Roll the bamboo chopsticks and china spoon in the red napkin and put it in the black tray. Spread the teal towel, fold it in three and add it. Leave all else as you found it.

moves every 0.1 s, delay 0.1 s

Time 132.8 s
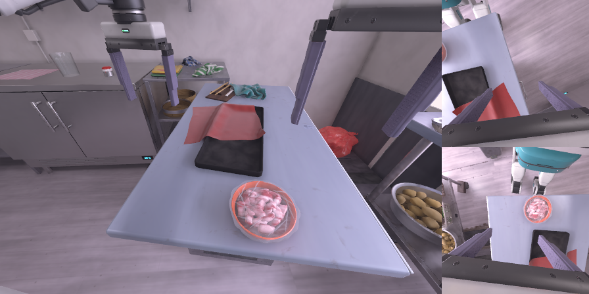C539 R551536308500600500404500527128e592482246 L453546358500600500404500527128e412501299 E516538

hold
R500498500 L500498500
R500494500e500494500 L500494500e500494500
R500488500e500487500 L500488500e500487500
R500482500e500482500 L500482500e500482500
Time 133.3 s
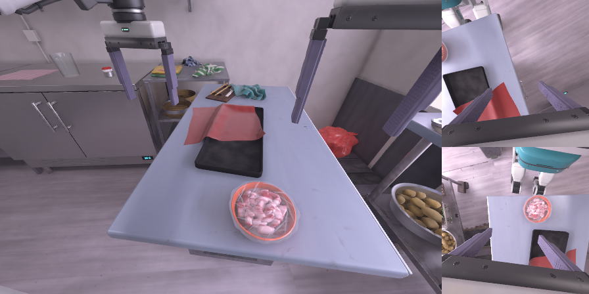C539 R551535308500600500404500527128e592483246 L453545358500600500404500527128e413502299 E516538

R500478500e499480500 L500478500e501480500
R500475500e499479500 L500475500e502478500
R500477500e500479500 L500477500e501479500
R500478500e500479500 L500478500e500479500
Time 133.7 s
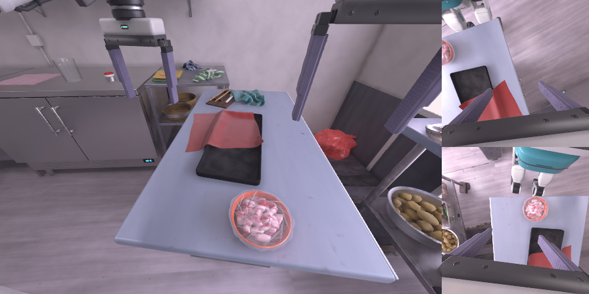C539 R551534308500600500404500527128e591483246 L453544358500600500404500527128e413502299 E516538

R500479500e500479500 L500479500e500479500
R500479500e500479500 L500479500e500479500
R500479500e500479500 L500479500e500479500
R500479500e500479500 L500479500e500479500
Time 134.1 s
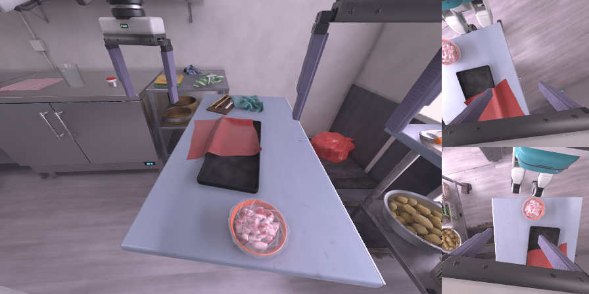C539 R551534308500600500404500527128e591483246 L453544358500600500404500527128e413501299 E516538

R500480500e500479500 L500480500e500479500
R500480500e500479500 L500480500e500479500
R500481500e500479500 L500481500e499480500
R500480500e500480500 L500480500e500480500
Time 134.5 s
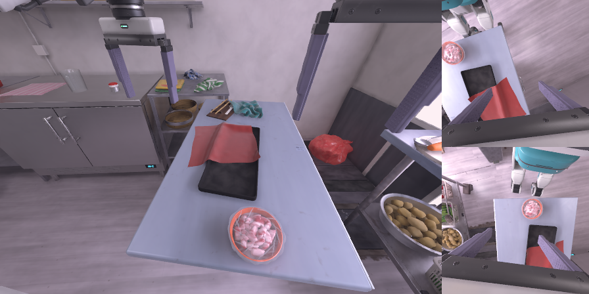C539 R551534308500600500404500527128e591483246 L453544358500600500404500527128e413501299 E516538

R500480500e500481500 L500480500e500480500
R500480500e500481500 L500480500e500480500
R500482500e501480500 L500482500e499481500
R500484500e501480500 L500484500e498481500
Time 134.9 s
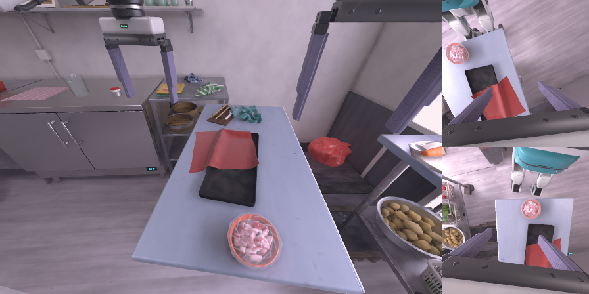C539 R551534308500600500404500527128e591483246 L453544358500600500404500527128e413501299 E516538

R500488500e502482500 L500488500e497484500
R500493500e502490500 L500493500e498491500
R500498500
hold
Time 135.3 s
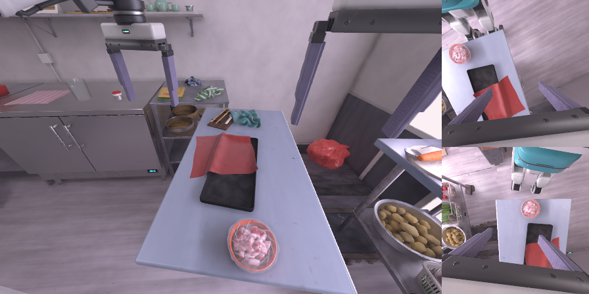C539 R551536308500600500404500528128e592483246 L453546358500600500404500527128e412501299 E516538

hold
hold
E497501
E480509
E456521
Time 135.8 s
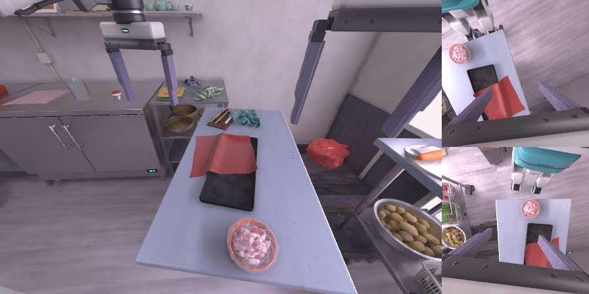C539 R550536308500600500404500527128e592482247 L452546357500600500404500526128e412501299 E516538

E437530
E439529
E459519
hold
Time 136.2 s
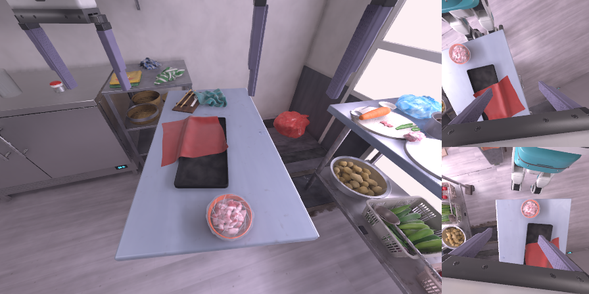C545 R530533318500600500400500504128e585480268 L424543343500600500400500503128e398499276 E503545

L500500500
hold
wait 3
B500500501
B500500505
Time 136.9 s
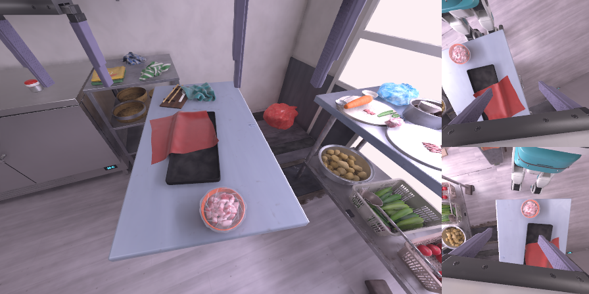C546 R527533319500600500400500499128e583480272 L419543340500600500400500499128e396498272 E500546

B500500512
B500500519
B500500527
R499500500 L499500499 B500500534
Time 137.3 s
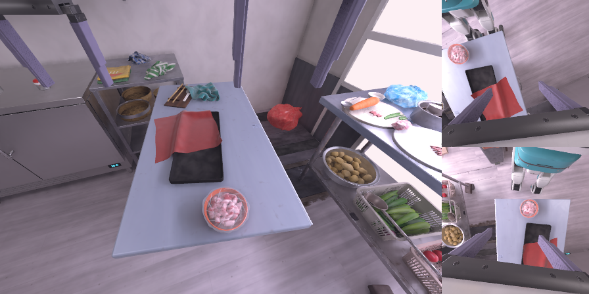C546 R526533319500600500400500499128e583480272 L419543340500600500400500499128e396498272 E500546

B500500541
B500500547
B500500553
L499500500 B500500559
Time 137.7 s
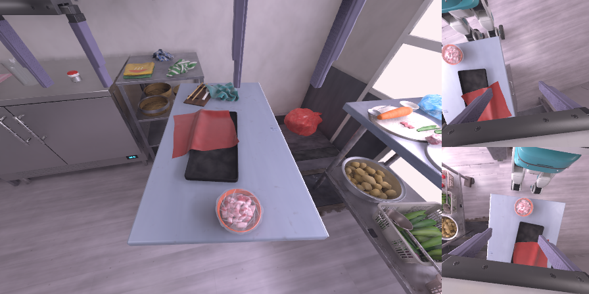C546 R526533319500600500400500499128e582480274 L419543340500600500400500499128e394498269 E500546

R499500500 B500500564
B500500568
B500500572
B500500576
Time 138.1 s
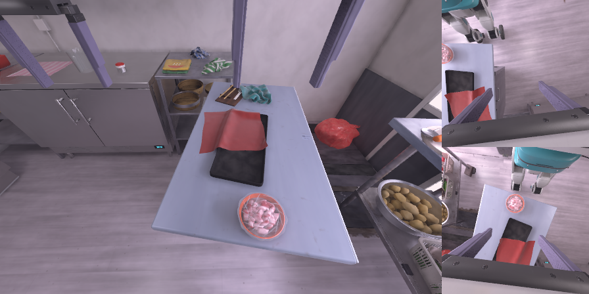C546 R526533319500600500400500499128e583480272 L418543340500600500400500499128e395498272 E500546

B500500579
B500500581
B500500583
B500500584
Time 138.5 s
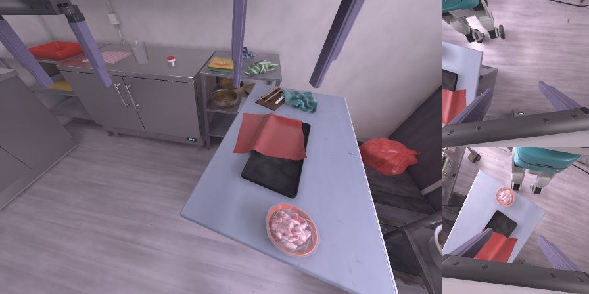C546 R526533319500600500400500499128e583480272 L418543340500600500400500499128e395498272 E500546

B500500584
B500500583
B500500581
B500500579
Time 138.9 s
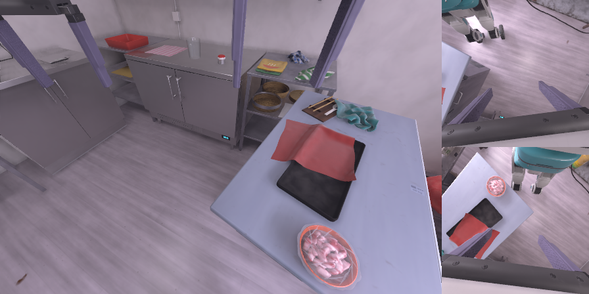C546 R526533319500600500400500499128e583480272 L418543340500600500400500499128e395498272 E500546

B500500577
B500500574
B500500570
B500500566
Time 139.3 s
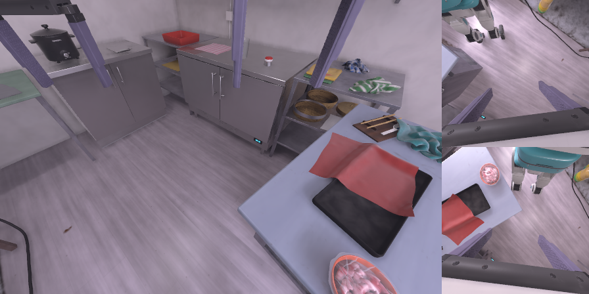C546 R526533319500600500400500499128e583480272 L419543340500600500400500499128e396498272 E500546

B500500561
B500500556
B500500550
B500500543
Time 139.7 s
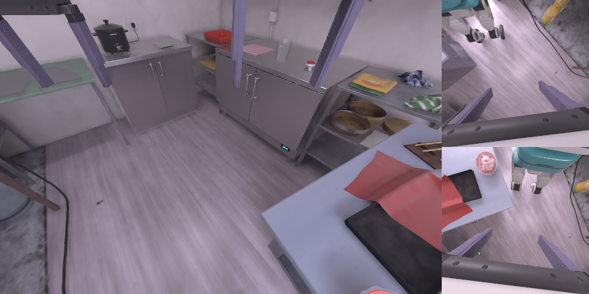C546 R526533319500600500400500499128e583480272 L419543340500600500400500499128e396498272 E500546

R501500500 B500500536
L501500500 B500500529
B500500522
B500500515
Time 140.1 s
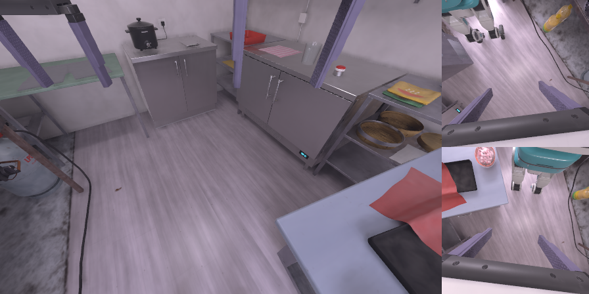C546 R526533319500600500400500499128e583480272 L419543340500600500400500499128e396498272 E500546

R501500500 L501500501 B500500508
B504500503
B513500503
B526500507
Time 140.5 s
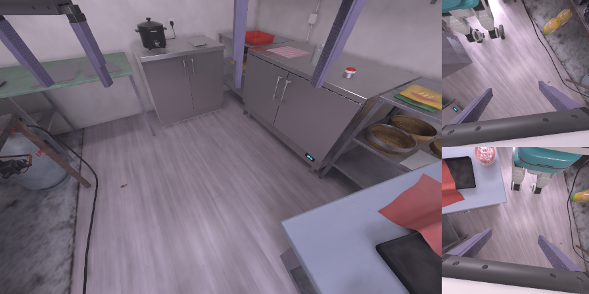C546 R526533319500600500400500499128e583480272 L419543340500600500400500499128e396498272 E500546

B540500511
B550501513
L500501502 B557501515
R500500501 B561501516
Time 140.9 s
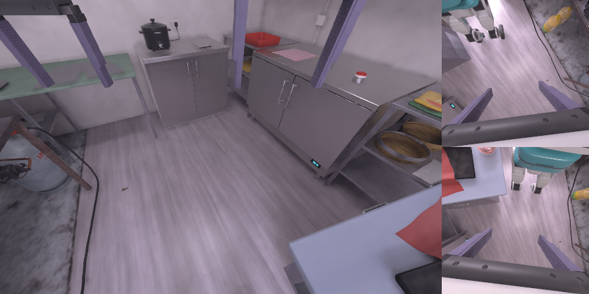C546 R526533319500600500400500499128e583480272 L419543340500600500400500499128e396498272 E500546

B563501517
B561501517
B556501515
B548501513
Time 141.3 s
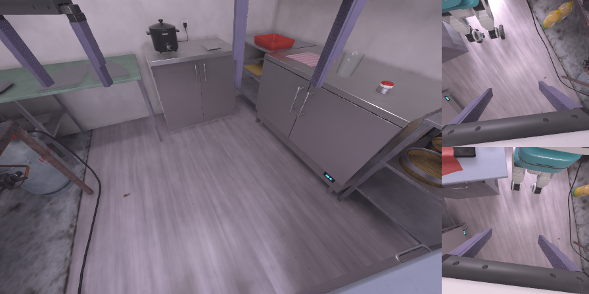C546 R527533319500600500400500499128e583480272 L419543340500600500400500499128e396498272 E500546

B539500510
B527500507
B513500504
B504500500
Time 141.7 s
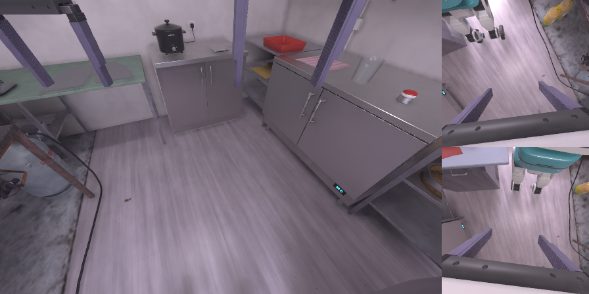C547 R527533319500600500400500499128e583480271 L419543340500600500400500499128e396498271 E500546

B504500494
B509500488
B515500482
B521499476
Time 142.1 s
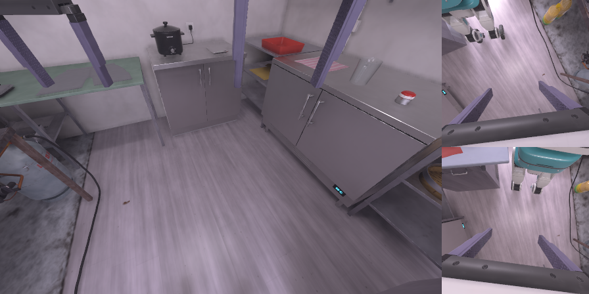C546 R526533319500600500400500499128e583480273 L419543340500600500400500499128e396498273 E500546

R501500500 L501500501 B526499470
B531499465
B535499459
B539499454
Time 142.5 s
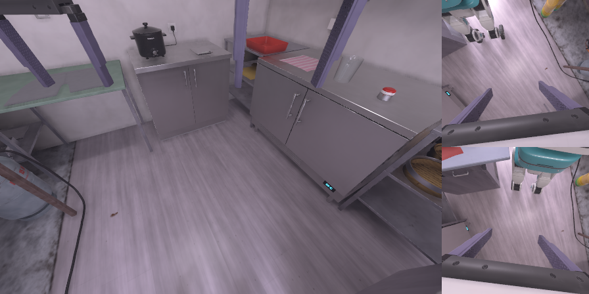C546 R527533319500600500400500499128e583480272 L419543340500600500400500499128e396498273 E500546

B543498449
L501500500 B547497445
B551497440
B554497436
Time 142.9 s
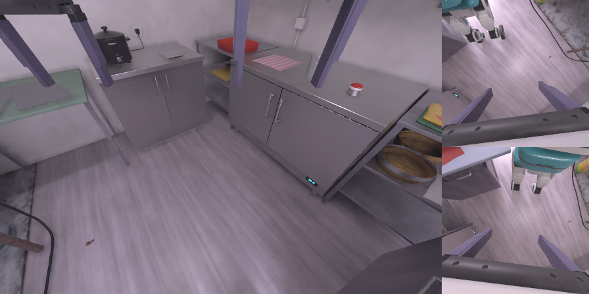C546 R527533319500600500400500499128e584480272 L419543340500600500400500499128e396498273 E500546

L501500501 B557497432
R501500500 B560496429
B563496425
B566495423
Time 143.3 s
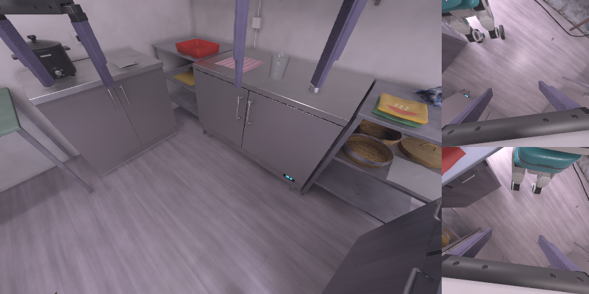C546 R527533319500600500400500499128e584480272 L419543340500600500400500499128e397498273 E500546

B568495420
B569495418
B570495417
B571494416
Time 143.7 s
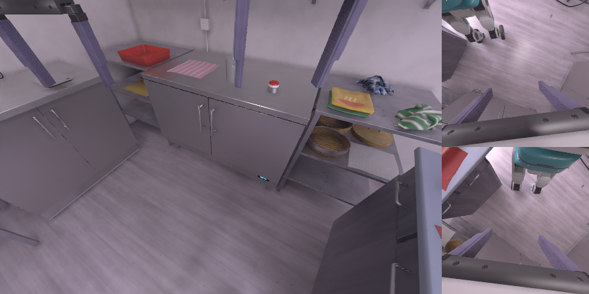C546 R527533319500600500400500499128e584480272 L419543340500600500400500499128e397498272 E500546

B572494415
B572494415
B572494415
R501500499 B571494415
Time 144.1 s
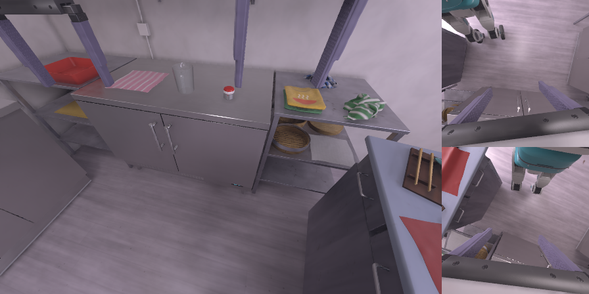C546 R527533319500600500400500499128e584480272 L419543340500600500400500499128e397498272 E500546

B570495416
B569495418
B568495420
B566495422
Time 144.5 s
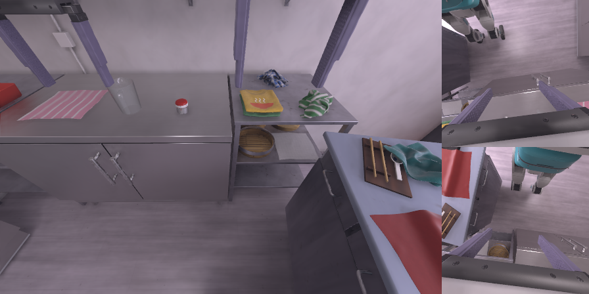C546 R527533319500600500400500499128e586480273 L419543340500600500400500499128e399498279 E500546

B564496424
B562496427
B559496431
R500500500 B555496435
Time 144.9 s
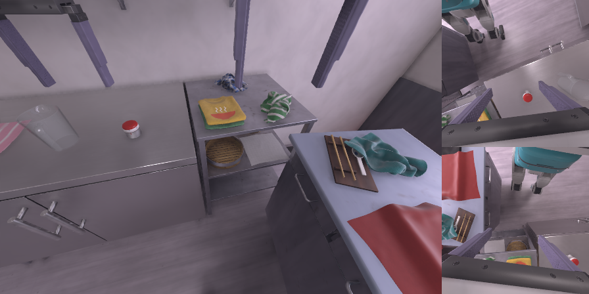C546 R527533319500600500400500499128e584480272 L419543340500600499400500499128e397498272 E500546

B552497439
B548498443
B544498447
B540498452
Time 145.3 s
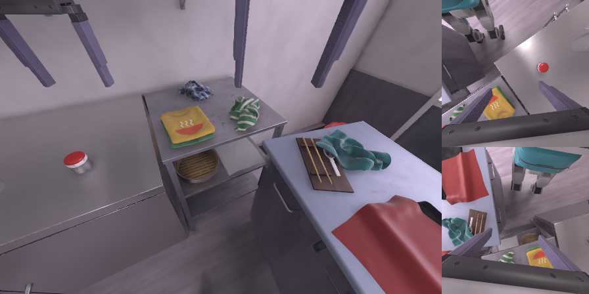C546 R527533319500600500400500499128e584480272 L419543340500600499400500499128e396498272 E500546

L500499499 B536499457
B532499463
L499500499 B527499468
L499500499 B522499474
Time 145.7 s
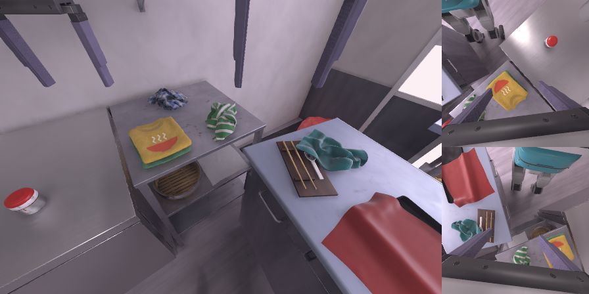C546 R527533319500600500400500499128e584480272 L419543340500600500400500499128e396498272 E500546

B517500480
R499500499 B512500486
R498500500 L499500499 B507500491
B503500495
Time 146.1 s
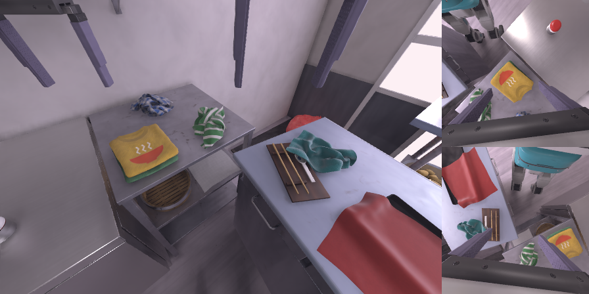C546 R527533319500600500400500499128e583480272 L419543340500600500400500499128e396498272 E500546

R500499499 B504500488
B510500473
B516500456
L502501503 B521499443
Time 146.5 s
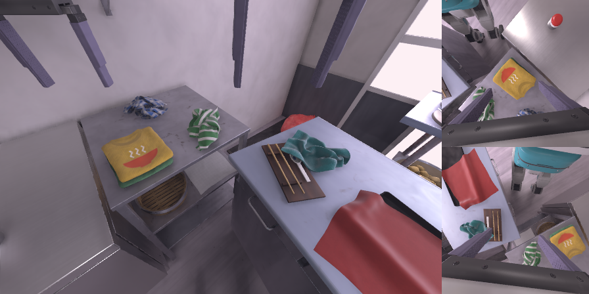C546 R527533319500600500400500499128e584480273 L419543340500600500400500499128e396498273 E500546

R502501501 L502500502 B523499435
B524498433
B522498436
B519499444
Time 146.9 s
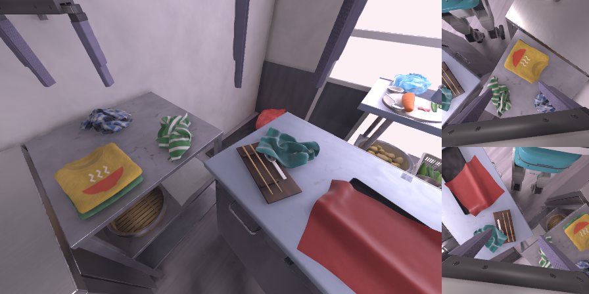C546 R527533319500600500400500499128e584480272 L419543340500600500400500499128e396498273 E500546

B515500457
B510500473
L498500498 B504500489
R498499499 L498500498 B500500498
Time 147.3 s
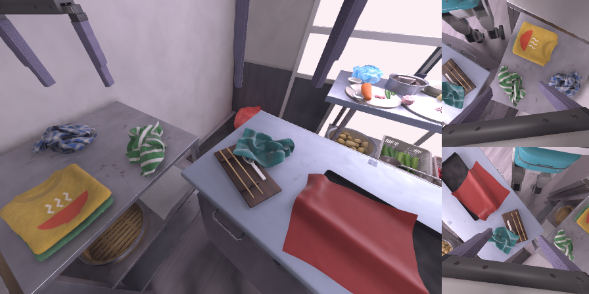C546 R527533319500600500400500499128e583480272 L419543340500600499400500499128e396498272 E500546

R498499499 B499500499
B500500496
B501500494
B501500492
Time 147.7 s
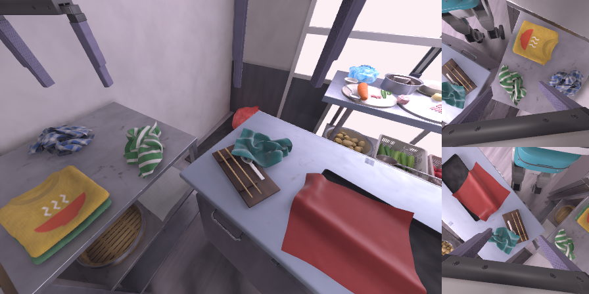C546 R526533319500600500400500499128e583480272 L419543340500600500400500499128e396498272 E500546

B501500490
B501500489
B501500488
B501500487
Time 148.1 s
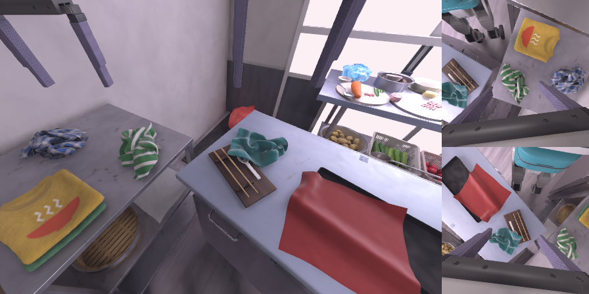C546 R526533319500600500400500499128e583480272 L419543340500600500400500499128e396498272 E500546

B502500485
B502500484
B502500484
B501500484
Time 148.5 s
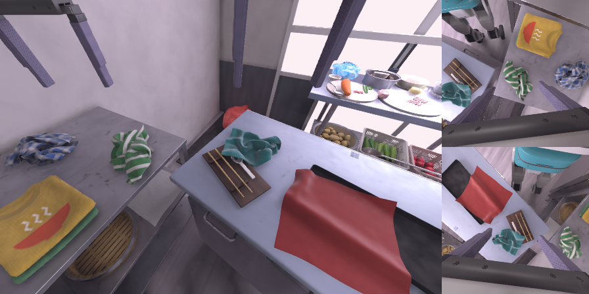C546 R526533319500600500400500499128e583480272 L419543340500600500400500499128e396498272 E500546

B501500483
B501500482
B502500482
L500500500 B502500483
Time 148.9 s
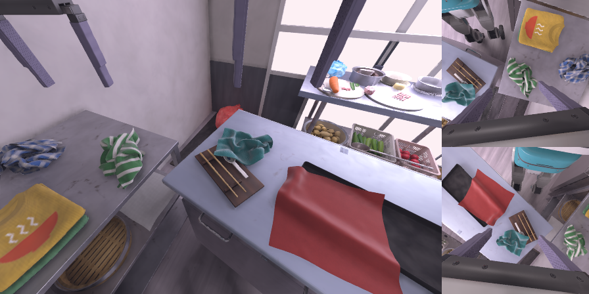C546 R526533319500600500400500499128e583480272 L419543340500600500400500499128e396498272 E500546

B502500483
B502500484
B501500484
B501500485
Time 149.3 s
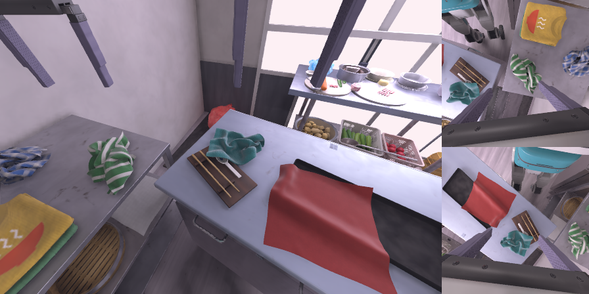C546 R526533319500600500400500499128e583480272 L419543340500600500400500499128e396498272 E500546

B501500486
B501500487
B501500488
B501500489
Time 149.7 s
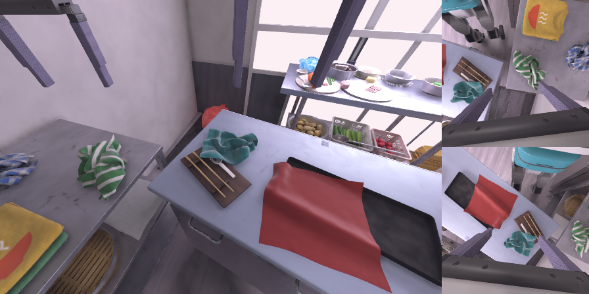C546 R526533319500600500400500499128e583480272 L419543340500600500400500499128e396498272 E500546

B501500491
B501500493
B501500494
B501500496
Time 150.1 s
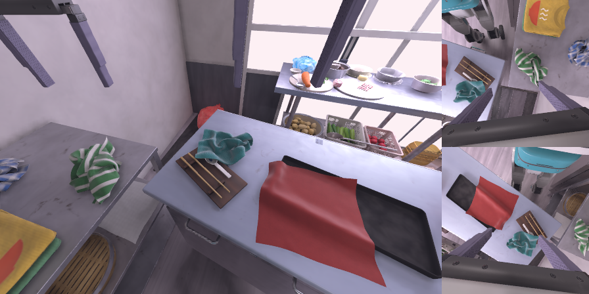C546 R526533319500600500400500499128e583480272 L419543340500600500400500499128e396498272 E500546

hold
hold
hold
hold
hold
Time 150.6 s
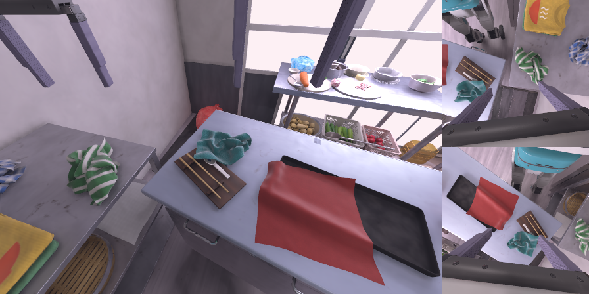C546 R526533319500600500400500499128e583480272 L419543340500600500400500499128e396498272 E500546

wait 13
B500500498
B499500489
B498500474
B497500459
R502500500 L502499501 B496500447
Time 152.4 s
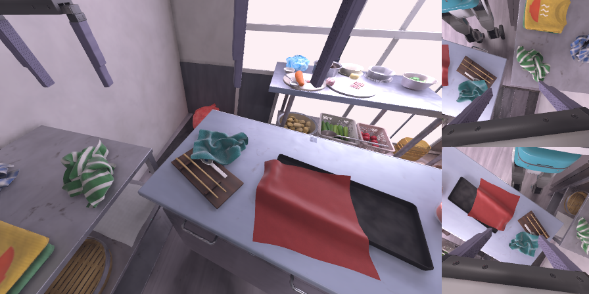C546 R527533319500600500400500499128e583480272 L419543340500600500400500499128e396498272 E500546

L502500501 B496500438
R501500499 B495500432
L501500500 B495501429
B495501429
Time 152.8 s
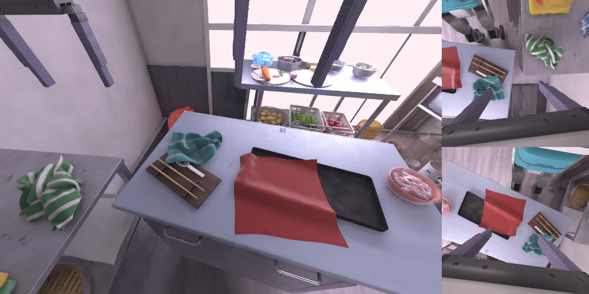C546 R527533319500600500400500499128e583480272 L419543340500600500400500499128e396498272 E500546

B495500433
B496500441
B497500452
L498500500 B498500466
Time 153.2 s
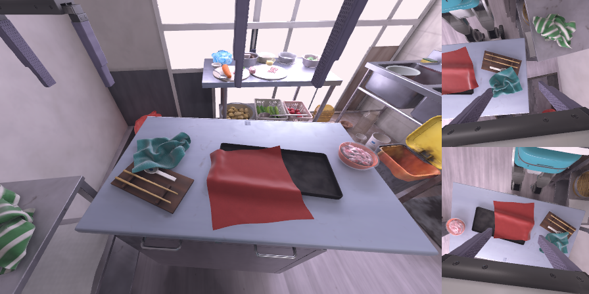C546 R527533319500600500400500499128e583480272 L419543340500600500400500499128e396498273 E500546

B499500480
R499500501 L498500499
R498500501
hold
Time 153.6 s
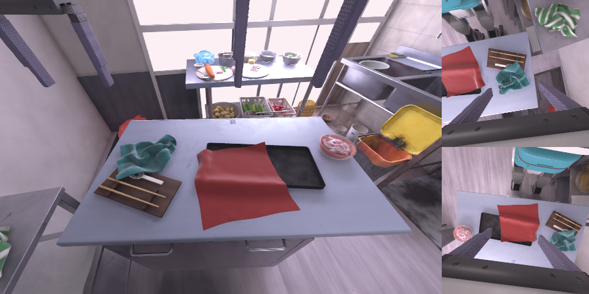C546 R527533319500600500400500499128e583480272 L419543340500600500400500499128e396498272 E500546

L500500500
hold
hold
hold
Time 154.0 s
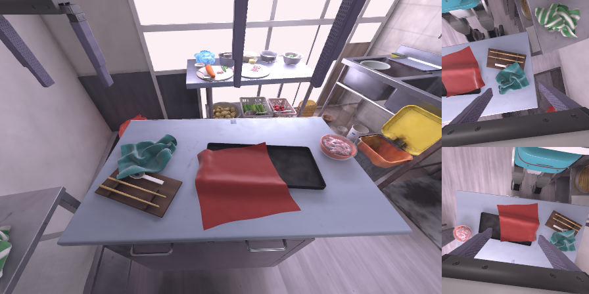C546 R526533320500600500400500499128e583480272 L419543340500600500400500499128e396498272 E500546

R503506499500505500460 L503503498500497500460
R506514497500512500460 L507506496500493500460
R511525495500521500460 L512510493500489500460
R514533493500527500460e517500491 L516513490500486500500
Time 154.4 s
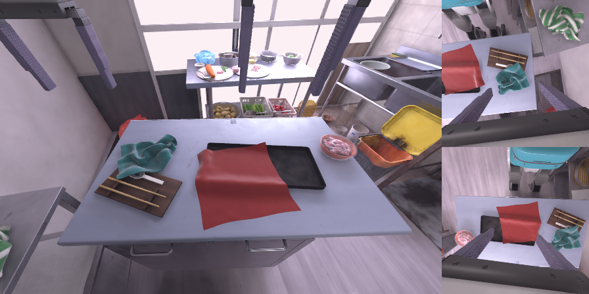C546 R528537319500600500401500512107e585480272 L421545339500600500400500492128e395499272 E500546

R515537492500530500460e516500490 L518515488500483500500
R515536492500531500462 L519516488500481499460
R514532493500528500500e517507498 L523520486500478499460
R512527495500524500500e516509501 L527523483500474500500
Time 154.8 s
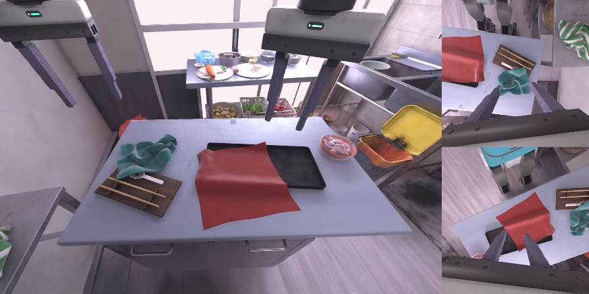C546 R535553315500600500416500554050e592480268 L429551334500600500406500466088e393499270 E500546

R510523495500519500500 L530526481500471500500
R508520496500517500500e510507500 L532528479500469499500e502496499
R507518496500516500500e511509502 L533529478499467499500e505495501
R508518496500515500500e510509502 L534529479499467499500e508494504
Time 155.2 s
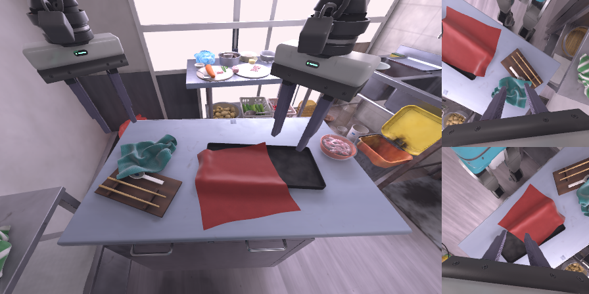C546 R539563314500600500435500576050e598484269 L442563325499600500430500429049e393498269 E500546

R508519497500515500500e510509502 L535529479500467499500
R508519496500515500500e511511503 L534528479500467499500
R508518496500515500500e510509502 L534528479500467499500
R508518497500516500500e510509502 L534529479500467499500
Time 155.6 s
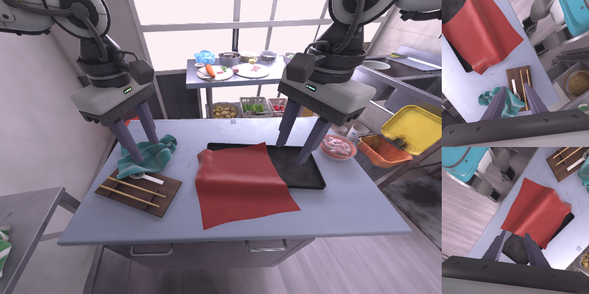C546 R542571312500600500454500589050e602488270 L457576316500600500472500404049e398495271 E500546

R508519496500516500500e510512502 L534529478500467500500
R508519496500515500500e509511501 L534529479500467500500
R508518496500515500500e509511502 L534529479500467499500
R508518496500516500500e511514503 L533528479500467499500
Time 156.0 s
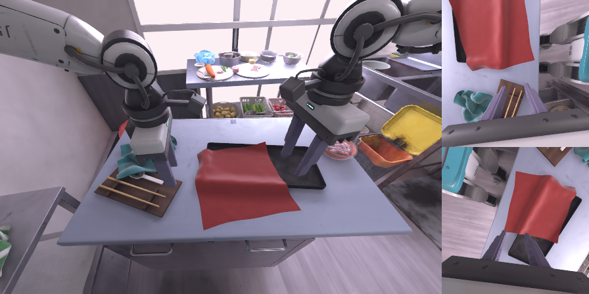C546 R546579310500600500476500597050e606492270 L472589307499600500521500402049e410490276 E500546

R509522496500518500500e514519504 L531527480500469499500
R511526495500521500500e514520503 L529524482500472499500
R513531494500526500500e516523502 L524521485500476499500
R514535493500530500500e517528502 L521517487500480499500
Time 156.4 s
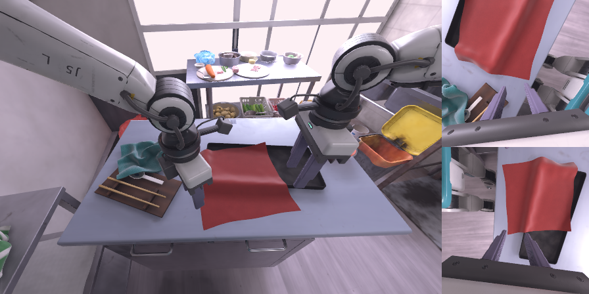C546 R550589308500600500506500600050e612500272 L485600299499600500561500421049e427487281 E500546

R515537492500531500500e517529500 L519515488500482499500
R515535492500530500500e517530498 L517514489500484500500
R511527494501523500500e512523498 L513511492500488500500
R507518497501515500500 L509507495500492500500
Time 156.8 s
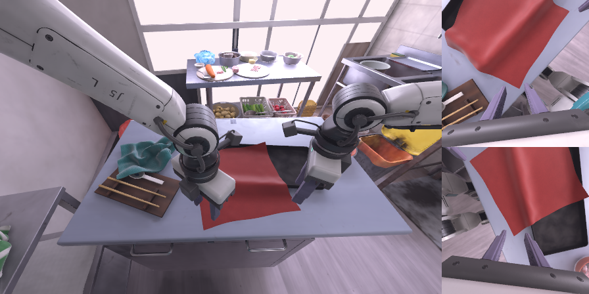C546 R556605305500600499548501588050e619512272 L493607294499600500579500439049e440486282 E500546

R504509499500508500500 L503504498500496499500
hold
L500500500
L500500500500500500500
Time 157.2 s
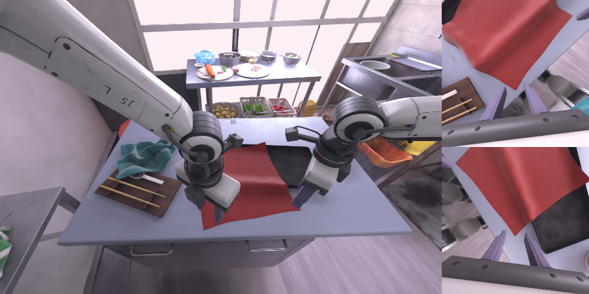C546 R558608304500600500557500582050e621516272 L495608293500600500582500443049e444487282 E500546

R500501500 L500501500
R499510500500499500500e499507504 L499510500500497500500
R498521501500498500500e500517507 L498521501500495500500
R498530502500497500500 L498530501500494500500
R499534502500497500500 L498533502500494500500
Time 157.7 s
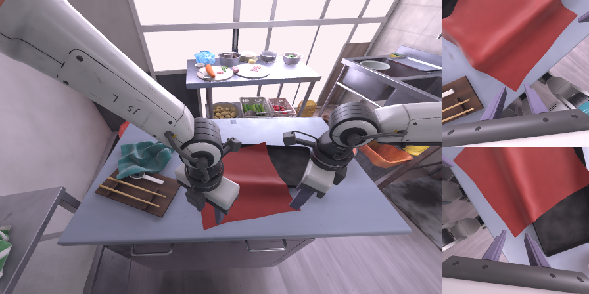C546 R558613305500600500556500583050e621519273 L494613293500600500584500446049e446488284 E500546

R499527502 L498527501500496500500
R499517501501499500500 L499517500e507511507
R500508500 L500508500e502506505
Le501503502
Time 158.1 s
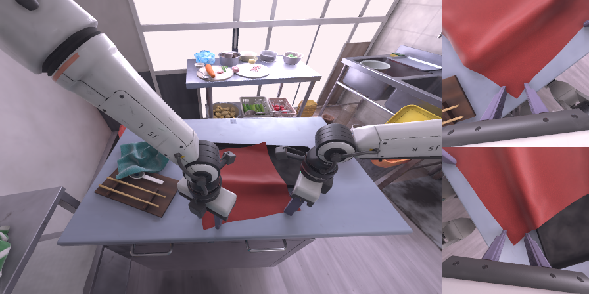C546 R557624305500600500553500585050e619524277 L494624293500600500587500452049e452494287 E500546

R501504499499500500500
hold
hold
R498505499500500500490 L503504500500500500490
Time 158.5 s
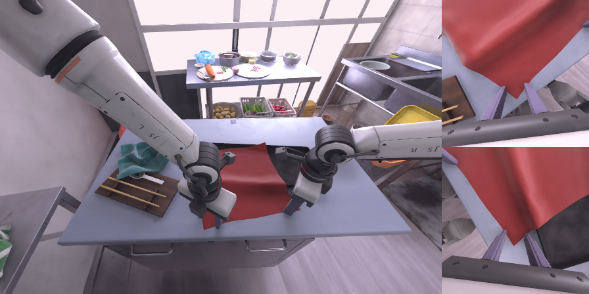C546 R557624306500600500553500585050e619525277 L494624294500600500587500452049e452494288 E500546

R495505499500500500490 L505505500500500500490
R494504498499500500490 L507504501499500500490
R494503498 L507503501
L505503501499500500490
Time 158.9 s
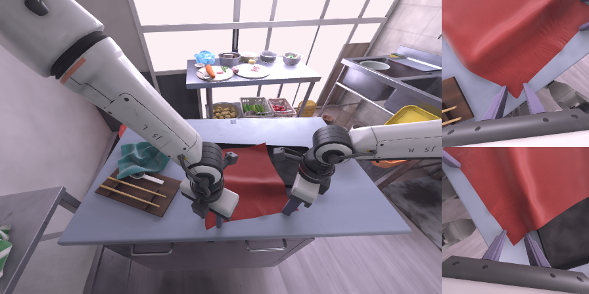C546 R555624305499600500553500585050e618525278 L496624294500600500588500452040e453495288 E500546

R499503499500500500490 L502503500500500500490
R500503499500500500490 L500503500500501500490
R500503499499500500490 L500503500500501500490
R500503499499500499490 L500503500499500500490
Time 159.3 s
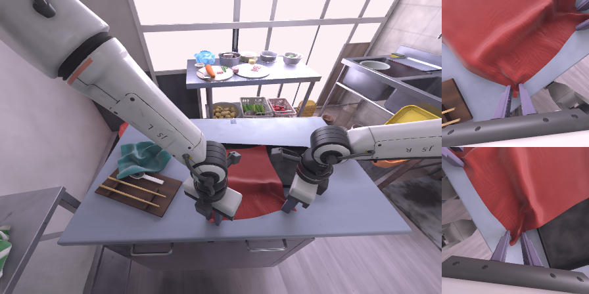C546 R554624305499600501553500585030e617525279 L497624294500600500587500451020e454495288 E500546

R501503500500500499490 L500503500499500500490
R501503500500500500490 L499503500500500500494
R501503500500500500495 L499503500500500500494
R501503500499500500495
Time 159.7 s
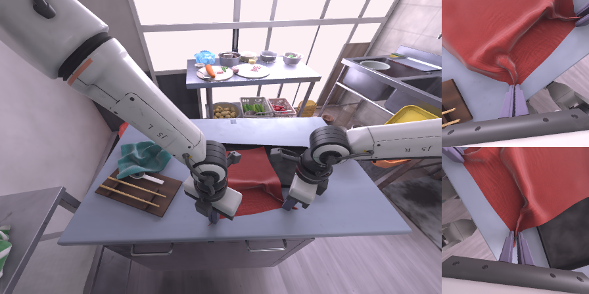C546 R554624305500600500552500585010e617525279 L497624294500600500587500451002e454495288 E500546

hold
hold
R500501503500503499500 L498501507500503501500
R498499506500506499500 L496499516500507501500
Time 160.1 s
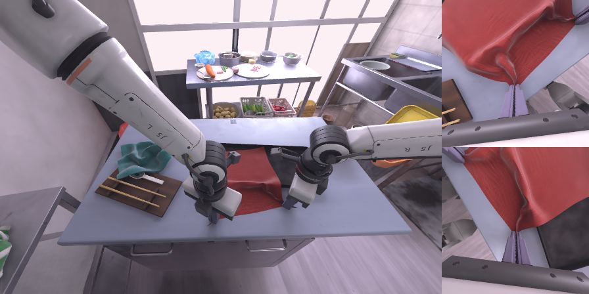C546 R554624305499600500552500585002e617525279 L497624294500600500587500452002e454495288 E500546

R496497511500509500500 L495497525499511500500
R495494514500511500500 L495494531499513500500e471517513
R495494516500511500500 L495493533500513500500e468522514
R495495518500510500500 L495495534501512500500e471525513
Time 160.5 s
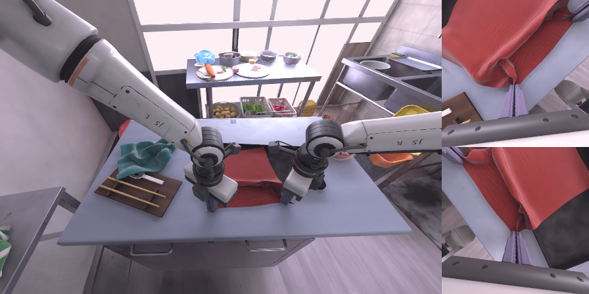C546 R552622309500600500562500578002e615524281 L495622304500600499579500439002e445500292 E500546

R498498522500507500500 L497498534501508500500e483522510
R501501527 L500501533e495516507
R502501533 L502501534501501500500
R502501538 L503501537502500499500
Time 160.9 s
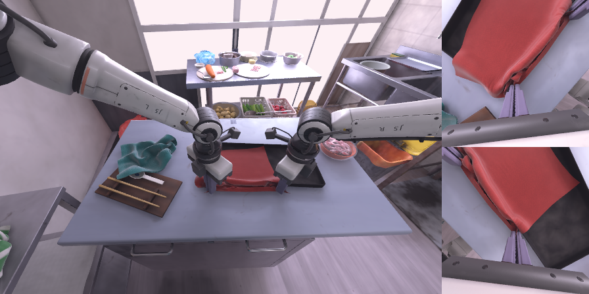C546 R551622318500600499570500571002e611524284 L494622318500600500572500430002e437510296 E500546

R502501539501500500500 L503501538502500499500
R503500538 L503500538502500499500
R503500538 L503500538503500499500
R503500538 L502500538
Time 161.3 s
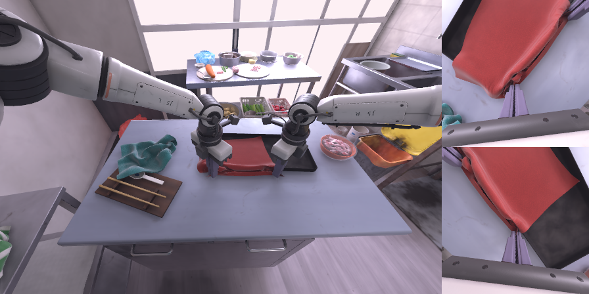C546 R552622335500600500570500571002e605527289 L495622334501600502571500430002e439517299 E500546

R502500538 L502500538502500500500
R503500539 L503501538502500500500
R503501539 L503501539503500499500
R503501538 L503500538503500499500
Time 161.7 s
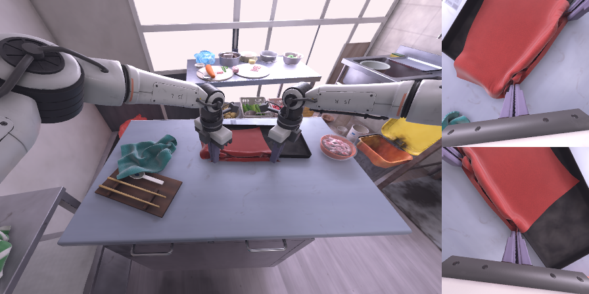C546 R553622351500600499570501571002e596531295 L496622351502600504571502430002e444525301 E500546

R502500530 L501500531
R502500522 L501500522
R501500512 L501499512502500500500
hold
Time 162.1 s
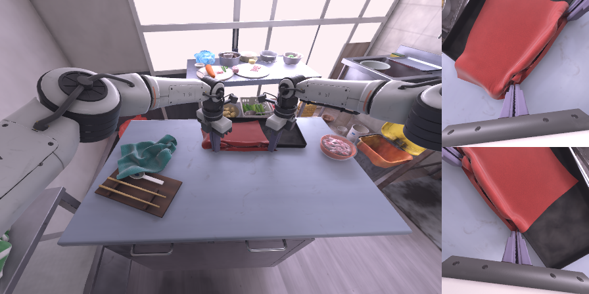C546 R554622364500600500570501571002e586536299 L496622364503600506571502430002e453534301 E500546

hold
hold
hold
hold
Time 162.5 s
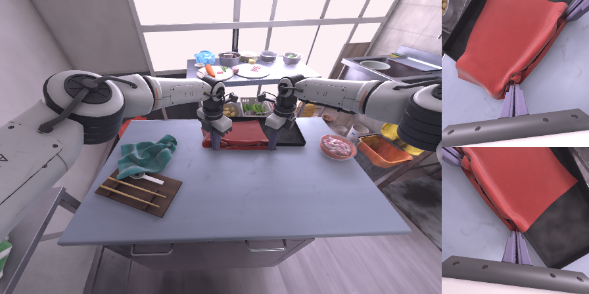C546 R554622365500600500570500571002e585536299 L496622365503600507571503430002e453534301 E500546

R501500501
hold
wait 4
R500497494 L499497492498499501500
R499494487500499500500e512489496 L498494483496498501500
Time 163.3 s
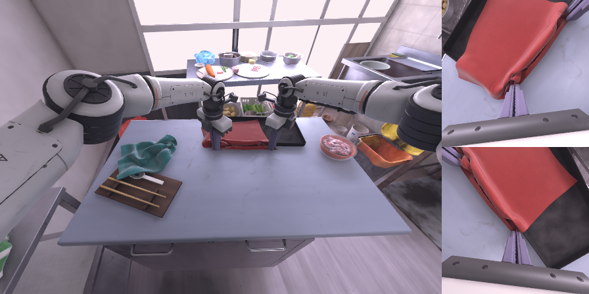C546 R554622365500600500570500571002e585536299 L497622365503600507571503430002e453534301 E500546

R498491475500497500500e520482492 L498492470495498502500
R497492463 L497492460495498502500
R497495456 L496495454e477468496
R496499453499499500500 L496499452
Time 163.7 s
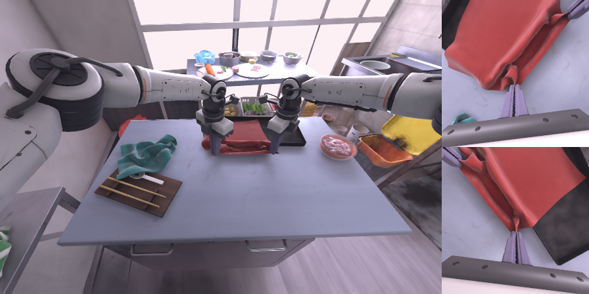C546 R553618353500600501568500573002e597528294 L496618351500600501573501432002e444522300 E500546

R496501452 L496501451
R496502451 L496501451
R496501451 L497501450
R497501452 L497501451
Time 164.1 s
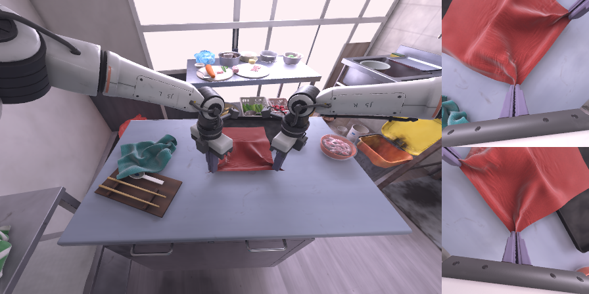C546 R552619335500600501568500574002e605525289 L494618332500600501574501432002e438514298 E500546

R497502452 L496502452
R496502453e512494489 L496503453e500482492
R496504458 L497504458e504485493
R497507464 L497506464e506490495
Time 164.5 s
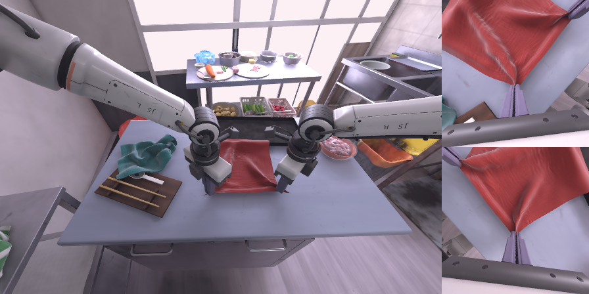C546 R550619312500600501568500574002e613522282 L493619309500600501573501432002e437503293 E500546

R498510471 L497509470e506495498
R498510477 L498511476499500500500e508498500
R499509483 L499509483e507499500
R499506488 L499506489e505500500
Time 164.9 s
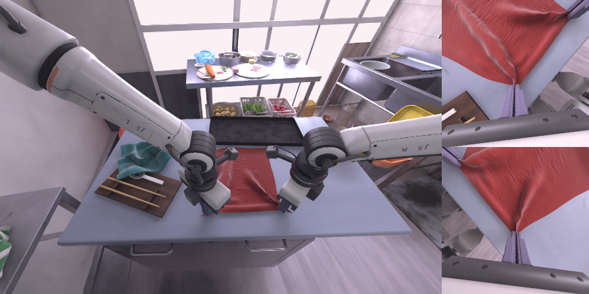C546 R549623301500600500568500574002e614523281 L492623298500600501574500432002e439502293 E500546

L499503495499500500500e502500500
R500502499 L500501498e501501500
hold
hold
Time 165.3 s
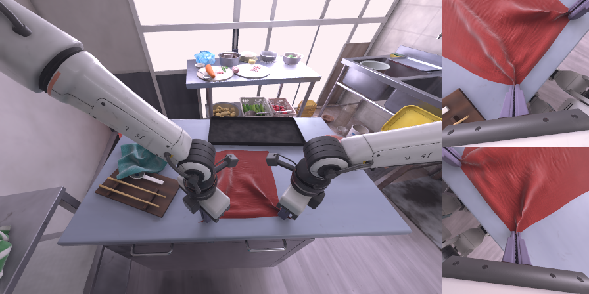C546 R549624298500600500568500574002e615524281 L492624295500600500574500432002e440501293 E500546

R500502500500500500540 L500501500500500500540
R500502500500500500540 L500501500500500500540
R500502500500500500540 L500501500500500500540
R500502500499500500540 L500501500499500500540
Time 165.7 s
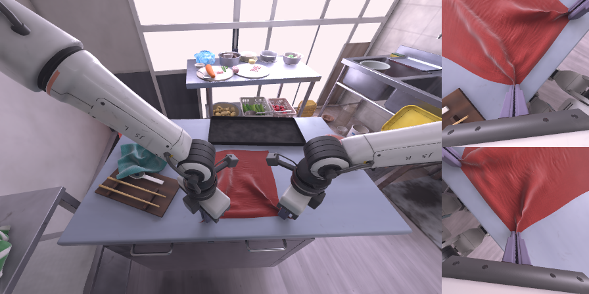C546 R549624298500600500568500574008e615524281 L492624295500600500574500433002e441501293 E500546

R501502500499500500536 L500501500499500500540
L500501501500500500523
hold
hold
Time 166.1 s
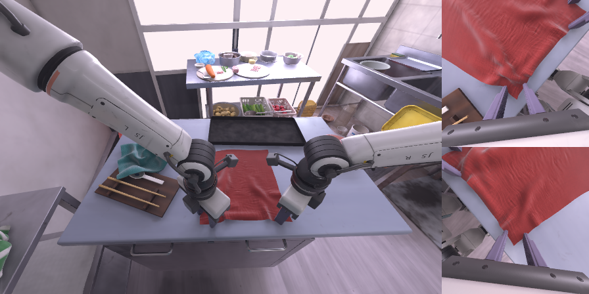C546 R549624298500600500568500574043e615524281 L492624295500600500574500433048e440501293 E500546

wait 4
L500501500
R502502499 L498501499
R504502498 L497501498
R505501497 L496501497
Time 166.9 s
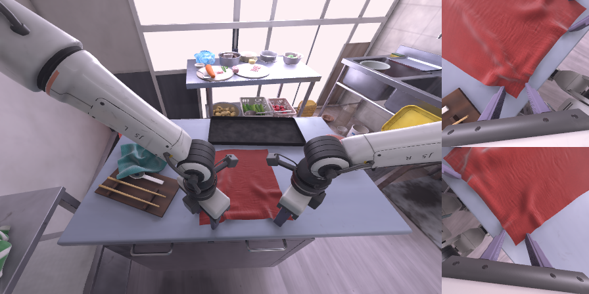C546 R549624297500600500568500574055e615524281 L491624295500600500574500433055e440501292 E500546

R506499496 L495499496
R505492497 L496491496
R504482499 L496482498500501500500
R506471501500498500500 L492472501500504500500
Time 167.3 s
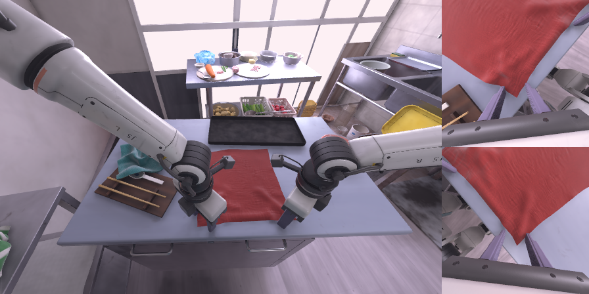C546 R551622296500600500568500574055e617523278 L490622293500600500574500433055e439499291 E500546

R511464504500495500500 L487466505500507500500
R520461508500492500500 L477464509500513501500
R529464511500489499500e518491471 L467467512500519501500
R537474515500486499500 L459477514499523500500
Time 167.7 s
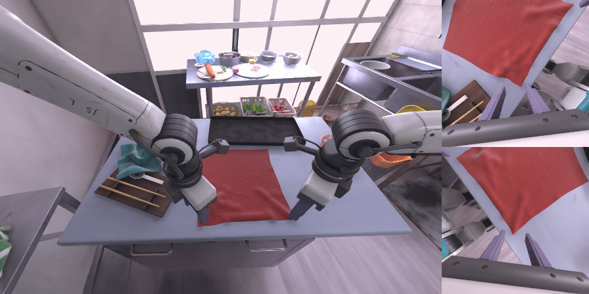C546 R557608298499600500562500578055e623519270 L483609295500600501566500425055e426494286 E500546

R543484517500484500500 L454487517499526500500e442520486
R544492517499484500500 L451495519500528501500e440534487
R540497516500485499500 L449499519500528501500e447534482
R528499511500489498500 L448501519500529501500e454533478
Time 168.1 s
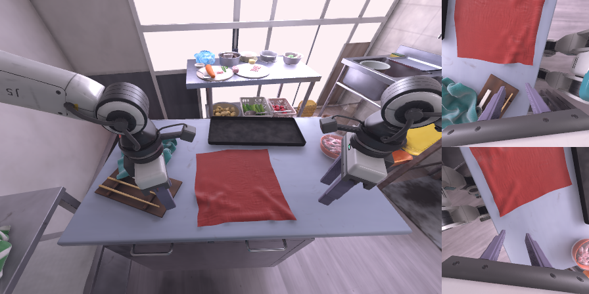C546 R574600305499600500544501590055e632521257 L464601302501600500533500406055e400501278 E500546

R515499505500494499500 L448502519501529501500
R505500502 L449505519501528501500e469527478
L453508518500527501500e475526481
R500501500500500499500 L463508514500521501500
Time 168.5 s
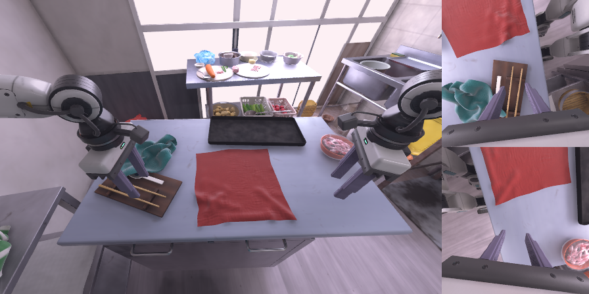C546 R582599308499600500534500594055e634523253 L439603311501600500486500401055e380518266 E500546

L475506509500514501500
L488503505501508501500
hold
hold
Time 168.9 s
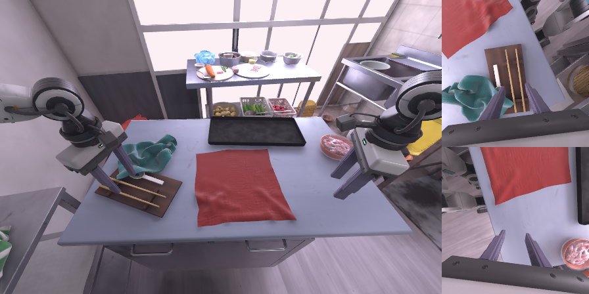C546 R582599308500600500534500594055e633523254 L430605314500600500468500405055e377520263 E500546

hold
hold
L500509500500499500494
L499520500
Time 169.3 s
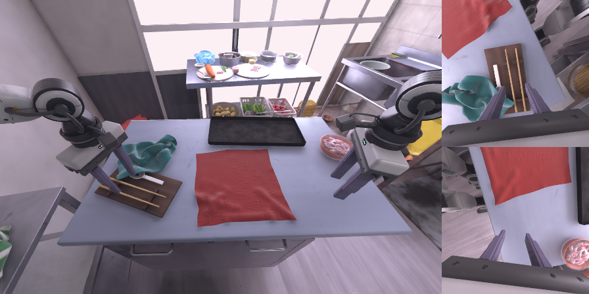C546 R582599308500600500534500594055e633523254 L430605314500600500468500405055e377520263 E500546

L499528499e499515504
L499530499500499500500e499516504
L499525499e500513504
L500515500
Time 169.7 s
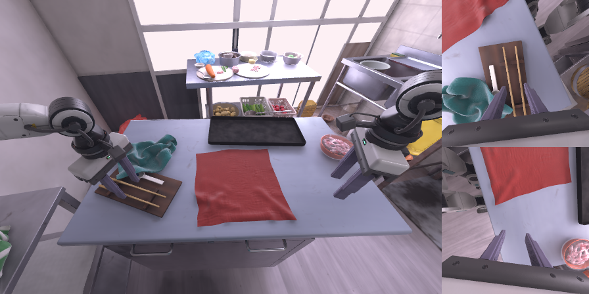C546 R582599308500600500534500594055e633523254 L430616313500600500469500405049e377525265 E500546

L501507500
hold
hold
hold
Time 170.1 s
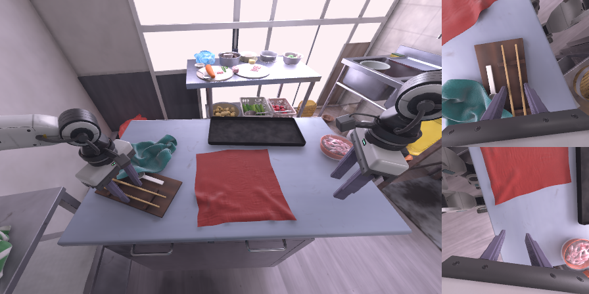C546 R582599308500600500534500594055e633523254 L430620313500600500469500405049e378527266 E500546

L499500500500500500460
L499501500500500500460
L500500500500500500460
hold
L500499500500500500462
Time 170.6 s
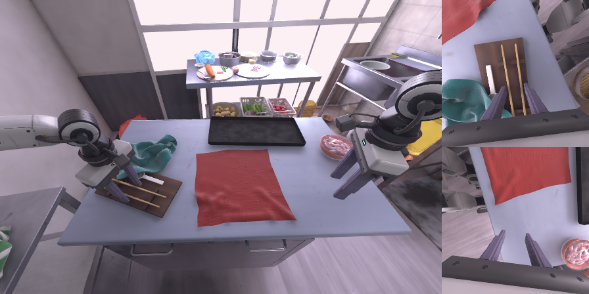C546 R582599308500600500534500594055e633523254 L430621313500600500470500405045e377528266 E500546

hold
hold
hold
hold
L500494500
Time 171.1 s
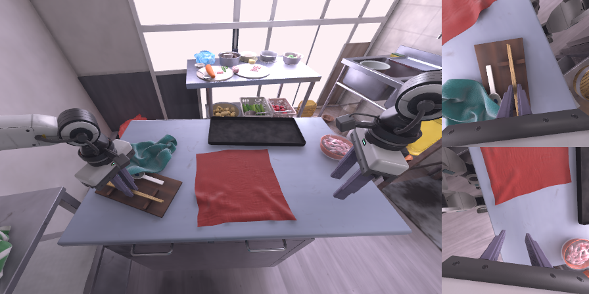C546 R582599308500600500534500594055e633523254 L429620313500600500469500405010e377527265 E500546

L502487500
L509478500500499500500
L517472500500498500500
L530472502500497500500
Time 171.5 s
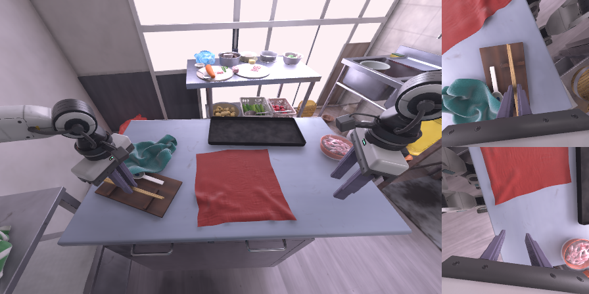C546 R582599308500600500534500594055e633523254 L432613313500600500471500404010e378526265 E500546

L540477501499495500500e523482524
L548485501499494500500
L551493502500494500500
L553498502500493500500
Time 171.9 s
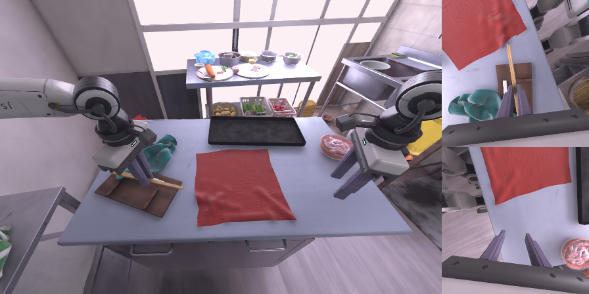C546 R582599308500600500534500594055e633523254 L450604314500600500478500403010e386519274 E500546

L553500502500493499500e540492529
L553500501500494499500
L553499502501494499500
L554500502500493499500
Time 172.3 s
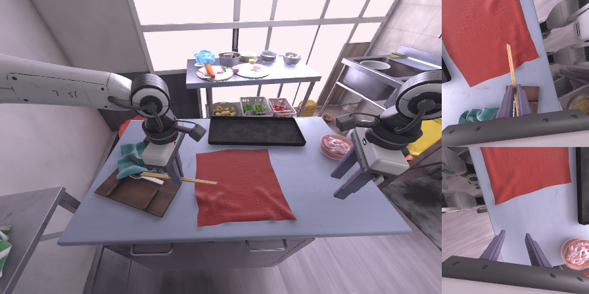C546 R582599308500600500534500594055e633523254 L473604315499600500488500401010e404515288 E500546

L553501502500493499500
L553501502500494499500
L552503502501494499500e548500511
L549511502501494500500e547506509
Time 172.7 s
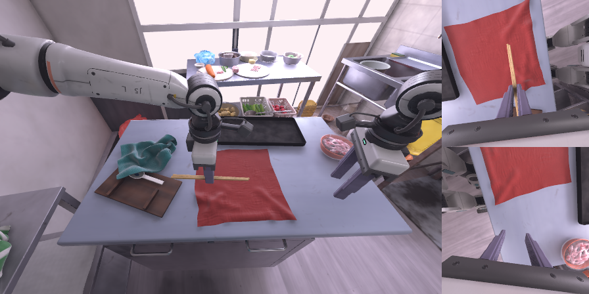C546 R582599308500600500534500594055e633523254 L496604316500600499498499400010e424516296 E500546

L544520502500495500500e544513507
L537527501500496499500e536517505
L528530501501496499500e529520504
L517528501e518520503
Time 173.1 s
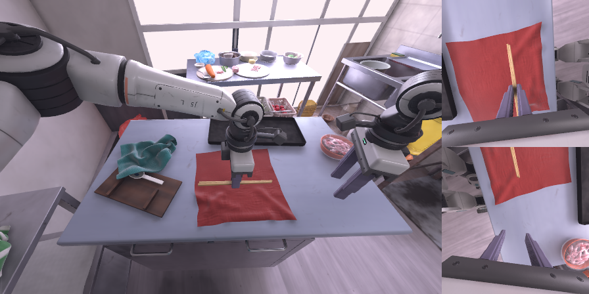C546 R582599308500600500534500594055e633523254 L516615317499600499506500400010e447523300 E500546

R500500500 L507524501e509516502
L502518501e504509501
L500511501
L499505500
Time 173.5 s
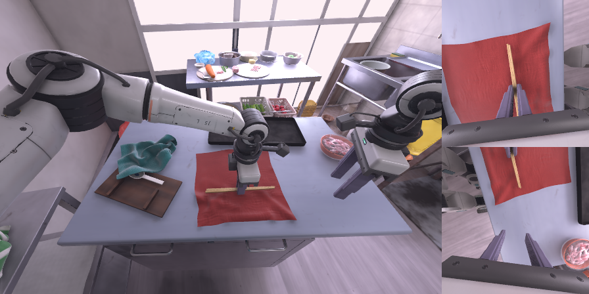C546 R582599308500600500534500594055e633523254 L518623317500600500506500400010e450528301 E500546

hold
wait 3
L500500500500500500516
hold
hold
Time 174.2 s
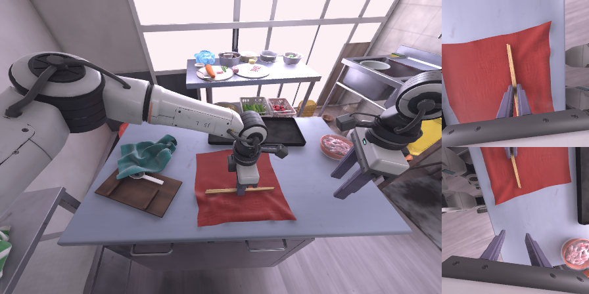C546 R582599308500600500534500594055e633523254 L518624317500600500506500400010e450528301 E500546

hold
hold
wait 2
L500499500
L500493500
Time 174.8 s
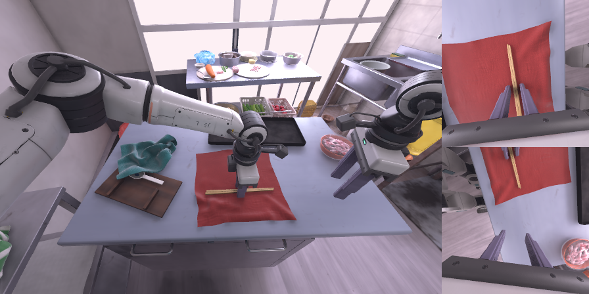C546 R582599308500600500534500594055e633523254 L518624317500600500506500400026e450528301 E500546

L500485500
L497478500
L491471501500501500500
L482467503500502500500
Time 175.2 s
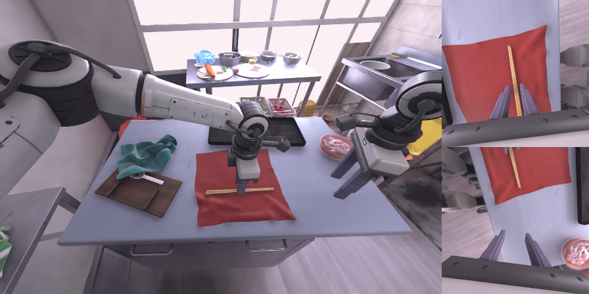C546 R582599308500600500534500594055e633523254 L517616317500600500506500400026e448525300 E500546

L472467504499504500500
L464472505499505500500
L458481505500506501500
L455490506500507501500
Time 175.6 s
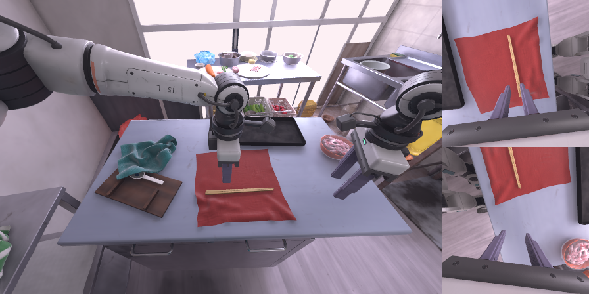C546 R582599308500600500534500594055e633523254 L504603319501600500500500400026e436517299 E500546

L452496506500507501500
L450500507499507500500e459499488
L450501507499507500500
L450500506500507501500
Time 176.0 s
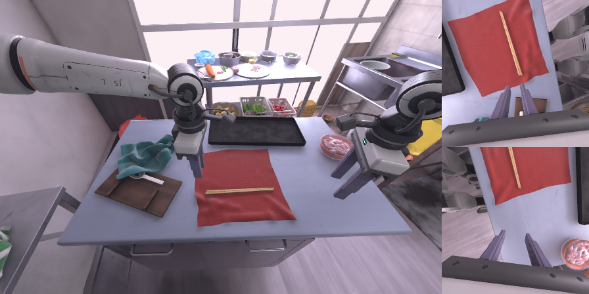C546 R582599308500600500534500594055e633523254 L483602322501600500489500401026e417515294 E500546

L450500507500507501500
L450501507500507501500
L449502506500507501500
L451504506500507500500e470505479
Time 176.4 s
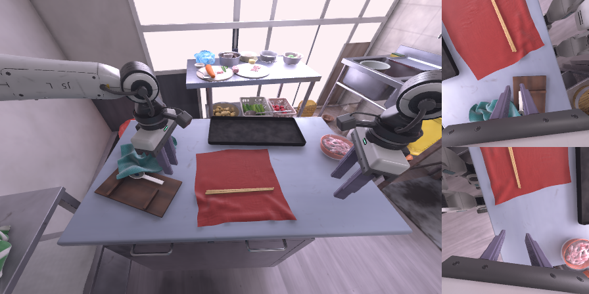C546 R582599308500600500534500594055e633523254 L461602324500600500479500402026e400518286 E500546

L454508506500507500500
L461510506500506501500
L472509504500504501500
L484505502
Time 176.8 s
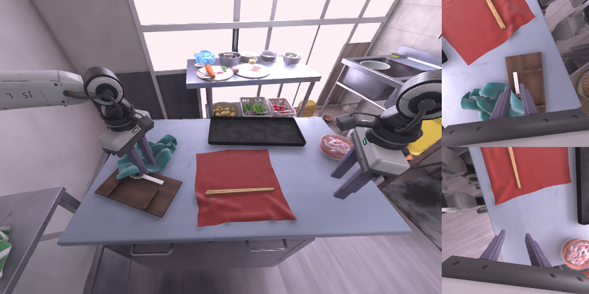C546 R582599308500600500534500594055e633523254 L442605326500600500469500405026e389521277 E500546

L494502501
hold
hold
L500500500
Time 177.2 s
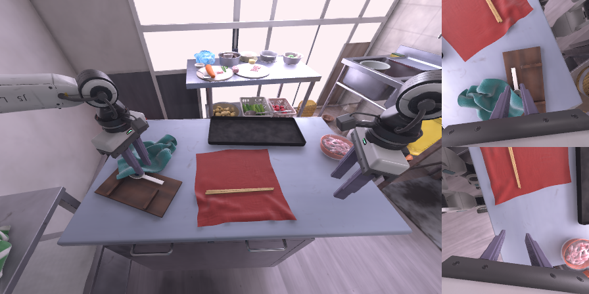C546 R582599308500600500534500594055e633523254 L440606327500600500469500405026e387522276 E500546

L501505500500500500497
L502514499
L504524499
L505530498500499500500
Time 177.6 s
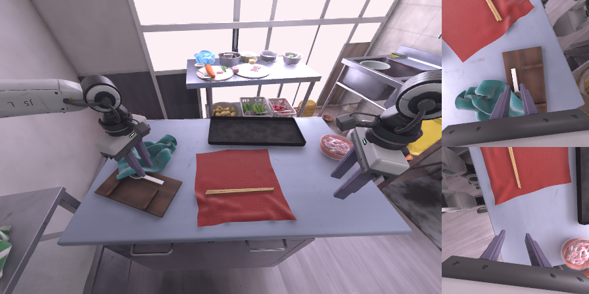C546 R582599308500600500534500594055e633523254 L440610326500600500469500405025e387523277 E500546

L504528499
L502520500e503505504
L500511500
hold
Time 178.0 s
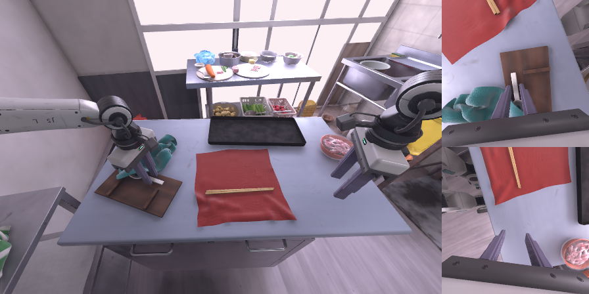C546 R582599308500600500534500594055e633523254 L441621326500600500469500405023e389527279 E500546

hold
L500500500
hold
L500500500500500500485
L500501500
hold
L500500500
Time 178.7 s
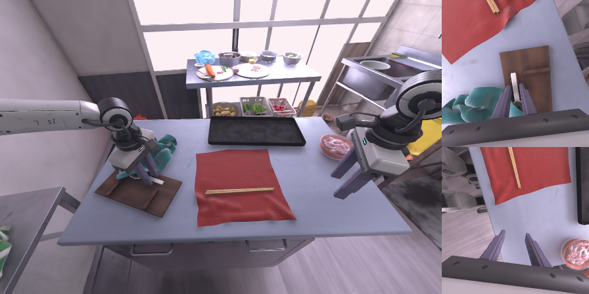C546 R582599308500600500534500594055e633523254 L441621326500600500469500405023e389527279 E500546

L500499500
hold
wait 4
L501497498
L502495495
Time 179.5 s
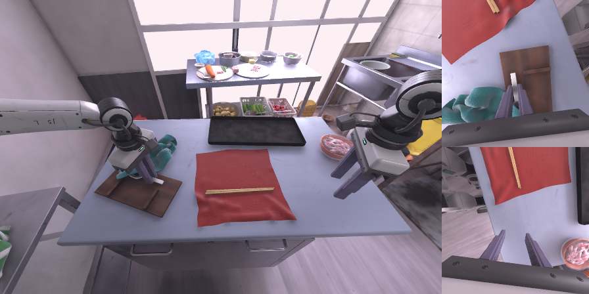C546 R582599308500600500534500594055e633523254 L441621326500600500469500405013e389527279 E500546

L504492489
L506490483
L507487480
L508484481
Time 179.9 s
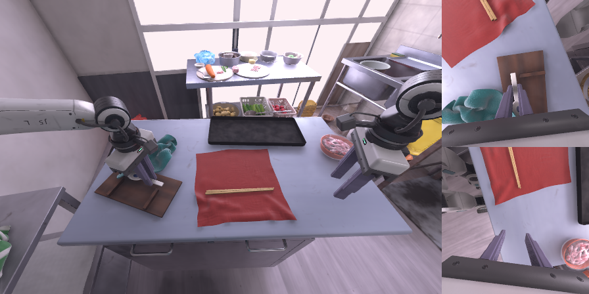C546 R582599308500600500534500594055e633523254 L443618322500600501469500405013e387526277 E500546

L511479486499499500500
L516476491499498500500
L528478498499496500500e518484513
L540483502500495500500
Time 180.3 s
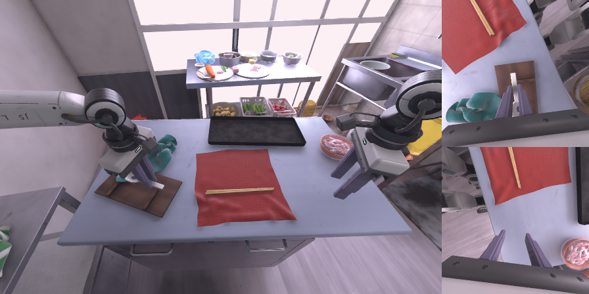C546 R582599308500600500534500594055e633523254 L448609315500600500471500404013e387522276 E500546

L547490505500494500500
L550495506500494500500
L551498506500494499500
L551500506501493499500
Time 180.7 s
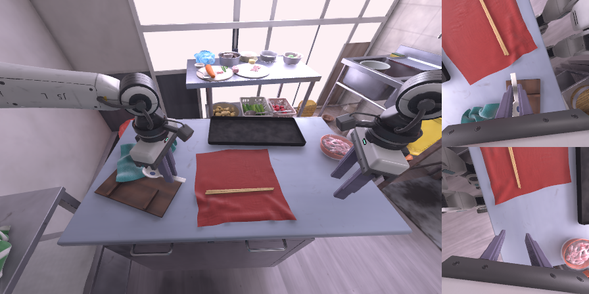C546 R582599308500600500534500594055e633523254 L467604317499600499479499402013e402517287 E500546

L551500506500493499500e545498519
L552500506500494499500
L552500507501494499500
L551500506501493500500
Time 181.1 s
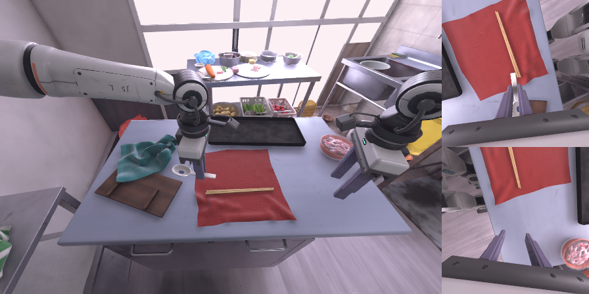C546 R582599308500600500534500594055e633523254 L490604320500600499489499401013e422517296 E500546

L550501506501493500500
L549504506500494499500
L546512506500494499500
L542520505501495499500
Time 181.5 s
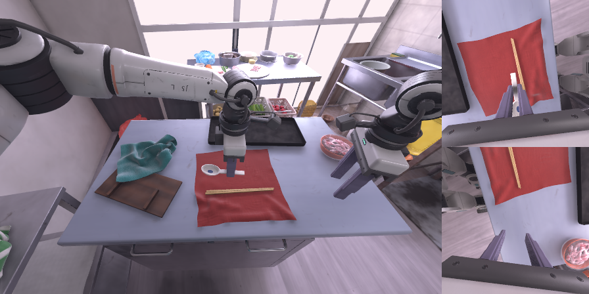C546 R582599308500600500534500594055e633523254 L512605323499600499499499400013e443520300 E500546

L535526505501496499500
L526529504501497500500
L515527503501498500500
L506523502
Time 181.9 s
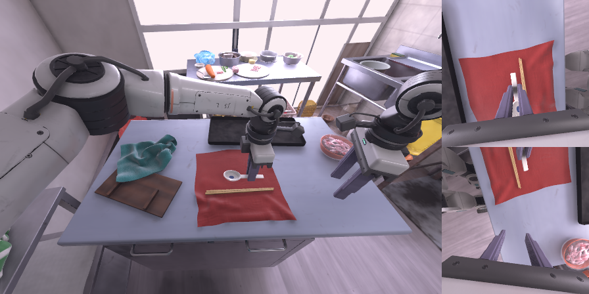C546 R582599308500600500534500594055e633523254 L527615325499600499506499400013e460529299 E500546

L501516501
L499510500
L500504500
hold
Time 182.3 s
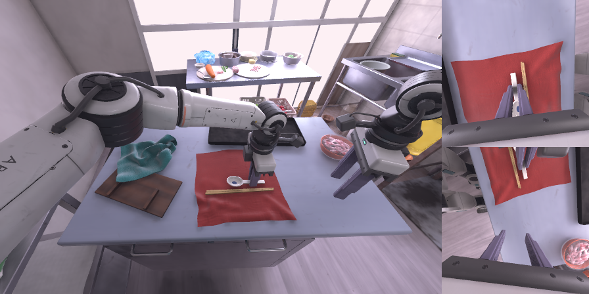C546 R582599308500600500534500594055e633523254 L529623325500600500507500400013e462534299 E500546

hold
R500500500500500500491 L500500500500500500513
hold
hold
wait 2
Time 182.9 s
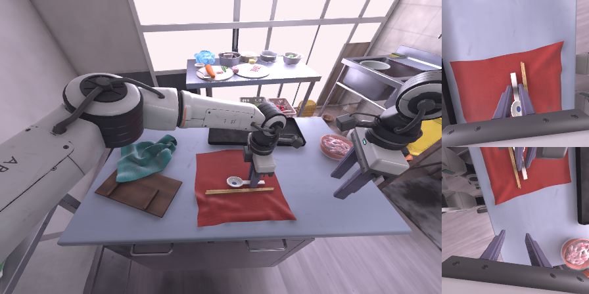C546 R582599308500600500534500594049e633523254 L529623325500600500507500400026e462534299 E500546

hold
hold
L500499500
L500496500
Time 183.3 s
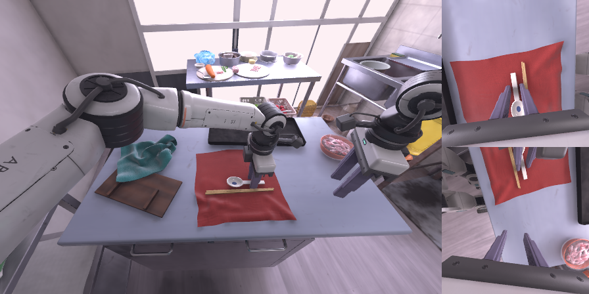C546 R582599308500600500534500594046e633523254 L529623325500600500507500400026e462534299 E500546

L499488500
L498480499500499500500
L493473495500496500500e490478500
L486470489500492500500
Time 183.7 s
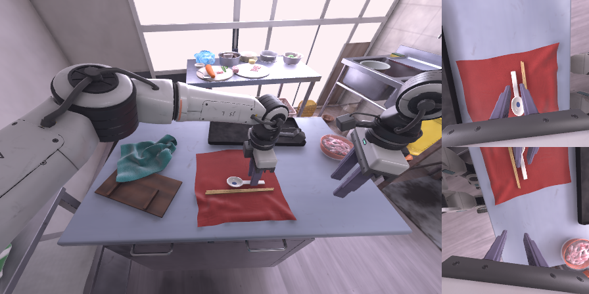C546 R582599308500600500534500594046e633523254 L528617324500600500508500400026e461531299 E500546

R499500500 L477471482500486500500
R496501499500501500500 L469476475499482500500
R487504496500504500500 L464484471499479500500
R477508493500509500500 L461493469499477500500
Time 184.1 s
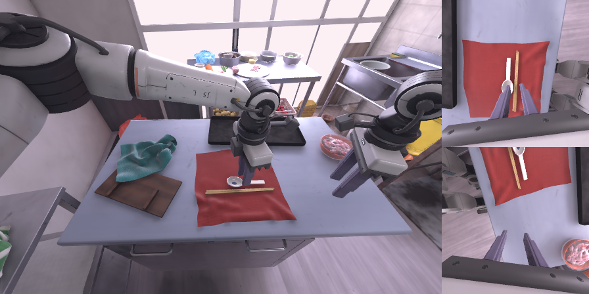C546 R579600307500600500536500593046e633523255 L515605314500600501534500406026e444516299 E500546

R465511489500513500500 L459500468499477501500
R456512487500516500500 L459504468499477501500
R454515486500516500500e479489532 L461510470499478500500
R457516487500516500500e477490532 L465514473499480500500
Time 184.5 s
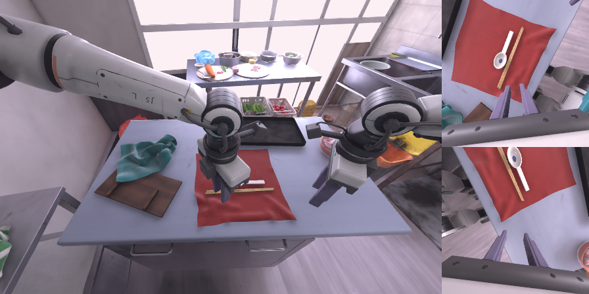C546 R565604302500600500553500585046e628520263 L500605302500600501560501420026e432511296 E500546

R468515490500512501500e480495525 L475513479499485501500
R480512493500508501500 L484509487499490501500
R491506497 L493505494
L498502498
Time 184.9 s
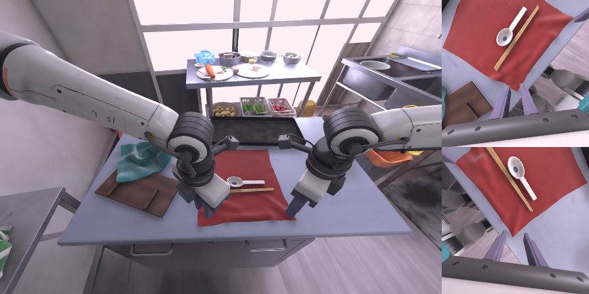C546 R553611298501600500566500575046e619518274 L490610294500600500575500434026e423509294 E500546

L500501500500500500500
R500500500 L500500500
R500500500
R500502500 L500501500500500500519
R501509499 L499509499500498500500
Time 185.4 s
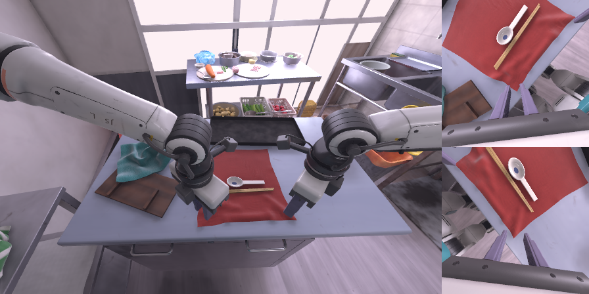C546 R552611298500600500566500575046e619518275 L490611294500600500575500434026e423510294 E500546

R502518498 L498519498500496500500e505505503
R502526498500501500500 L498526498500495500500
R502528498 L498528498500496500500
R502523498 L498523498500497500500
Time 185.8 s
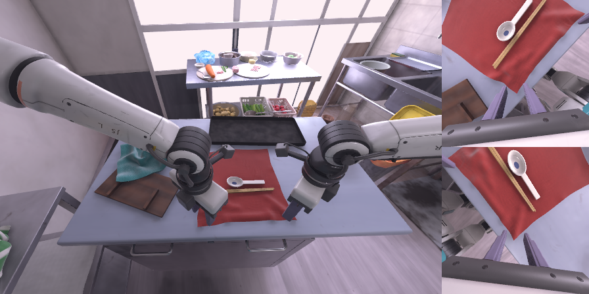C546 R553617298500600500566500575046e619521276 L490617293500600500578500438045e425512295 E500546

R500514499 L499514500
R500506500 L500506500
R500503500500500500497 L500502500
R500503500500500500496
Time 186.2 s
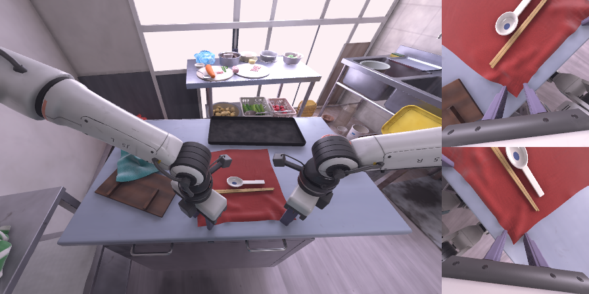C546 R553624297500600500566500575046e618524278 L489624293500600500580500440045e426516297 E500546

R500503500500500500509
hold
hold
hold
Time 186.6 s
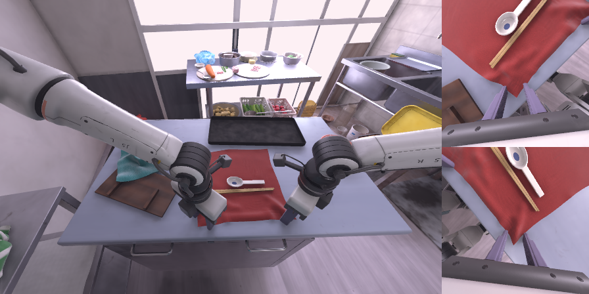C546 R553624298500600500566500575045e618524278 L489624293500600500580500440045e426516297 E500546

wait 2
R498503499499500500490 L503503500500500500490
R495504499499500500490 L506503500500500500490
R493503499500500499490 L507503500499500500490
R494503499 L507502500
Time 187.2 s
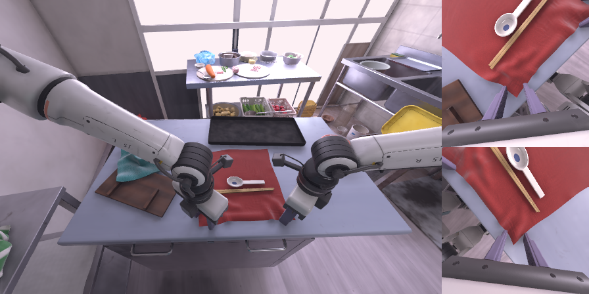C546 R552624298499600500567500575045e618525279 L490624293500600501580500440045e427516297 E500546

R496503499499500500490 L504502500499500500490
R499503500499500500490 L502502500500501500490
R500503500500499500490 L501502500500501500490
R500503500500499500490 L500502500500500500490
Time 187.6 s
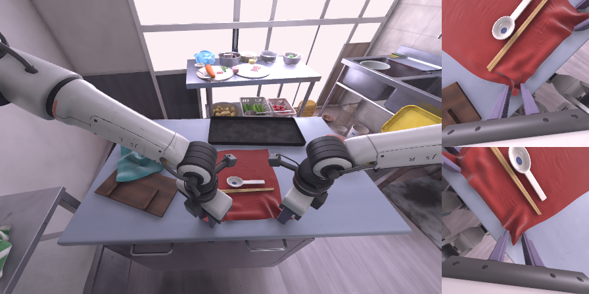C546 R550624297500600500567500575035e616524280 L492624294500600500580500440025e429516298 E500546

R500503499500500500490 L500502499499500500490
R500503499499500500490 L500502499499500500490
R500503499499500500490
R501503500500500499492 L499502500500500500492
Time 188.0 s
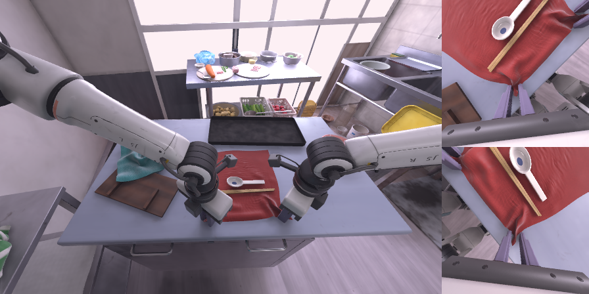C546 R550624297499600500566500575015e616524280 L492624293500600500580500440015e429516298 E500546

R501503500500500499492 L499502500500500500492
R501503499499500500495 L500502500500500500492
R501503499499500500500
hold
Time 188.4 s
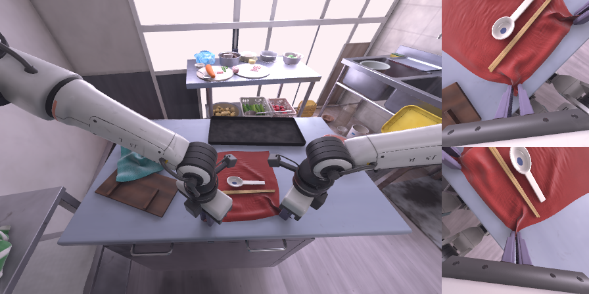C546 R550624297499600500566500575004e616524280 L492624294501600501580500440007e429516298 E500546

L499502499499500501495
hold
hold
R500496503497500499500 L500495503497501500500
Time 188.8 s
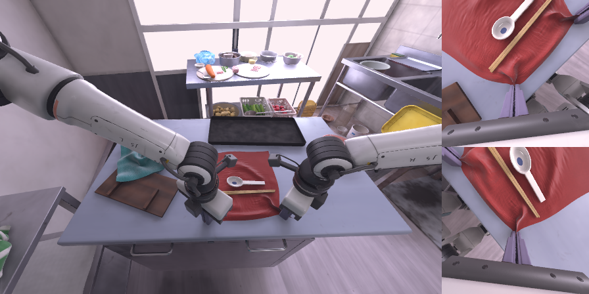C546 R550624297499600500566500575002e616524280 L492624294500600500580500440002e429516298 E500546

R499488508494500499500 L501487508494501500500
R497478516490500499500 L501478516490500499500
R497474522486500499500 L501474522487500499500
R496476527483500499500 L500477528483500499500
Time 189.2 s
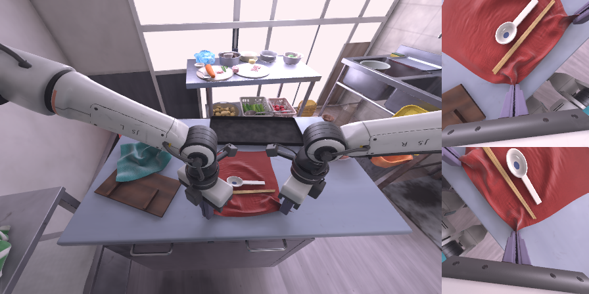C546 R549619301501600492566506575002e614522281 L492619297500600492580495440002e426517297 E500546

R497483530482500499500 L499483531481500499500
R498491533481500499500 L498491533481500499500
R498498533482500499500 L498498534482500499500
R498504530485500499500 L498504531485500499500
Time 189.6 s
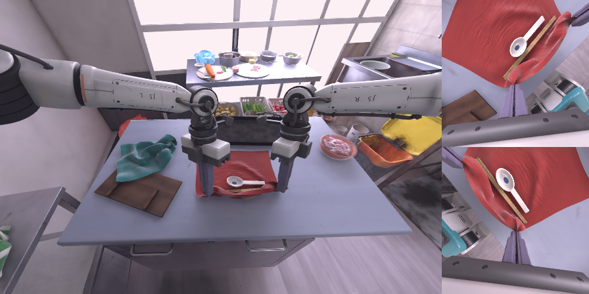C546 R548611313502594465566525571002e601524291 L492611310502594465580477444002e428525299 E500546

R499508527489500499500 L498508528489500499500
R500510524491500499500 L498510526491500500500
R500510520493500499500 L499511522493500500500
R500510515495500499500 L499510516495500500500
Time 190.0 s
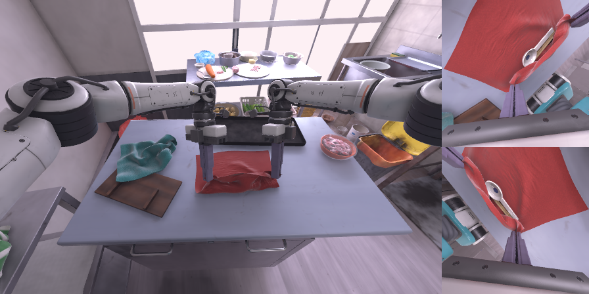C546 R547613325503585447566538564002e583535300 L491613322504584446579465450002e442538302 E500546

R501506508 L499506509
R501502503500500499500
L499500501
hold
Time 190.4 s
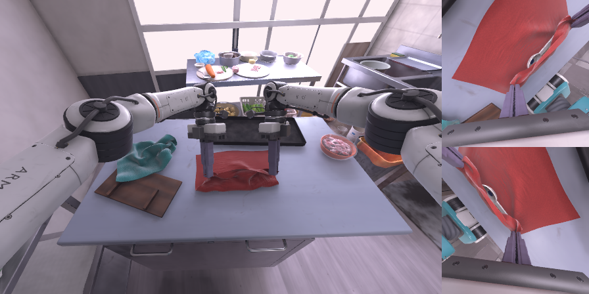C546 R547616329504582443567541562002e574540302 L491616326504582442579462451002e453544301 E500546

hold
hold
hold
hold
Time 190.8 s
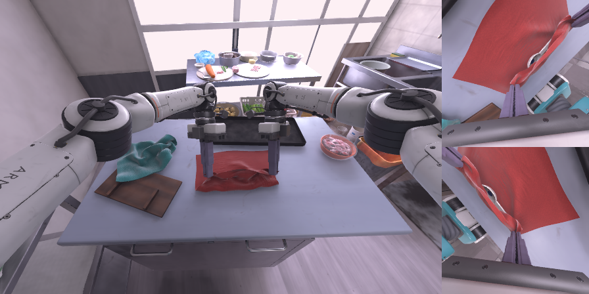C546 R547616329504582443567540563002e574540302 L491616326504582443579462451002e452544301 E500546

hold
R500500500500500500533 L500500500500500500533
hold
hold
hold
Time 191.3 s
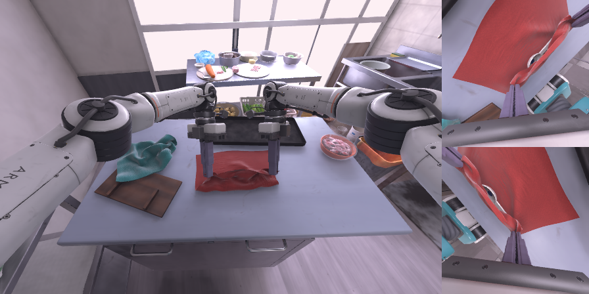C546 R547616329504582443567540563002e574540302 L491616326504582443579462451002e452544301 E500546

hold
hold
hold
hold
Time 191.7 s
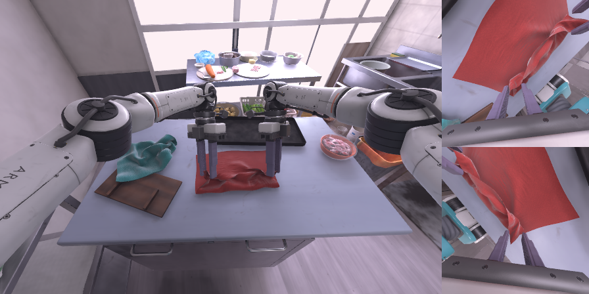C546 R547616329504582443567540563035e574540302 L491616326504582443579462451035e452544301 E500546

R500499500
R500496502503500500500 L500496503503500500500
R500491506506500500500 L500491506506500500500
R499484510511500501500 L499484511511501500500
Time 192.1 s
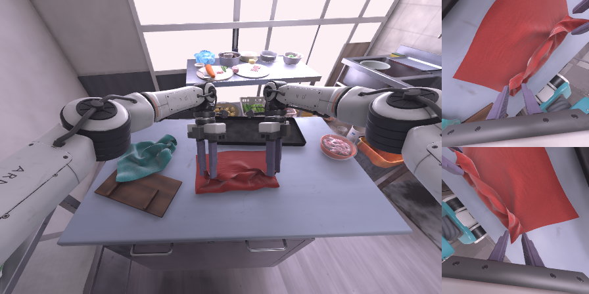C546 R547615329504583444567539563035e575539301 L491615326504583444579463451035e451543301 E500546

R499479514515498503500 L499479514515502500500
R499480516515492505500 L498480515516508497500
R499485517513486507500 L497485515514515494500
R499492517510479508500 L496492515510522492500
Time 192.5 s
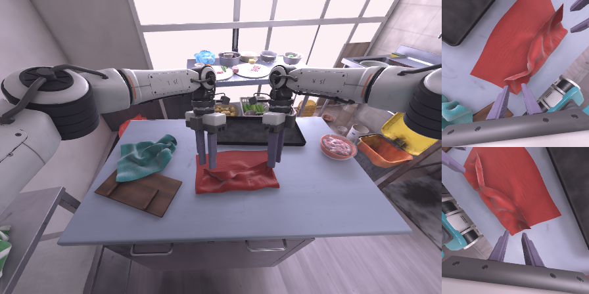C546 R547607335503592461562529573035e584529299 L490607332502592462575473440035e441531302 E500546

R500497516507474509500 L495497514508527492500
R500499516506472509500 L495500513507529492500
R500500516506472508500 L495500514507530492500e495495499
R500500516506471507500 L495500513507530493500e494496499
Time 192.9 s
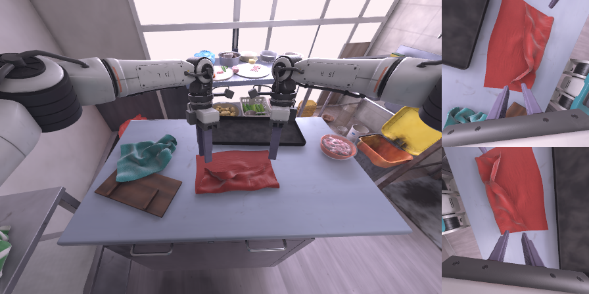C546 R546605342502597474528524593035e587527298 L488605338502597474544476413035e437528301 E500546

R500501516506471506500 L495500513508530494500e493498500
R500502516507471506500 L495502513507531495500
R499502516507471505500 L495502514507531496500
R500503516507471504500e500498500 L495503514507531497500
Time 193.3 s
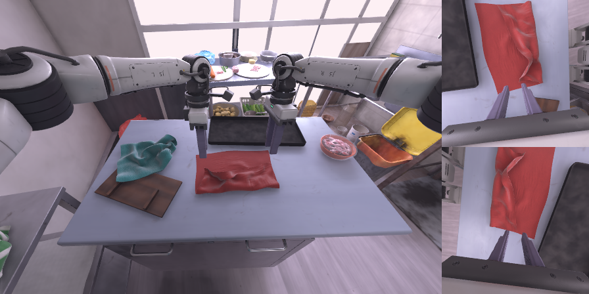C546 R546605349501599484483516597035e587528298 L486606344501599484498484401035e435527301 E500546

R500505516507471503500 L495505514507531497500
R500506515506471503500 L495506513507530498500
R500507514506473502500 L496506512507528499500
R500505512505479501500 L497505509505522499500
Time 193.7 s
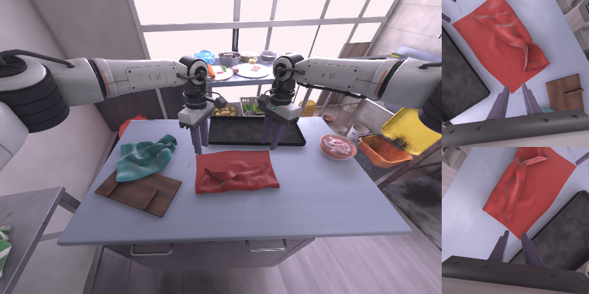C546 R546607356501600494442505582035e587528298 L484607350500600494454495412035e432528300 E500546

R500503508503486500500 L498504506503515500500
R500502504502493500500 L499502503502507500500
hold
hold
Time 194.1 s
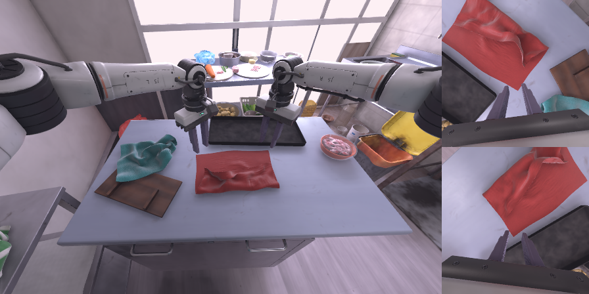C546 R546609360500600500425500566035e587530298 L483609353500600500434500425035e431529300 E500546

hold
R499510501500492500510 L498510501500498500510
R498520502500484500500 L497520502500495500500
R497529503500479500500 L496529502500494500500
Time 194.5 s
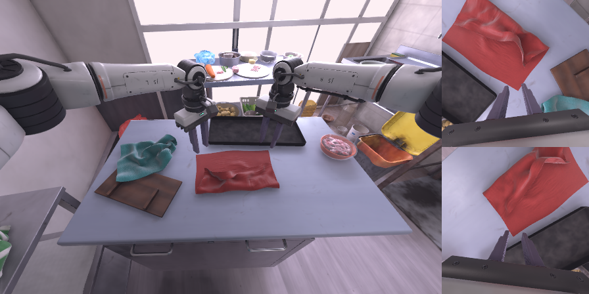C546 R546610360500600500422500563035e587531298 L483610353500600500434500424035e430530301 E500546

R497531503500479500500 L496531502500494500500
R498525502500486500500 L497525501500496500500
R500516501 L499516501
R500507500500499500500 L500507500
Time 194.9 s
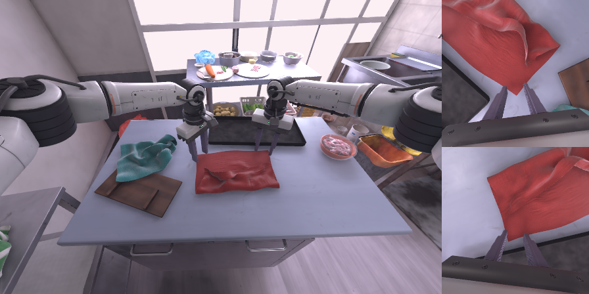C546 R545623361500600500408500539045e585538299 L481623353500600500441500419045e431536301 E500546

hold
hold
R498503499500500500490 L503503500500500500490
R495504499500501500490 L506503501500500500490
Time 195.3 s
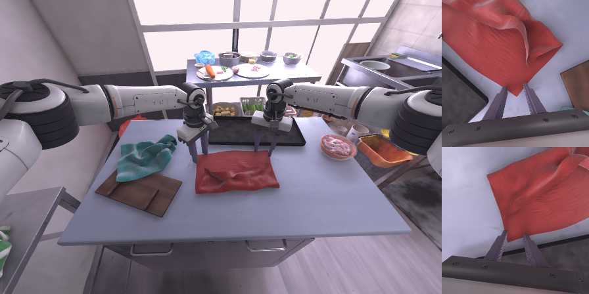C546 R545624361500600500408500538045e584539300 L481624354500600500441500419045e431537301 E500546

R493503499500501500490 L508503501500500500490
R492503499 L508502501
R495503499499500500490 L505502500500500500490
R498503499499500500490 L502502500500500500490
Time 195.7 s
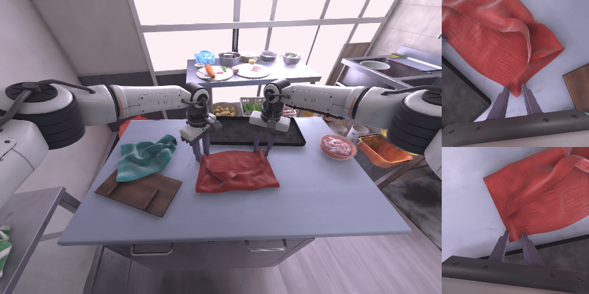C546 R542624361500600501408500539035e583539300 L483624354500600500441500419035e434538301 E500546

R500503499500500500490 L501502500500500500490
L501502500500500500490
R501503500500501500490 L501502500500500500490
R501503500499501500490 L500502500500500500490
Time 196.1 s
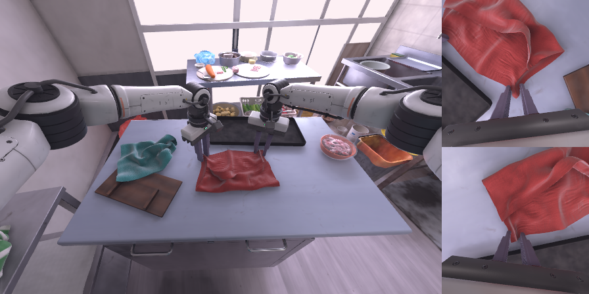C546 R542624361500600501408500538025e583539300 L484624354500600500441500419025e434538302 E500546

R501503499499500500490 L500502500500500500493
R500503499500500500493 L500502500500500500493
R501503500500500500492 L500502500500500500495
R501503500500500500492
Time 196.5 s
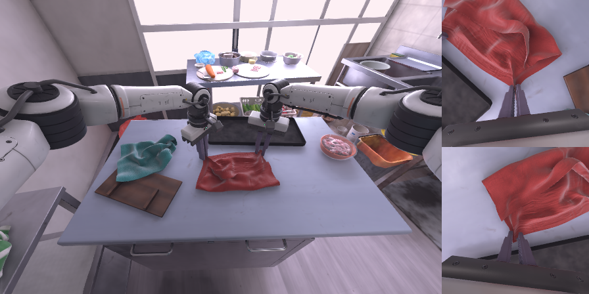C546 R542624361500600500408500538015e583539300 L484624354500600500441500419006e434538302 E500546

R500503499499501500495
R501503499
hold
R502503500500500499500
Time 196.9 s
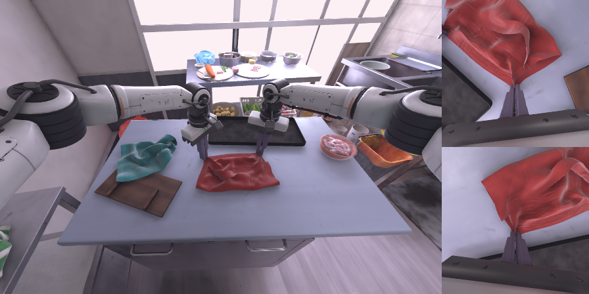C546 R541624361499600500408499539002e583539300 L484624354500600501441500419002e434538301 E500546

R502503500
hold
hold
hold
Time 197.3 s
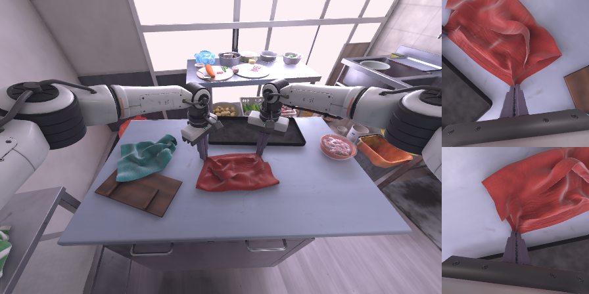C546 R541624361500600500408500538002e583539300 L484624354500600501441501419002e434538301 E500546

hold
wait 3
R502501499 L499501500
R502495495502501500500 L500494496501500500500
R501486491504501500500 L501485492503500501500e490483498
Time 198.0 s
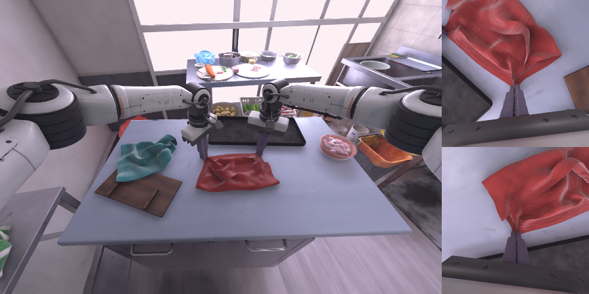C546 R541624361500600500408500538002e583539300 L484624354500600501441500419002e434537301 E500546

R501473486507500500500 L502474486507500501500e483473496
R500467479509500500500 L503468479509500501500e478468493
R501469472511500501500 L503470473511500501500e478468491
R502475468513500501500 L503475469512500501500e482469490
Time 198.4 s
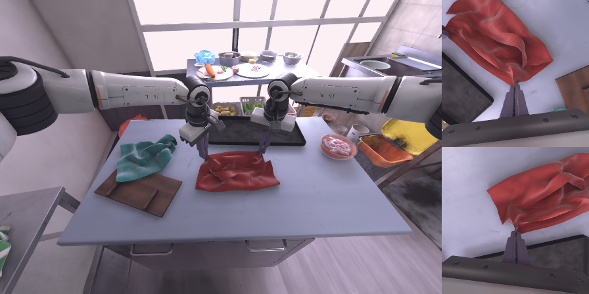C546 R542613353499599512408495538002e598528293 L486613347499599513441510420002e424524298 E500546

R503480465513501501500 L503481465513500501500
R503485463513500501500 L503485464514500501500
R502493462513500501500 L503493462514500501500
R503501461513500501500 L504500461513500501500
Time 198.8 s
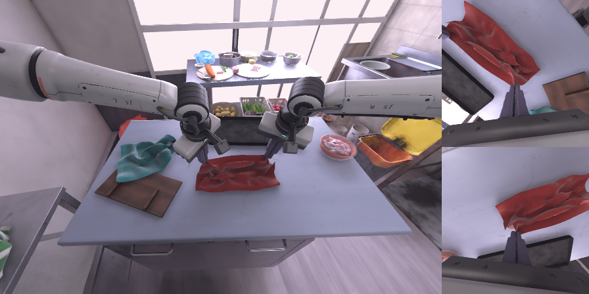C546 R543605340498595531408486537002e609523285 L487605334498595531441523423002e420515295 E500546

R503507460511500501500e519504484 L503506461512500502500
R502511461509500501500e512507490 L503511462512499502500
R502518465e507511496 L503519465510499501500
R502525469500500499500 L503525469507500500500
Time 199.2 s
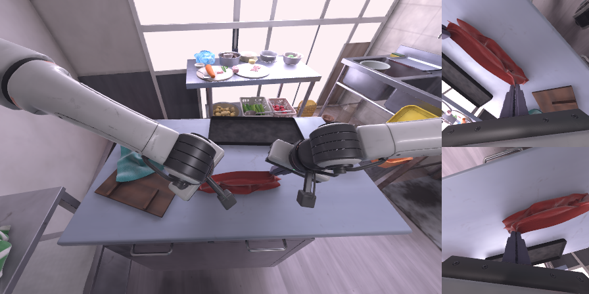C546 R544607323496588547408478533002e617525279 L488607317495587549440537429002e427512295 E500546

R502523476 L502523476505500500500
R501517483498499499500 L501516483504500500500
R500509490 L501508491
L500503497
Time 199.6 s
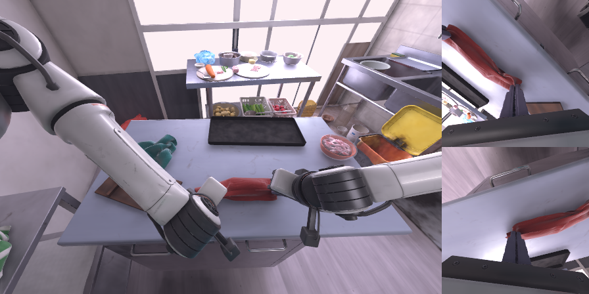C546 R545616312497588547408479533002e618530279 L489616306495582557440543433002e438519299 E500546

hold
hold
hold
hold
R500500500500500500533 L500500500500500500533
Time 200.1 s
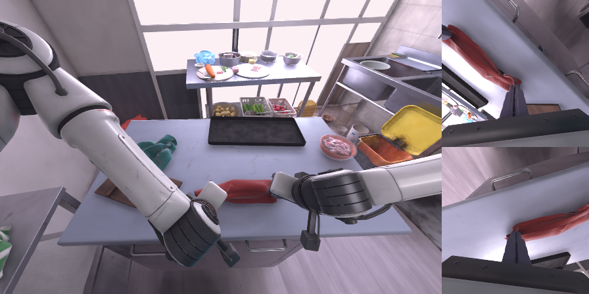C546 R545617311497589546408480533002e617531280 L489617306495582557440543433002e439520299 E500546

hold
hold
hold
hold
hold
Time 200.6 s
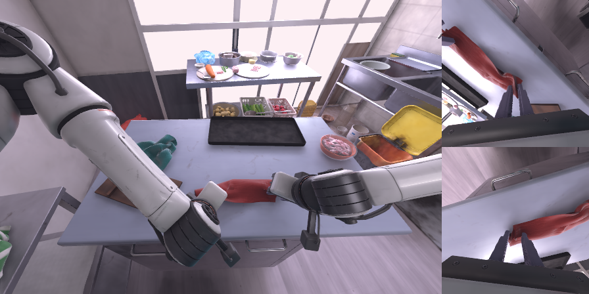C546 R545617311497589546408480533035e617531280 L489617306495582557440543433025e439520299 E500546

hold
R501497498498500500500 L500497498498500500500
R501492495495500500500 L500492495494500500500
R500484492491501500500 L499484492489500499500
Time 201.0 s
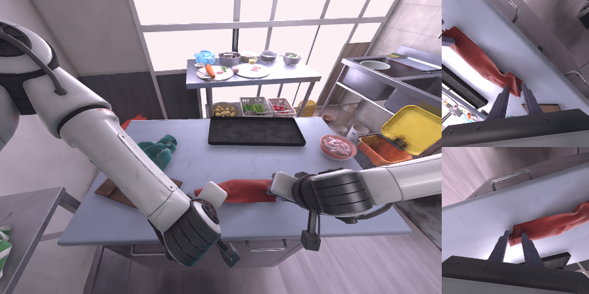C546 R545616311497589545408480533035e618530279 L489616305495583556440542432035e438519299 E500546

R498477489487503500500 L497476489484499499500
R491475494486509502500 L489472493484499498500
R483478503488518504500 L479472501487499498500
R475484511489525506500e473487520 L467477510490499498500
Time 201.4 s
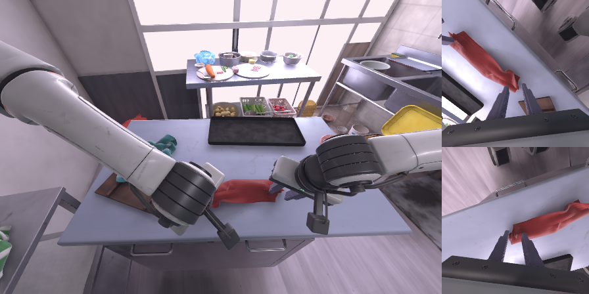C546 R544608308498595530410485542035e617523279 L487607302496592538441529425035e425512295 E500546

R470489516490529506500 L459482517492498499500
R468494518491531506500 L454487520492498499500
R468498519492532505500 L452492521492498499500e453507470
R469502519492532504500 L452495521492497500500
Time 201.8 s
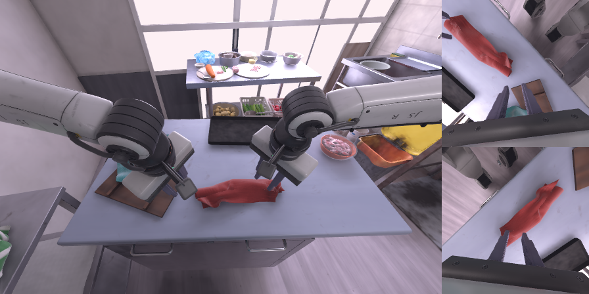C546 R532602314499599515437488577035e604519288 L471598308499597525444520420035e400511283 E500546

R469505519492532503500 L452494522492497500500
R473507517493528502500 L452494521492498500500
R478506514495522501500 L452494521493498500500
R487504509497514500500 L453493521493498500500
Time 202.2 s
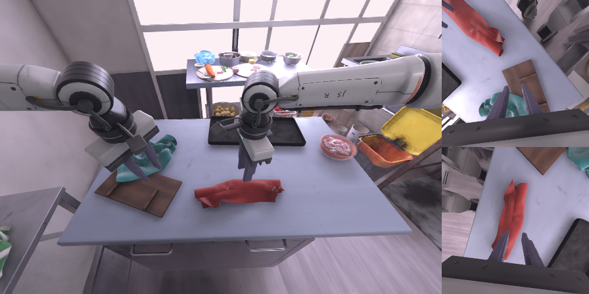C546 R518604321500600503479497598035e589522296 L450596317500599513447510416035e385515272 E500546

R495502504499506500500 L454492520493498500500e492504491
L462493516494498500500e496499494
R500500500 L474494511496498501500e499499498
L486496506498499501500
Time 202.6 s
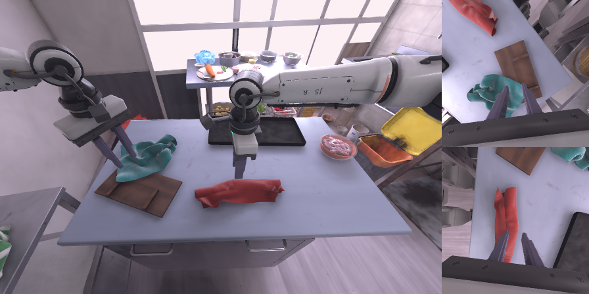C546 R515605324500600500492500600035e584523298 L431593325501600502450502413035e381518267 E500546

R500500500500500500500 L495499503
L499500501
R500500500
hold
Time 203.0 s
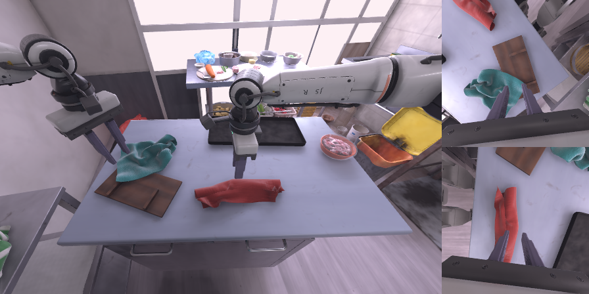C546 R515605324500600500492500600035e584523298 L427591326500600500451500413035e381518267 E500546

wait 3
R500500499
hold
hold
R500506499500500500538e499499500
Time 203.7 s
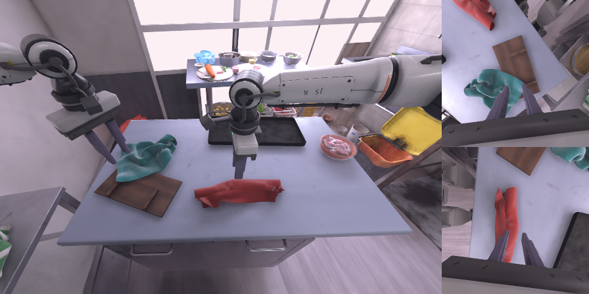C546 R515605323500600500492500600035e584523298 L427591326500600500451500413035e381518267 E500546

R499513496500499500500
R498520494500497500500
R499525493500497500500
R499529495
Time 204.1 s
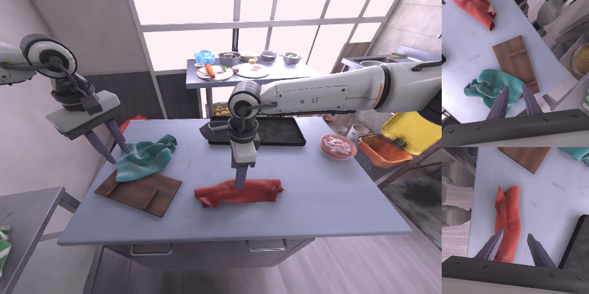C546 R514611322500600500489500599073e583525299 L427591326500600500451500413035e381518267 E500546

R500529496500499500500
R500523498
R500515500
R500507500
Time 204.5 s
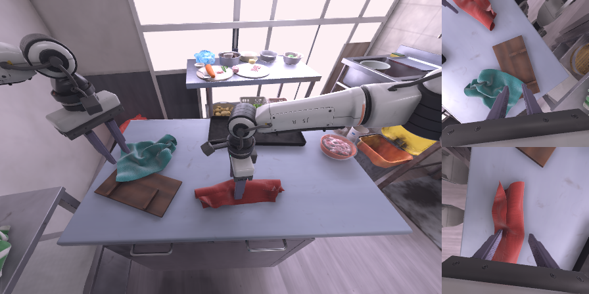C546 R514622320500600500488500599073e582531300 L427591326500600500451500413035e381518267 E500546

R500502500
hold
hold
hold
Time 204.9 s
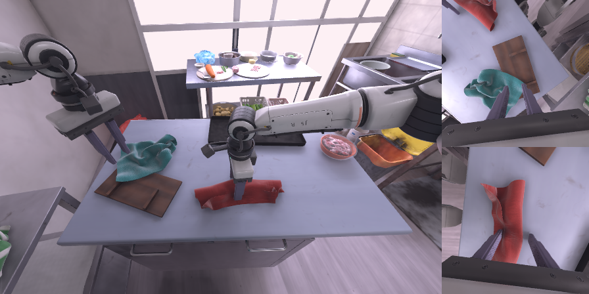C546 R514623320500600500488500599073e582532300 L427591326500600500451500413035e381518267 E500546

R500500500500500500497
R500500500500500500497
R500500501500500500497
R500501501500500500497
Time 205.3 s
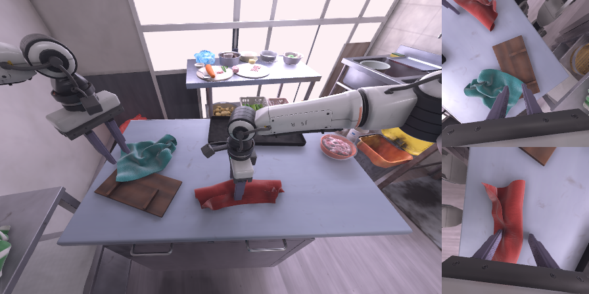C546 R514623320500600500488500599073e582532300 L427591326500600500451500413035e381518267 E500546

R500501500501500500497
R500500500501500500497
R500500500500500500497
R500501500500500500497
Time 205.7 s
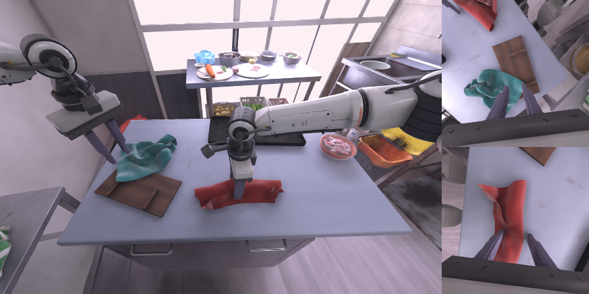C546 R514623320500600500488500599066e582531300 L427591326500600500451500413035e381518267 E500546

R500501500500500500497
R500500500500500500497
R500500500500500500497
R500500500500500500497
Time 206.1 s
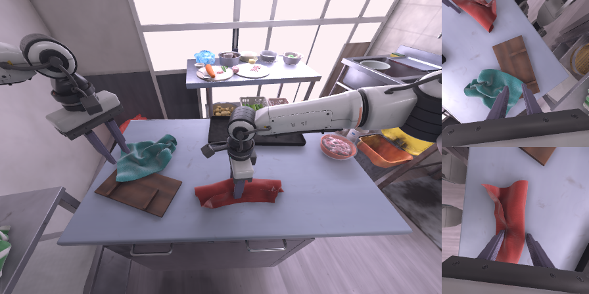C546 R514623320500600500488500599060e582532300 L427591326500600500451500413035e381518267 E500546

R500500500500500500497
R500500501500500500497
R500501501500500500497
R500501500500500500497
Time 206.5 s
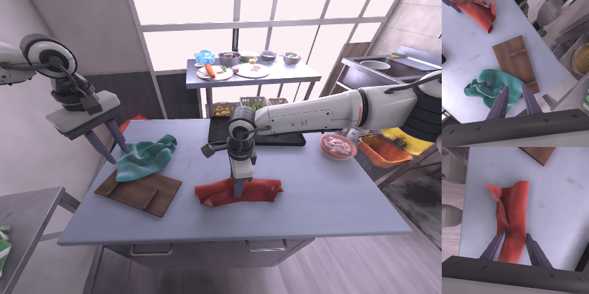C546 R514623320500600500488500599054e582532300 L427591326500600500451500413035e381518267 E500546

R500500500500500500497
R500500500500500500497
R500501500501500501497
R500501500501500500497
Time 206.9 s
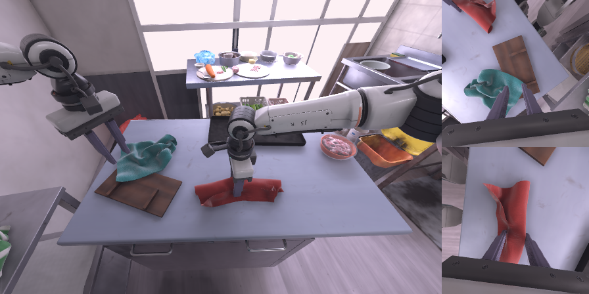C546 R514623320500600500488500599049e582532300 L427591326500600500451500413035e381518267 E500546

R501501500500500500497
R500501500500500500497
R500501500500500500497
R500501500500500500497
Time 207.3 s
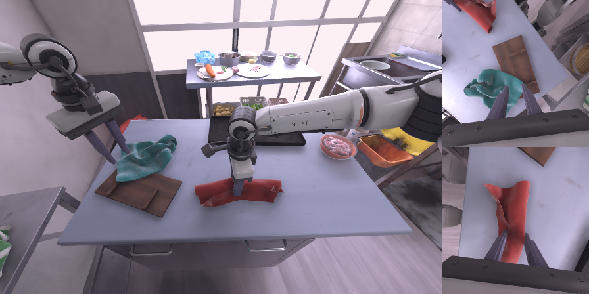C546 R514623320500600500488500599044e583531300 L427591326500600500451500413035e381518267 E500546

R500502500500500500497
R500502500500500500497
hold
R501502500500500500497
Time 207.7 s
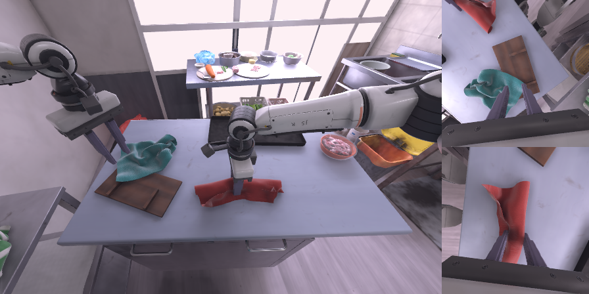C546 R514623320500600500488500599041e582531300 L427591326500600500451500413035e381518267 E500546

hold
R500501500500500500497
hold
R500501500500500500497
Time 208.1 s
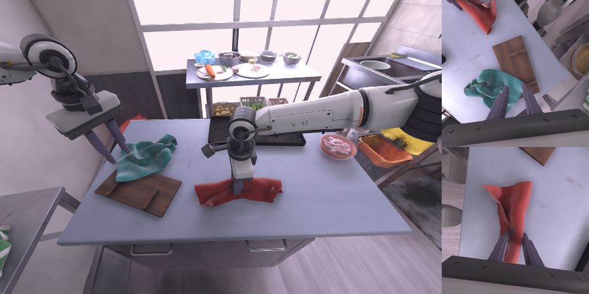C546 R514623320500600500488500599035e582532300 L427591326500600500451500413035e381518267 E500546

hold
R500501500500500500497
hold
R500501500500500500497
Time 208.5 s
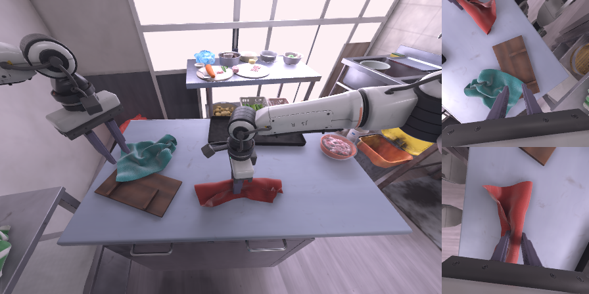C546 R514623320500600500488500599030e582532300 L427591326500600500451500413035e381518267 E500546

hold
R500500500500500500497
hold
R500501501500500500497
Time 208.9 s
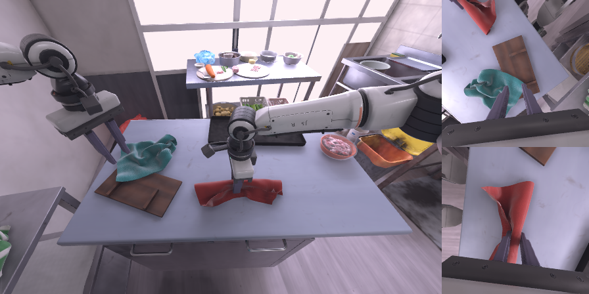C546 R514623320500600500488500599024e582532300 L427591326500600500451500413035e381518267 E500546

hold
R500501500500500500497
hold
R500501500500500500497
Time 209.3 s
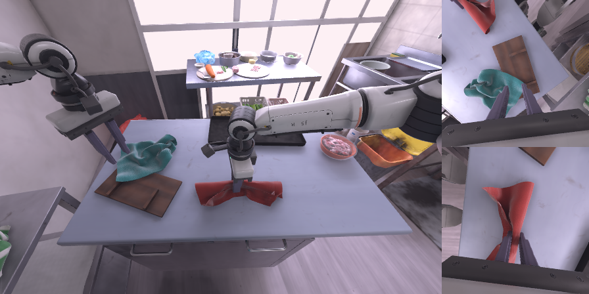C546 R514623320500600500488500599019e582532300 L427591326500600500451500413035e381518267 E500546

hold
R500501500500500500497
hold
R500501500500500500497
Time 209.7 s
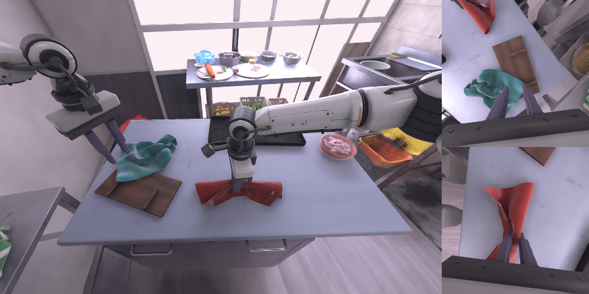C546 R514623320500600500488500599018e582532300 L427591326500600500451500413035e381518267 E500546

R500501500500500500497
R500501500500500500497
R500501500500500500497
R500501500500500500497
R500501500500500500497
R500501500500500500497
R500501500500500500497
R500501500500500500497
R500499500500500500497
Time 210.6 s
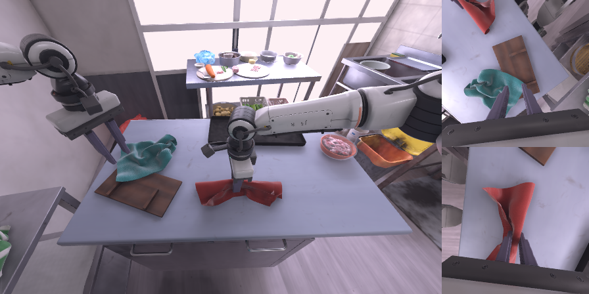C546 R514623320500600500488500599018e582532300 L427591326500600500451500413035e381518267 E500546

R500494500500500500497
R500486500501500501497
R500475501501500501497
R500468502500500500497
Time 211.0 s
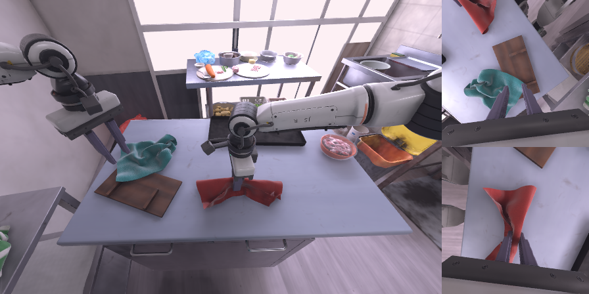C546 R514619320500600500488500599018e583530299 L427591326500600500451500413035e381518267 E500546

R502466508501500500497
R504468516502501500500e503481496
R508472527504501500497
R510477535506501501500
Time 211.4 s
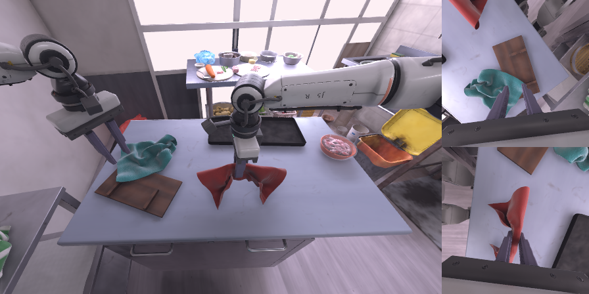C546 R515605325499600503489497599018e585523298 L427592326500600500451500413035e381518267 E500546

R512485540507502501500
R513492543507502501500
R513498545508502501500
R514500546508502501500
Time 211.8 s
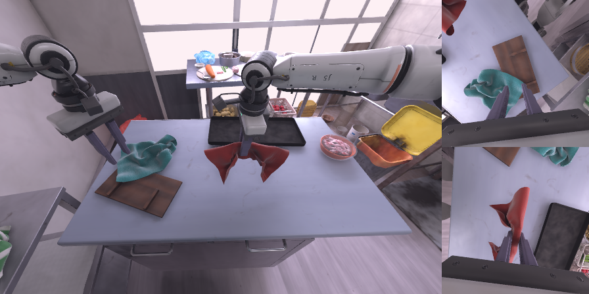C546 R521599343498599512492488599018e586521297 L427592326500600500451500413035e381518267 E500546

R514500546508502501500
R513500546508502501497
R512500546508502501497
R513500545508502502497
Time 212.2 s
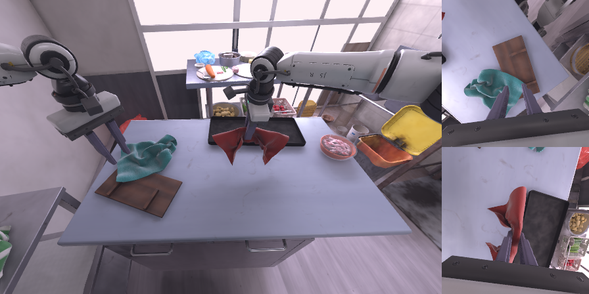C546 R526600363497597523495477597018e585524298 L427592326500600500451500413035e381518267 E500546

R514500545509502502497
R514500546509502501497
R513502545508502501497
R512505544508502502497
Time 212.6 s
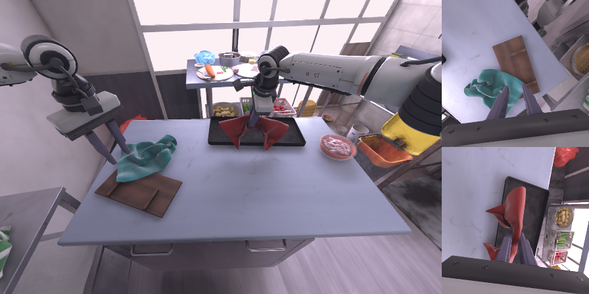C546 R532600383495594534498466594018e581529300 L427592326500600500451500413035e381518267 E500546

R511511540507502502497
R510517534506501501497
R507521518502501501497
R503523502498501500497
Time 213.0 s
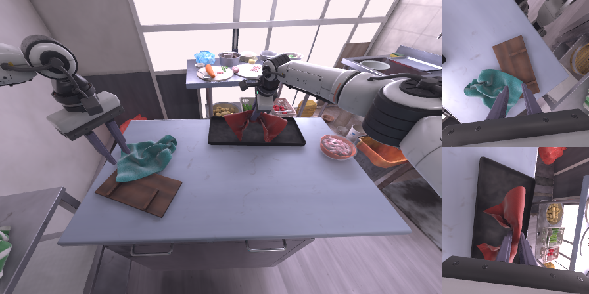C546 R537606399494591542501458591018e573536302 L427592326500600500451500413035e381518267 E500546

R500522488495500499497
R499521479492500499497
R500517475490500499497
R499515474489500499500
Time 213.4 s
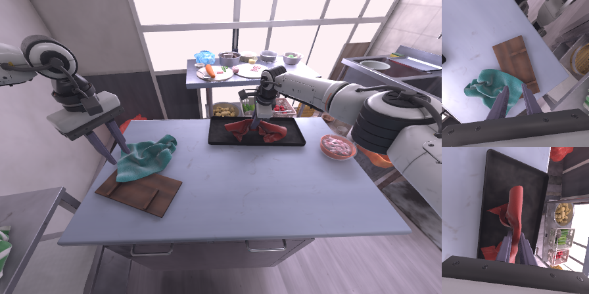C546 R537615393495594533501467594018e571541302 L427592326500600500451500413035e381518267 E500546

R499514476490500499500
R499513480492500499500
R500510487494500499500
R500507493496500499500
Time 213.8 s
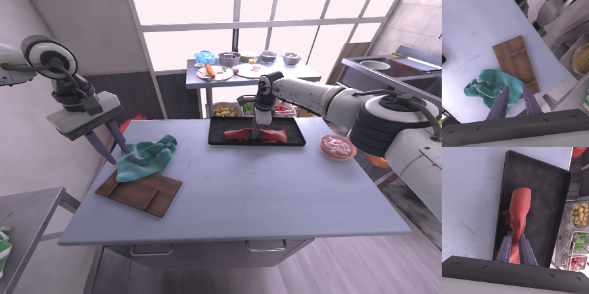C546 R537620384497598521501479598018e571542302 L427592326500600500451500413035e381518267 E500546

R499505496
R499503498499500500500
hold
hold
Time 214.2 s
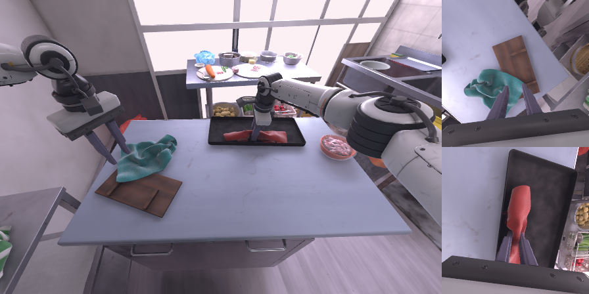C546 R537621383497598519501481598018e569543302 L427592326500600500451500413035e381518267 E500546

hold
R500502500499500500524 L502503509500495500519
L505506519500489500500
L508511532500481500500
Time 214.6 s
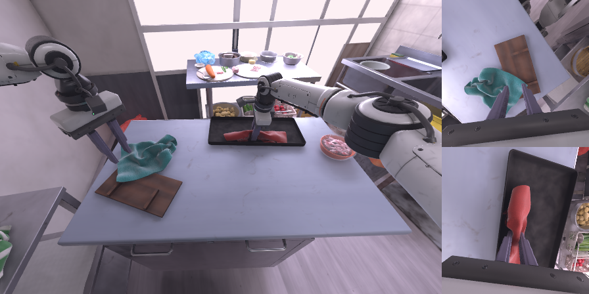C546 R537621383497598518501482598018e569543302 L427593329500600500455500411035e382518268 E500546

R500500500500500500500 L510514543500474500500
R500491500 L512515548500471500500
R501482500 L513515550500470500500
R501473499500499500500 L512515548501471500500
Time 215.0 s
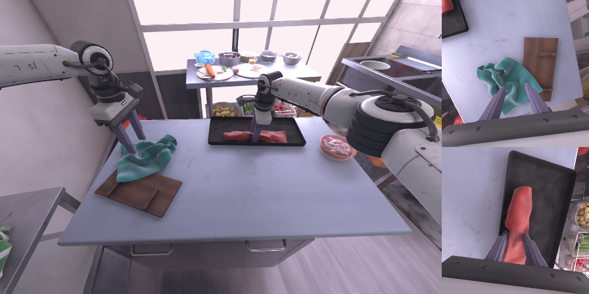C546 R537619382497598518501482598042e569542302 L432599347500600499492499400054e393519281 E500546

R504468497499498500500 L510514543501474500500
R513466491499495499500 L507510531501481500500
R522469483498492498500 L504506519502488501500
R531475476496489497500e537479489 L502502509
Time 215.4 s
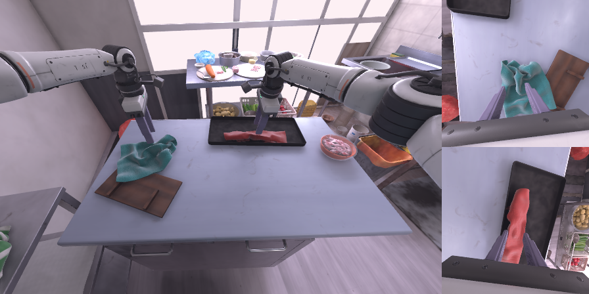C546 R541606379497598517496483598042e575535301 L435604363500600499526499403054e409525293 E500546

R537482472495486497500 L501500503501499500500
R541491469495484498500
R543498467495483498500
R544500467495483498500
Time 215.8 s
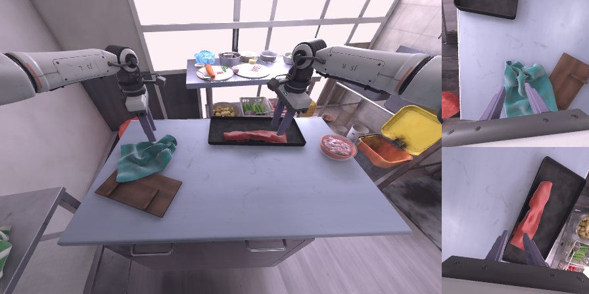C546 R558599367498599511474489596042e593528296 L436604364500600500528500404054e411526294 E500546

R544499467494484498500 L499500500
R543497468494484498500
R540495470495484498500
R531495476496488499500
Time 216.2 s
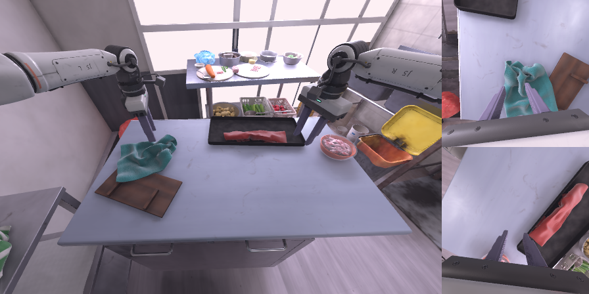C546 R576598353499600504451496587042e610528286 L436604365500600500528500404054e411526294 E500546

R521496484497492499500
R510498492
hold
R500500500499500500500
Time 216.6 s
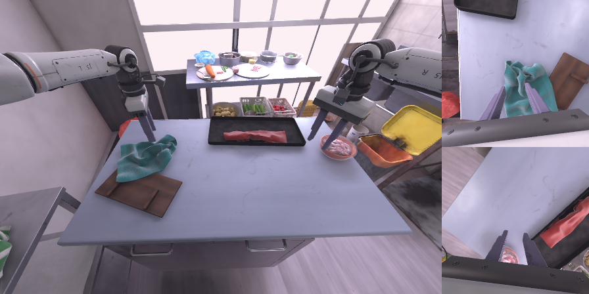C546 R584597347500600501442499581042e617528280 L436604364500600500528500404054e411526294 E500546

hold
hold
L500511497500502500497
L499523494500504500500e496504499
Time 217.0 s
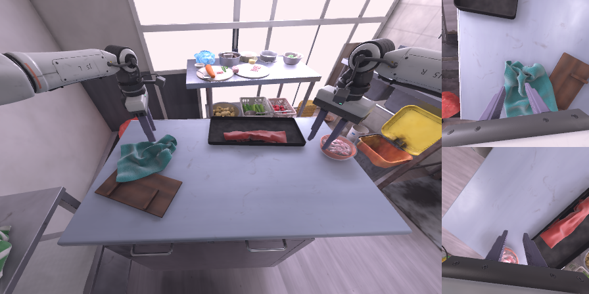C546 R584597348500600500442500581042e617528280 L436604364500600500528500404054e411526294 E500546

L498532492500505500500e493510498
L498533492500506500500e493513498
L499529494
L499519498
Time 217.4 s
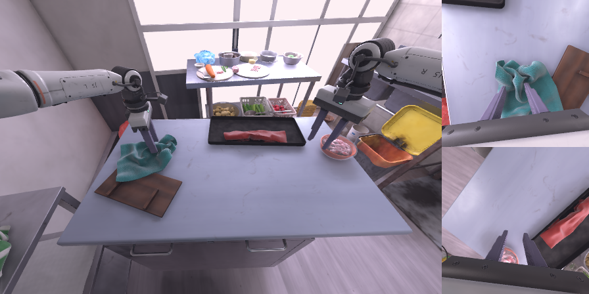C546 R584596347500600500442500581042e617527280 L435618361500600500520500402051e409530294 E500546

L500508499
L500502500
hold
hold
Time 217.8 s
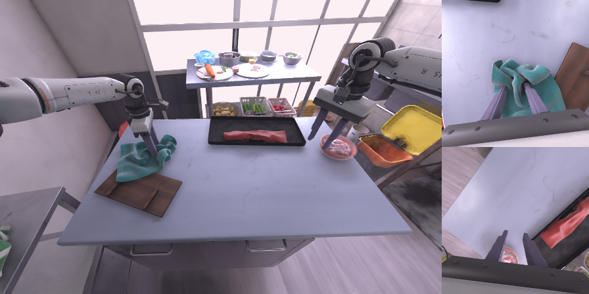C546 R584596348500600500442500581042e617527280 L435621361500600500520500402051e409532294 E500546

L501500500
L501500500500501500490
L500500500500501500490
L500501500500500500490
hold
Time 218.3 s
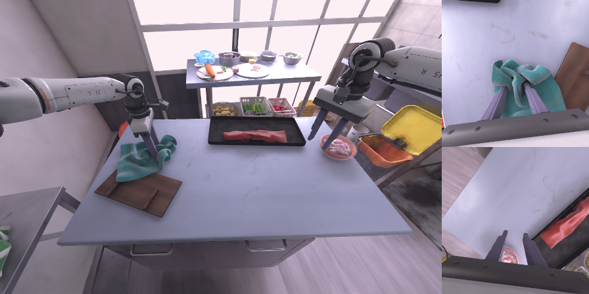C546 R584596348500600500442500581042e617527280 L435621361500600500519500402051e409532294 E500546

L500500500500500500490
L500500500500500500490
L500499500500500500490
L500499500500500500490
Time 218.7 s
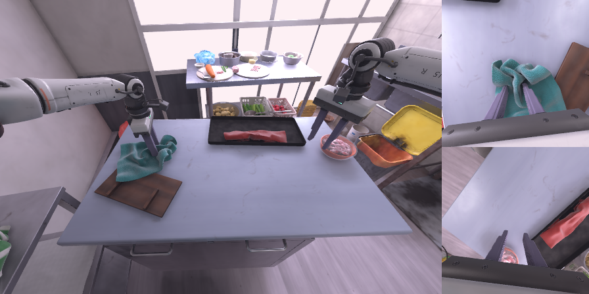C546 R584596348500600500442500581042e617527280 L435621361500600500520500402041e409532294 E500546

L500500500500500500490
L500500500500500500490
L500500500500500500490
hold
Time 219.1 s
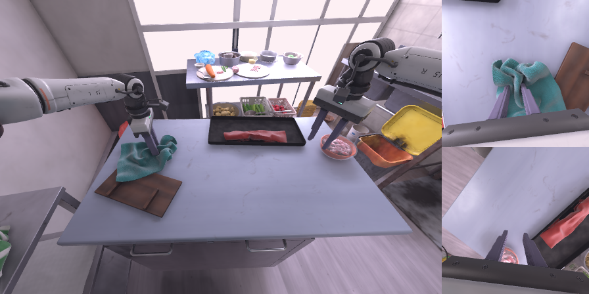C546 R584596348500600500442500581042e617527280 L435621361500600500520500402031e409532294 E500546

L500500500500500500490
L500500500500500500490
L500500500500500500490
L500500500500500500493
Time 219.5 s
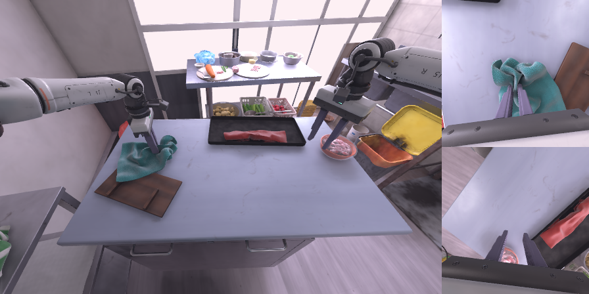C546 R584596348500600500442500581042e617527280 L435621361500600500520500402012e409532294 E500546

L500501500500500500494
hold
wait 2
L506501498500501500500
L514500495500502500500
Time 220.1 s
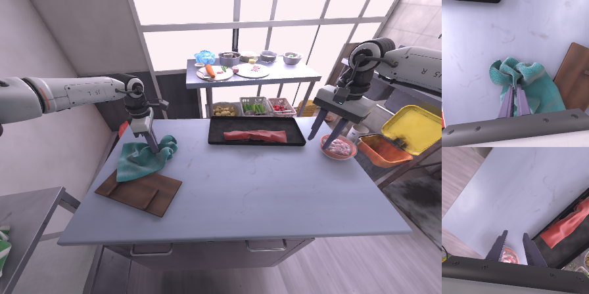C546 R584596348500600500442500581042e617527280 L435621361500600500520500402008e409532294 E500546

L525500490500504499500
L534500487500506499500
L541499484500508500500
L546498482500509500500
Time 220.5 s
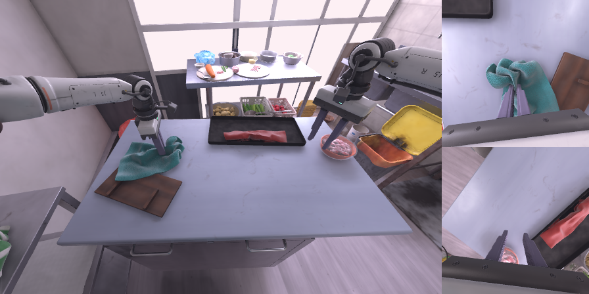C546 R584596348500600500442500581042e617527280 L445620357500600500514500401008e410531294 E500546

L548498482499509500500
L547498483499509500500e522494507
L547498483500509500500e523494507
L547499483500509499500e524497507
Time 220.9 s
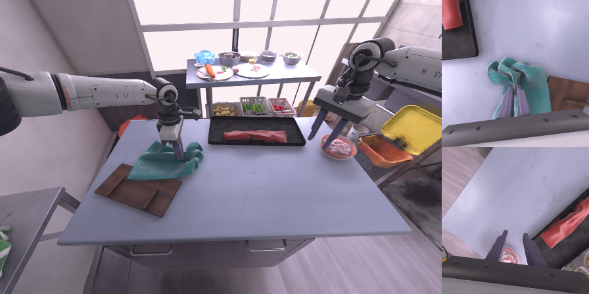C546 R584596348500600500442500581042e617527280 L465620350499600500501500400008e418528297 E500546

L547500484500509499500
L547500485500509500500
L548500484500509500500
L547500484500509499500
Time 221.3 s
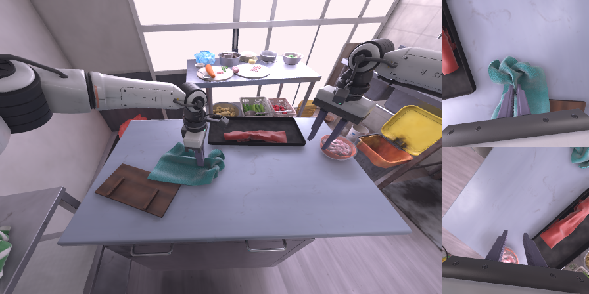C546 R584597348500600500442500581042e617528280 L486620343500600500488500401008e429528300 E500546

L546500482500509499500
L545500480500509500500
L544500477500509500500
L543500474500509499500
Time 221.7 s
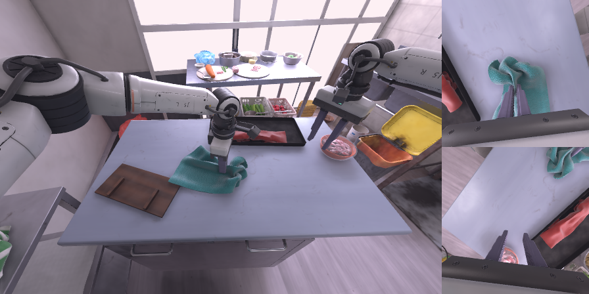C546 R584597348500600500442500581042e617527280 L506620335500600500475500403008e443529301 E500546

L541500471500509499500
L539500469500509499500e529499496
L535500466500509499500e526497495
L532500464500509499500e522496494
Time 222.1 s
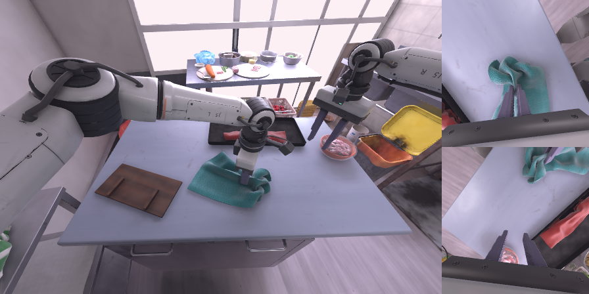C546 R584597348500600500442500581042e617528280 L524620323500600500462500407008e456529300 E500546

L528500464500508498500
L523499467500507498500
L516500475500505498500
L511500484500504499500
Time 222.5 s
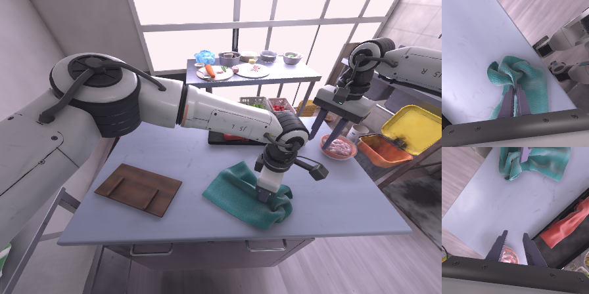C546 R584596348500600500442500581042e617527280 L536619308502600500452501412008e465528298 E500546

L505500493
L501500498
hold
hold
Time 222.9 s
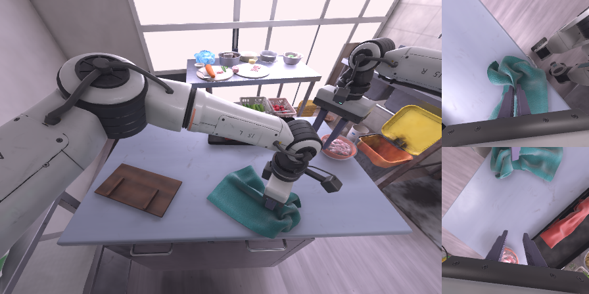C546 R584596348500600500442500581042e617527280 L539619303503600500449502414008e467527297 E500546

hold
R500500500500500500508 L500500500500500500540
L500500500500500500540
L500500500500500500540
L500500500500500500540
L500500500500500500539
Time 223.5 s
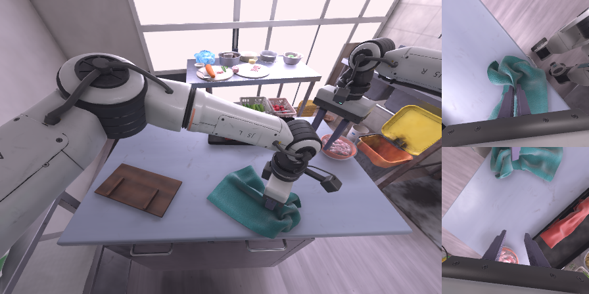C546 R584596348500600500442500581050e617527280 L539619303503600500450502414010e467528297 E500546

hold
hold
R498500500
R496501499500499500500
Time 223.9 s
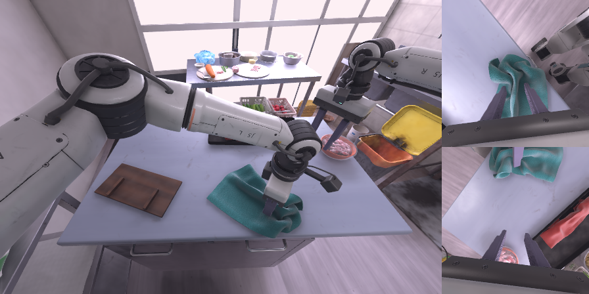C546 R584596348500600500442500581050e617527280 L539619303503600500450502414049e467528297 E500546

R484504497498495501500e494497505 L500499500
R470507495496491502500 L500497500
R457508493495488502500 L500489500
R450509491494485503500 L500480500
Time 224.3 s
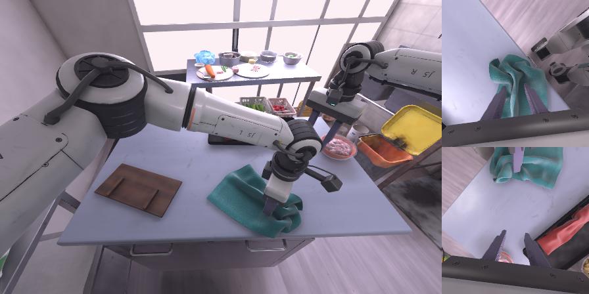C546 R577598346499600497436501577050e614527282 L539619303503600500450502414049e467527297 E500546

R447509490494484504500 L495474501500498500500
R446509489494484505500 L487472503500495501500
R446509490494484505500 L473477505499488501500
R446510491494485506500 L459484508499482501500
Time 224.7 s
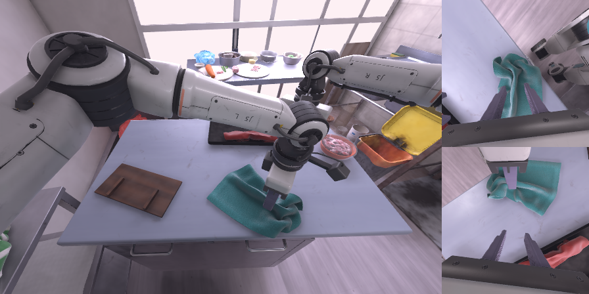C546 R551602341495599486418504557050e599531293 L535607304502600501455501411049e460519297 E500546

R450512491495486506500e469508516 L451492509499478501500
R455514492496487505500 L448498509499477501500
R468512494497491504500 L448504509499477501500
R482507497498495503500 L450509509500478501500e460493497
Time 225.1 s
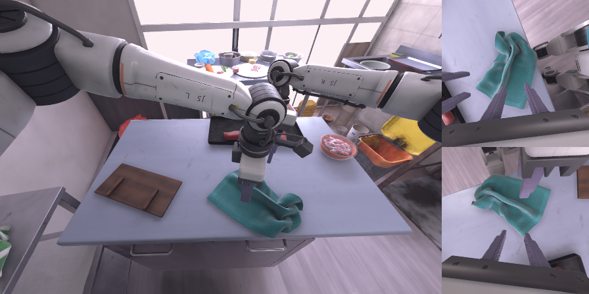C546 R533607338492597478409502541050e589533298 L517604307501600500482500402049e445515298 E500546

R493502499 L459511507500482502500
L472510505500487501500
L485507503500493501500
L494503502
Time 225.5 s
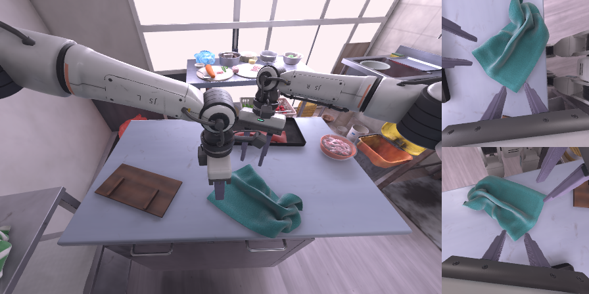C546 R528609337490596476407500537050e586535299 L499609310501600500509500400049e430514297 E500546

L499500500
L500499500500500500500
R500501500 L501500500
R500507500500499500500 L500507500
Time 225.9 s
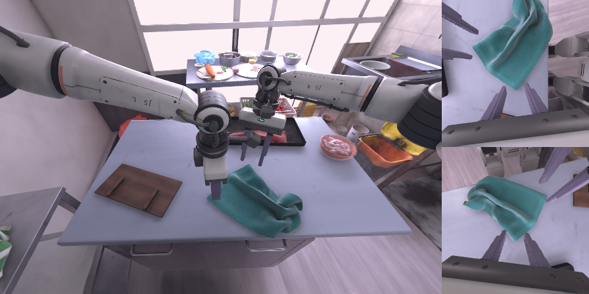C546 R528609337490596476407500537050e586535299 L498609311500600500511500401049e429514297 E500546

R499515500498498500500 L499516500
R498523500497498501500 L498525500500499500500
R498528501497498501500 L497530500
R499525501498498501500 L498526500500499500500
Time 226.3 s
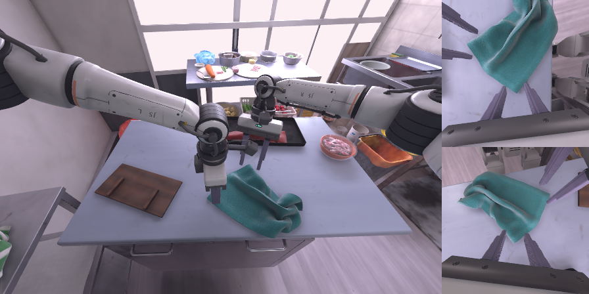C546 R527617337490596473406500535050e584539300 L497617311500600500512500401049e430517298 E500546

R499517500 L499518500
R499509500 L500509500
R500503500500500500500
hold
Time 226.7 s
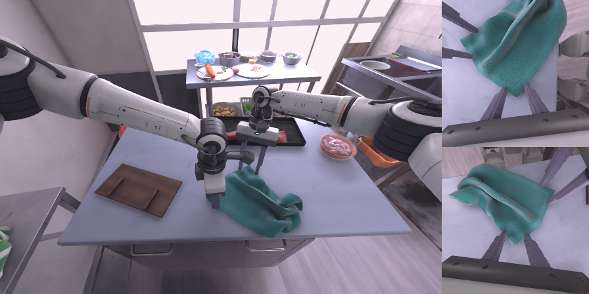C546 R527623337490595471406500533050e581544300 L497624311500600500513500401049e431522299 E500546

hold
R499501500500500500460 L501502500499500500460
R499502499500500500490 L501503501499500500490
R499501499500500500490 L501502501500500500490
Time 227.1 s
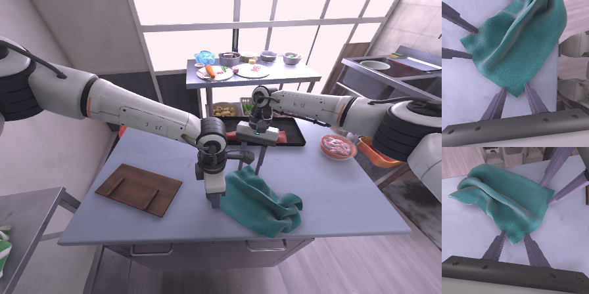C546 R527623337490595471406500533050e581544300 L497624311500600500513500401049e431522299 E500546

R499500499500500500490 L501501501500500500490
R499501499500500500490 L501501500500500500491
R499501500500500500490 L500502500500500500490
R500500500500500501490 L500502499500500501490
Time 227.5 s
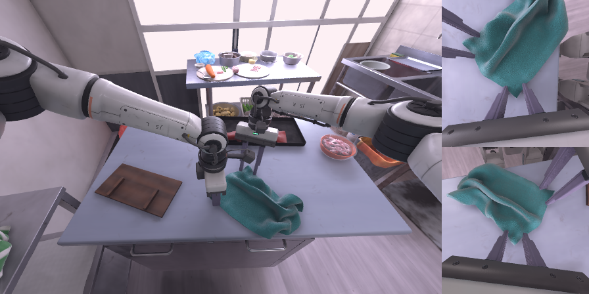C546 R527623337490595471406500533031e581544300 L497624311500600500513500401039e431522299 E500546

R500501500500500501490 L500502499499500501490
R500501500500500500490 L500501499499500500495
R500501501500500500490 L499502500500500500490
R500501501500500500490 L499502500500500500490
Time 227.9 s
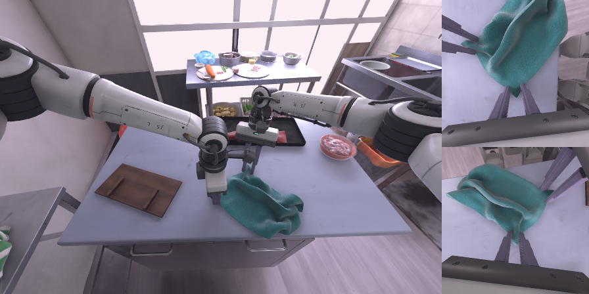C546 R527623337490595471406500533011e581544300 L498624311500600500513500401024e431522299 E500546

R500501500500500500494 L499501499500500500490
R500501500500500500495 L499502499499500500495
hold
L499501499500500501500
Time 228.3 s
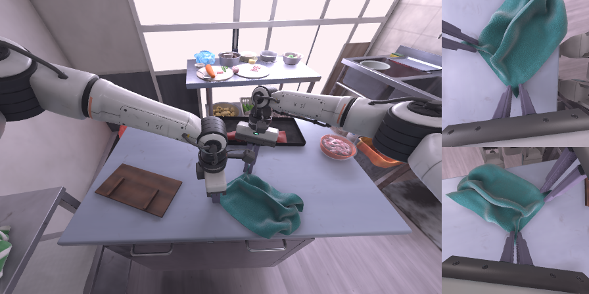C546 R526623337489595471406500533007e581544300 L498624311501600500513500401019e431522299 E500546

hold
L499502499
R501501501
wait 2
R503495499502502499500 L498496499499503500500
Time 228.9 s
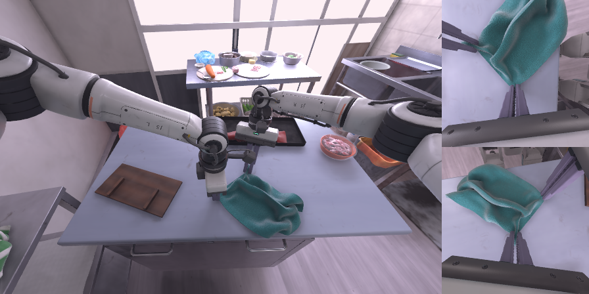C546 R526623337489595470406500533007e581544300 L498623312500600501513501401004e431522299 E500546

R505488497504503499500 L496488499500506499500
R509476494506505499500 L494476499501510497500e484484493
R512466492508507499500 L491466499502515496500
R514460491509509499500 L489460499502518496500
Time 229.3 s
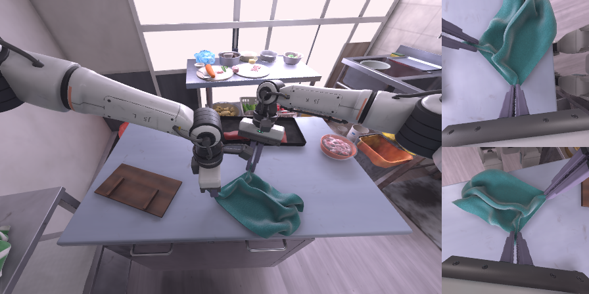C546 R528615334488597477408498538007e588540298 L496616312504600502501502400003e428518298 E500546

R516458490509510498500e532471483 L488458498502519497500
R517457489509510498500e530471481 L487457498502519498500
R518456488507510498500e527474480 L488457497502519500500
R518456486505510498500 L489457496501518502500
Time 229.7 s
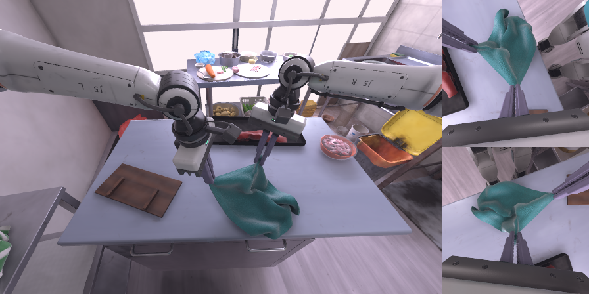C546 R532598328486599491413492549007e602529292 L494597312514599506474509404003e415511292 E500546

R518455484503510497500 L490457497500518503500
R517455482502510496500 L491456498499518504500
R516454481501509496500 L492455497499517505500
R517455479500508496500 L493455495499516505500
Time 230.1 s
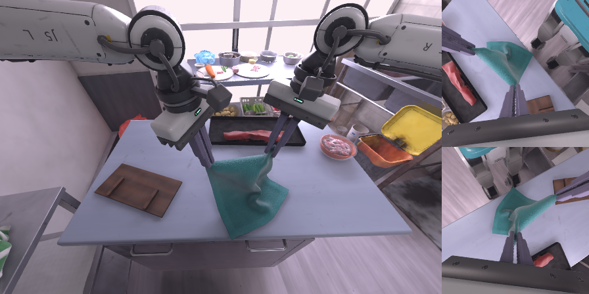C546 R535578320483599498421488560008e610520284 L494578312517598504450512414003e411507288 E500546

R518456478500508496500e508477483 L494457493500515505500e506482493
R518459478500506496500 L495460489500511505500e507480492
R517463478 L495464485500506505500e507481492
R516473482499502495500 L495473486e506485493
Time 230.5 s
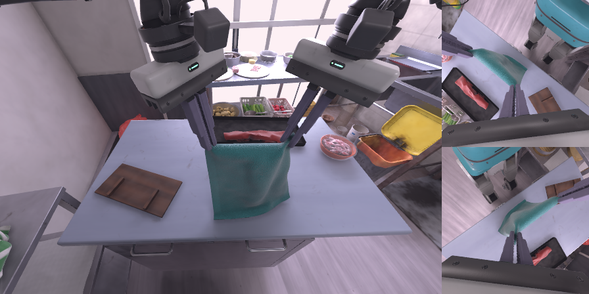C546 R538559311482598500427487567008e614512277 L496559308518598501434513426003e412500285 E500546

R515484488 L494483489499501505500
R513493494 L491493494
R511498498
L489501500
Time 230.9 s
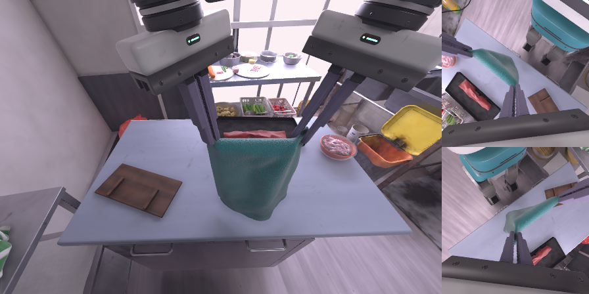C546 R540553306482598500427487567008e616509274 L497553304518598501433513427003e414496283 E500546

hold
hold
hold
hold
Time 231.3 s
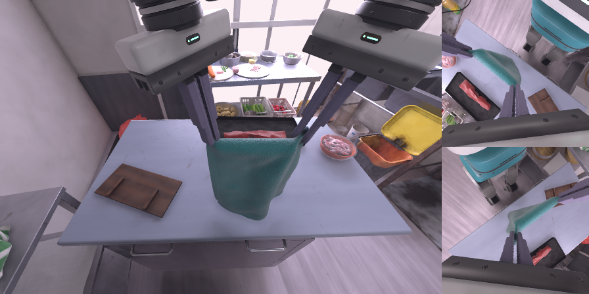C546 R540553306482598500427487567008e616509274 L497553304518598501433513427003e414496283 E500546

hold
hold
hold
hold
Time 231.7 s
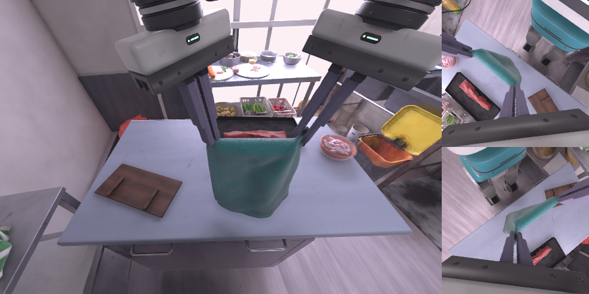C546 R540553306482598500427487567008e616509274 L497553304518598501433513427003e414496283 E500546

hold
hold
R509501491500500496500 L491501492500499504500
R508502480500500497500 L493502481500499502500
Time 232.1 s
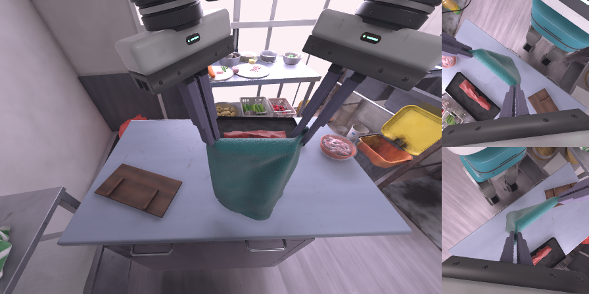C546 R540553306482598500427487567008e616509274 L497553304518598501433513427003e414496283 E500546

R507503466500501499500 L496503467500500501500
R505505457499501500500 L498505457500500500500e492493490
R506510455499500499500 L498510455e494492490
R506517459 L497518460e497495494
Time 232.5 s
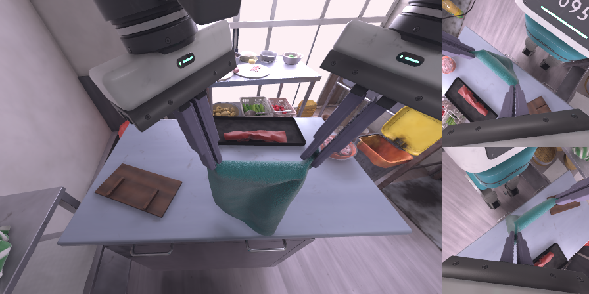C546 R540554291479598500428484568007e621510268 L499554289521598502434516426003e410495280 E500546

R505528472 L496528472e499500500
R505537487 L496537487e500507506
R504541503 L495541503e501513511
R504540516499500498500 L495540516e501517513
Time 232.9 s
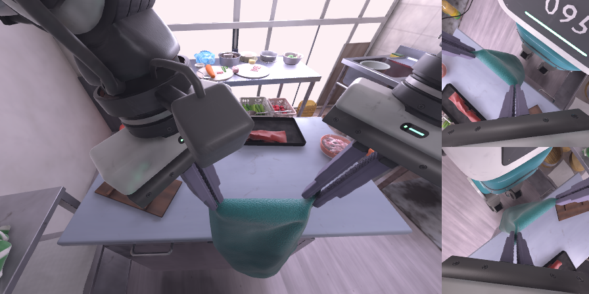C546 R540567282479598500428485568007e626514264 L499567280521598501434515426003e410495280 E500546

R503536527 L494536527e500518513
R503533535 L494533535500500502500e500519512
R503530539 L494531540e501519511
R503529540 L494530541e503519511
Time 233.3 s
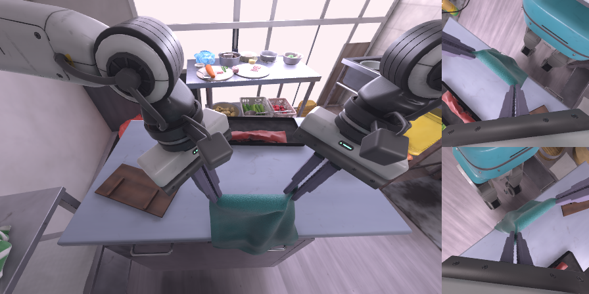C546 R540582294479598499428485567007e625521268 L499582292521598500434514426003e410503286 E500546

R503529541 L494529541e504519511
R503528542 L494528541e505520511
R503528542 L494528542e507518510
R503528541 L494528542
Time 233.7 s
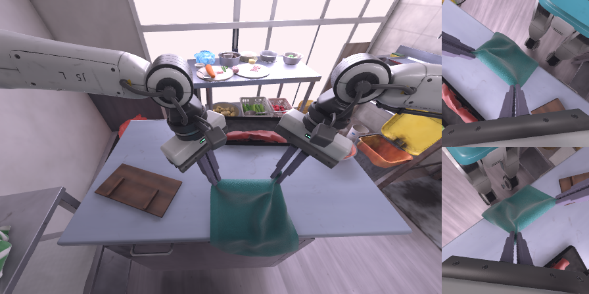C546 R539594311479598498428485567007e620526276 L498594309521598500434514426003e412512291 E500546

R504526540 L494527541
R504525540e483508517 L494525540
R503525540e480507518 L494525540
R503525540 L493525540
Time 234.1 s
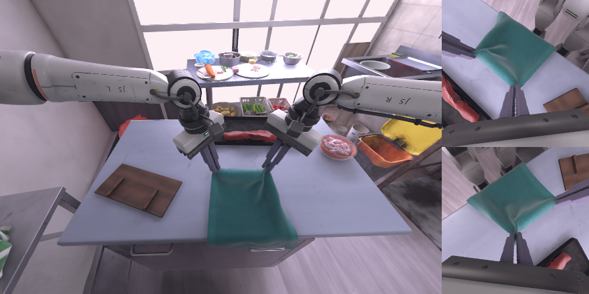C546 R538605328479598498428486567007e613530284 L497605327521598500434514426003e416521295 E500546

R504524538 L493524539
R504522537 L494522537
R504521535 L494521535
R504520533 L494519534
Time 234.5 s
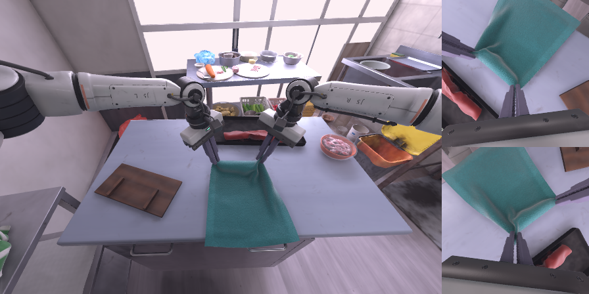C546 R537614344479598498428486567007e604535291 L497614342521598500434514426003e423530299 E500546

R504518530 L494518531
R504516526 L494517527
R505513519 L494513519
R505510512 L494509512
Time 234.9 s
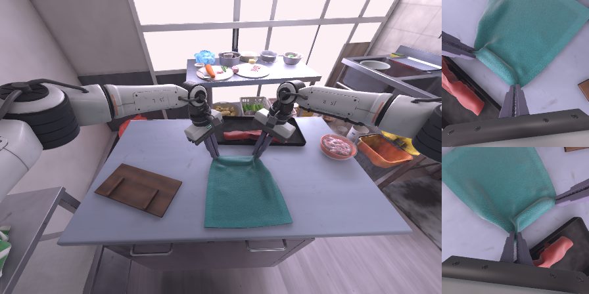C546 R537622356479598498427486567007e594541296 L496622354521598500434514426003e431537301 E500546

R505505506
L495503503
R506505502
hold
R506504502500501498540 L495502502500500501540
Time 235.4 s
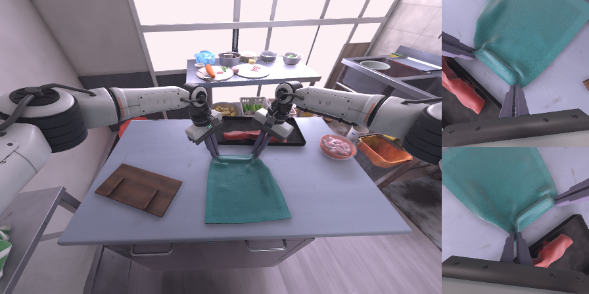C546 R537622358479598499428485567007e591542297 L496623356521598501434515426003e433539301 E500546

R506504501500501498540 L495502502500500501540
R506505501500501498540 L495502502500500502540
R504504501500500498540 L496502501500500502540
R502505500500500499520 L499504500500500501519
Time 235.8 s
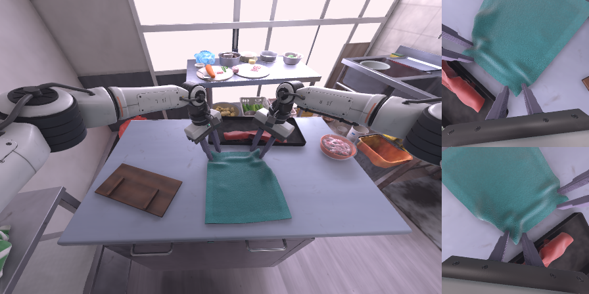C546 R538622359479598499428485568045e592542297 L495622357520598501434514427043e433539302 E500546

R502506500500500499500
R502506499
hold
L499505500
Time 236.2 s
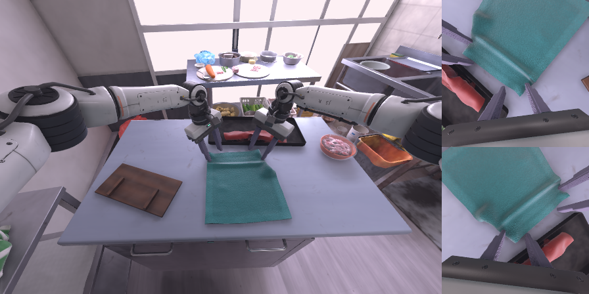C546 R538622359480598499428486568055e591542297 L495622357519598501434514426055e433539302 E500546

R502506500 L498505500
R503506502 L497505501
R505506503 L496505503
R506505504 L494504504
R507502505 L494502504
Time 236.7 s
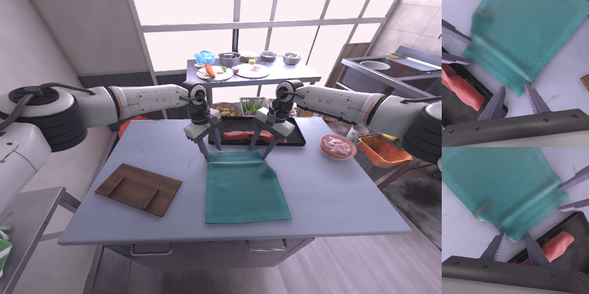C546 R539622359480598499428486568055e591542298 L494622357519598501434514426055e433539302 E500546

R506498505 L494497504
R504488503 L496487503
R502479501 L499478502
R500479500 L500479500
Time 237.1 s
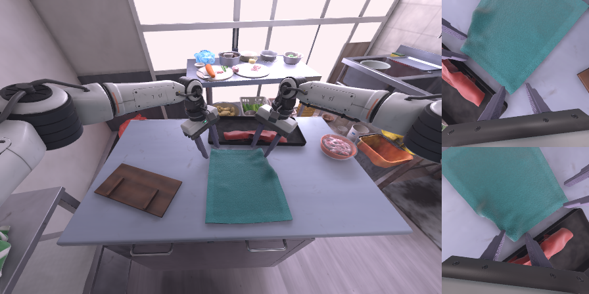C546 R541619360481598499428486568055e591541297 L492619358519598501434514426055e432538301 E500546

R500486500 L500485500
R500493501
L501498501
hold
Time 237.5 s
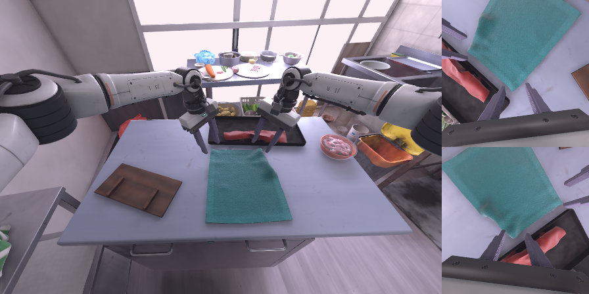C546 R541613360481598499428486568055e592538297 L492613358519598501434514426055e431535301 E500546

hold
R494503500501493498493 L490497499
R488505500503485496500 L479494498499499500500e483493497
R481507500504478494500 L470491498e477489495
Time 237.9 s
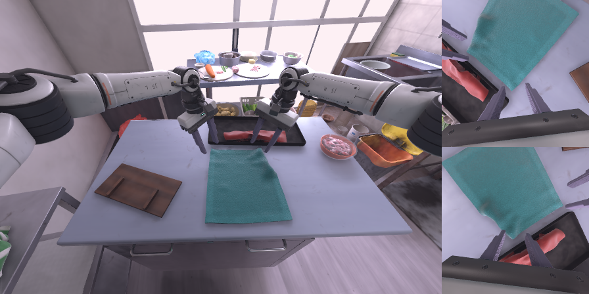C546 R539614360482598499423487562055e591538297 L489612358519598501434514426055e430534301 E500546

R478509501504473493500 L468491497499499500500
R477510501503470492500 L476493497
R477509501503471492500 L488496498
R479510500502474494500 L496498499
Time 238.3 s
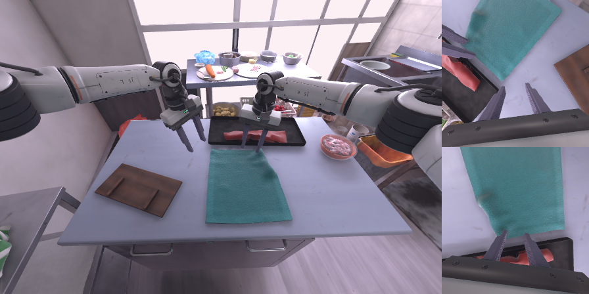C546 R530618361493600499403494525048e580539301 L478609357519598500435513425055e420531298 E500546

R483511500501479495500
R490512501501487497500
R496511500
R500507500500499500500
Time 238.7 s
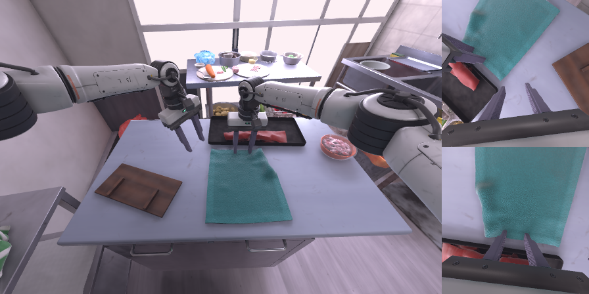C546 R524623361500600500400500499048e569541302 L478609357519598500435513425055e420530298 E500546

hold
L500501501
hold
R500503500500501500490
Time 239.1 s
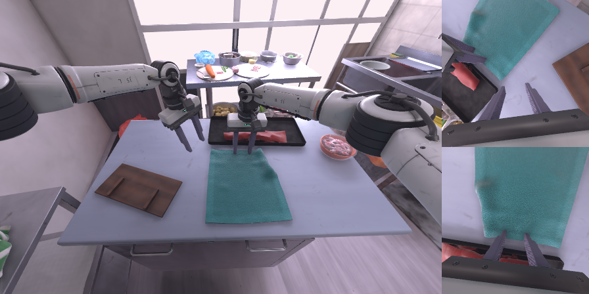C546 R523623361500600500400500499048e569542302 L478609357519598500435513425055e420530298 E500546

R500503500500501500490
R500504500500500500490
R501503500500500500490
R501503500500501500490
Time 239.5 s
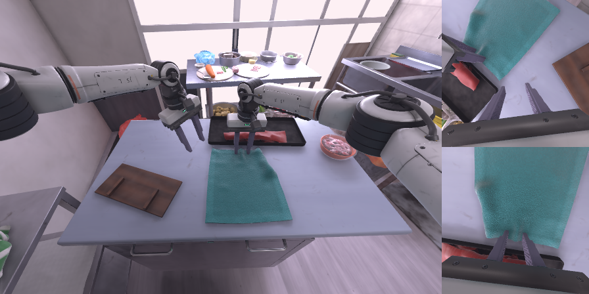C546 R523623361500600500400500499038e569542302 L478609357519598500435513425055e420530298 E500546

R501503500500501500490
R501503499499500500490
R501503500499500500490
R500503500500501500491
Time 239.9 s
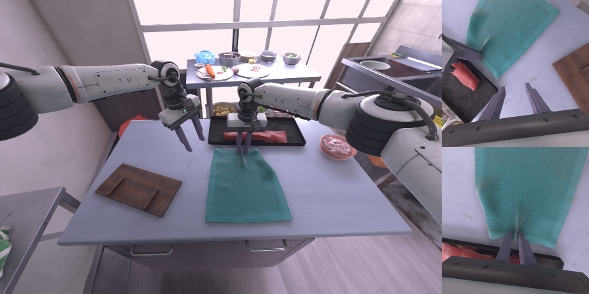C546 R523623361500600500400500499018e568542302 L478609357519598500435513425055e420530298 E500546

R500503499500501500491
R501503500500500500491
hold
R501503500500501500495
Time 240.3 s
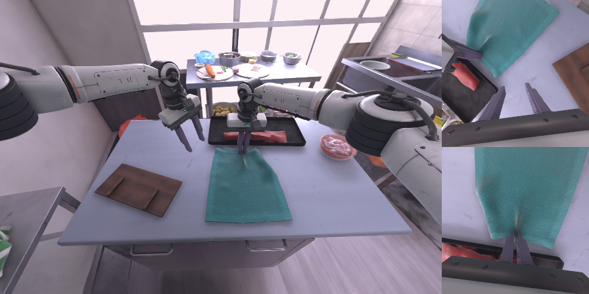C546 R523623361500600500400500499008e569542302 L478609357519598500435513425055e420530298 E500546

hold
hold
hold
R500496498
R499488497
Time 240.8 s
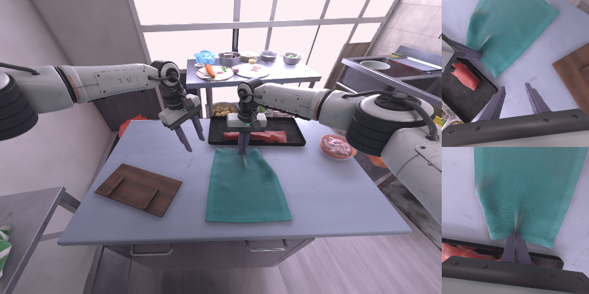C546 R523623361500600501400500499004e569542302 L478609357519598500435513425055e420530298 E500546

R498478496
R496472495
R495470493e504479499
R495472491499500500500
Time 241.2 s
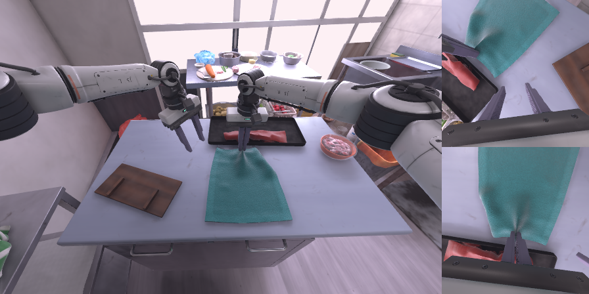C546 R522615359500600501400500499004e571537302 L478609357519598500435513425055e420530298 E500546

R496477492
R497483494
R498491497
hold
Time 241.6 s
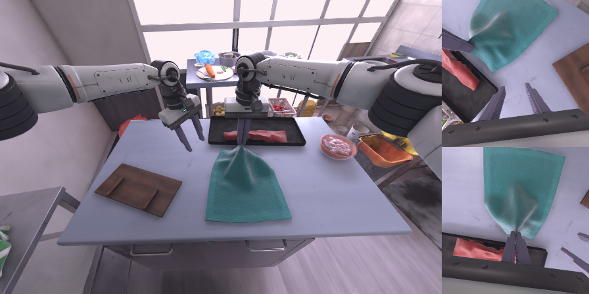C546 R520604356500600500400500500004e572530302 L478609357519598500435513425055e420530298 E500546

hold
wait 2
R499499499 L499500499
R498495496 L494499498500498500500
R496491492 L487498496499496500500
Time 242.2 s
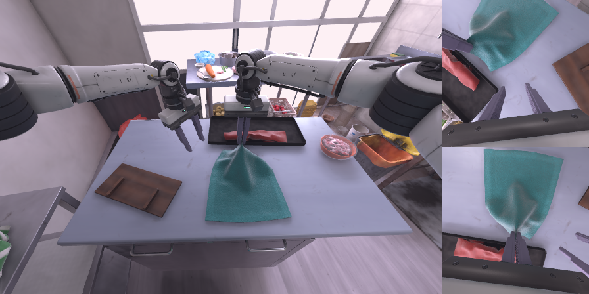C546 R520604355500600500400500500004e572530302 L478609357519598500435513425055e419530298 E500546

R491491490 L478496492499495500500
R487496489 L472495489499494500500
R484508493 L474495491499494500500
R483521498 L481497493498495500500
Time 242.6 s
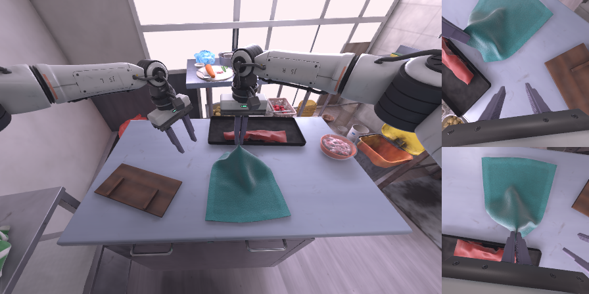C546 R517601351500600500400500500004e572528301 L469607354519598501440512421055e411529294 E500546

R484528502 L491499496
R486528504 L497500499
R489527506
R491526508
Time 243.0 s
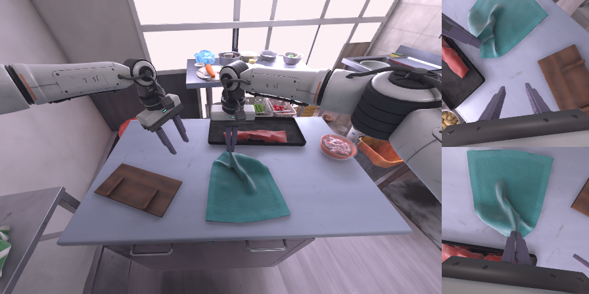C546 R510611352500600499400500499004e565534302 L464606352519598500444511418055e407528292 E500546

R493522507
R495515505
R498507503
hold
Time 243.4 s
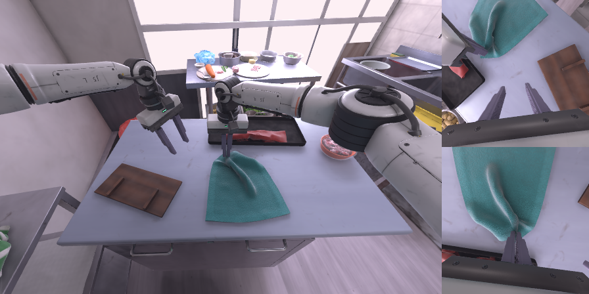C546 R507620354500600500400500500004e559540302 L464606352519598500444511418055e407528292 E500546

R500502500
hold
R500501500500500500540 L500500500500500500495
R500501500500500500540
R501501500500500500540
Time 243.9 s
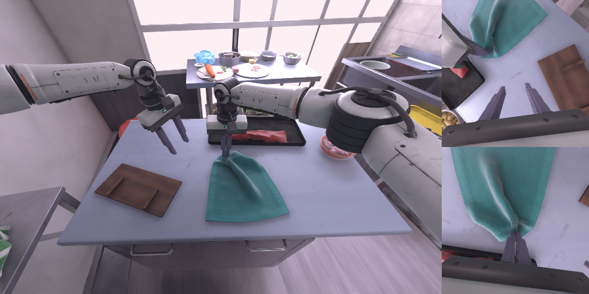C546 R506621355500600500400500500004e559540303 L464606352519598500444511418055e407528292 E500546

R501501500500500500540
R500501500500500500540
R500500500500500501520
hold
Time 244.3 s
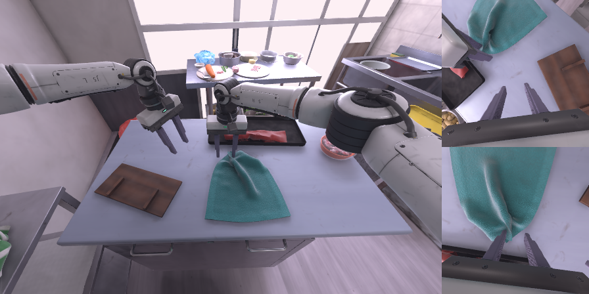C546 R506621354500600500400500500050e559540302 L464606352519598500444511418050e407528292 E500546

R501500500500500500500
hold
hold
R500500500
R500495500
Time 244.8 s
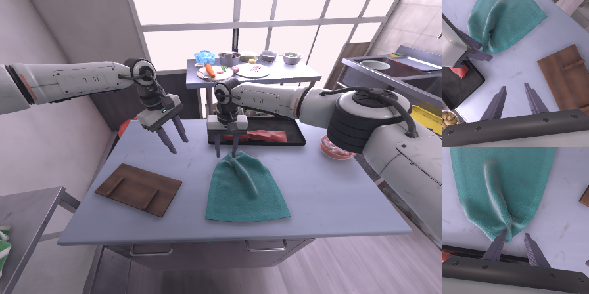C546 R507621354500600500400500500050e559540302 L464606352519598500444511418050e407528292 E500546

R500488500
R500478499500501500500
R502472497500503500500
R507472491500511500500
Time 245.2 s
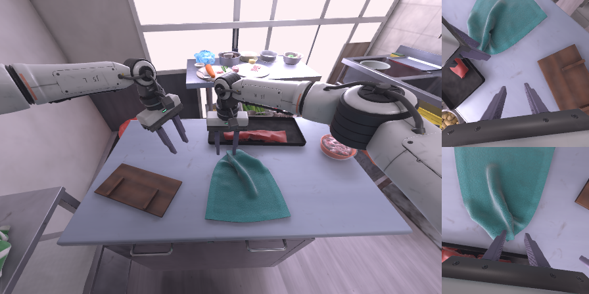C546 R507614354500600500400500501050e561535302 L464606352519598500444511418050e407528292 E500546

R513477483500519501500
R519484476500527501500
R522489473500532501500
R523494471499534501500
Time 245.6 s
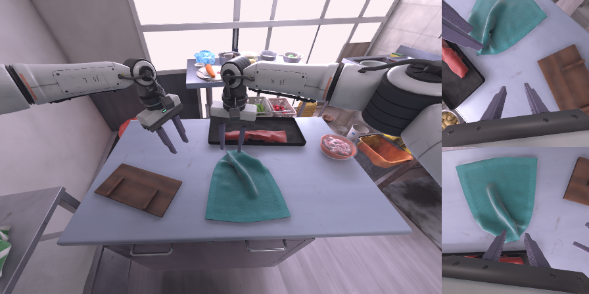C546 R512606348499600501403499526050e572530302 L464606352519598500444511418050e407528292 E500546

R523498471499534501500e535489490
R523500471499534501500e532489489
R523500470499534501500 L500500499500499500500
R523500471499534501500 L503499494499495501500
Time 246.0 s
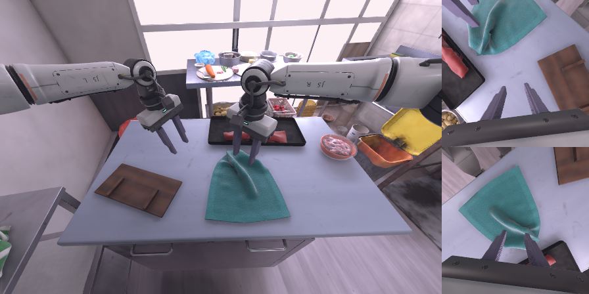C546 R522604335498600502429498570050e588525297 L464607352519598500444511418050e407528292 E500546

R523501471499534501500 L508497487498490502500
R523500471499534501500 L515495475497482503500
R523500471498534501500 L521494463496474504500
R523501471498534502500 L525495457495469504500
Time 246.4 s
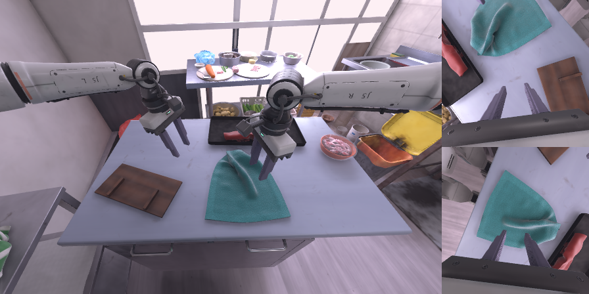C546 R532604323497600503472497596050e601523291 L468606346517599500457507410050e406525291 E500546

R523504471499534502500e527497479 L526498455495467504500e508479499
R523508471499534501500 L526499455496466504500
R522512472498533501500 L526500455496466504500
R518513477498527501500 L526501455496466504500
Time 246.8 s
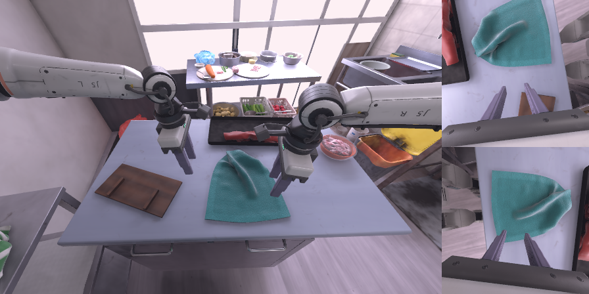C546 R542606310496600503522498597050e613522282 L479604327510599501504500400050e409516291 E500546

R514511483499520501500 L526503455497466504500
R508507490499512500500 L525508457498467504500e532483504
L523513460498470504500
R500500499500501500500 L518514469498477503500
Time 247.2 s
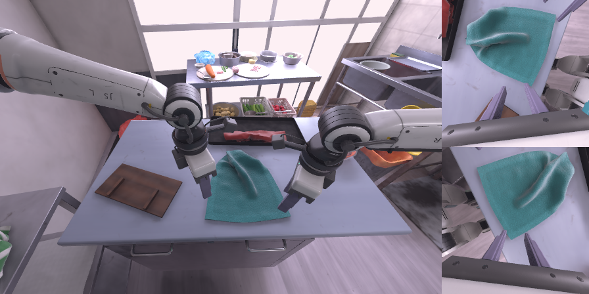C546 R548610302495600503552500586050e620525276 L490606308503600501551499414050e420509293 E500546

L512511479499484502500
L506506490500492500500
hold
L500500500
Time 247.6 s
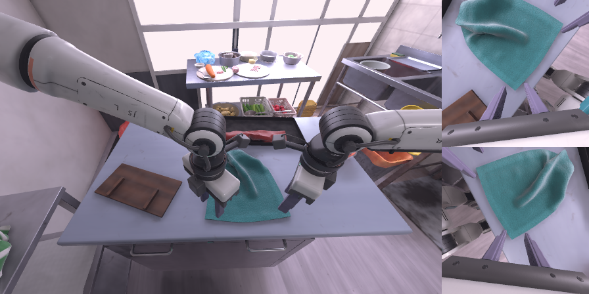C546 R548610302495600503553500585050e620525276 L496610298500600500571500429050e430507294 E500546

hold
R500501500 L500501500
R501508499501501502500 L500508501500502500500
R501517497503503504500 L499517501500504500500
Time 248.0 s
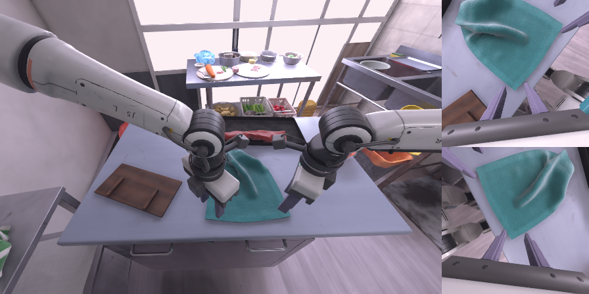C546 R548611302495600503553500585050e620525276 L496611298500600500571500429050e430507294 E500546

R501524495504504506500e512512488 L499525501500506500500
R501526495504505506500 L499527501500506500500
R501521497 L500522500500504500500
R500514499 L500514500
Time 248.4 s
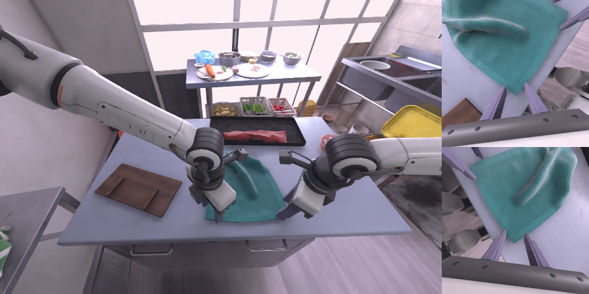C546 R549621300488599509558500582050e624530271 L495621298500600500565500424050e432513297 E500546

R500506500
hold
hold
R498501500500500500490 L502502501500500500490
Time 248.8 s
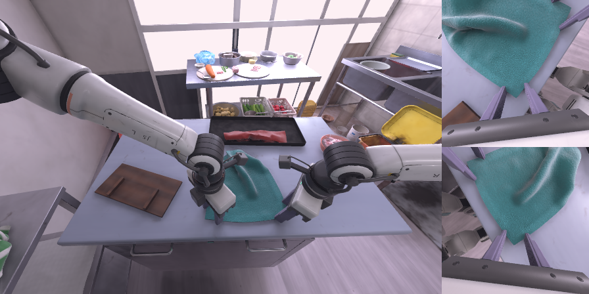C546 R549623300488599509558500582050e625532272 L496623298500600500564500423050e433515298 E500546

R495502500500500500490 L504503501500500500490
R494501500500500501490 L506502500500500500490
R495500500 L506501500
R497501500500500500490 L504501500499500500490
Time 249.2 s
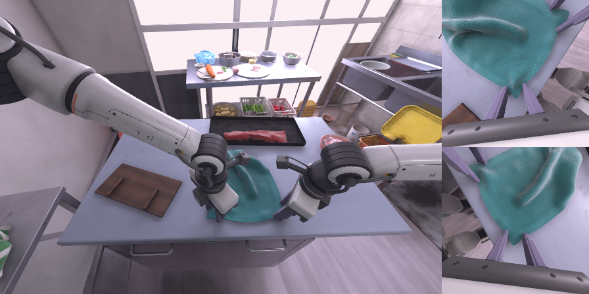C546 R547623300487599509558500582040e624532273 L497623298500600500564500423040e434515298 E500546

R498501500500500500490 L501502500499500500490
R499501500500500500490 L500502499500500500490
L500501499500500500490
R500501500500500500490 L500501499500499500490
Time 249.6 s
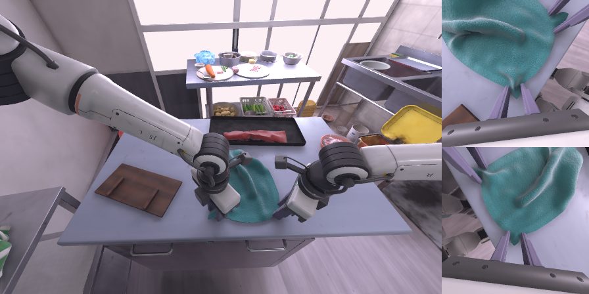C546 R546623300487599509558500582030e623532274 L498623298500600500564500423030e435515298 E500546

R500501500500500500490 L500502500500499500490
R500501500499500500490
L499501500499500501490
R500501500500500500500 L499501500499500501490
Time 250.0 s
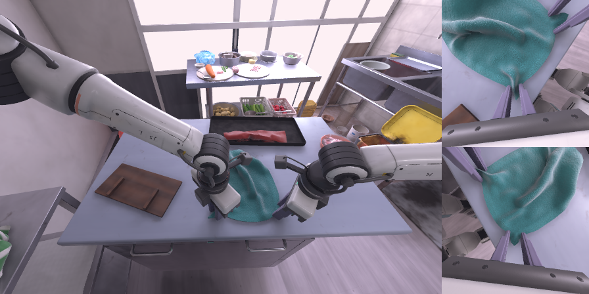C546 R546623300487599509558500582021e623532274 L498623298500600501565500424019e435515298 E500546

R501501500500500500490 L499502500500500500491
R501501500500500500490 L500502499500500500495
R501501500500500500495 L499501499500500500495
R501501500500500500495
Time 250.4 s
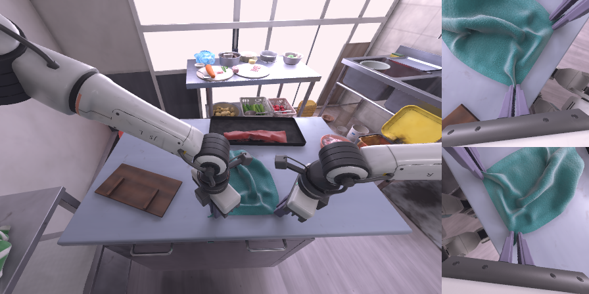C546 R546623300487599509558500582010e623532274 L498623298500600500564500424005e435515298 E500546

R501501500500500500495 L499502500
R500497501 L499498500499499500500
R499491502499501499500 L498492501499498499490
R498481503497503500500 L496481503500497498500
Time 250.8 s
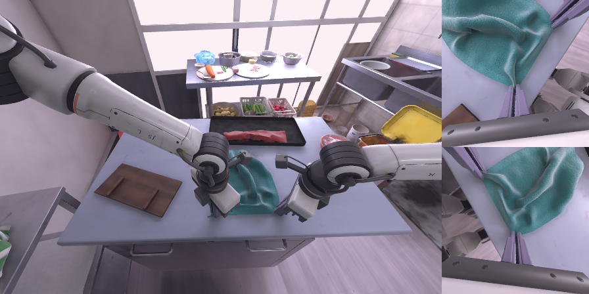C546 R546622300487599509558500582004e623532273 L498623298501600500565499424004e434515298 E500546

R496469505496504500500 L495468504500496497500e481481491
R496461506495505500490 L495460505500495495500e475479487
R495457507495505499500 L494456507500494495500e472481485
R495456510495505499500 L494456510499495495500e473485485
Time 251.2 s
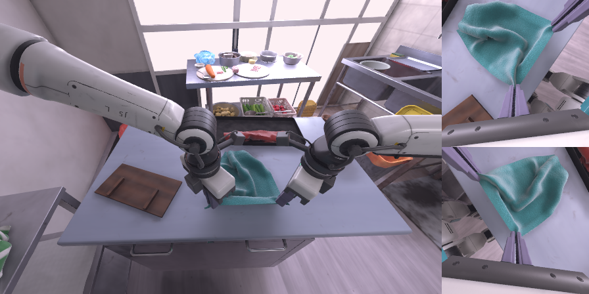C546 R545608302487599504563505577004e622527274 L496608300507600501569495428004e426508294 E500546

R496456515496504500500 L495456515499496496500
R497458521497503500500e490480505 L496458521499497498500
R498460527 L498459527
R499460531 L499460530500499500500
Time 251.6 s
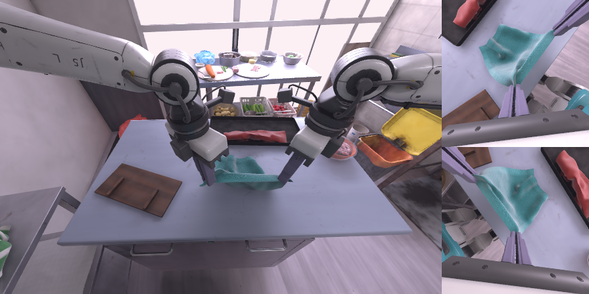C546 R543589310487599499567509574004e619519275 L494589308512599500573491432004e416503288 E500546

R500461532 L499460532
R499461533 L498461533
R499463534 L498463534
R499467537 L499467537501500500500
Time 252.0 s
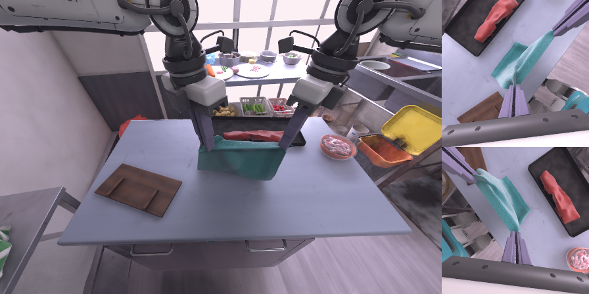C546 R542572324487599499567509574004e612513280 L494572322513599500573491432004e418500287 E500546

R499471541 L499472541
R499476544e469489516 L498476544502499500500
R499479547 L498479547503499499500
R499481547 L498481547503499499500
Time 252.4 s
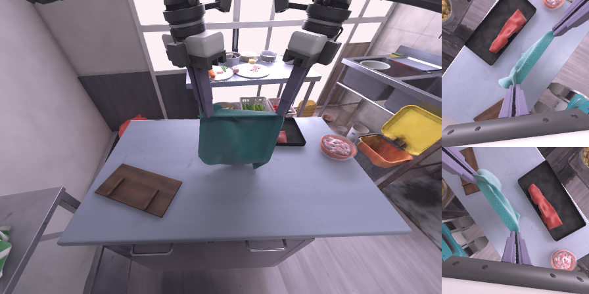C546 R541560342487599498567510574004e600508286 L493560340513599501573491432004e426500290 E500546

R499483545 L498482545503499499500
R500486537 L499485537
R500490526 L499489525502500500500
R501494515 L499494514
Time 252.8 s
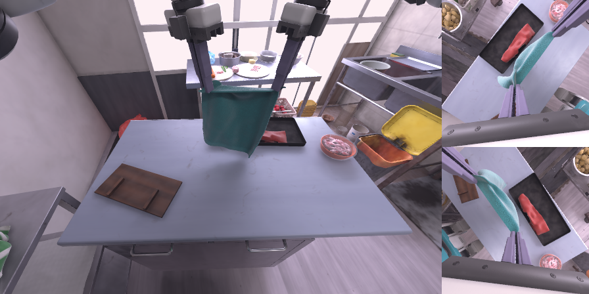C546 R540553358487599499567510574004e581507293 L492553356514599504573492432004e440503293 E500546

L499497506
R500500502 L499499502501499500500
L500500501
hold
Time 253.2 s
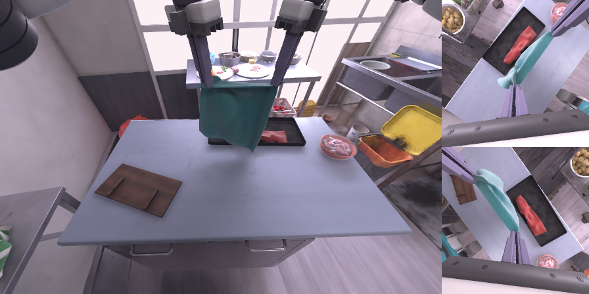C546 R540552361488599499567509574004e575507295 L492552359514599506573493432004e444504294 E500546

hold
R501500500
hold
hold
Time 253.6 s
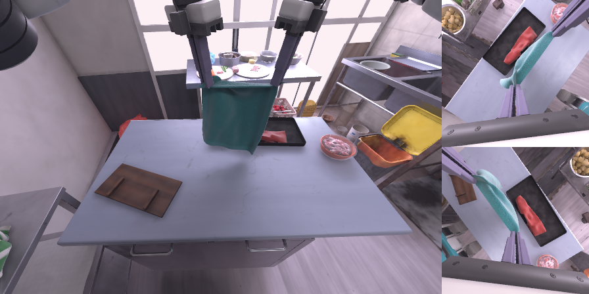C546 R540552361488599500567509574004e575507295 L492552359514599505573493432004e444504294 E500546

hold
hold
hold
hold
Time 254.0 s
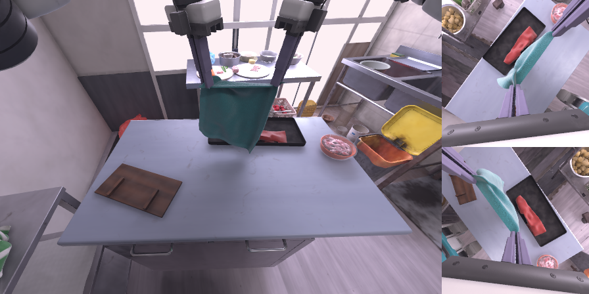C546 R540552361488599500567509574004e576507295 L492552359514599505573493432004e444504294 E500546

R501500500 L500500500
R507500502501500500500 L506500502502500500500
R514502503502500500500 L512502504503500499500
R515508499 L513508499501499500500
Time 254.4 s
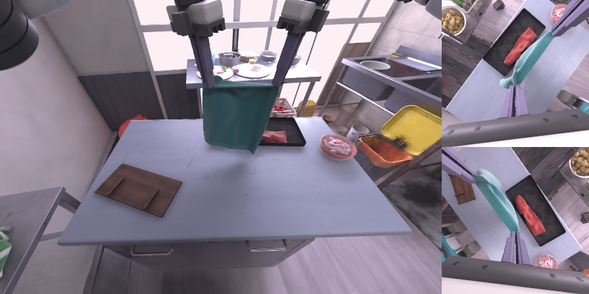C546 R542552362488599501567508574004e577507295 L494552360515599507572494431004e444504294 E500546

R510515492500500499500 L508515493499499501500
R497519482499500499500 L495518482497500502500
R484519472498501499500 L482519472495500502500e464494496
R478519466 L476519466495499501500
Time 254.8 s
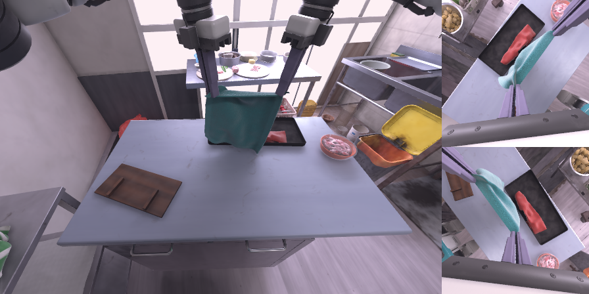C546 R544559357489599501567507574004e586509293 L495558354513599505573494431004e441505294 E500546

R479520464499500500500 L477520465496499501500
R485524465 L483524465
R490527466e519505492 L488527465
R493530466e518506492 L492530466
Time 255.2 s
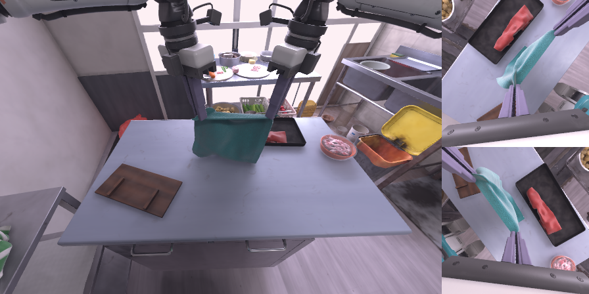C546 R536568342489599501567507574004e596510290 L487568340512599501573492432004e424503291 E500546

R495532467e518508492 L493532467
R499534469e517510493 L496534468
R501536470e516511494 L500535470
R502537471 L501537470
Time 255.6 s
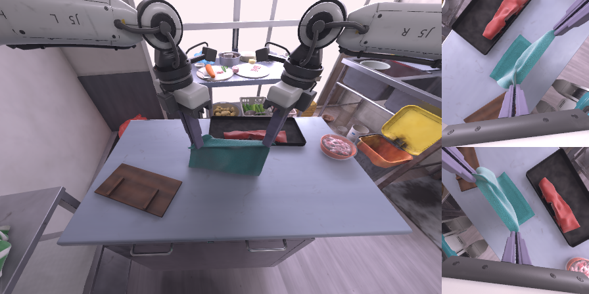C546 R535582328489599501567507574004e604513286 L486582326512599501573492432004e414505288 E500546

R503536472 L501537470
R503537471 L502537471
R503537471 L502537471e502506503
R504537472 L502537471
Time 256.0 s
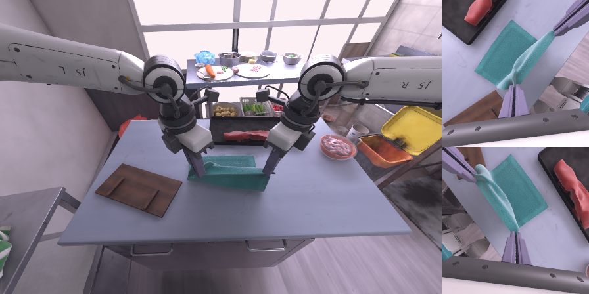C546 R536598316489599500567508574004e610519284 L487598314512599501573492432004e411508289 E500546

R504537472 L502537471
R504536473e508513497 L502536472
R505534474e505511498 L503534473
R504530477 L503530476
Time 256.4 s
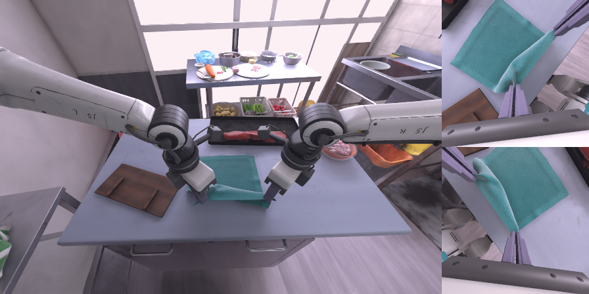C546 R537613304488599500567508574004e614525282 L488613302512599501573492432004e414511291 E500546

R504525480 L502525479
R503518486 L501518485
R503511491 L501512490
R502506495 L500506494
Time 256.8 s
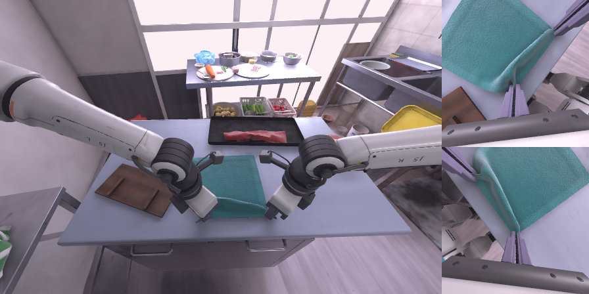C546 R538623297488599500567508574004e615530282 L490623295512599501573492432004e418516294 E500546

hold
hold
hold
R499504498498500499540 L497501500499500501540
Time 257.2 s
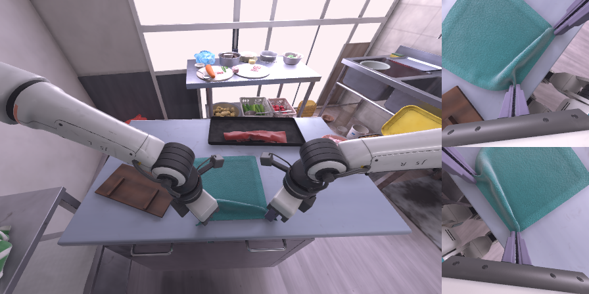C546 R538623296488599501567507574004e616530281 L490624294512599501573492432004e418516295 E500546

R497504498498500499540 L495501499499500501540
R493504497499500499540 L492501498500499500540
R491504496499500499540 L489501496500499500540
R494505497499500499522 L489501496500500500540
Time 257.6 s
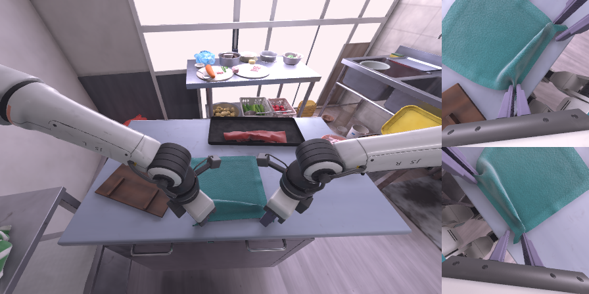C546 R536623295488599500567508574043e614530283 L487624293512599501573492432017e417516294 E500546

R496505496 L490501496499500500527
R501505496 L492502496
R503504495 L493501495
R505499495 L494496496
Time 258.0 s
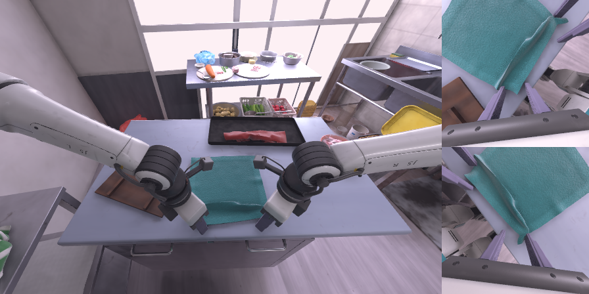C546 R535622293488599501567507574055e613530284 L483623291512599501573492432055e412516292 E500546

R505492496 L495489498500500501500e497488494
R502480502499498500500e503487495 L498478502500503501500e495484492
R500471509500493500500 L499470508500507501500e492485490
R498468521501485499500 L498468520502515501500e491488491
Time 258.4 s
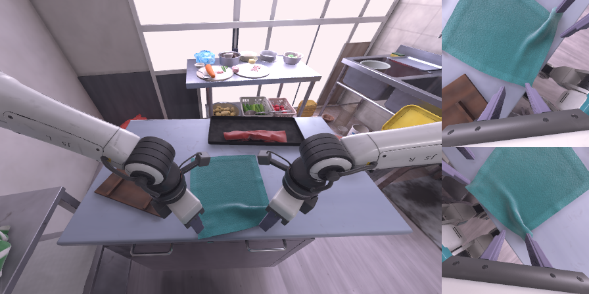C546 R536616293489599500565508576055e614527282 L482616291511599500571492430055e410511290 E500546

R498471531502477498500 L497471531502524502500e493493494
R497478538503471498500 L497479538502529502500e498500499
R497486541503468498500 L497487541503531502500
R496493542503468497500 L496493542503532502500
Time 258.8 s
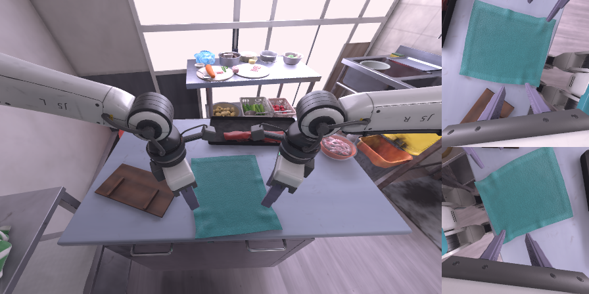C546 R535605307491600500534503594055e611522283 L481605304509600500542496409055e407509287 E500546

R496499542503468497500 L496498542503533503500
R497501542502467498500 L496501542502533503500
R497501543502467498500 L496501542502533503500
R497502543503467498500 L496502542502533502500
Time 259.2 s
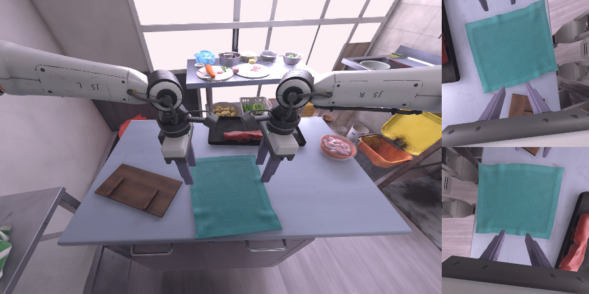C546 R533604328495600499480500598055e600524291 L478604325504600499488500401055e412515292 E500546

R497504542503467498500 L496504542502533502500
R497509541502468498500 L496509542502532502500
R497514539501470497500 L496514539502530502500e521515511
R498513531501476498500 L497513530501524502500
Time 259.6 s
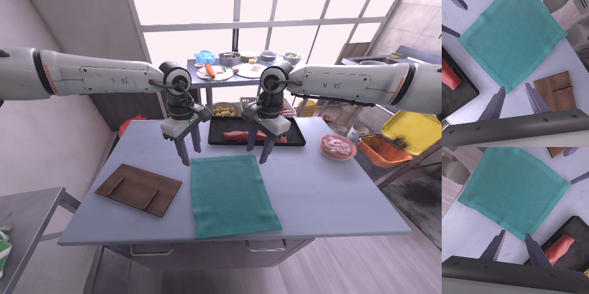C546 R532607343498600499442500581055e592527296 L477607341502600499449500414055e417521296 E500546

R499510520501484499500 L498509521501516501500
R500505510501492499500 L499505510501508501500
hold
R500500501501500500500 L500500500
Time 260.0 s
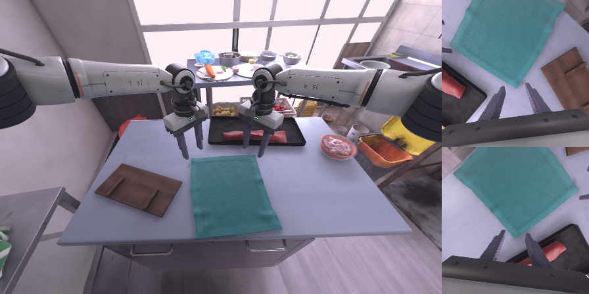C546 R531610351500600499426501567055e584531299 L476610348500600499432499426055e423525298 E500546

R500500500
R500501500501500500495 L500501500501500500495
R500508501 L501509500500498500500
R501517502 L502517499500496500500
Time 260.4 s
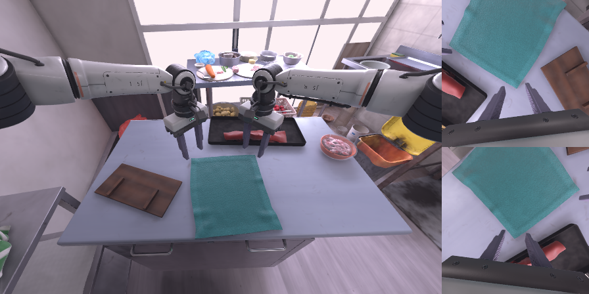C546 R531611351500600500426500567055e585531299 L476611348500600500433500426054e423525298 E500546

R501526503 L503525498500496500500
R500528503e495512502 L503527498500496500500
R500522502e495508502 L501523499500497500500
R500513501 L500514500
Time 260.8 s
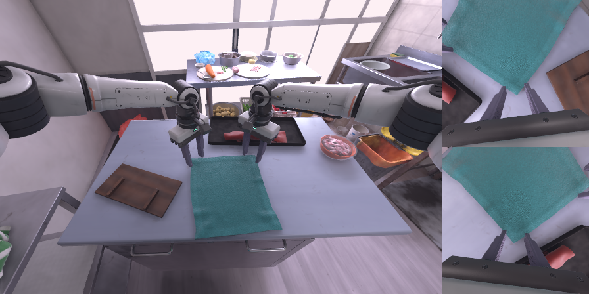C546 R531622352500600500426500567050e583536300 L477622347499600500437499422050e425530299 E500546

R500507500 L500506500
hold
hold
hold
R498503499500500500490 L502502500500500500490
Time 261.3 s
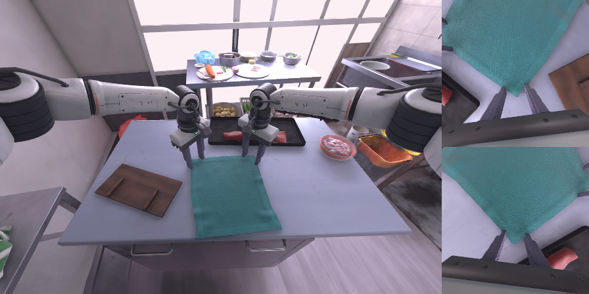C546 R531624352500600500426500568050e582537300 L477624348500600500438500422050e425532300 E500546

R495503499499500500490 L505503501500500500490
R494503499499500500490 L506502501500500500490
R494502500 L506502500
R496502499500500500490
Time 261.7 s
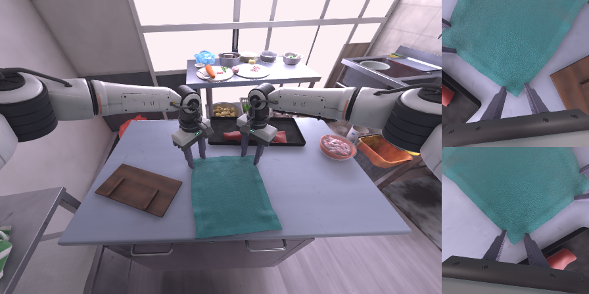C546 R530624352500600500426500568040e581538301 L479624348500600500438500422050e426532300 E500546

R498502499500500500490 L502502500500500500490
R500502500500500500490 L500501500500500500490
R500502500500500500490 L500502500500500500490
R500502500500500500490
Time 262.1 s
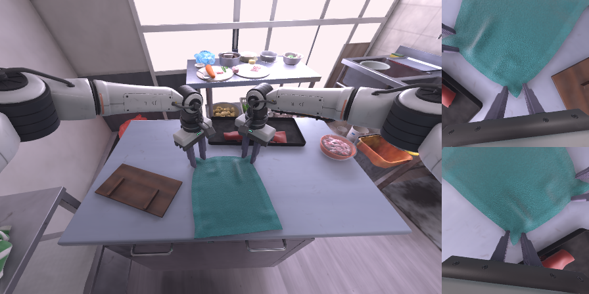C546 R529624352500600500426500568030e580538301 L480624348500600500438500422040e427532300 E500546

R500502500500500500490 L500502500499500500490
L500502500499500500490
R501502500500500500490 L500502500500500500490
R501502500500500500490 L500502500500500500490
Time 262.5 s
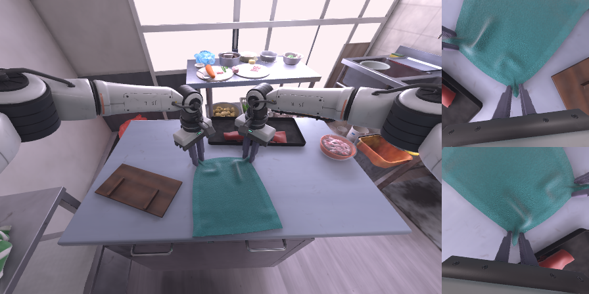C546 R529624352500600500426500568020e581538301 L480624348500600500438500421020e427532300 E500546

R501502500500500500490 L500502500500500500491
R501502500500500500490 L500502500500501500495
hold
R501503500499500499495
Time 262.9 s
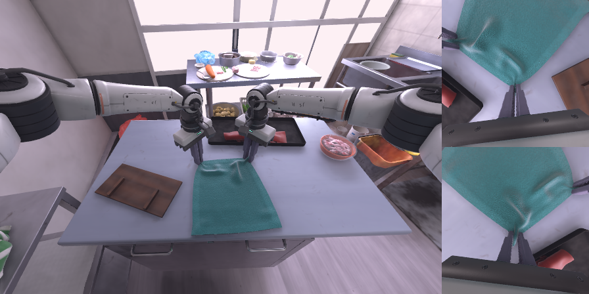C546 R529623352499600501426499567011e581538301 L480624348500600500438500422005e427532300 E500546

R501502500499500499495
R501502500500500500495
L498502499500500501490
hold
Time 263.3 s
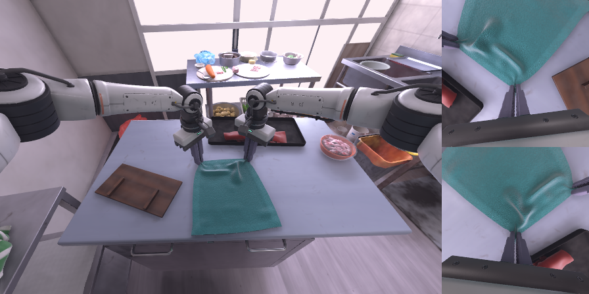C546 R529624352499600500426500567005e581538301 L480624348501600500437501422005e427532300 E500546

L498502500
R502502500500501499490
R503501504500500501500 L499500504499500499500
R504499511499498504500 L500498510500500496500
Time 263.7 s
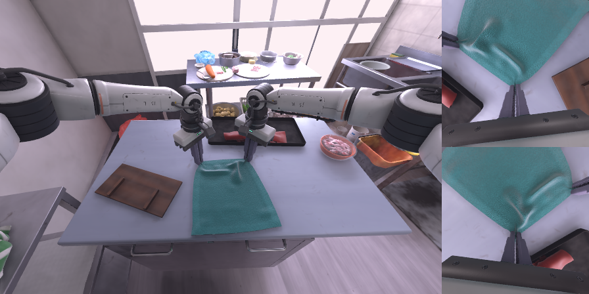C546 R528624352499600500426499568004e581538301 L480624348500600501437501422004e427532300 E500546

R505496517499497506500 L501496515500501494500
R505494519500497506500 L502494517501501493500
R504495514501497505500 L501494514501501495500
R502497507
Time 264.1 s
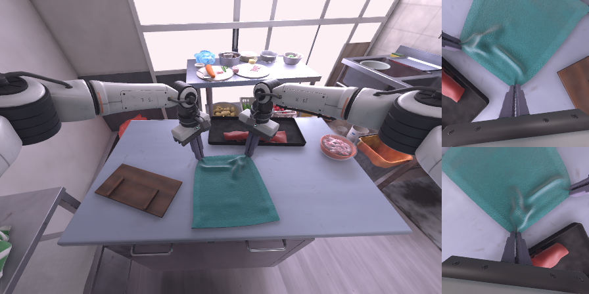C546 R530622358491600499424494565004e581539300 L481622353509600501437506423004e426534300 E500546

hold
R501500500500500500500
hold
R502495498 L499495499
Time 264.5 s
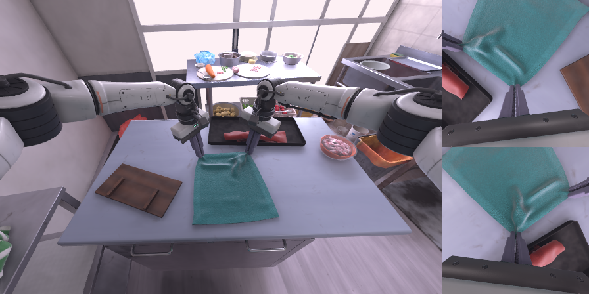C546 R530622359489599499423492564004e581540300 L481621355511599501437507423004e426535300 E500546

R503487494 L500488495
R503478488 L500478488
R504470480 L500469480500500500500
R505465474 L501465474
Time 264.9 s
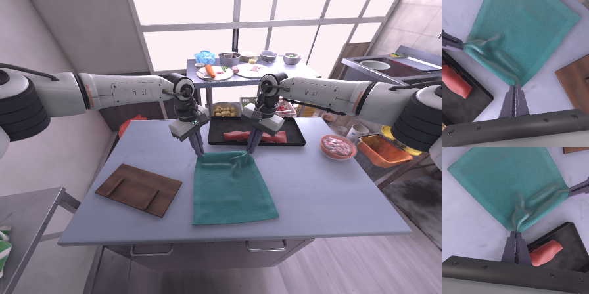C546 R530615356489599499423492564004e584537299 L482615351511599501437508423004e423531299 E500546

R506465470 L501465471
R506466469 L501467469e485473489
R506467468 L501468468
R506469466499501499500e520480486 L502469467
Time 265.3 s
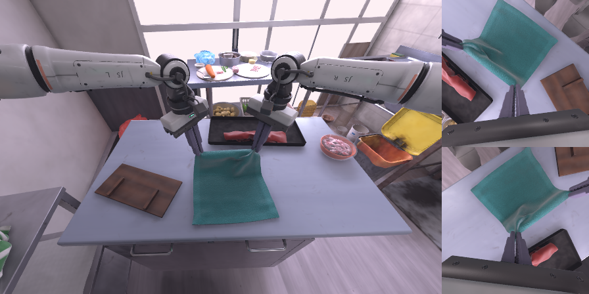C546 R532600343488599500423491564004e595528295 L483600339511599502437509423004e416521295 E500546

R506471465e519480485 L502471465
R506474463 L502474463
R506477462 L502477461
R507484460 L502484460499501501500
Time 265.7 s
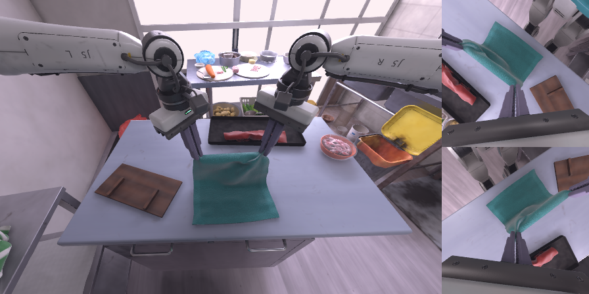C546 R534588328489599500424492564004e604521289 L485588324511599502437508423004e411512290 E500546

R507493458 L503493458
R507503457 L503503457
R507512458e517501485 L503512458e497494496
R506521462 L503521461
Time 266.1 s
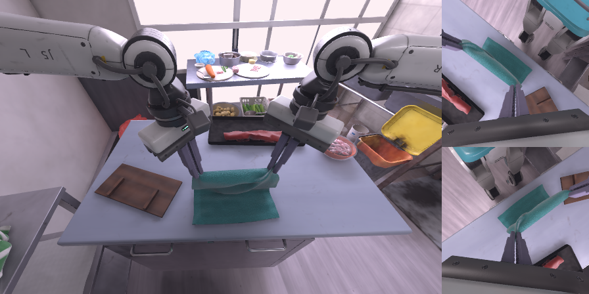C546 R536587310489599500424492564004e612519282 L487587306511599501436508424004e408508287 E500546

R506527466 L502528466
R505533474 L501533473
R504537484 L500537483
R502538498 L498538498
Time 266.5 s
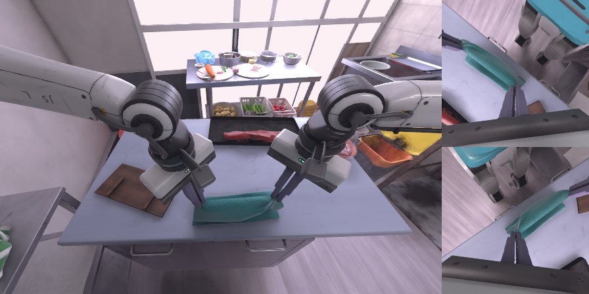C546 R538599298489599499424492564004e617523278 L488599293511599501436508424004e409509288 E500546

R500535514 L496535515e504517508
R498531527e489511512 L495531527e502516507
R498528534e486509514 L494528533e501516506
R498524531 L494524531
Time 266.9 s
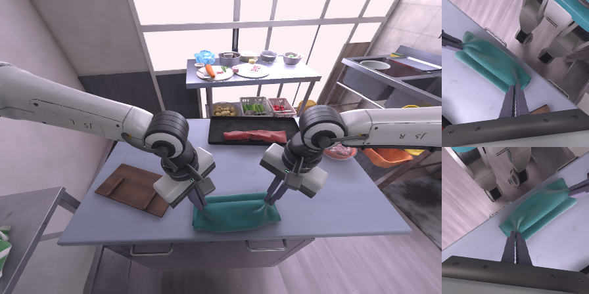C546 R537615307489599498424493565004e613530283 L487615302511599500436507424004e411519293 E500546

R499520522 L495521522
R501514512 L496514512
L497506505
R502502501
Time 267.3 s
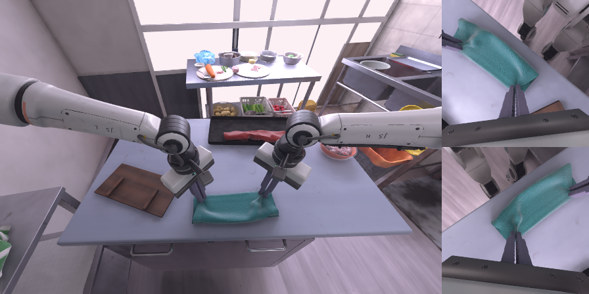C546 R536621313489599498424492564004e611533286 L487621309511599500436507424004e412523294 E500546

L498501500
hold
R502501500500500499540 L498501500500500501540
R502500500500500499540 L498501500501500501540
R502500501500500499540 L498501500501500501540
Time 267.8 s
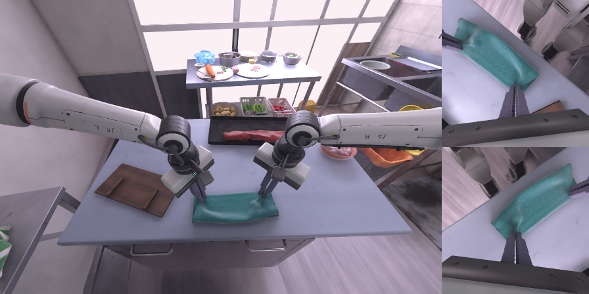C546 R536621313489599499424492564004e610534286 L487621309511599501436508423004e412523294 E500546

R502501501501500500540 L498500500500500501540
R502501500501500500540 L498500500500500500540
R500500499500500500527 L499500500500500500523
hold
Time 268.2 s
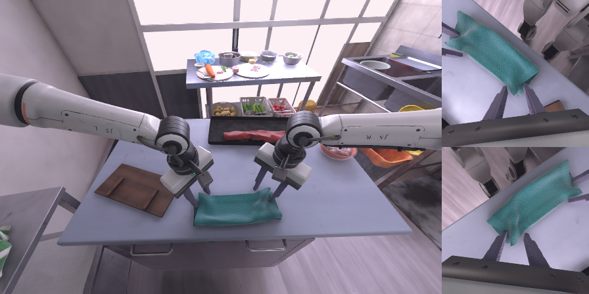C546 R537621313489599499424492564055e611534286 L486621309511599501436508424044e412523294 E500546

hold
R500501500
hold
R501500500
R503500500 L498499500
R504500501 L496499500
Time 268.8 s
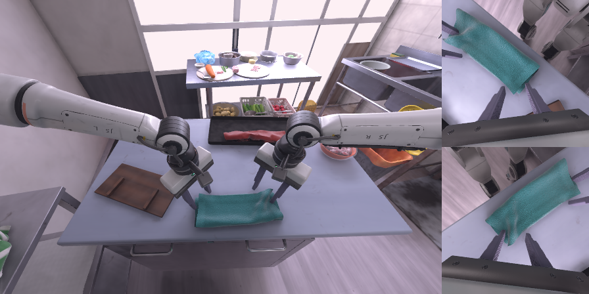C546 R537621313489599499424492564055e611534286 L486621309511599501436508423055e412523294 E500546

R506499501 L494498500
R506494501 L494494500
R505486500 L495486499
R506479504501499499500 L497479504501502500500
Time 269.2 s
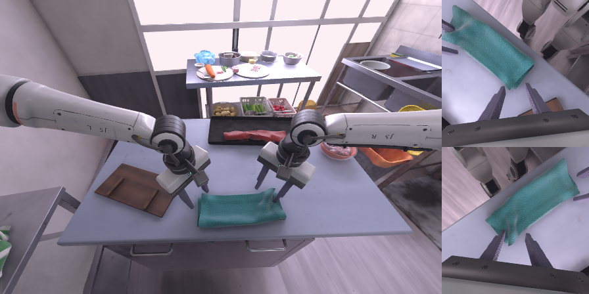C546 R539620313489599499424492564055e613533284 L484620309511599501436508423055e409522293 E500546

R510474511501497499500 L500474513502505501500
R516476523502494499500 L504476526504509502500
R523482534503490498500 L508482539506513502500
R528489542504488498500e500495499 L510489547507515503500e520498508
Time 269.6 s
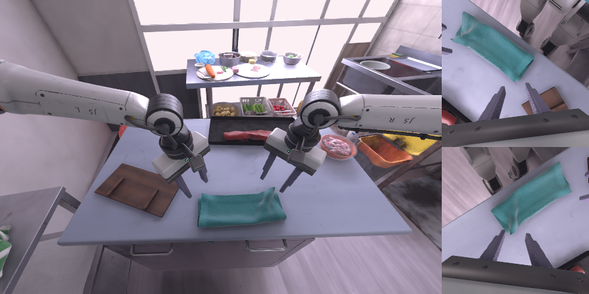C546 R545609320490600501420492559055e615529282 L484609317510599505429510431055e411518292 E500546

R530495546504487497500e498497502 L510496550507516503500e524501510
R531498546504487497500e495502505 L510498550507517503500
R530500546505487497500e494503506 L510500550508517504500
R531501546505486496500e492502507 L510501550508517505500
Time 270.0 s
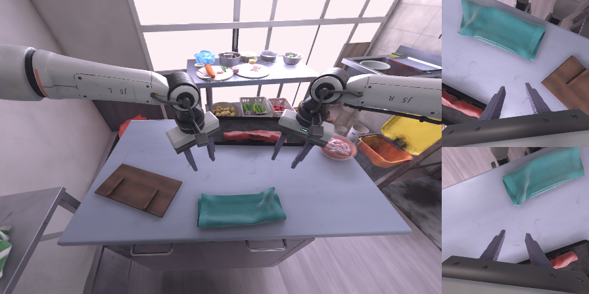C546 R556607338493600504411492544055e614529283 L488607335507599511415512449055e418519295 E500546

R531500547505486496500 L510500551508517505500
R531501547505487496500 L510501551508517505500
R530501546505487496500 L510501551508517505500
R530504545504487496500 L510504550508516506500
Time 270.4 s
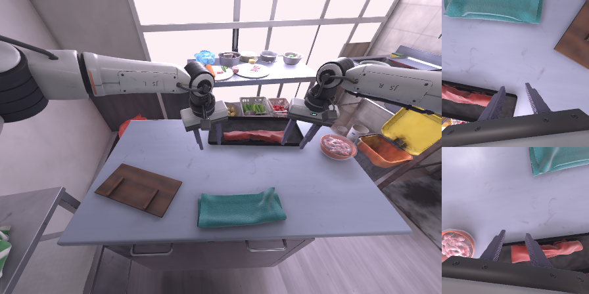C546 R569607358496599509403494525055e609530287 L492607357504598520404509473055e431523299 E500546

R529509544504487496500 L510509550507516506500
R524512538504489496500 L509512543506514505500
R517511528503492497500 L506511532505510504500
R510507517502496498500 L503507519504506503500
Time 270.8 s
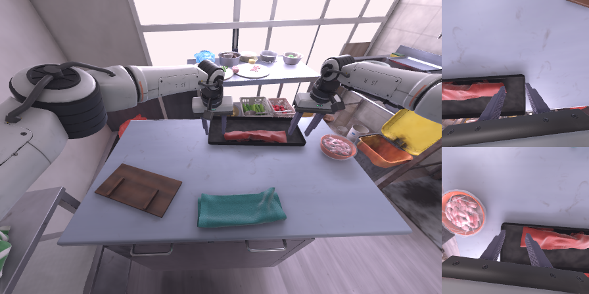C546 R581610376499599514400498506055e599535294 L496610377501596527400502497055e448533301 E500546

L501503509503503501500
R501501502501500499500 L500501503
hold
hold
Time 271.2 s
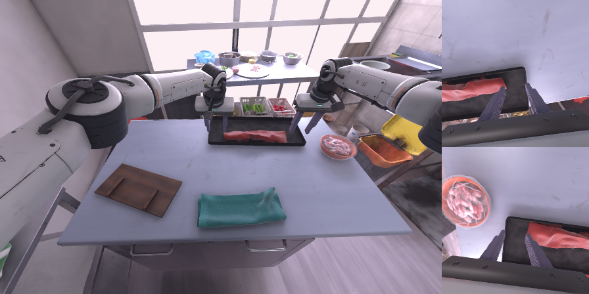C546 R584612380500599515400500503055e594537296 L497612383501595531400500503055e453536301 E500546

R500501500500500500460 L500501500501500500460
R499503499500500500460 L500503500501500500460
R499505498500500500460 L500504501502500500460
R500507498500500500460 L501506501502500500500
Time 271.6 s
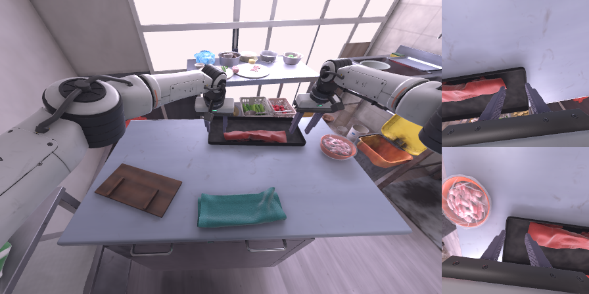C546 R584612380500599515400500503043e594538296 L497612383501595532400500503055e452536301 E500546

R500508498500500500479 L501507500502500500460
R500509497 L500508499501500500472
R500513495497500500500 L499513497498500500500
R499517492495500500500 L500517493495499500500
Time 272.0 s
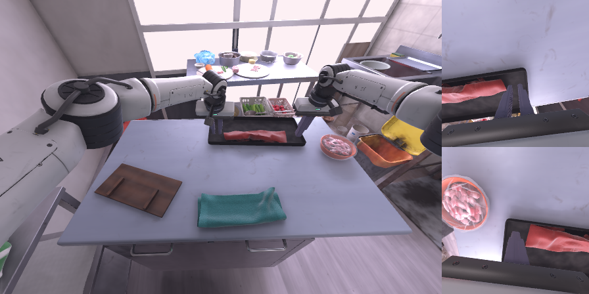C546 R584615379500599515400500503000e596539295 L497615383501594534400500503015e451537301 E500546

R498514486494500500500 L500514486492500500500
R500507480494500500500 L499507480491500500500
R500502473496500500500 L498502473492500500500
R499501468497500500500 L498500469493500501500
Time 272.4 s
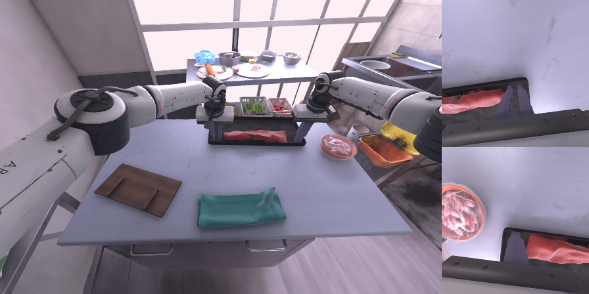C546 R584621373500600507400500503000e595541295 L497621377501597525400500502014e453540301 E500546

R498501464 L498501465493500501500
R498500463498500501500e531491480 L499501463494500500500
R498500462 L498501463495500500500
R497500462498500500500 L498500463495501500500
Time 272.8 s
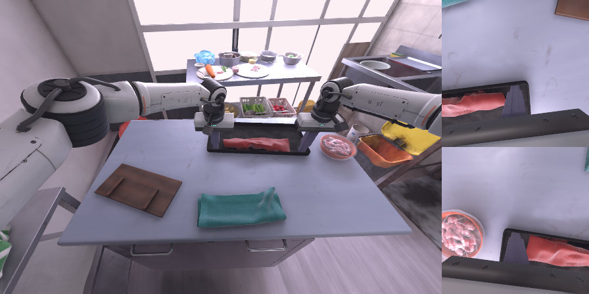C546 R583622359500600505400500503000e609538287 L496621363500599516400500502000e443536302 E500546

R497500463498500500500 L498500464495501500500e484490499
R498500463 L498500464495500500500e485490498
R499500462498500501500 L498501463495500500500e486492498
R498500462 L498500464495500500500
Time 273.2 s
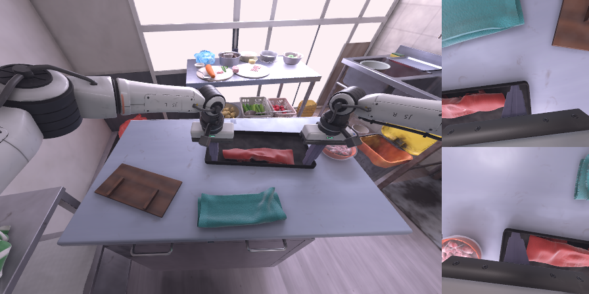C546 R582621342500600503400500503000e620536278 L495621347500600509400500503000e435531301 E500546

R497499464498500500500 L498500465495500500500
R498497466498501500500 L498498467495500501500
R499489476e509493486 L499489476496501501500
R500481488499500500500 L500480488497501500500
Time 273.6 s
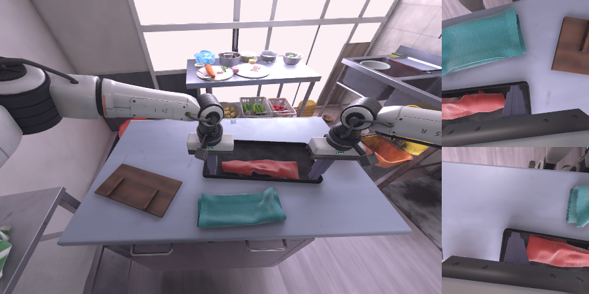C546 R582621327500600501400500504000e627536268 L494621331500600503400500503000e430528300 E500546

R500479497 L500479496
R500482501 L500483501
R500489502 L500489502
L500496502
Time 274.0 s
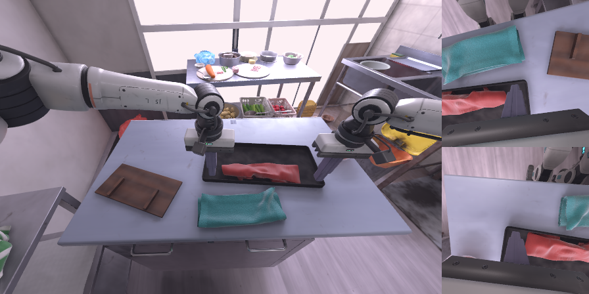C546 R582613324500600501400500504000e629533266 L494613328500600500400500504000e428524299 E500546

hold
hold
R493495497500499501540 L499497494500499499540
R484490492500499502540 L498492487500498498540
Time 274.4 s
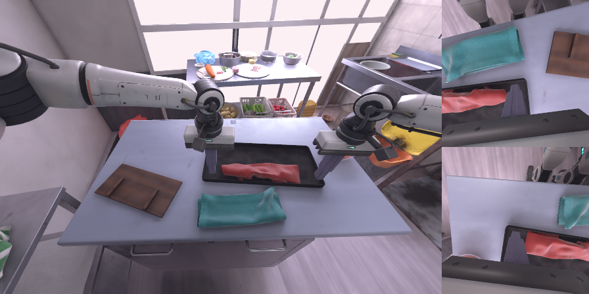C546 R582612324500600500400500504000e628532266 L494612329500600500400500504000e428524299 E500546

R472485486500498503540 L497487479500497497540
R462483480499497503540 L497486472500497496540
R455488477499496504531 L496490468500497496525e479488491
R452495476500496505500e493495510 L495495466500497496500
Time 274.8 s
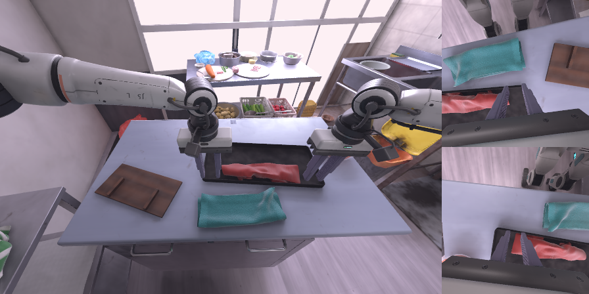C546 R570606318496600500400496501040e627531267 L493607320504600501400504500044e421521297 E500546

R452503476500496505500e491497513 L495501465499496496500
R456507477500497505500e487500516 L496505467499496495500
R465509482499497504500 L496506474499497496500
R477507488499498503500 L497505483
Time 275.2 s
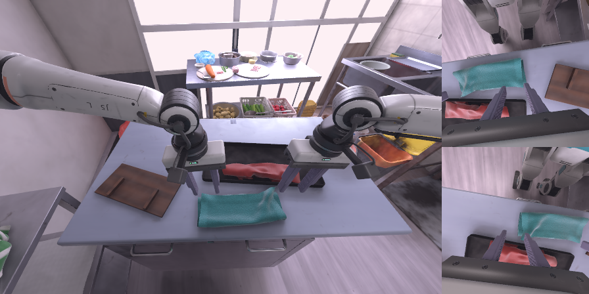C546 R550606308490599500401490495050e623529273 L492607306511599501401511495050e413518293 E500546

R488504494 L499503491
R497501498500500501500
R500500500
L500500500500500499500
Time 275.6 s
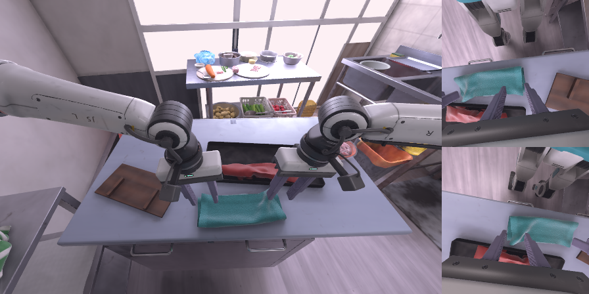C546 R544608304487599499401487493050e621530276 L491608301513599501401513494050e411518292 E500546

hold
hold
R500510500 L499510500
R500520500 L497520499
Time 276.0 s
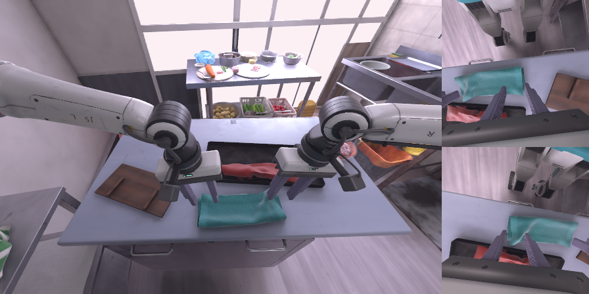C546 R544608304487599499401487493050e621530276 L491608301513599501401513493050e411519292 E500546

R500528499 L496528499
R500530499 L496530499
R500524499 L498524499
R500516499 L499515500
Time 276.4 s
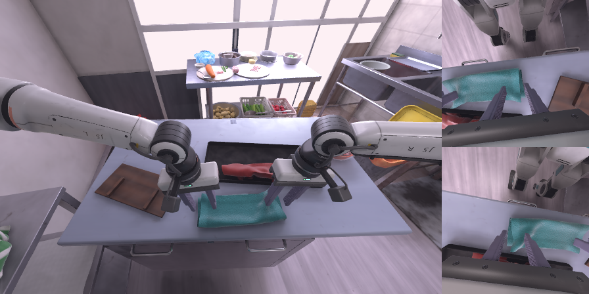C546 R544619304487599499401487494050e620535277 L489619300513599501401513494050e411525294 E500546

L500507500
R500502500 L499503500
hold
hold
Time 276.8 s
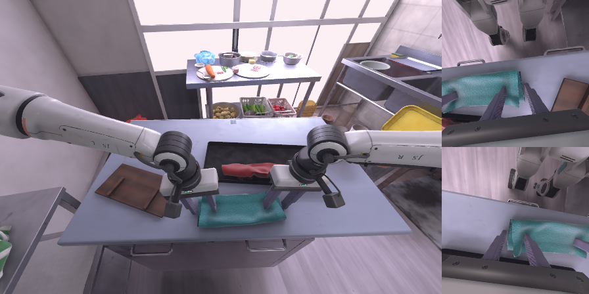C546 R544623304487599499401487493050e620537277 L489623300514599501401514494050e411527294 E500546

R495501499500500503460 L504501500500500498460
R491501499500500507460 L509500501500500494460
R490501499499500511460 L510500501501500490460e486505494
R492501499499500512490e511504486 L508500501501500488490e480507491
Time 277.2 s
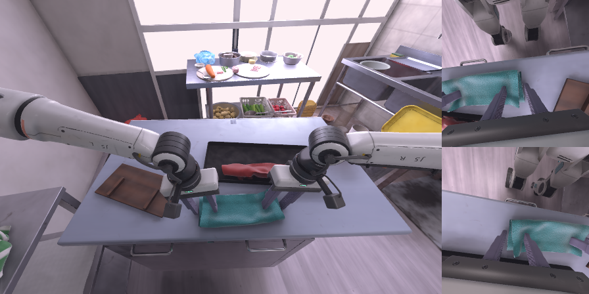C546 R542623304482598499402482493038e621538276 L491623301518598501402518494038e410528294 E500546

R496501500499500509491 L505500500500500490491e483508492
R498501500499500506493 L503501500500500494493
R499501500500500503493 L501501500500500497491
R500501500500500501493 L501501500500500499490
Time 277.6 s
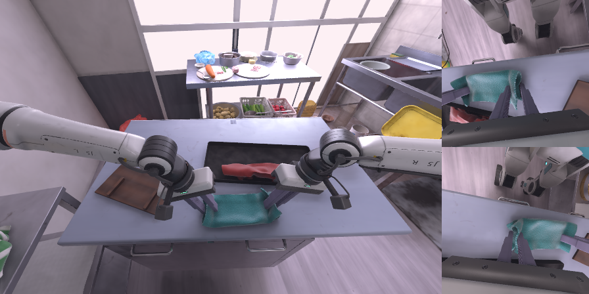C546 R539623304468595498405468494014e625539271 L494623301532595502405532494028e403531291 E500546

R501502500500500500490 L501501500500500500490
R501501500500500500494 L500501501500500500493
R501502500500500499494
R500502500500500499494 L500501500500500500493
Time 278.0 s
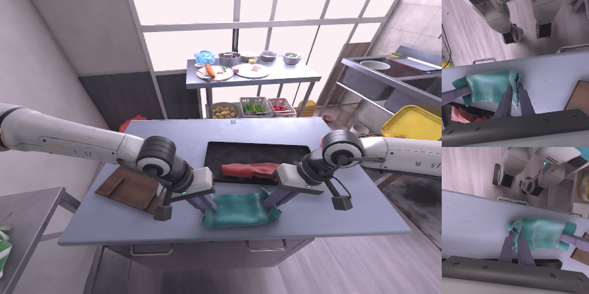C546 R539622304467594498406467494012e626539271 L494623301533594502406533494008e402531290 E500546

R500501500500500499493
R501501500499500499494
R501502500499500500494
R501502500500500500494
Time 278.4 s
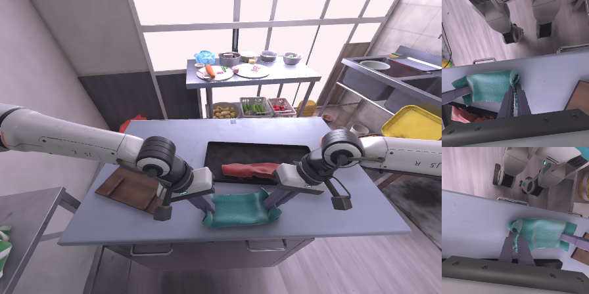C546 R539622304467594498406467494012e625539271 L494623301533594502406533494008e402531290 E500546

hold
hold
hold
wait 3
R500494500 L500493500
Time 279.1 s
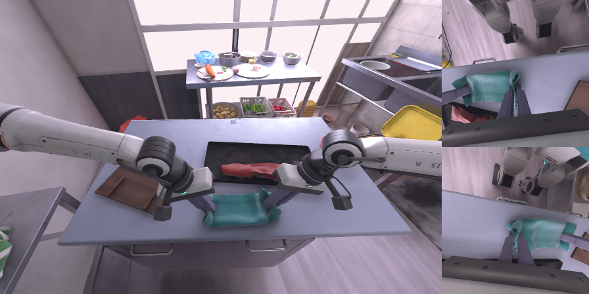C546 R539622304467594498406467494011e626540271 L494623301533594502406533494008e403531290 E500546

R499484500 L501484500
R499472501 L503472502
R500464504 L504464506
R503465512 L507465515500501500500
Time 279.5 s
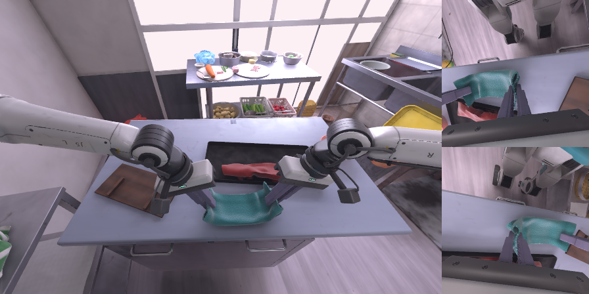C546 R539614304467594498406467494011e626537270 L494614301532595502406533494008e402528290 E500546

R507471522500501500500 L511471525500502500500
R511478530500502500500 L514478533499503500500
R514484534500503500500 L515484538500503500500e519495509
R515491536500503500500e494493507 L515491540500503500500
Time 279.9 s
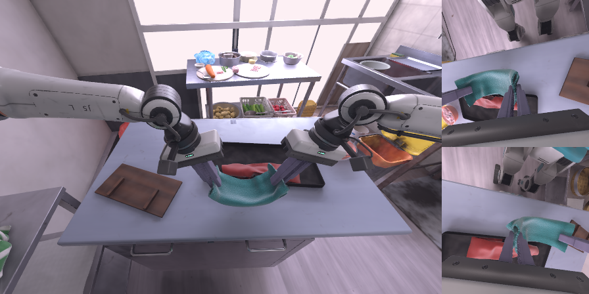C546 R542602314467594499406467496011e625533271 L499602313532595501405532497008e406523291 E500546

R515496537500503500500e492497510 L515496542
R515499539500503499500e491499511 L516499543501502499500
R516501538501503499500 L516500543501503499500
R516500538501504500500 L516500543501503500500
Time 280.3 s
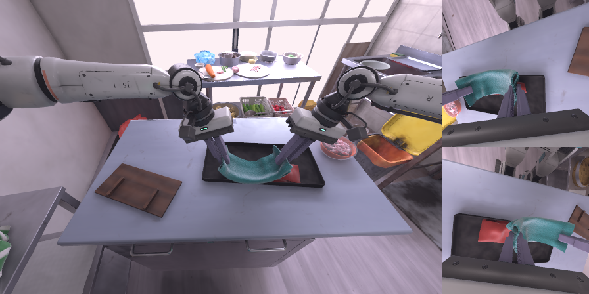C546 R550600333467594500406467501010e621531276 L507600333533595499405533501008e420525297 E500546

R516500538501504500500 L516500543501503500500
R516501537500503499500 L515501542501503500500
R514501536500503499500 L514500541501503500500
R511500528 L511500532
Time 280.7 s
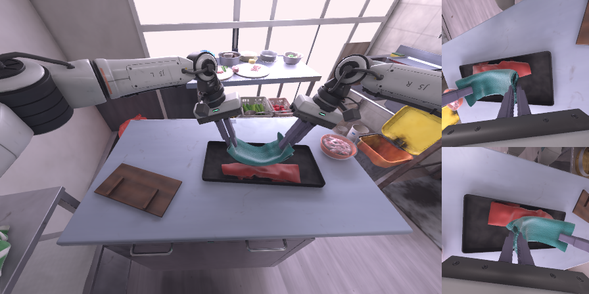C546 R556600349467594501406467506010e615533282 L513600351532595497406532506008e438531301 E500546

R508500519501502500500 L508500522501501500500
R504500509 L503500512
hold
hold
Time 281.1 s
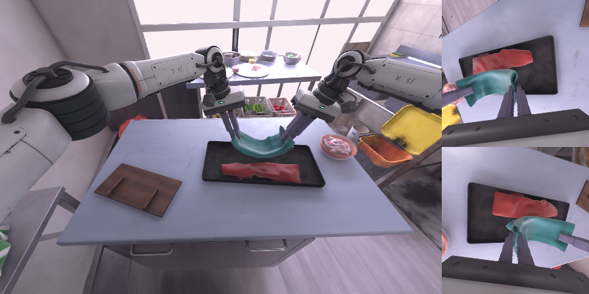C546 R558600354467594502406467507010e612533284 L515600357532595497406532507008e446533301 E500546

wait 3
L500500500
hold
R500505500 L500505500
R500512500 L500513500
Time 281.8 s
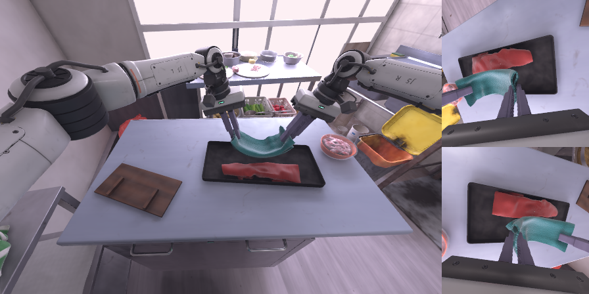C546 R558600354467594502406467507010e612533284 L515600357532595498406532507008e445533301 E500546

R501523500 L500523500
R501531500e500509500 L499531500
R502534500 L498533500
R502530500 L497530501
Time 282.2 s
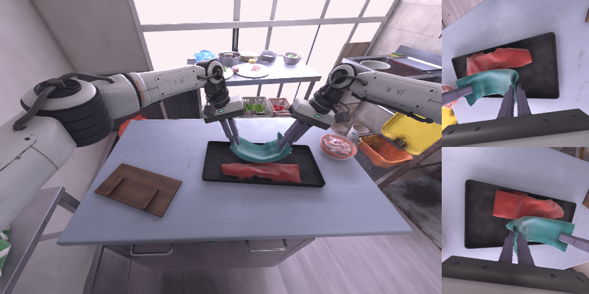C546 R559609354467594502406467507010e612537285 L515609357532595497406532507008e445538302 E500546

R503523500 L498523500
R502513500 L499514500
R501506500 L499507500
R500502500
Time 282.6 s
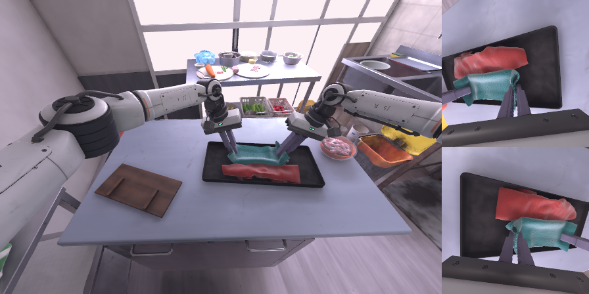C546 R560619354467594502406467507010e612541285 L514619357532595497406532507008e446543301 E500546

R500501500500500499500
hold
hold
hold
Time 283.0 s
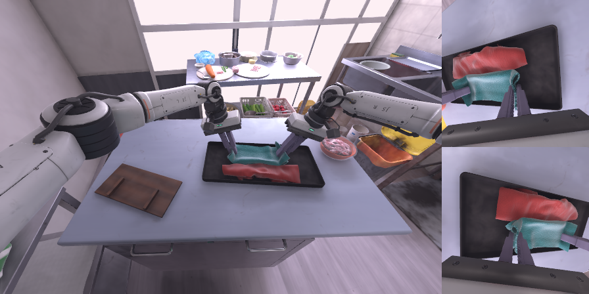C546 R560620354468595502406467507010e612541285 L514620357532595498406532507008e446544301 E500546

hold
R502502500500500497540 L498502501500500503540
R504503500500500493500 L496503501501500507540
R507503500499500490500 L494502501501500510540
R508502499499500489500 L492501501501500511540
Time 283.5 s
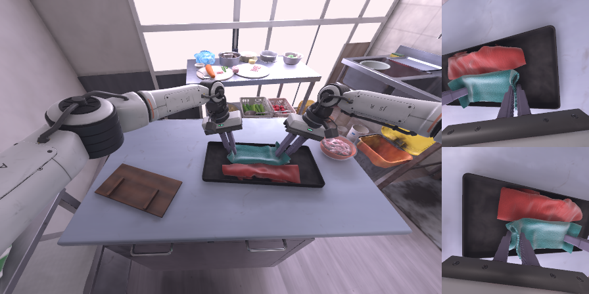C546 R561621354474596502404474507034e611541286 L513621358526597498404526507008e448543301 E500546

R508501500499500491500 L492501500501500509540
R507498500499500493500 L494498500501500507500
R507488499 L494488500500500504500
R506475499500500498500 L494476500500500502500
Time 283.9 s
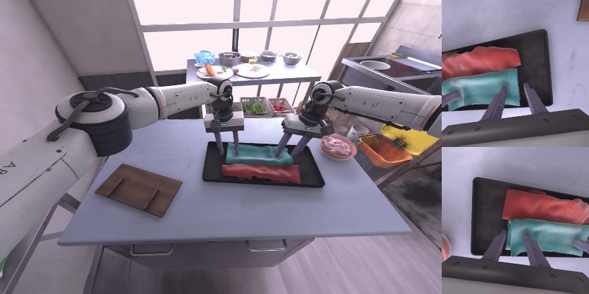C546 R564620354486599501401486507050e608538288 L510620358514599499401514507048e453541301 E500546

R508465499 L491465501
R511460499 L488460501
R514459499 L486458501
R515459499e506482492 L485459501
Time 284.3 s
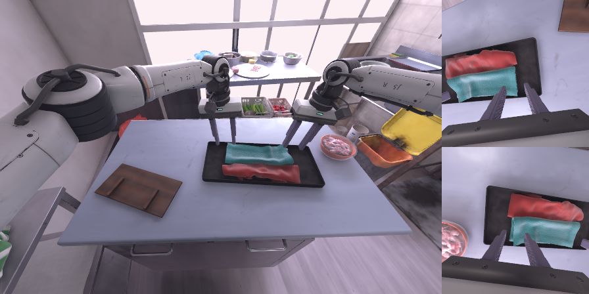C546 R568605353487599501401487507050e610532286 L505605358513599500401513507050e449533301 E500546

R515463499e504481493 L485463501
R512470498e503487495 L488470501e493482497
R507483499 L493483501
L498494500
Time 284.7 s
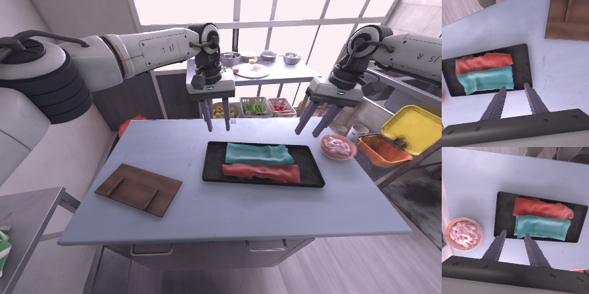C546 R574590353487599501401487507050e613525283 L500590359513599500401513507050e444524301 E500546

R500500501
hold
hold
L500501500
hold
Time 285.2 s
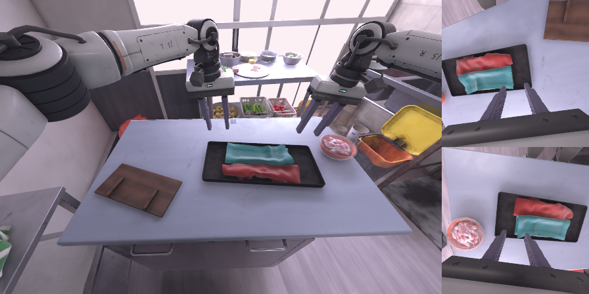C546 R574589353487599501401487507050e612525283 L500589358513599499401513507050e444523300 E500546

hold
hold
hold
hold
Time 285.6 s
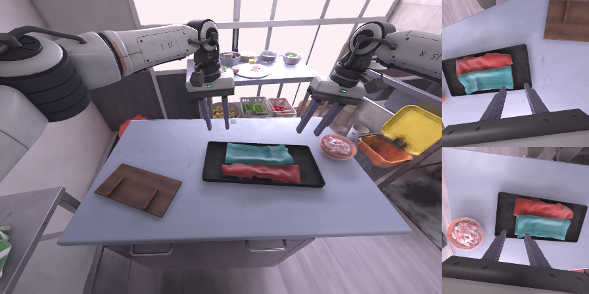C546 R574589353487599501401487507050e612525283 L499589358513599499401513507050e444523300 E500546

hold
hold
hold
hold
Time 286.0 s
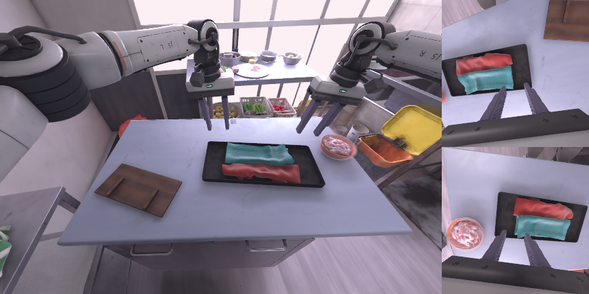C546 R574590353487599501401487507050e612525283 L500589358513599499401513507050e444523300 E500546

done
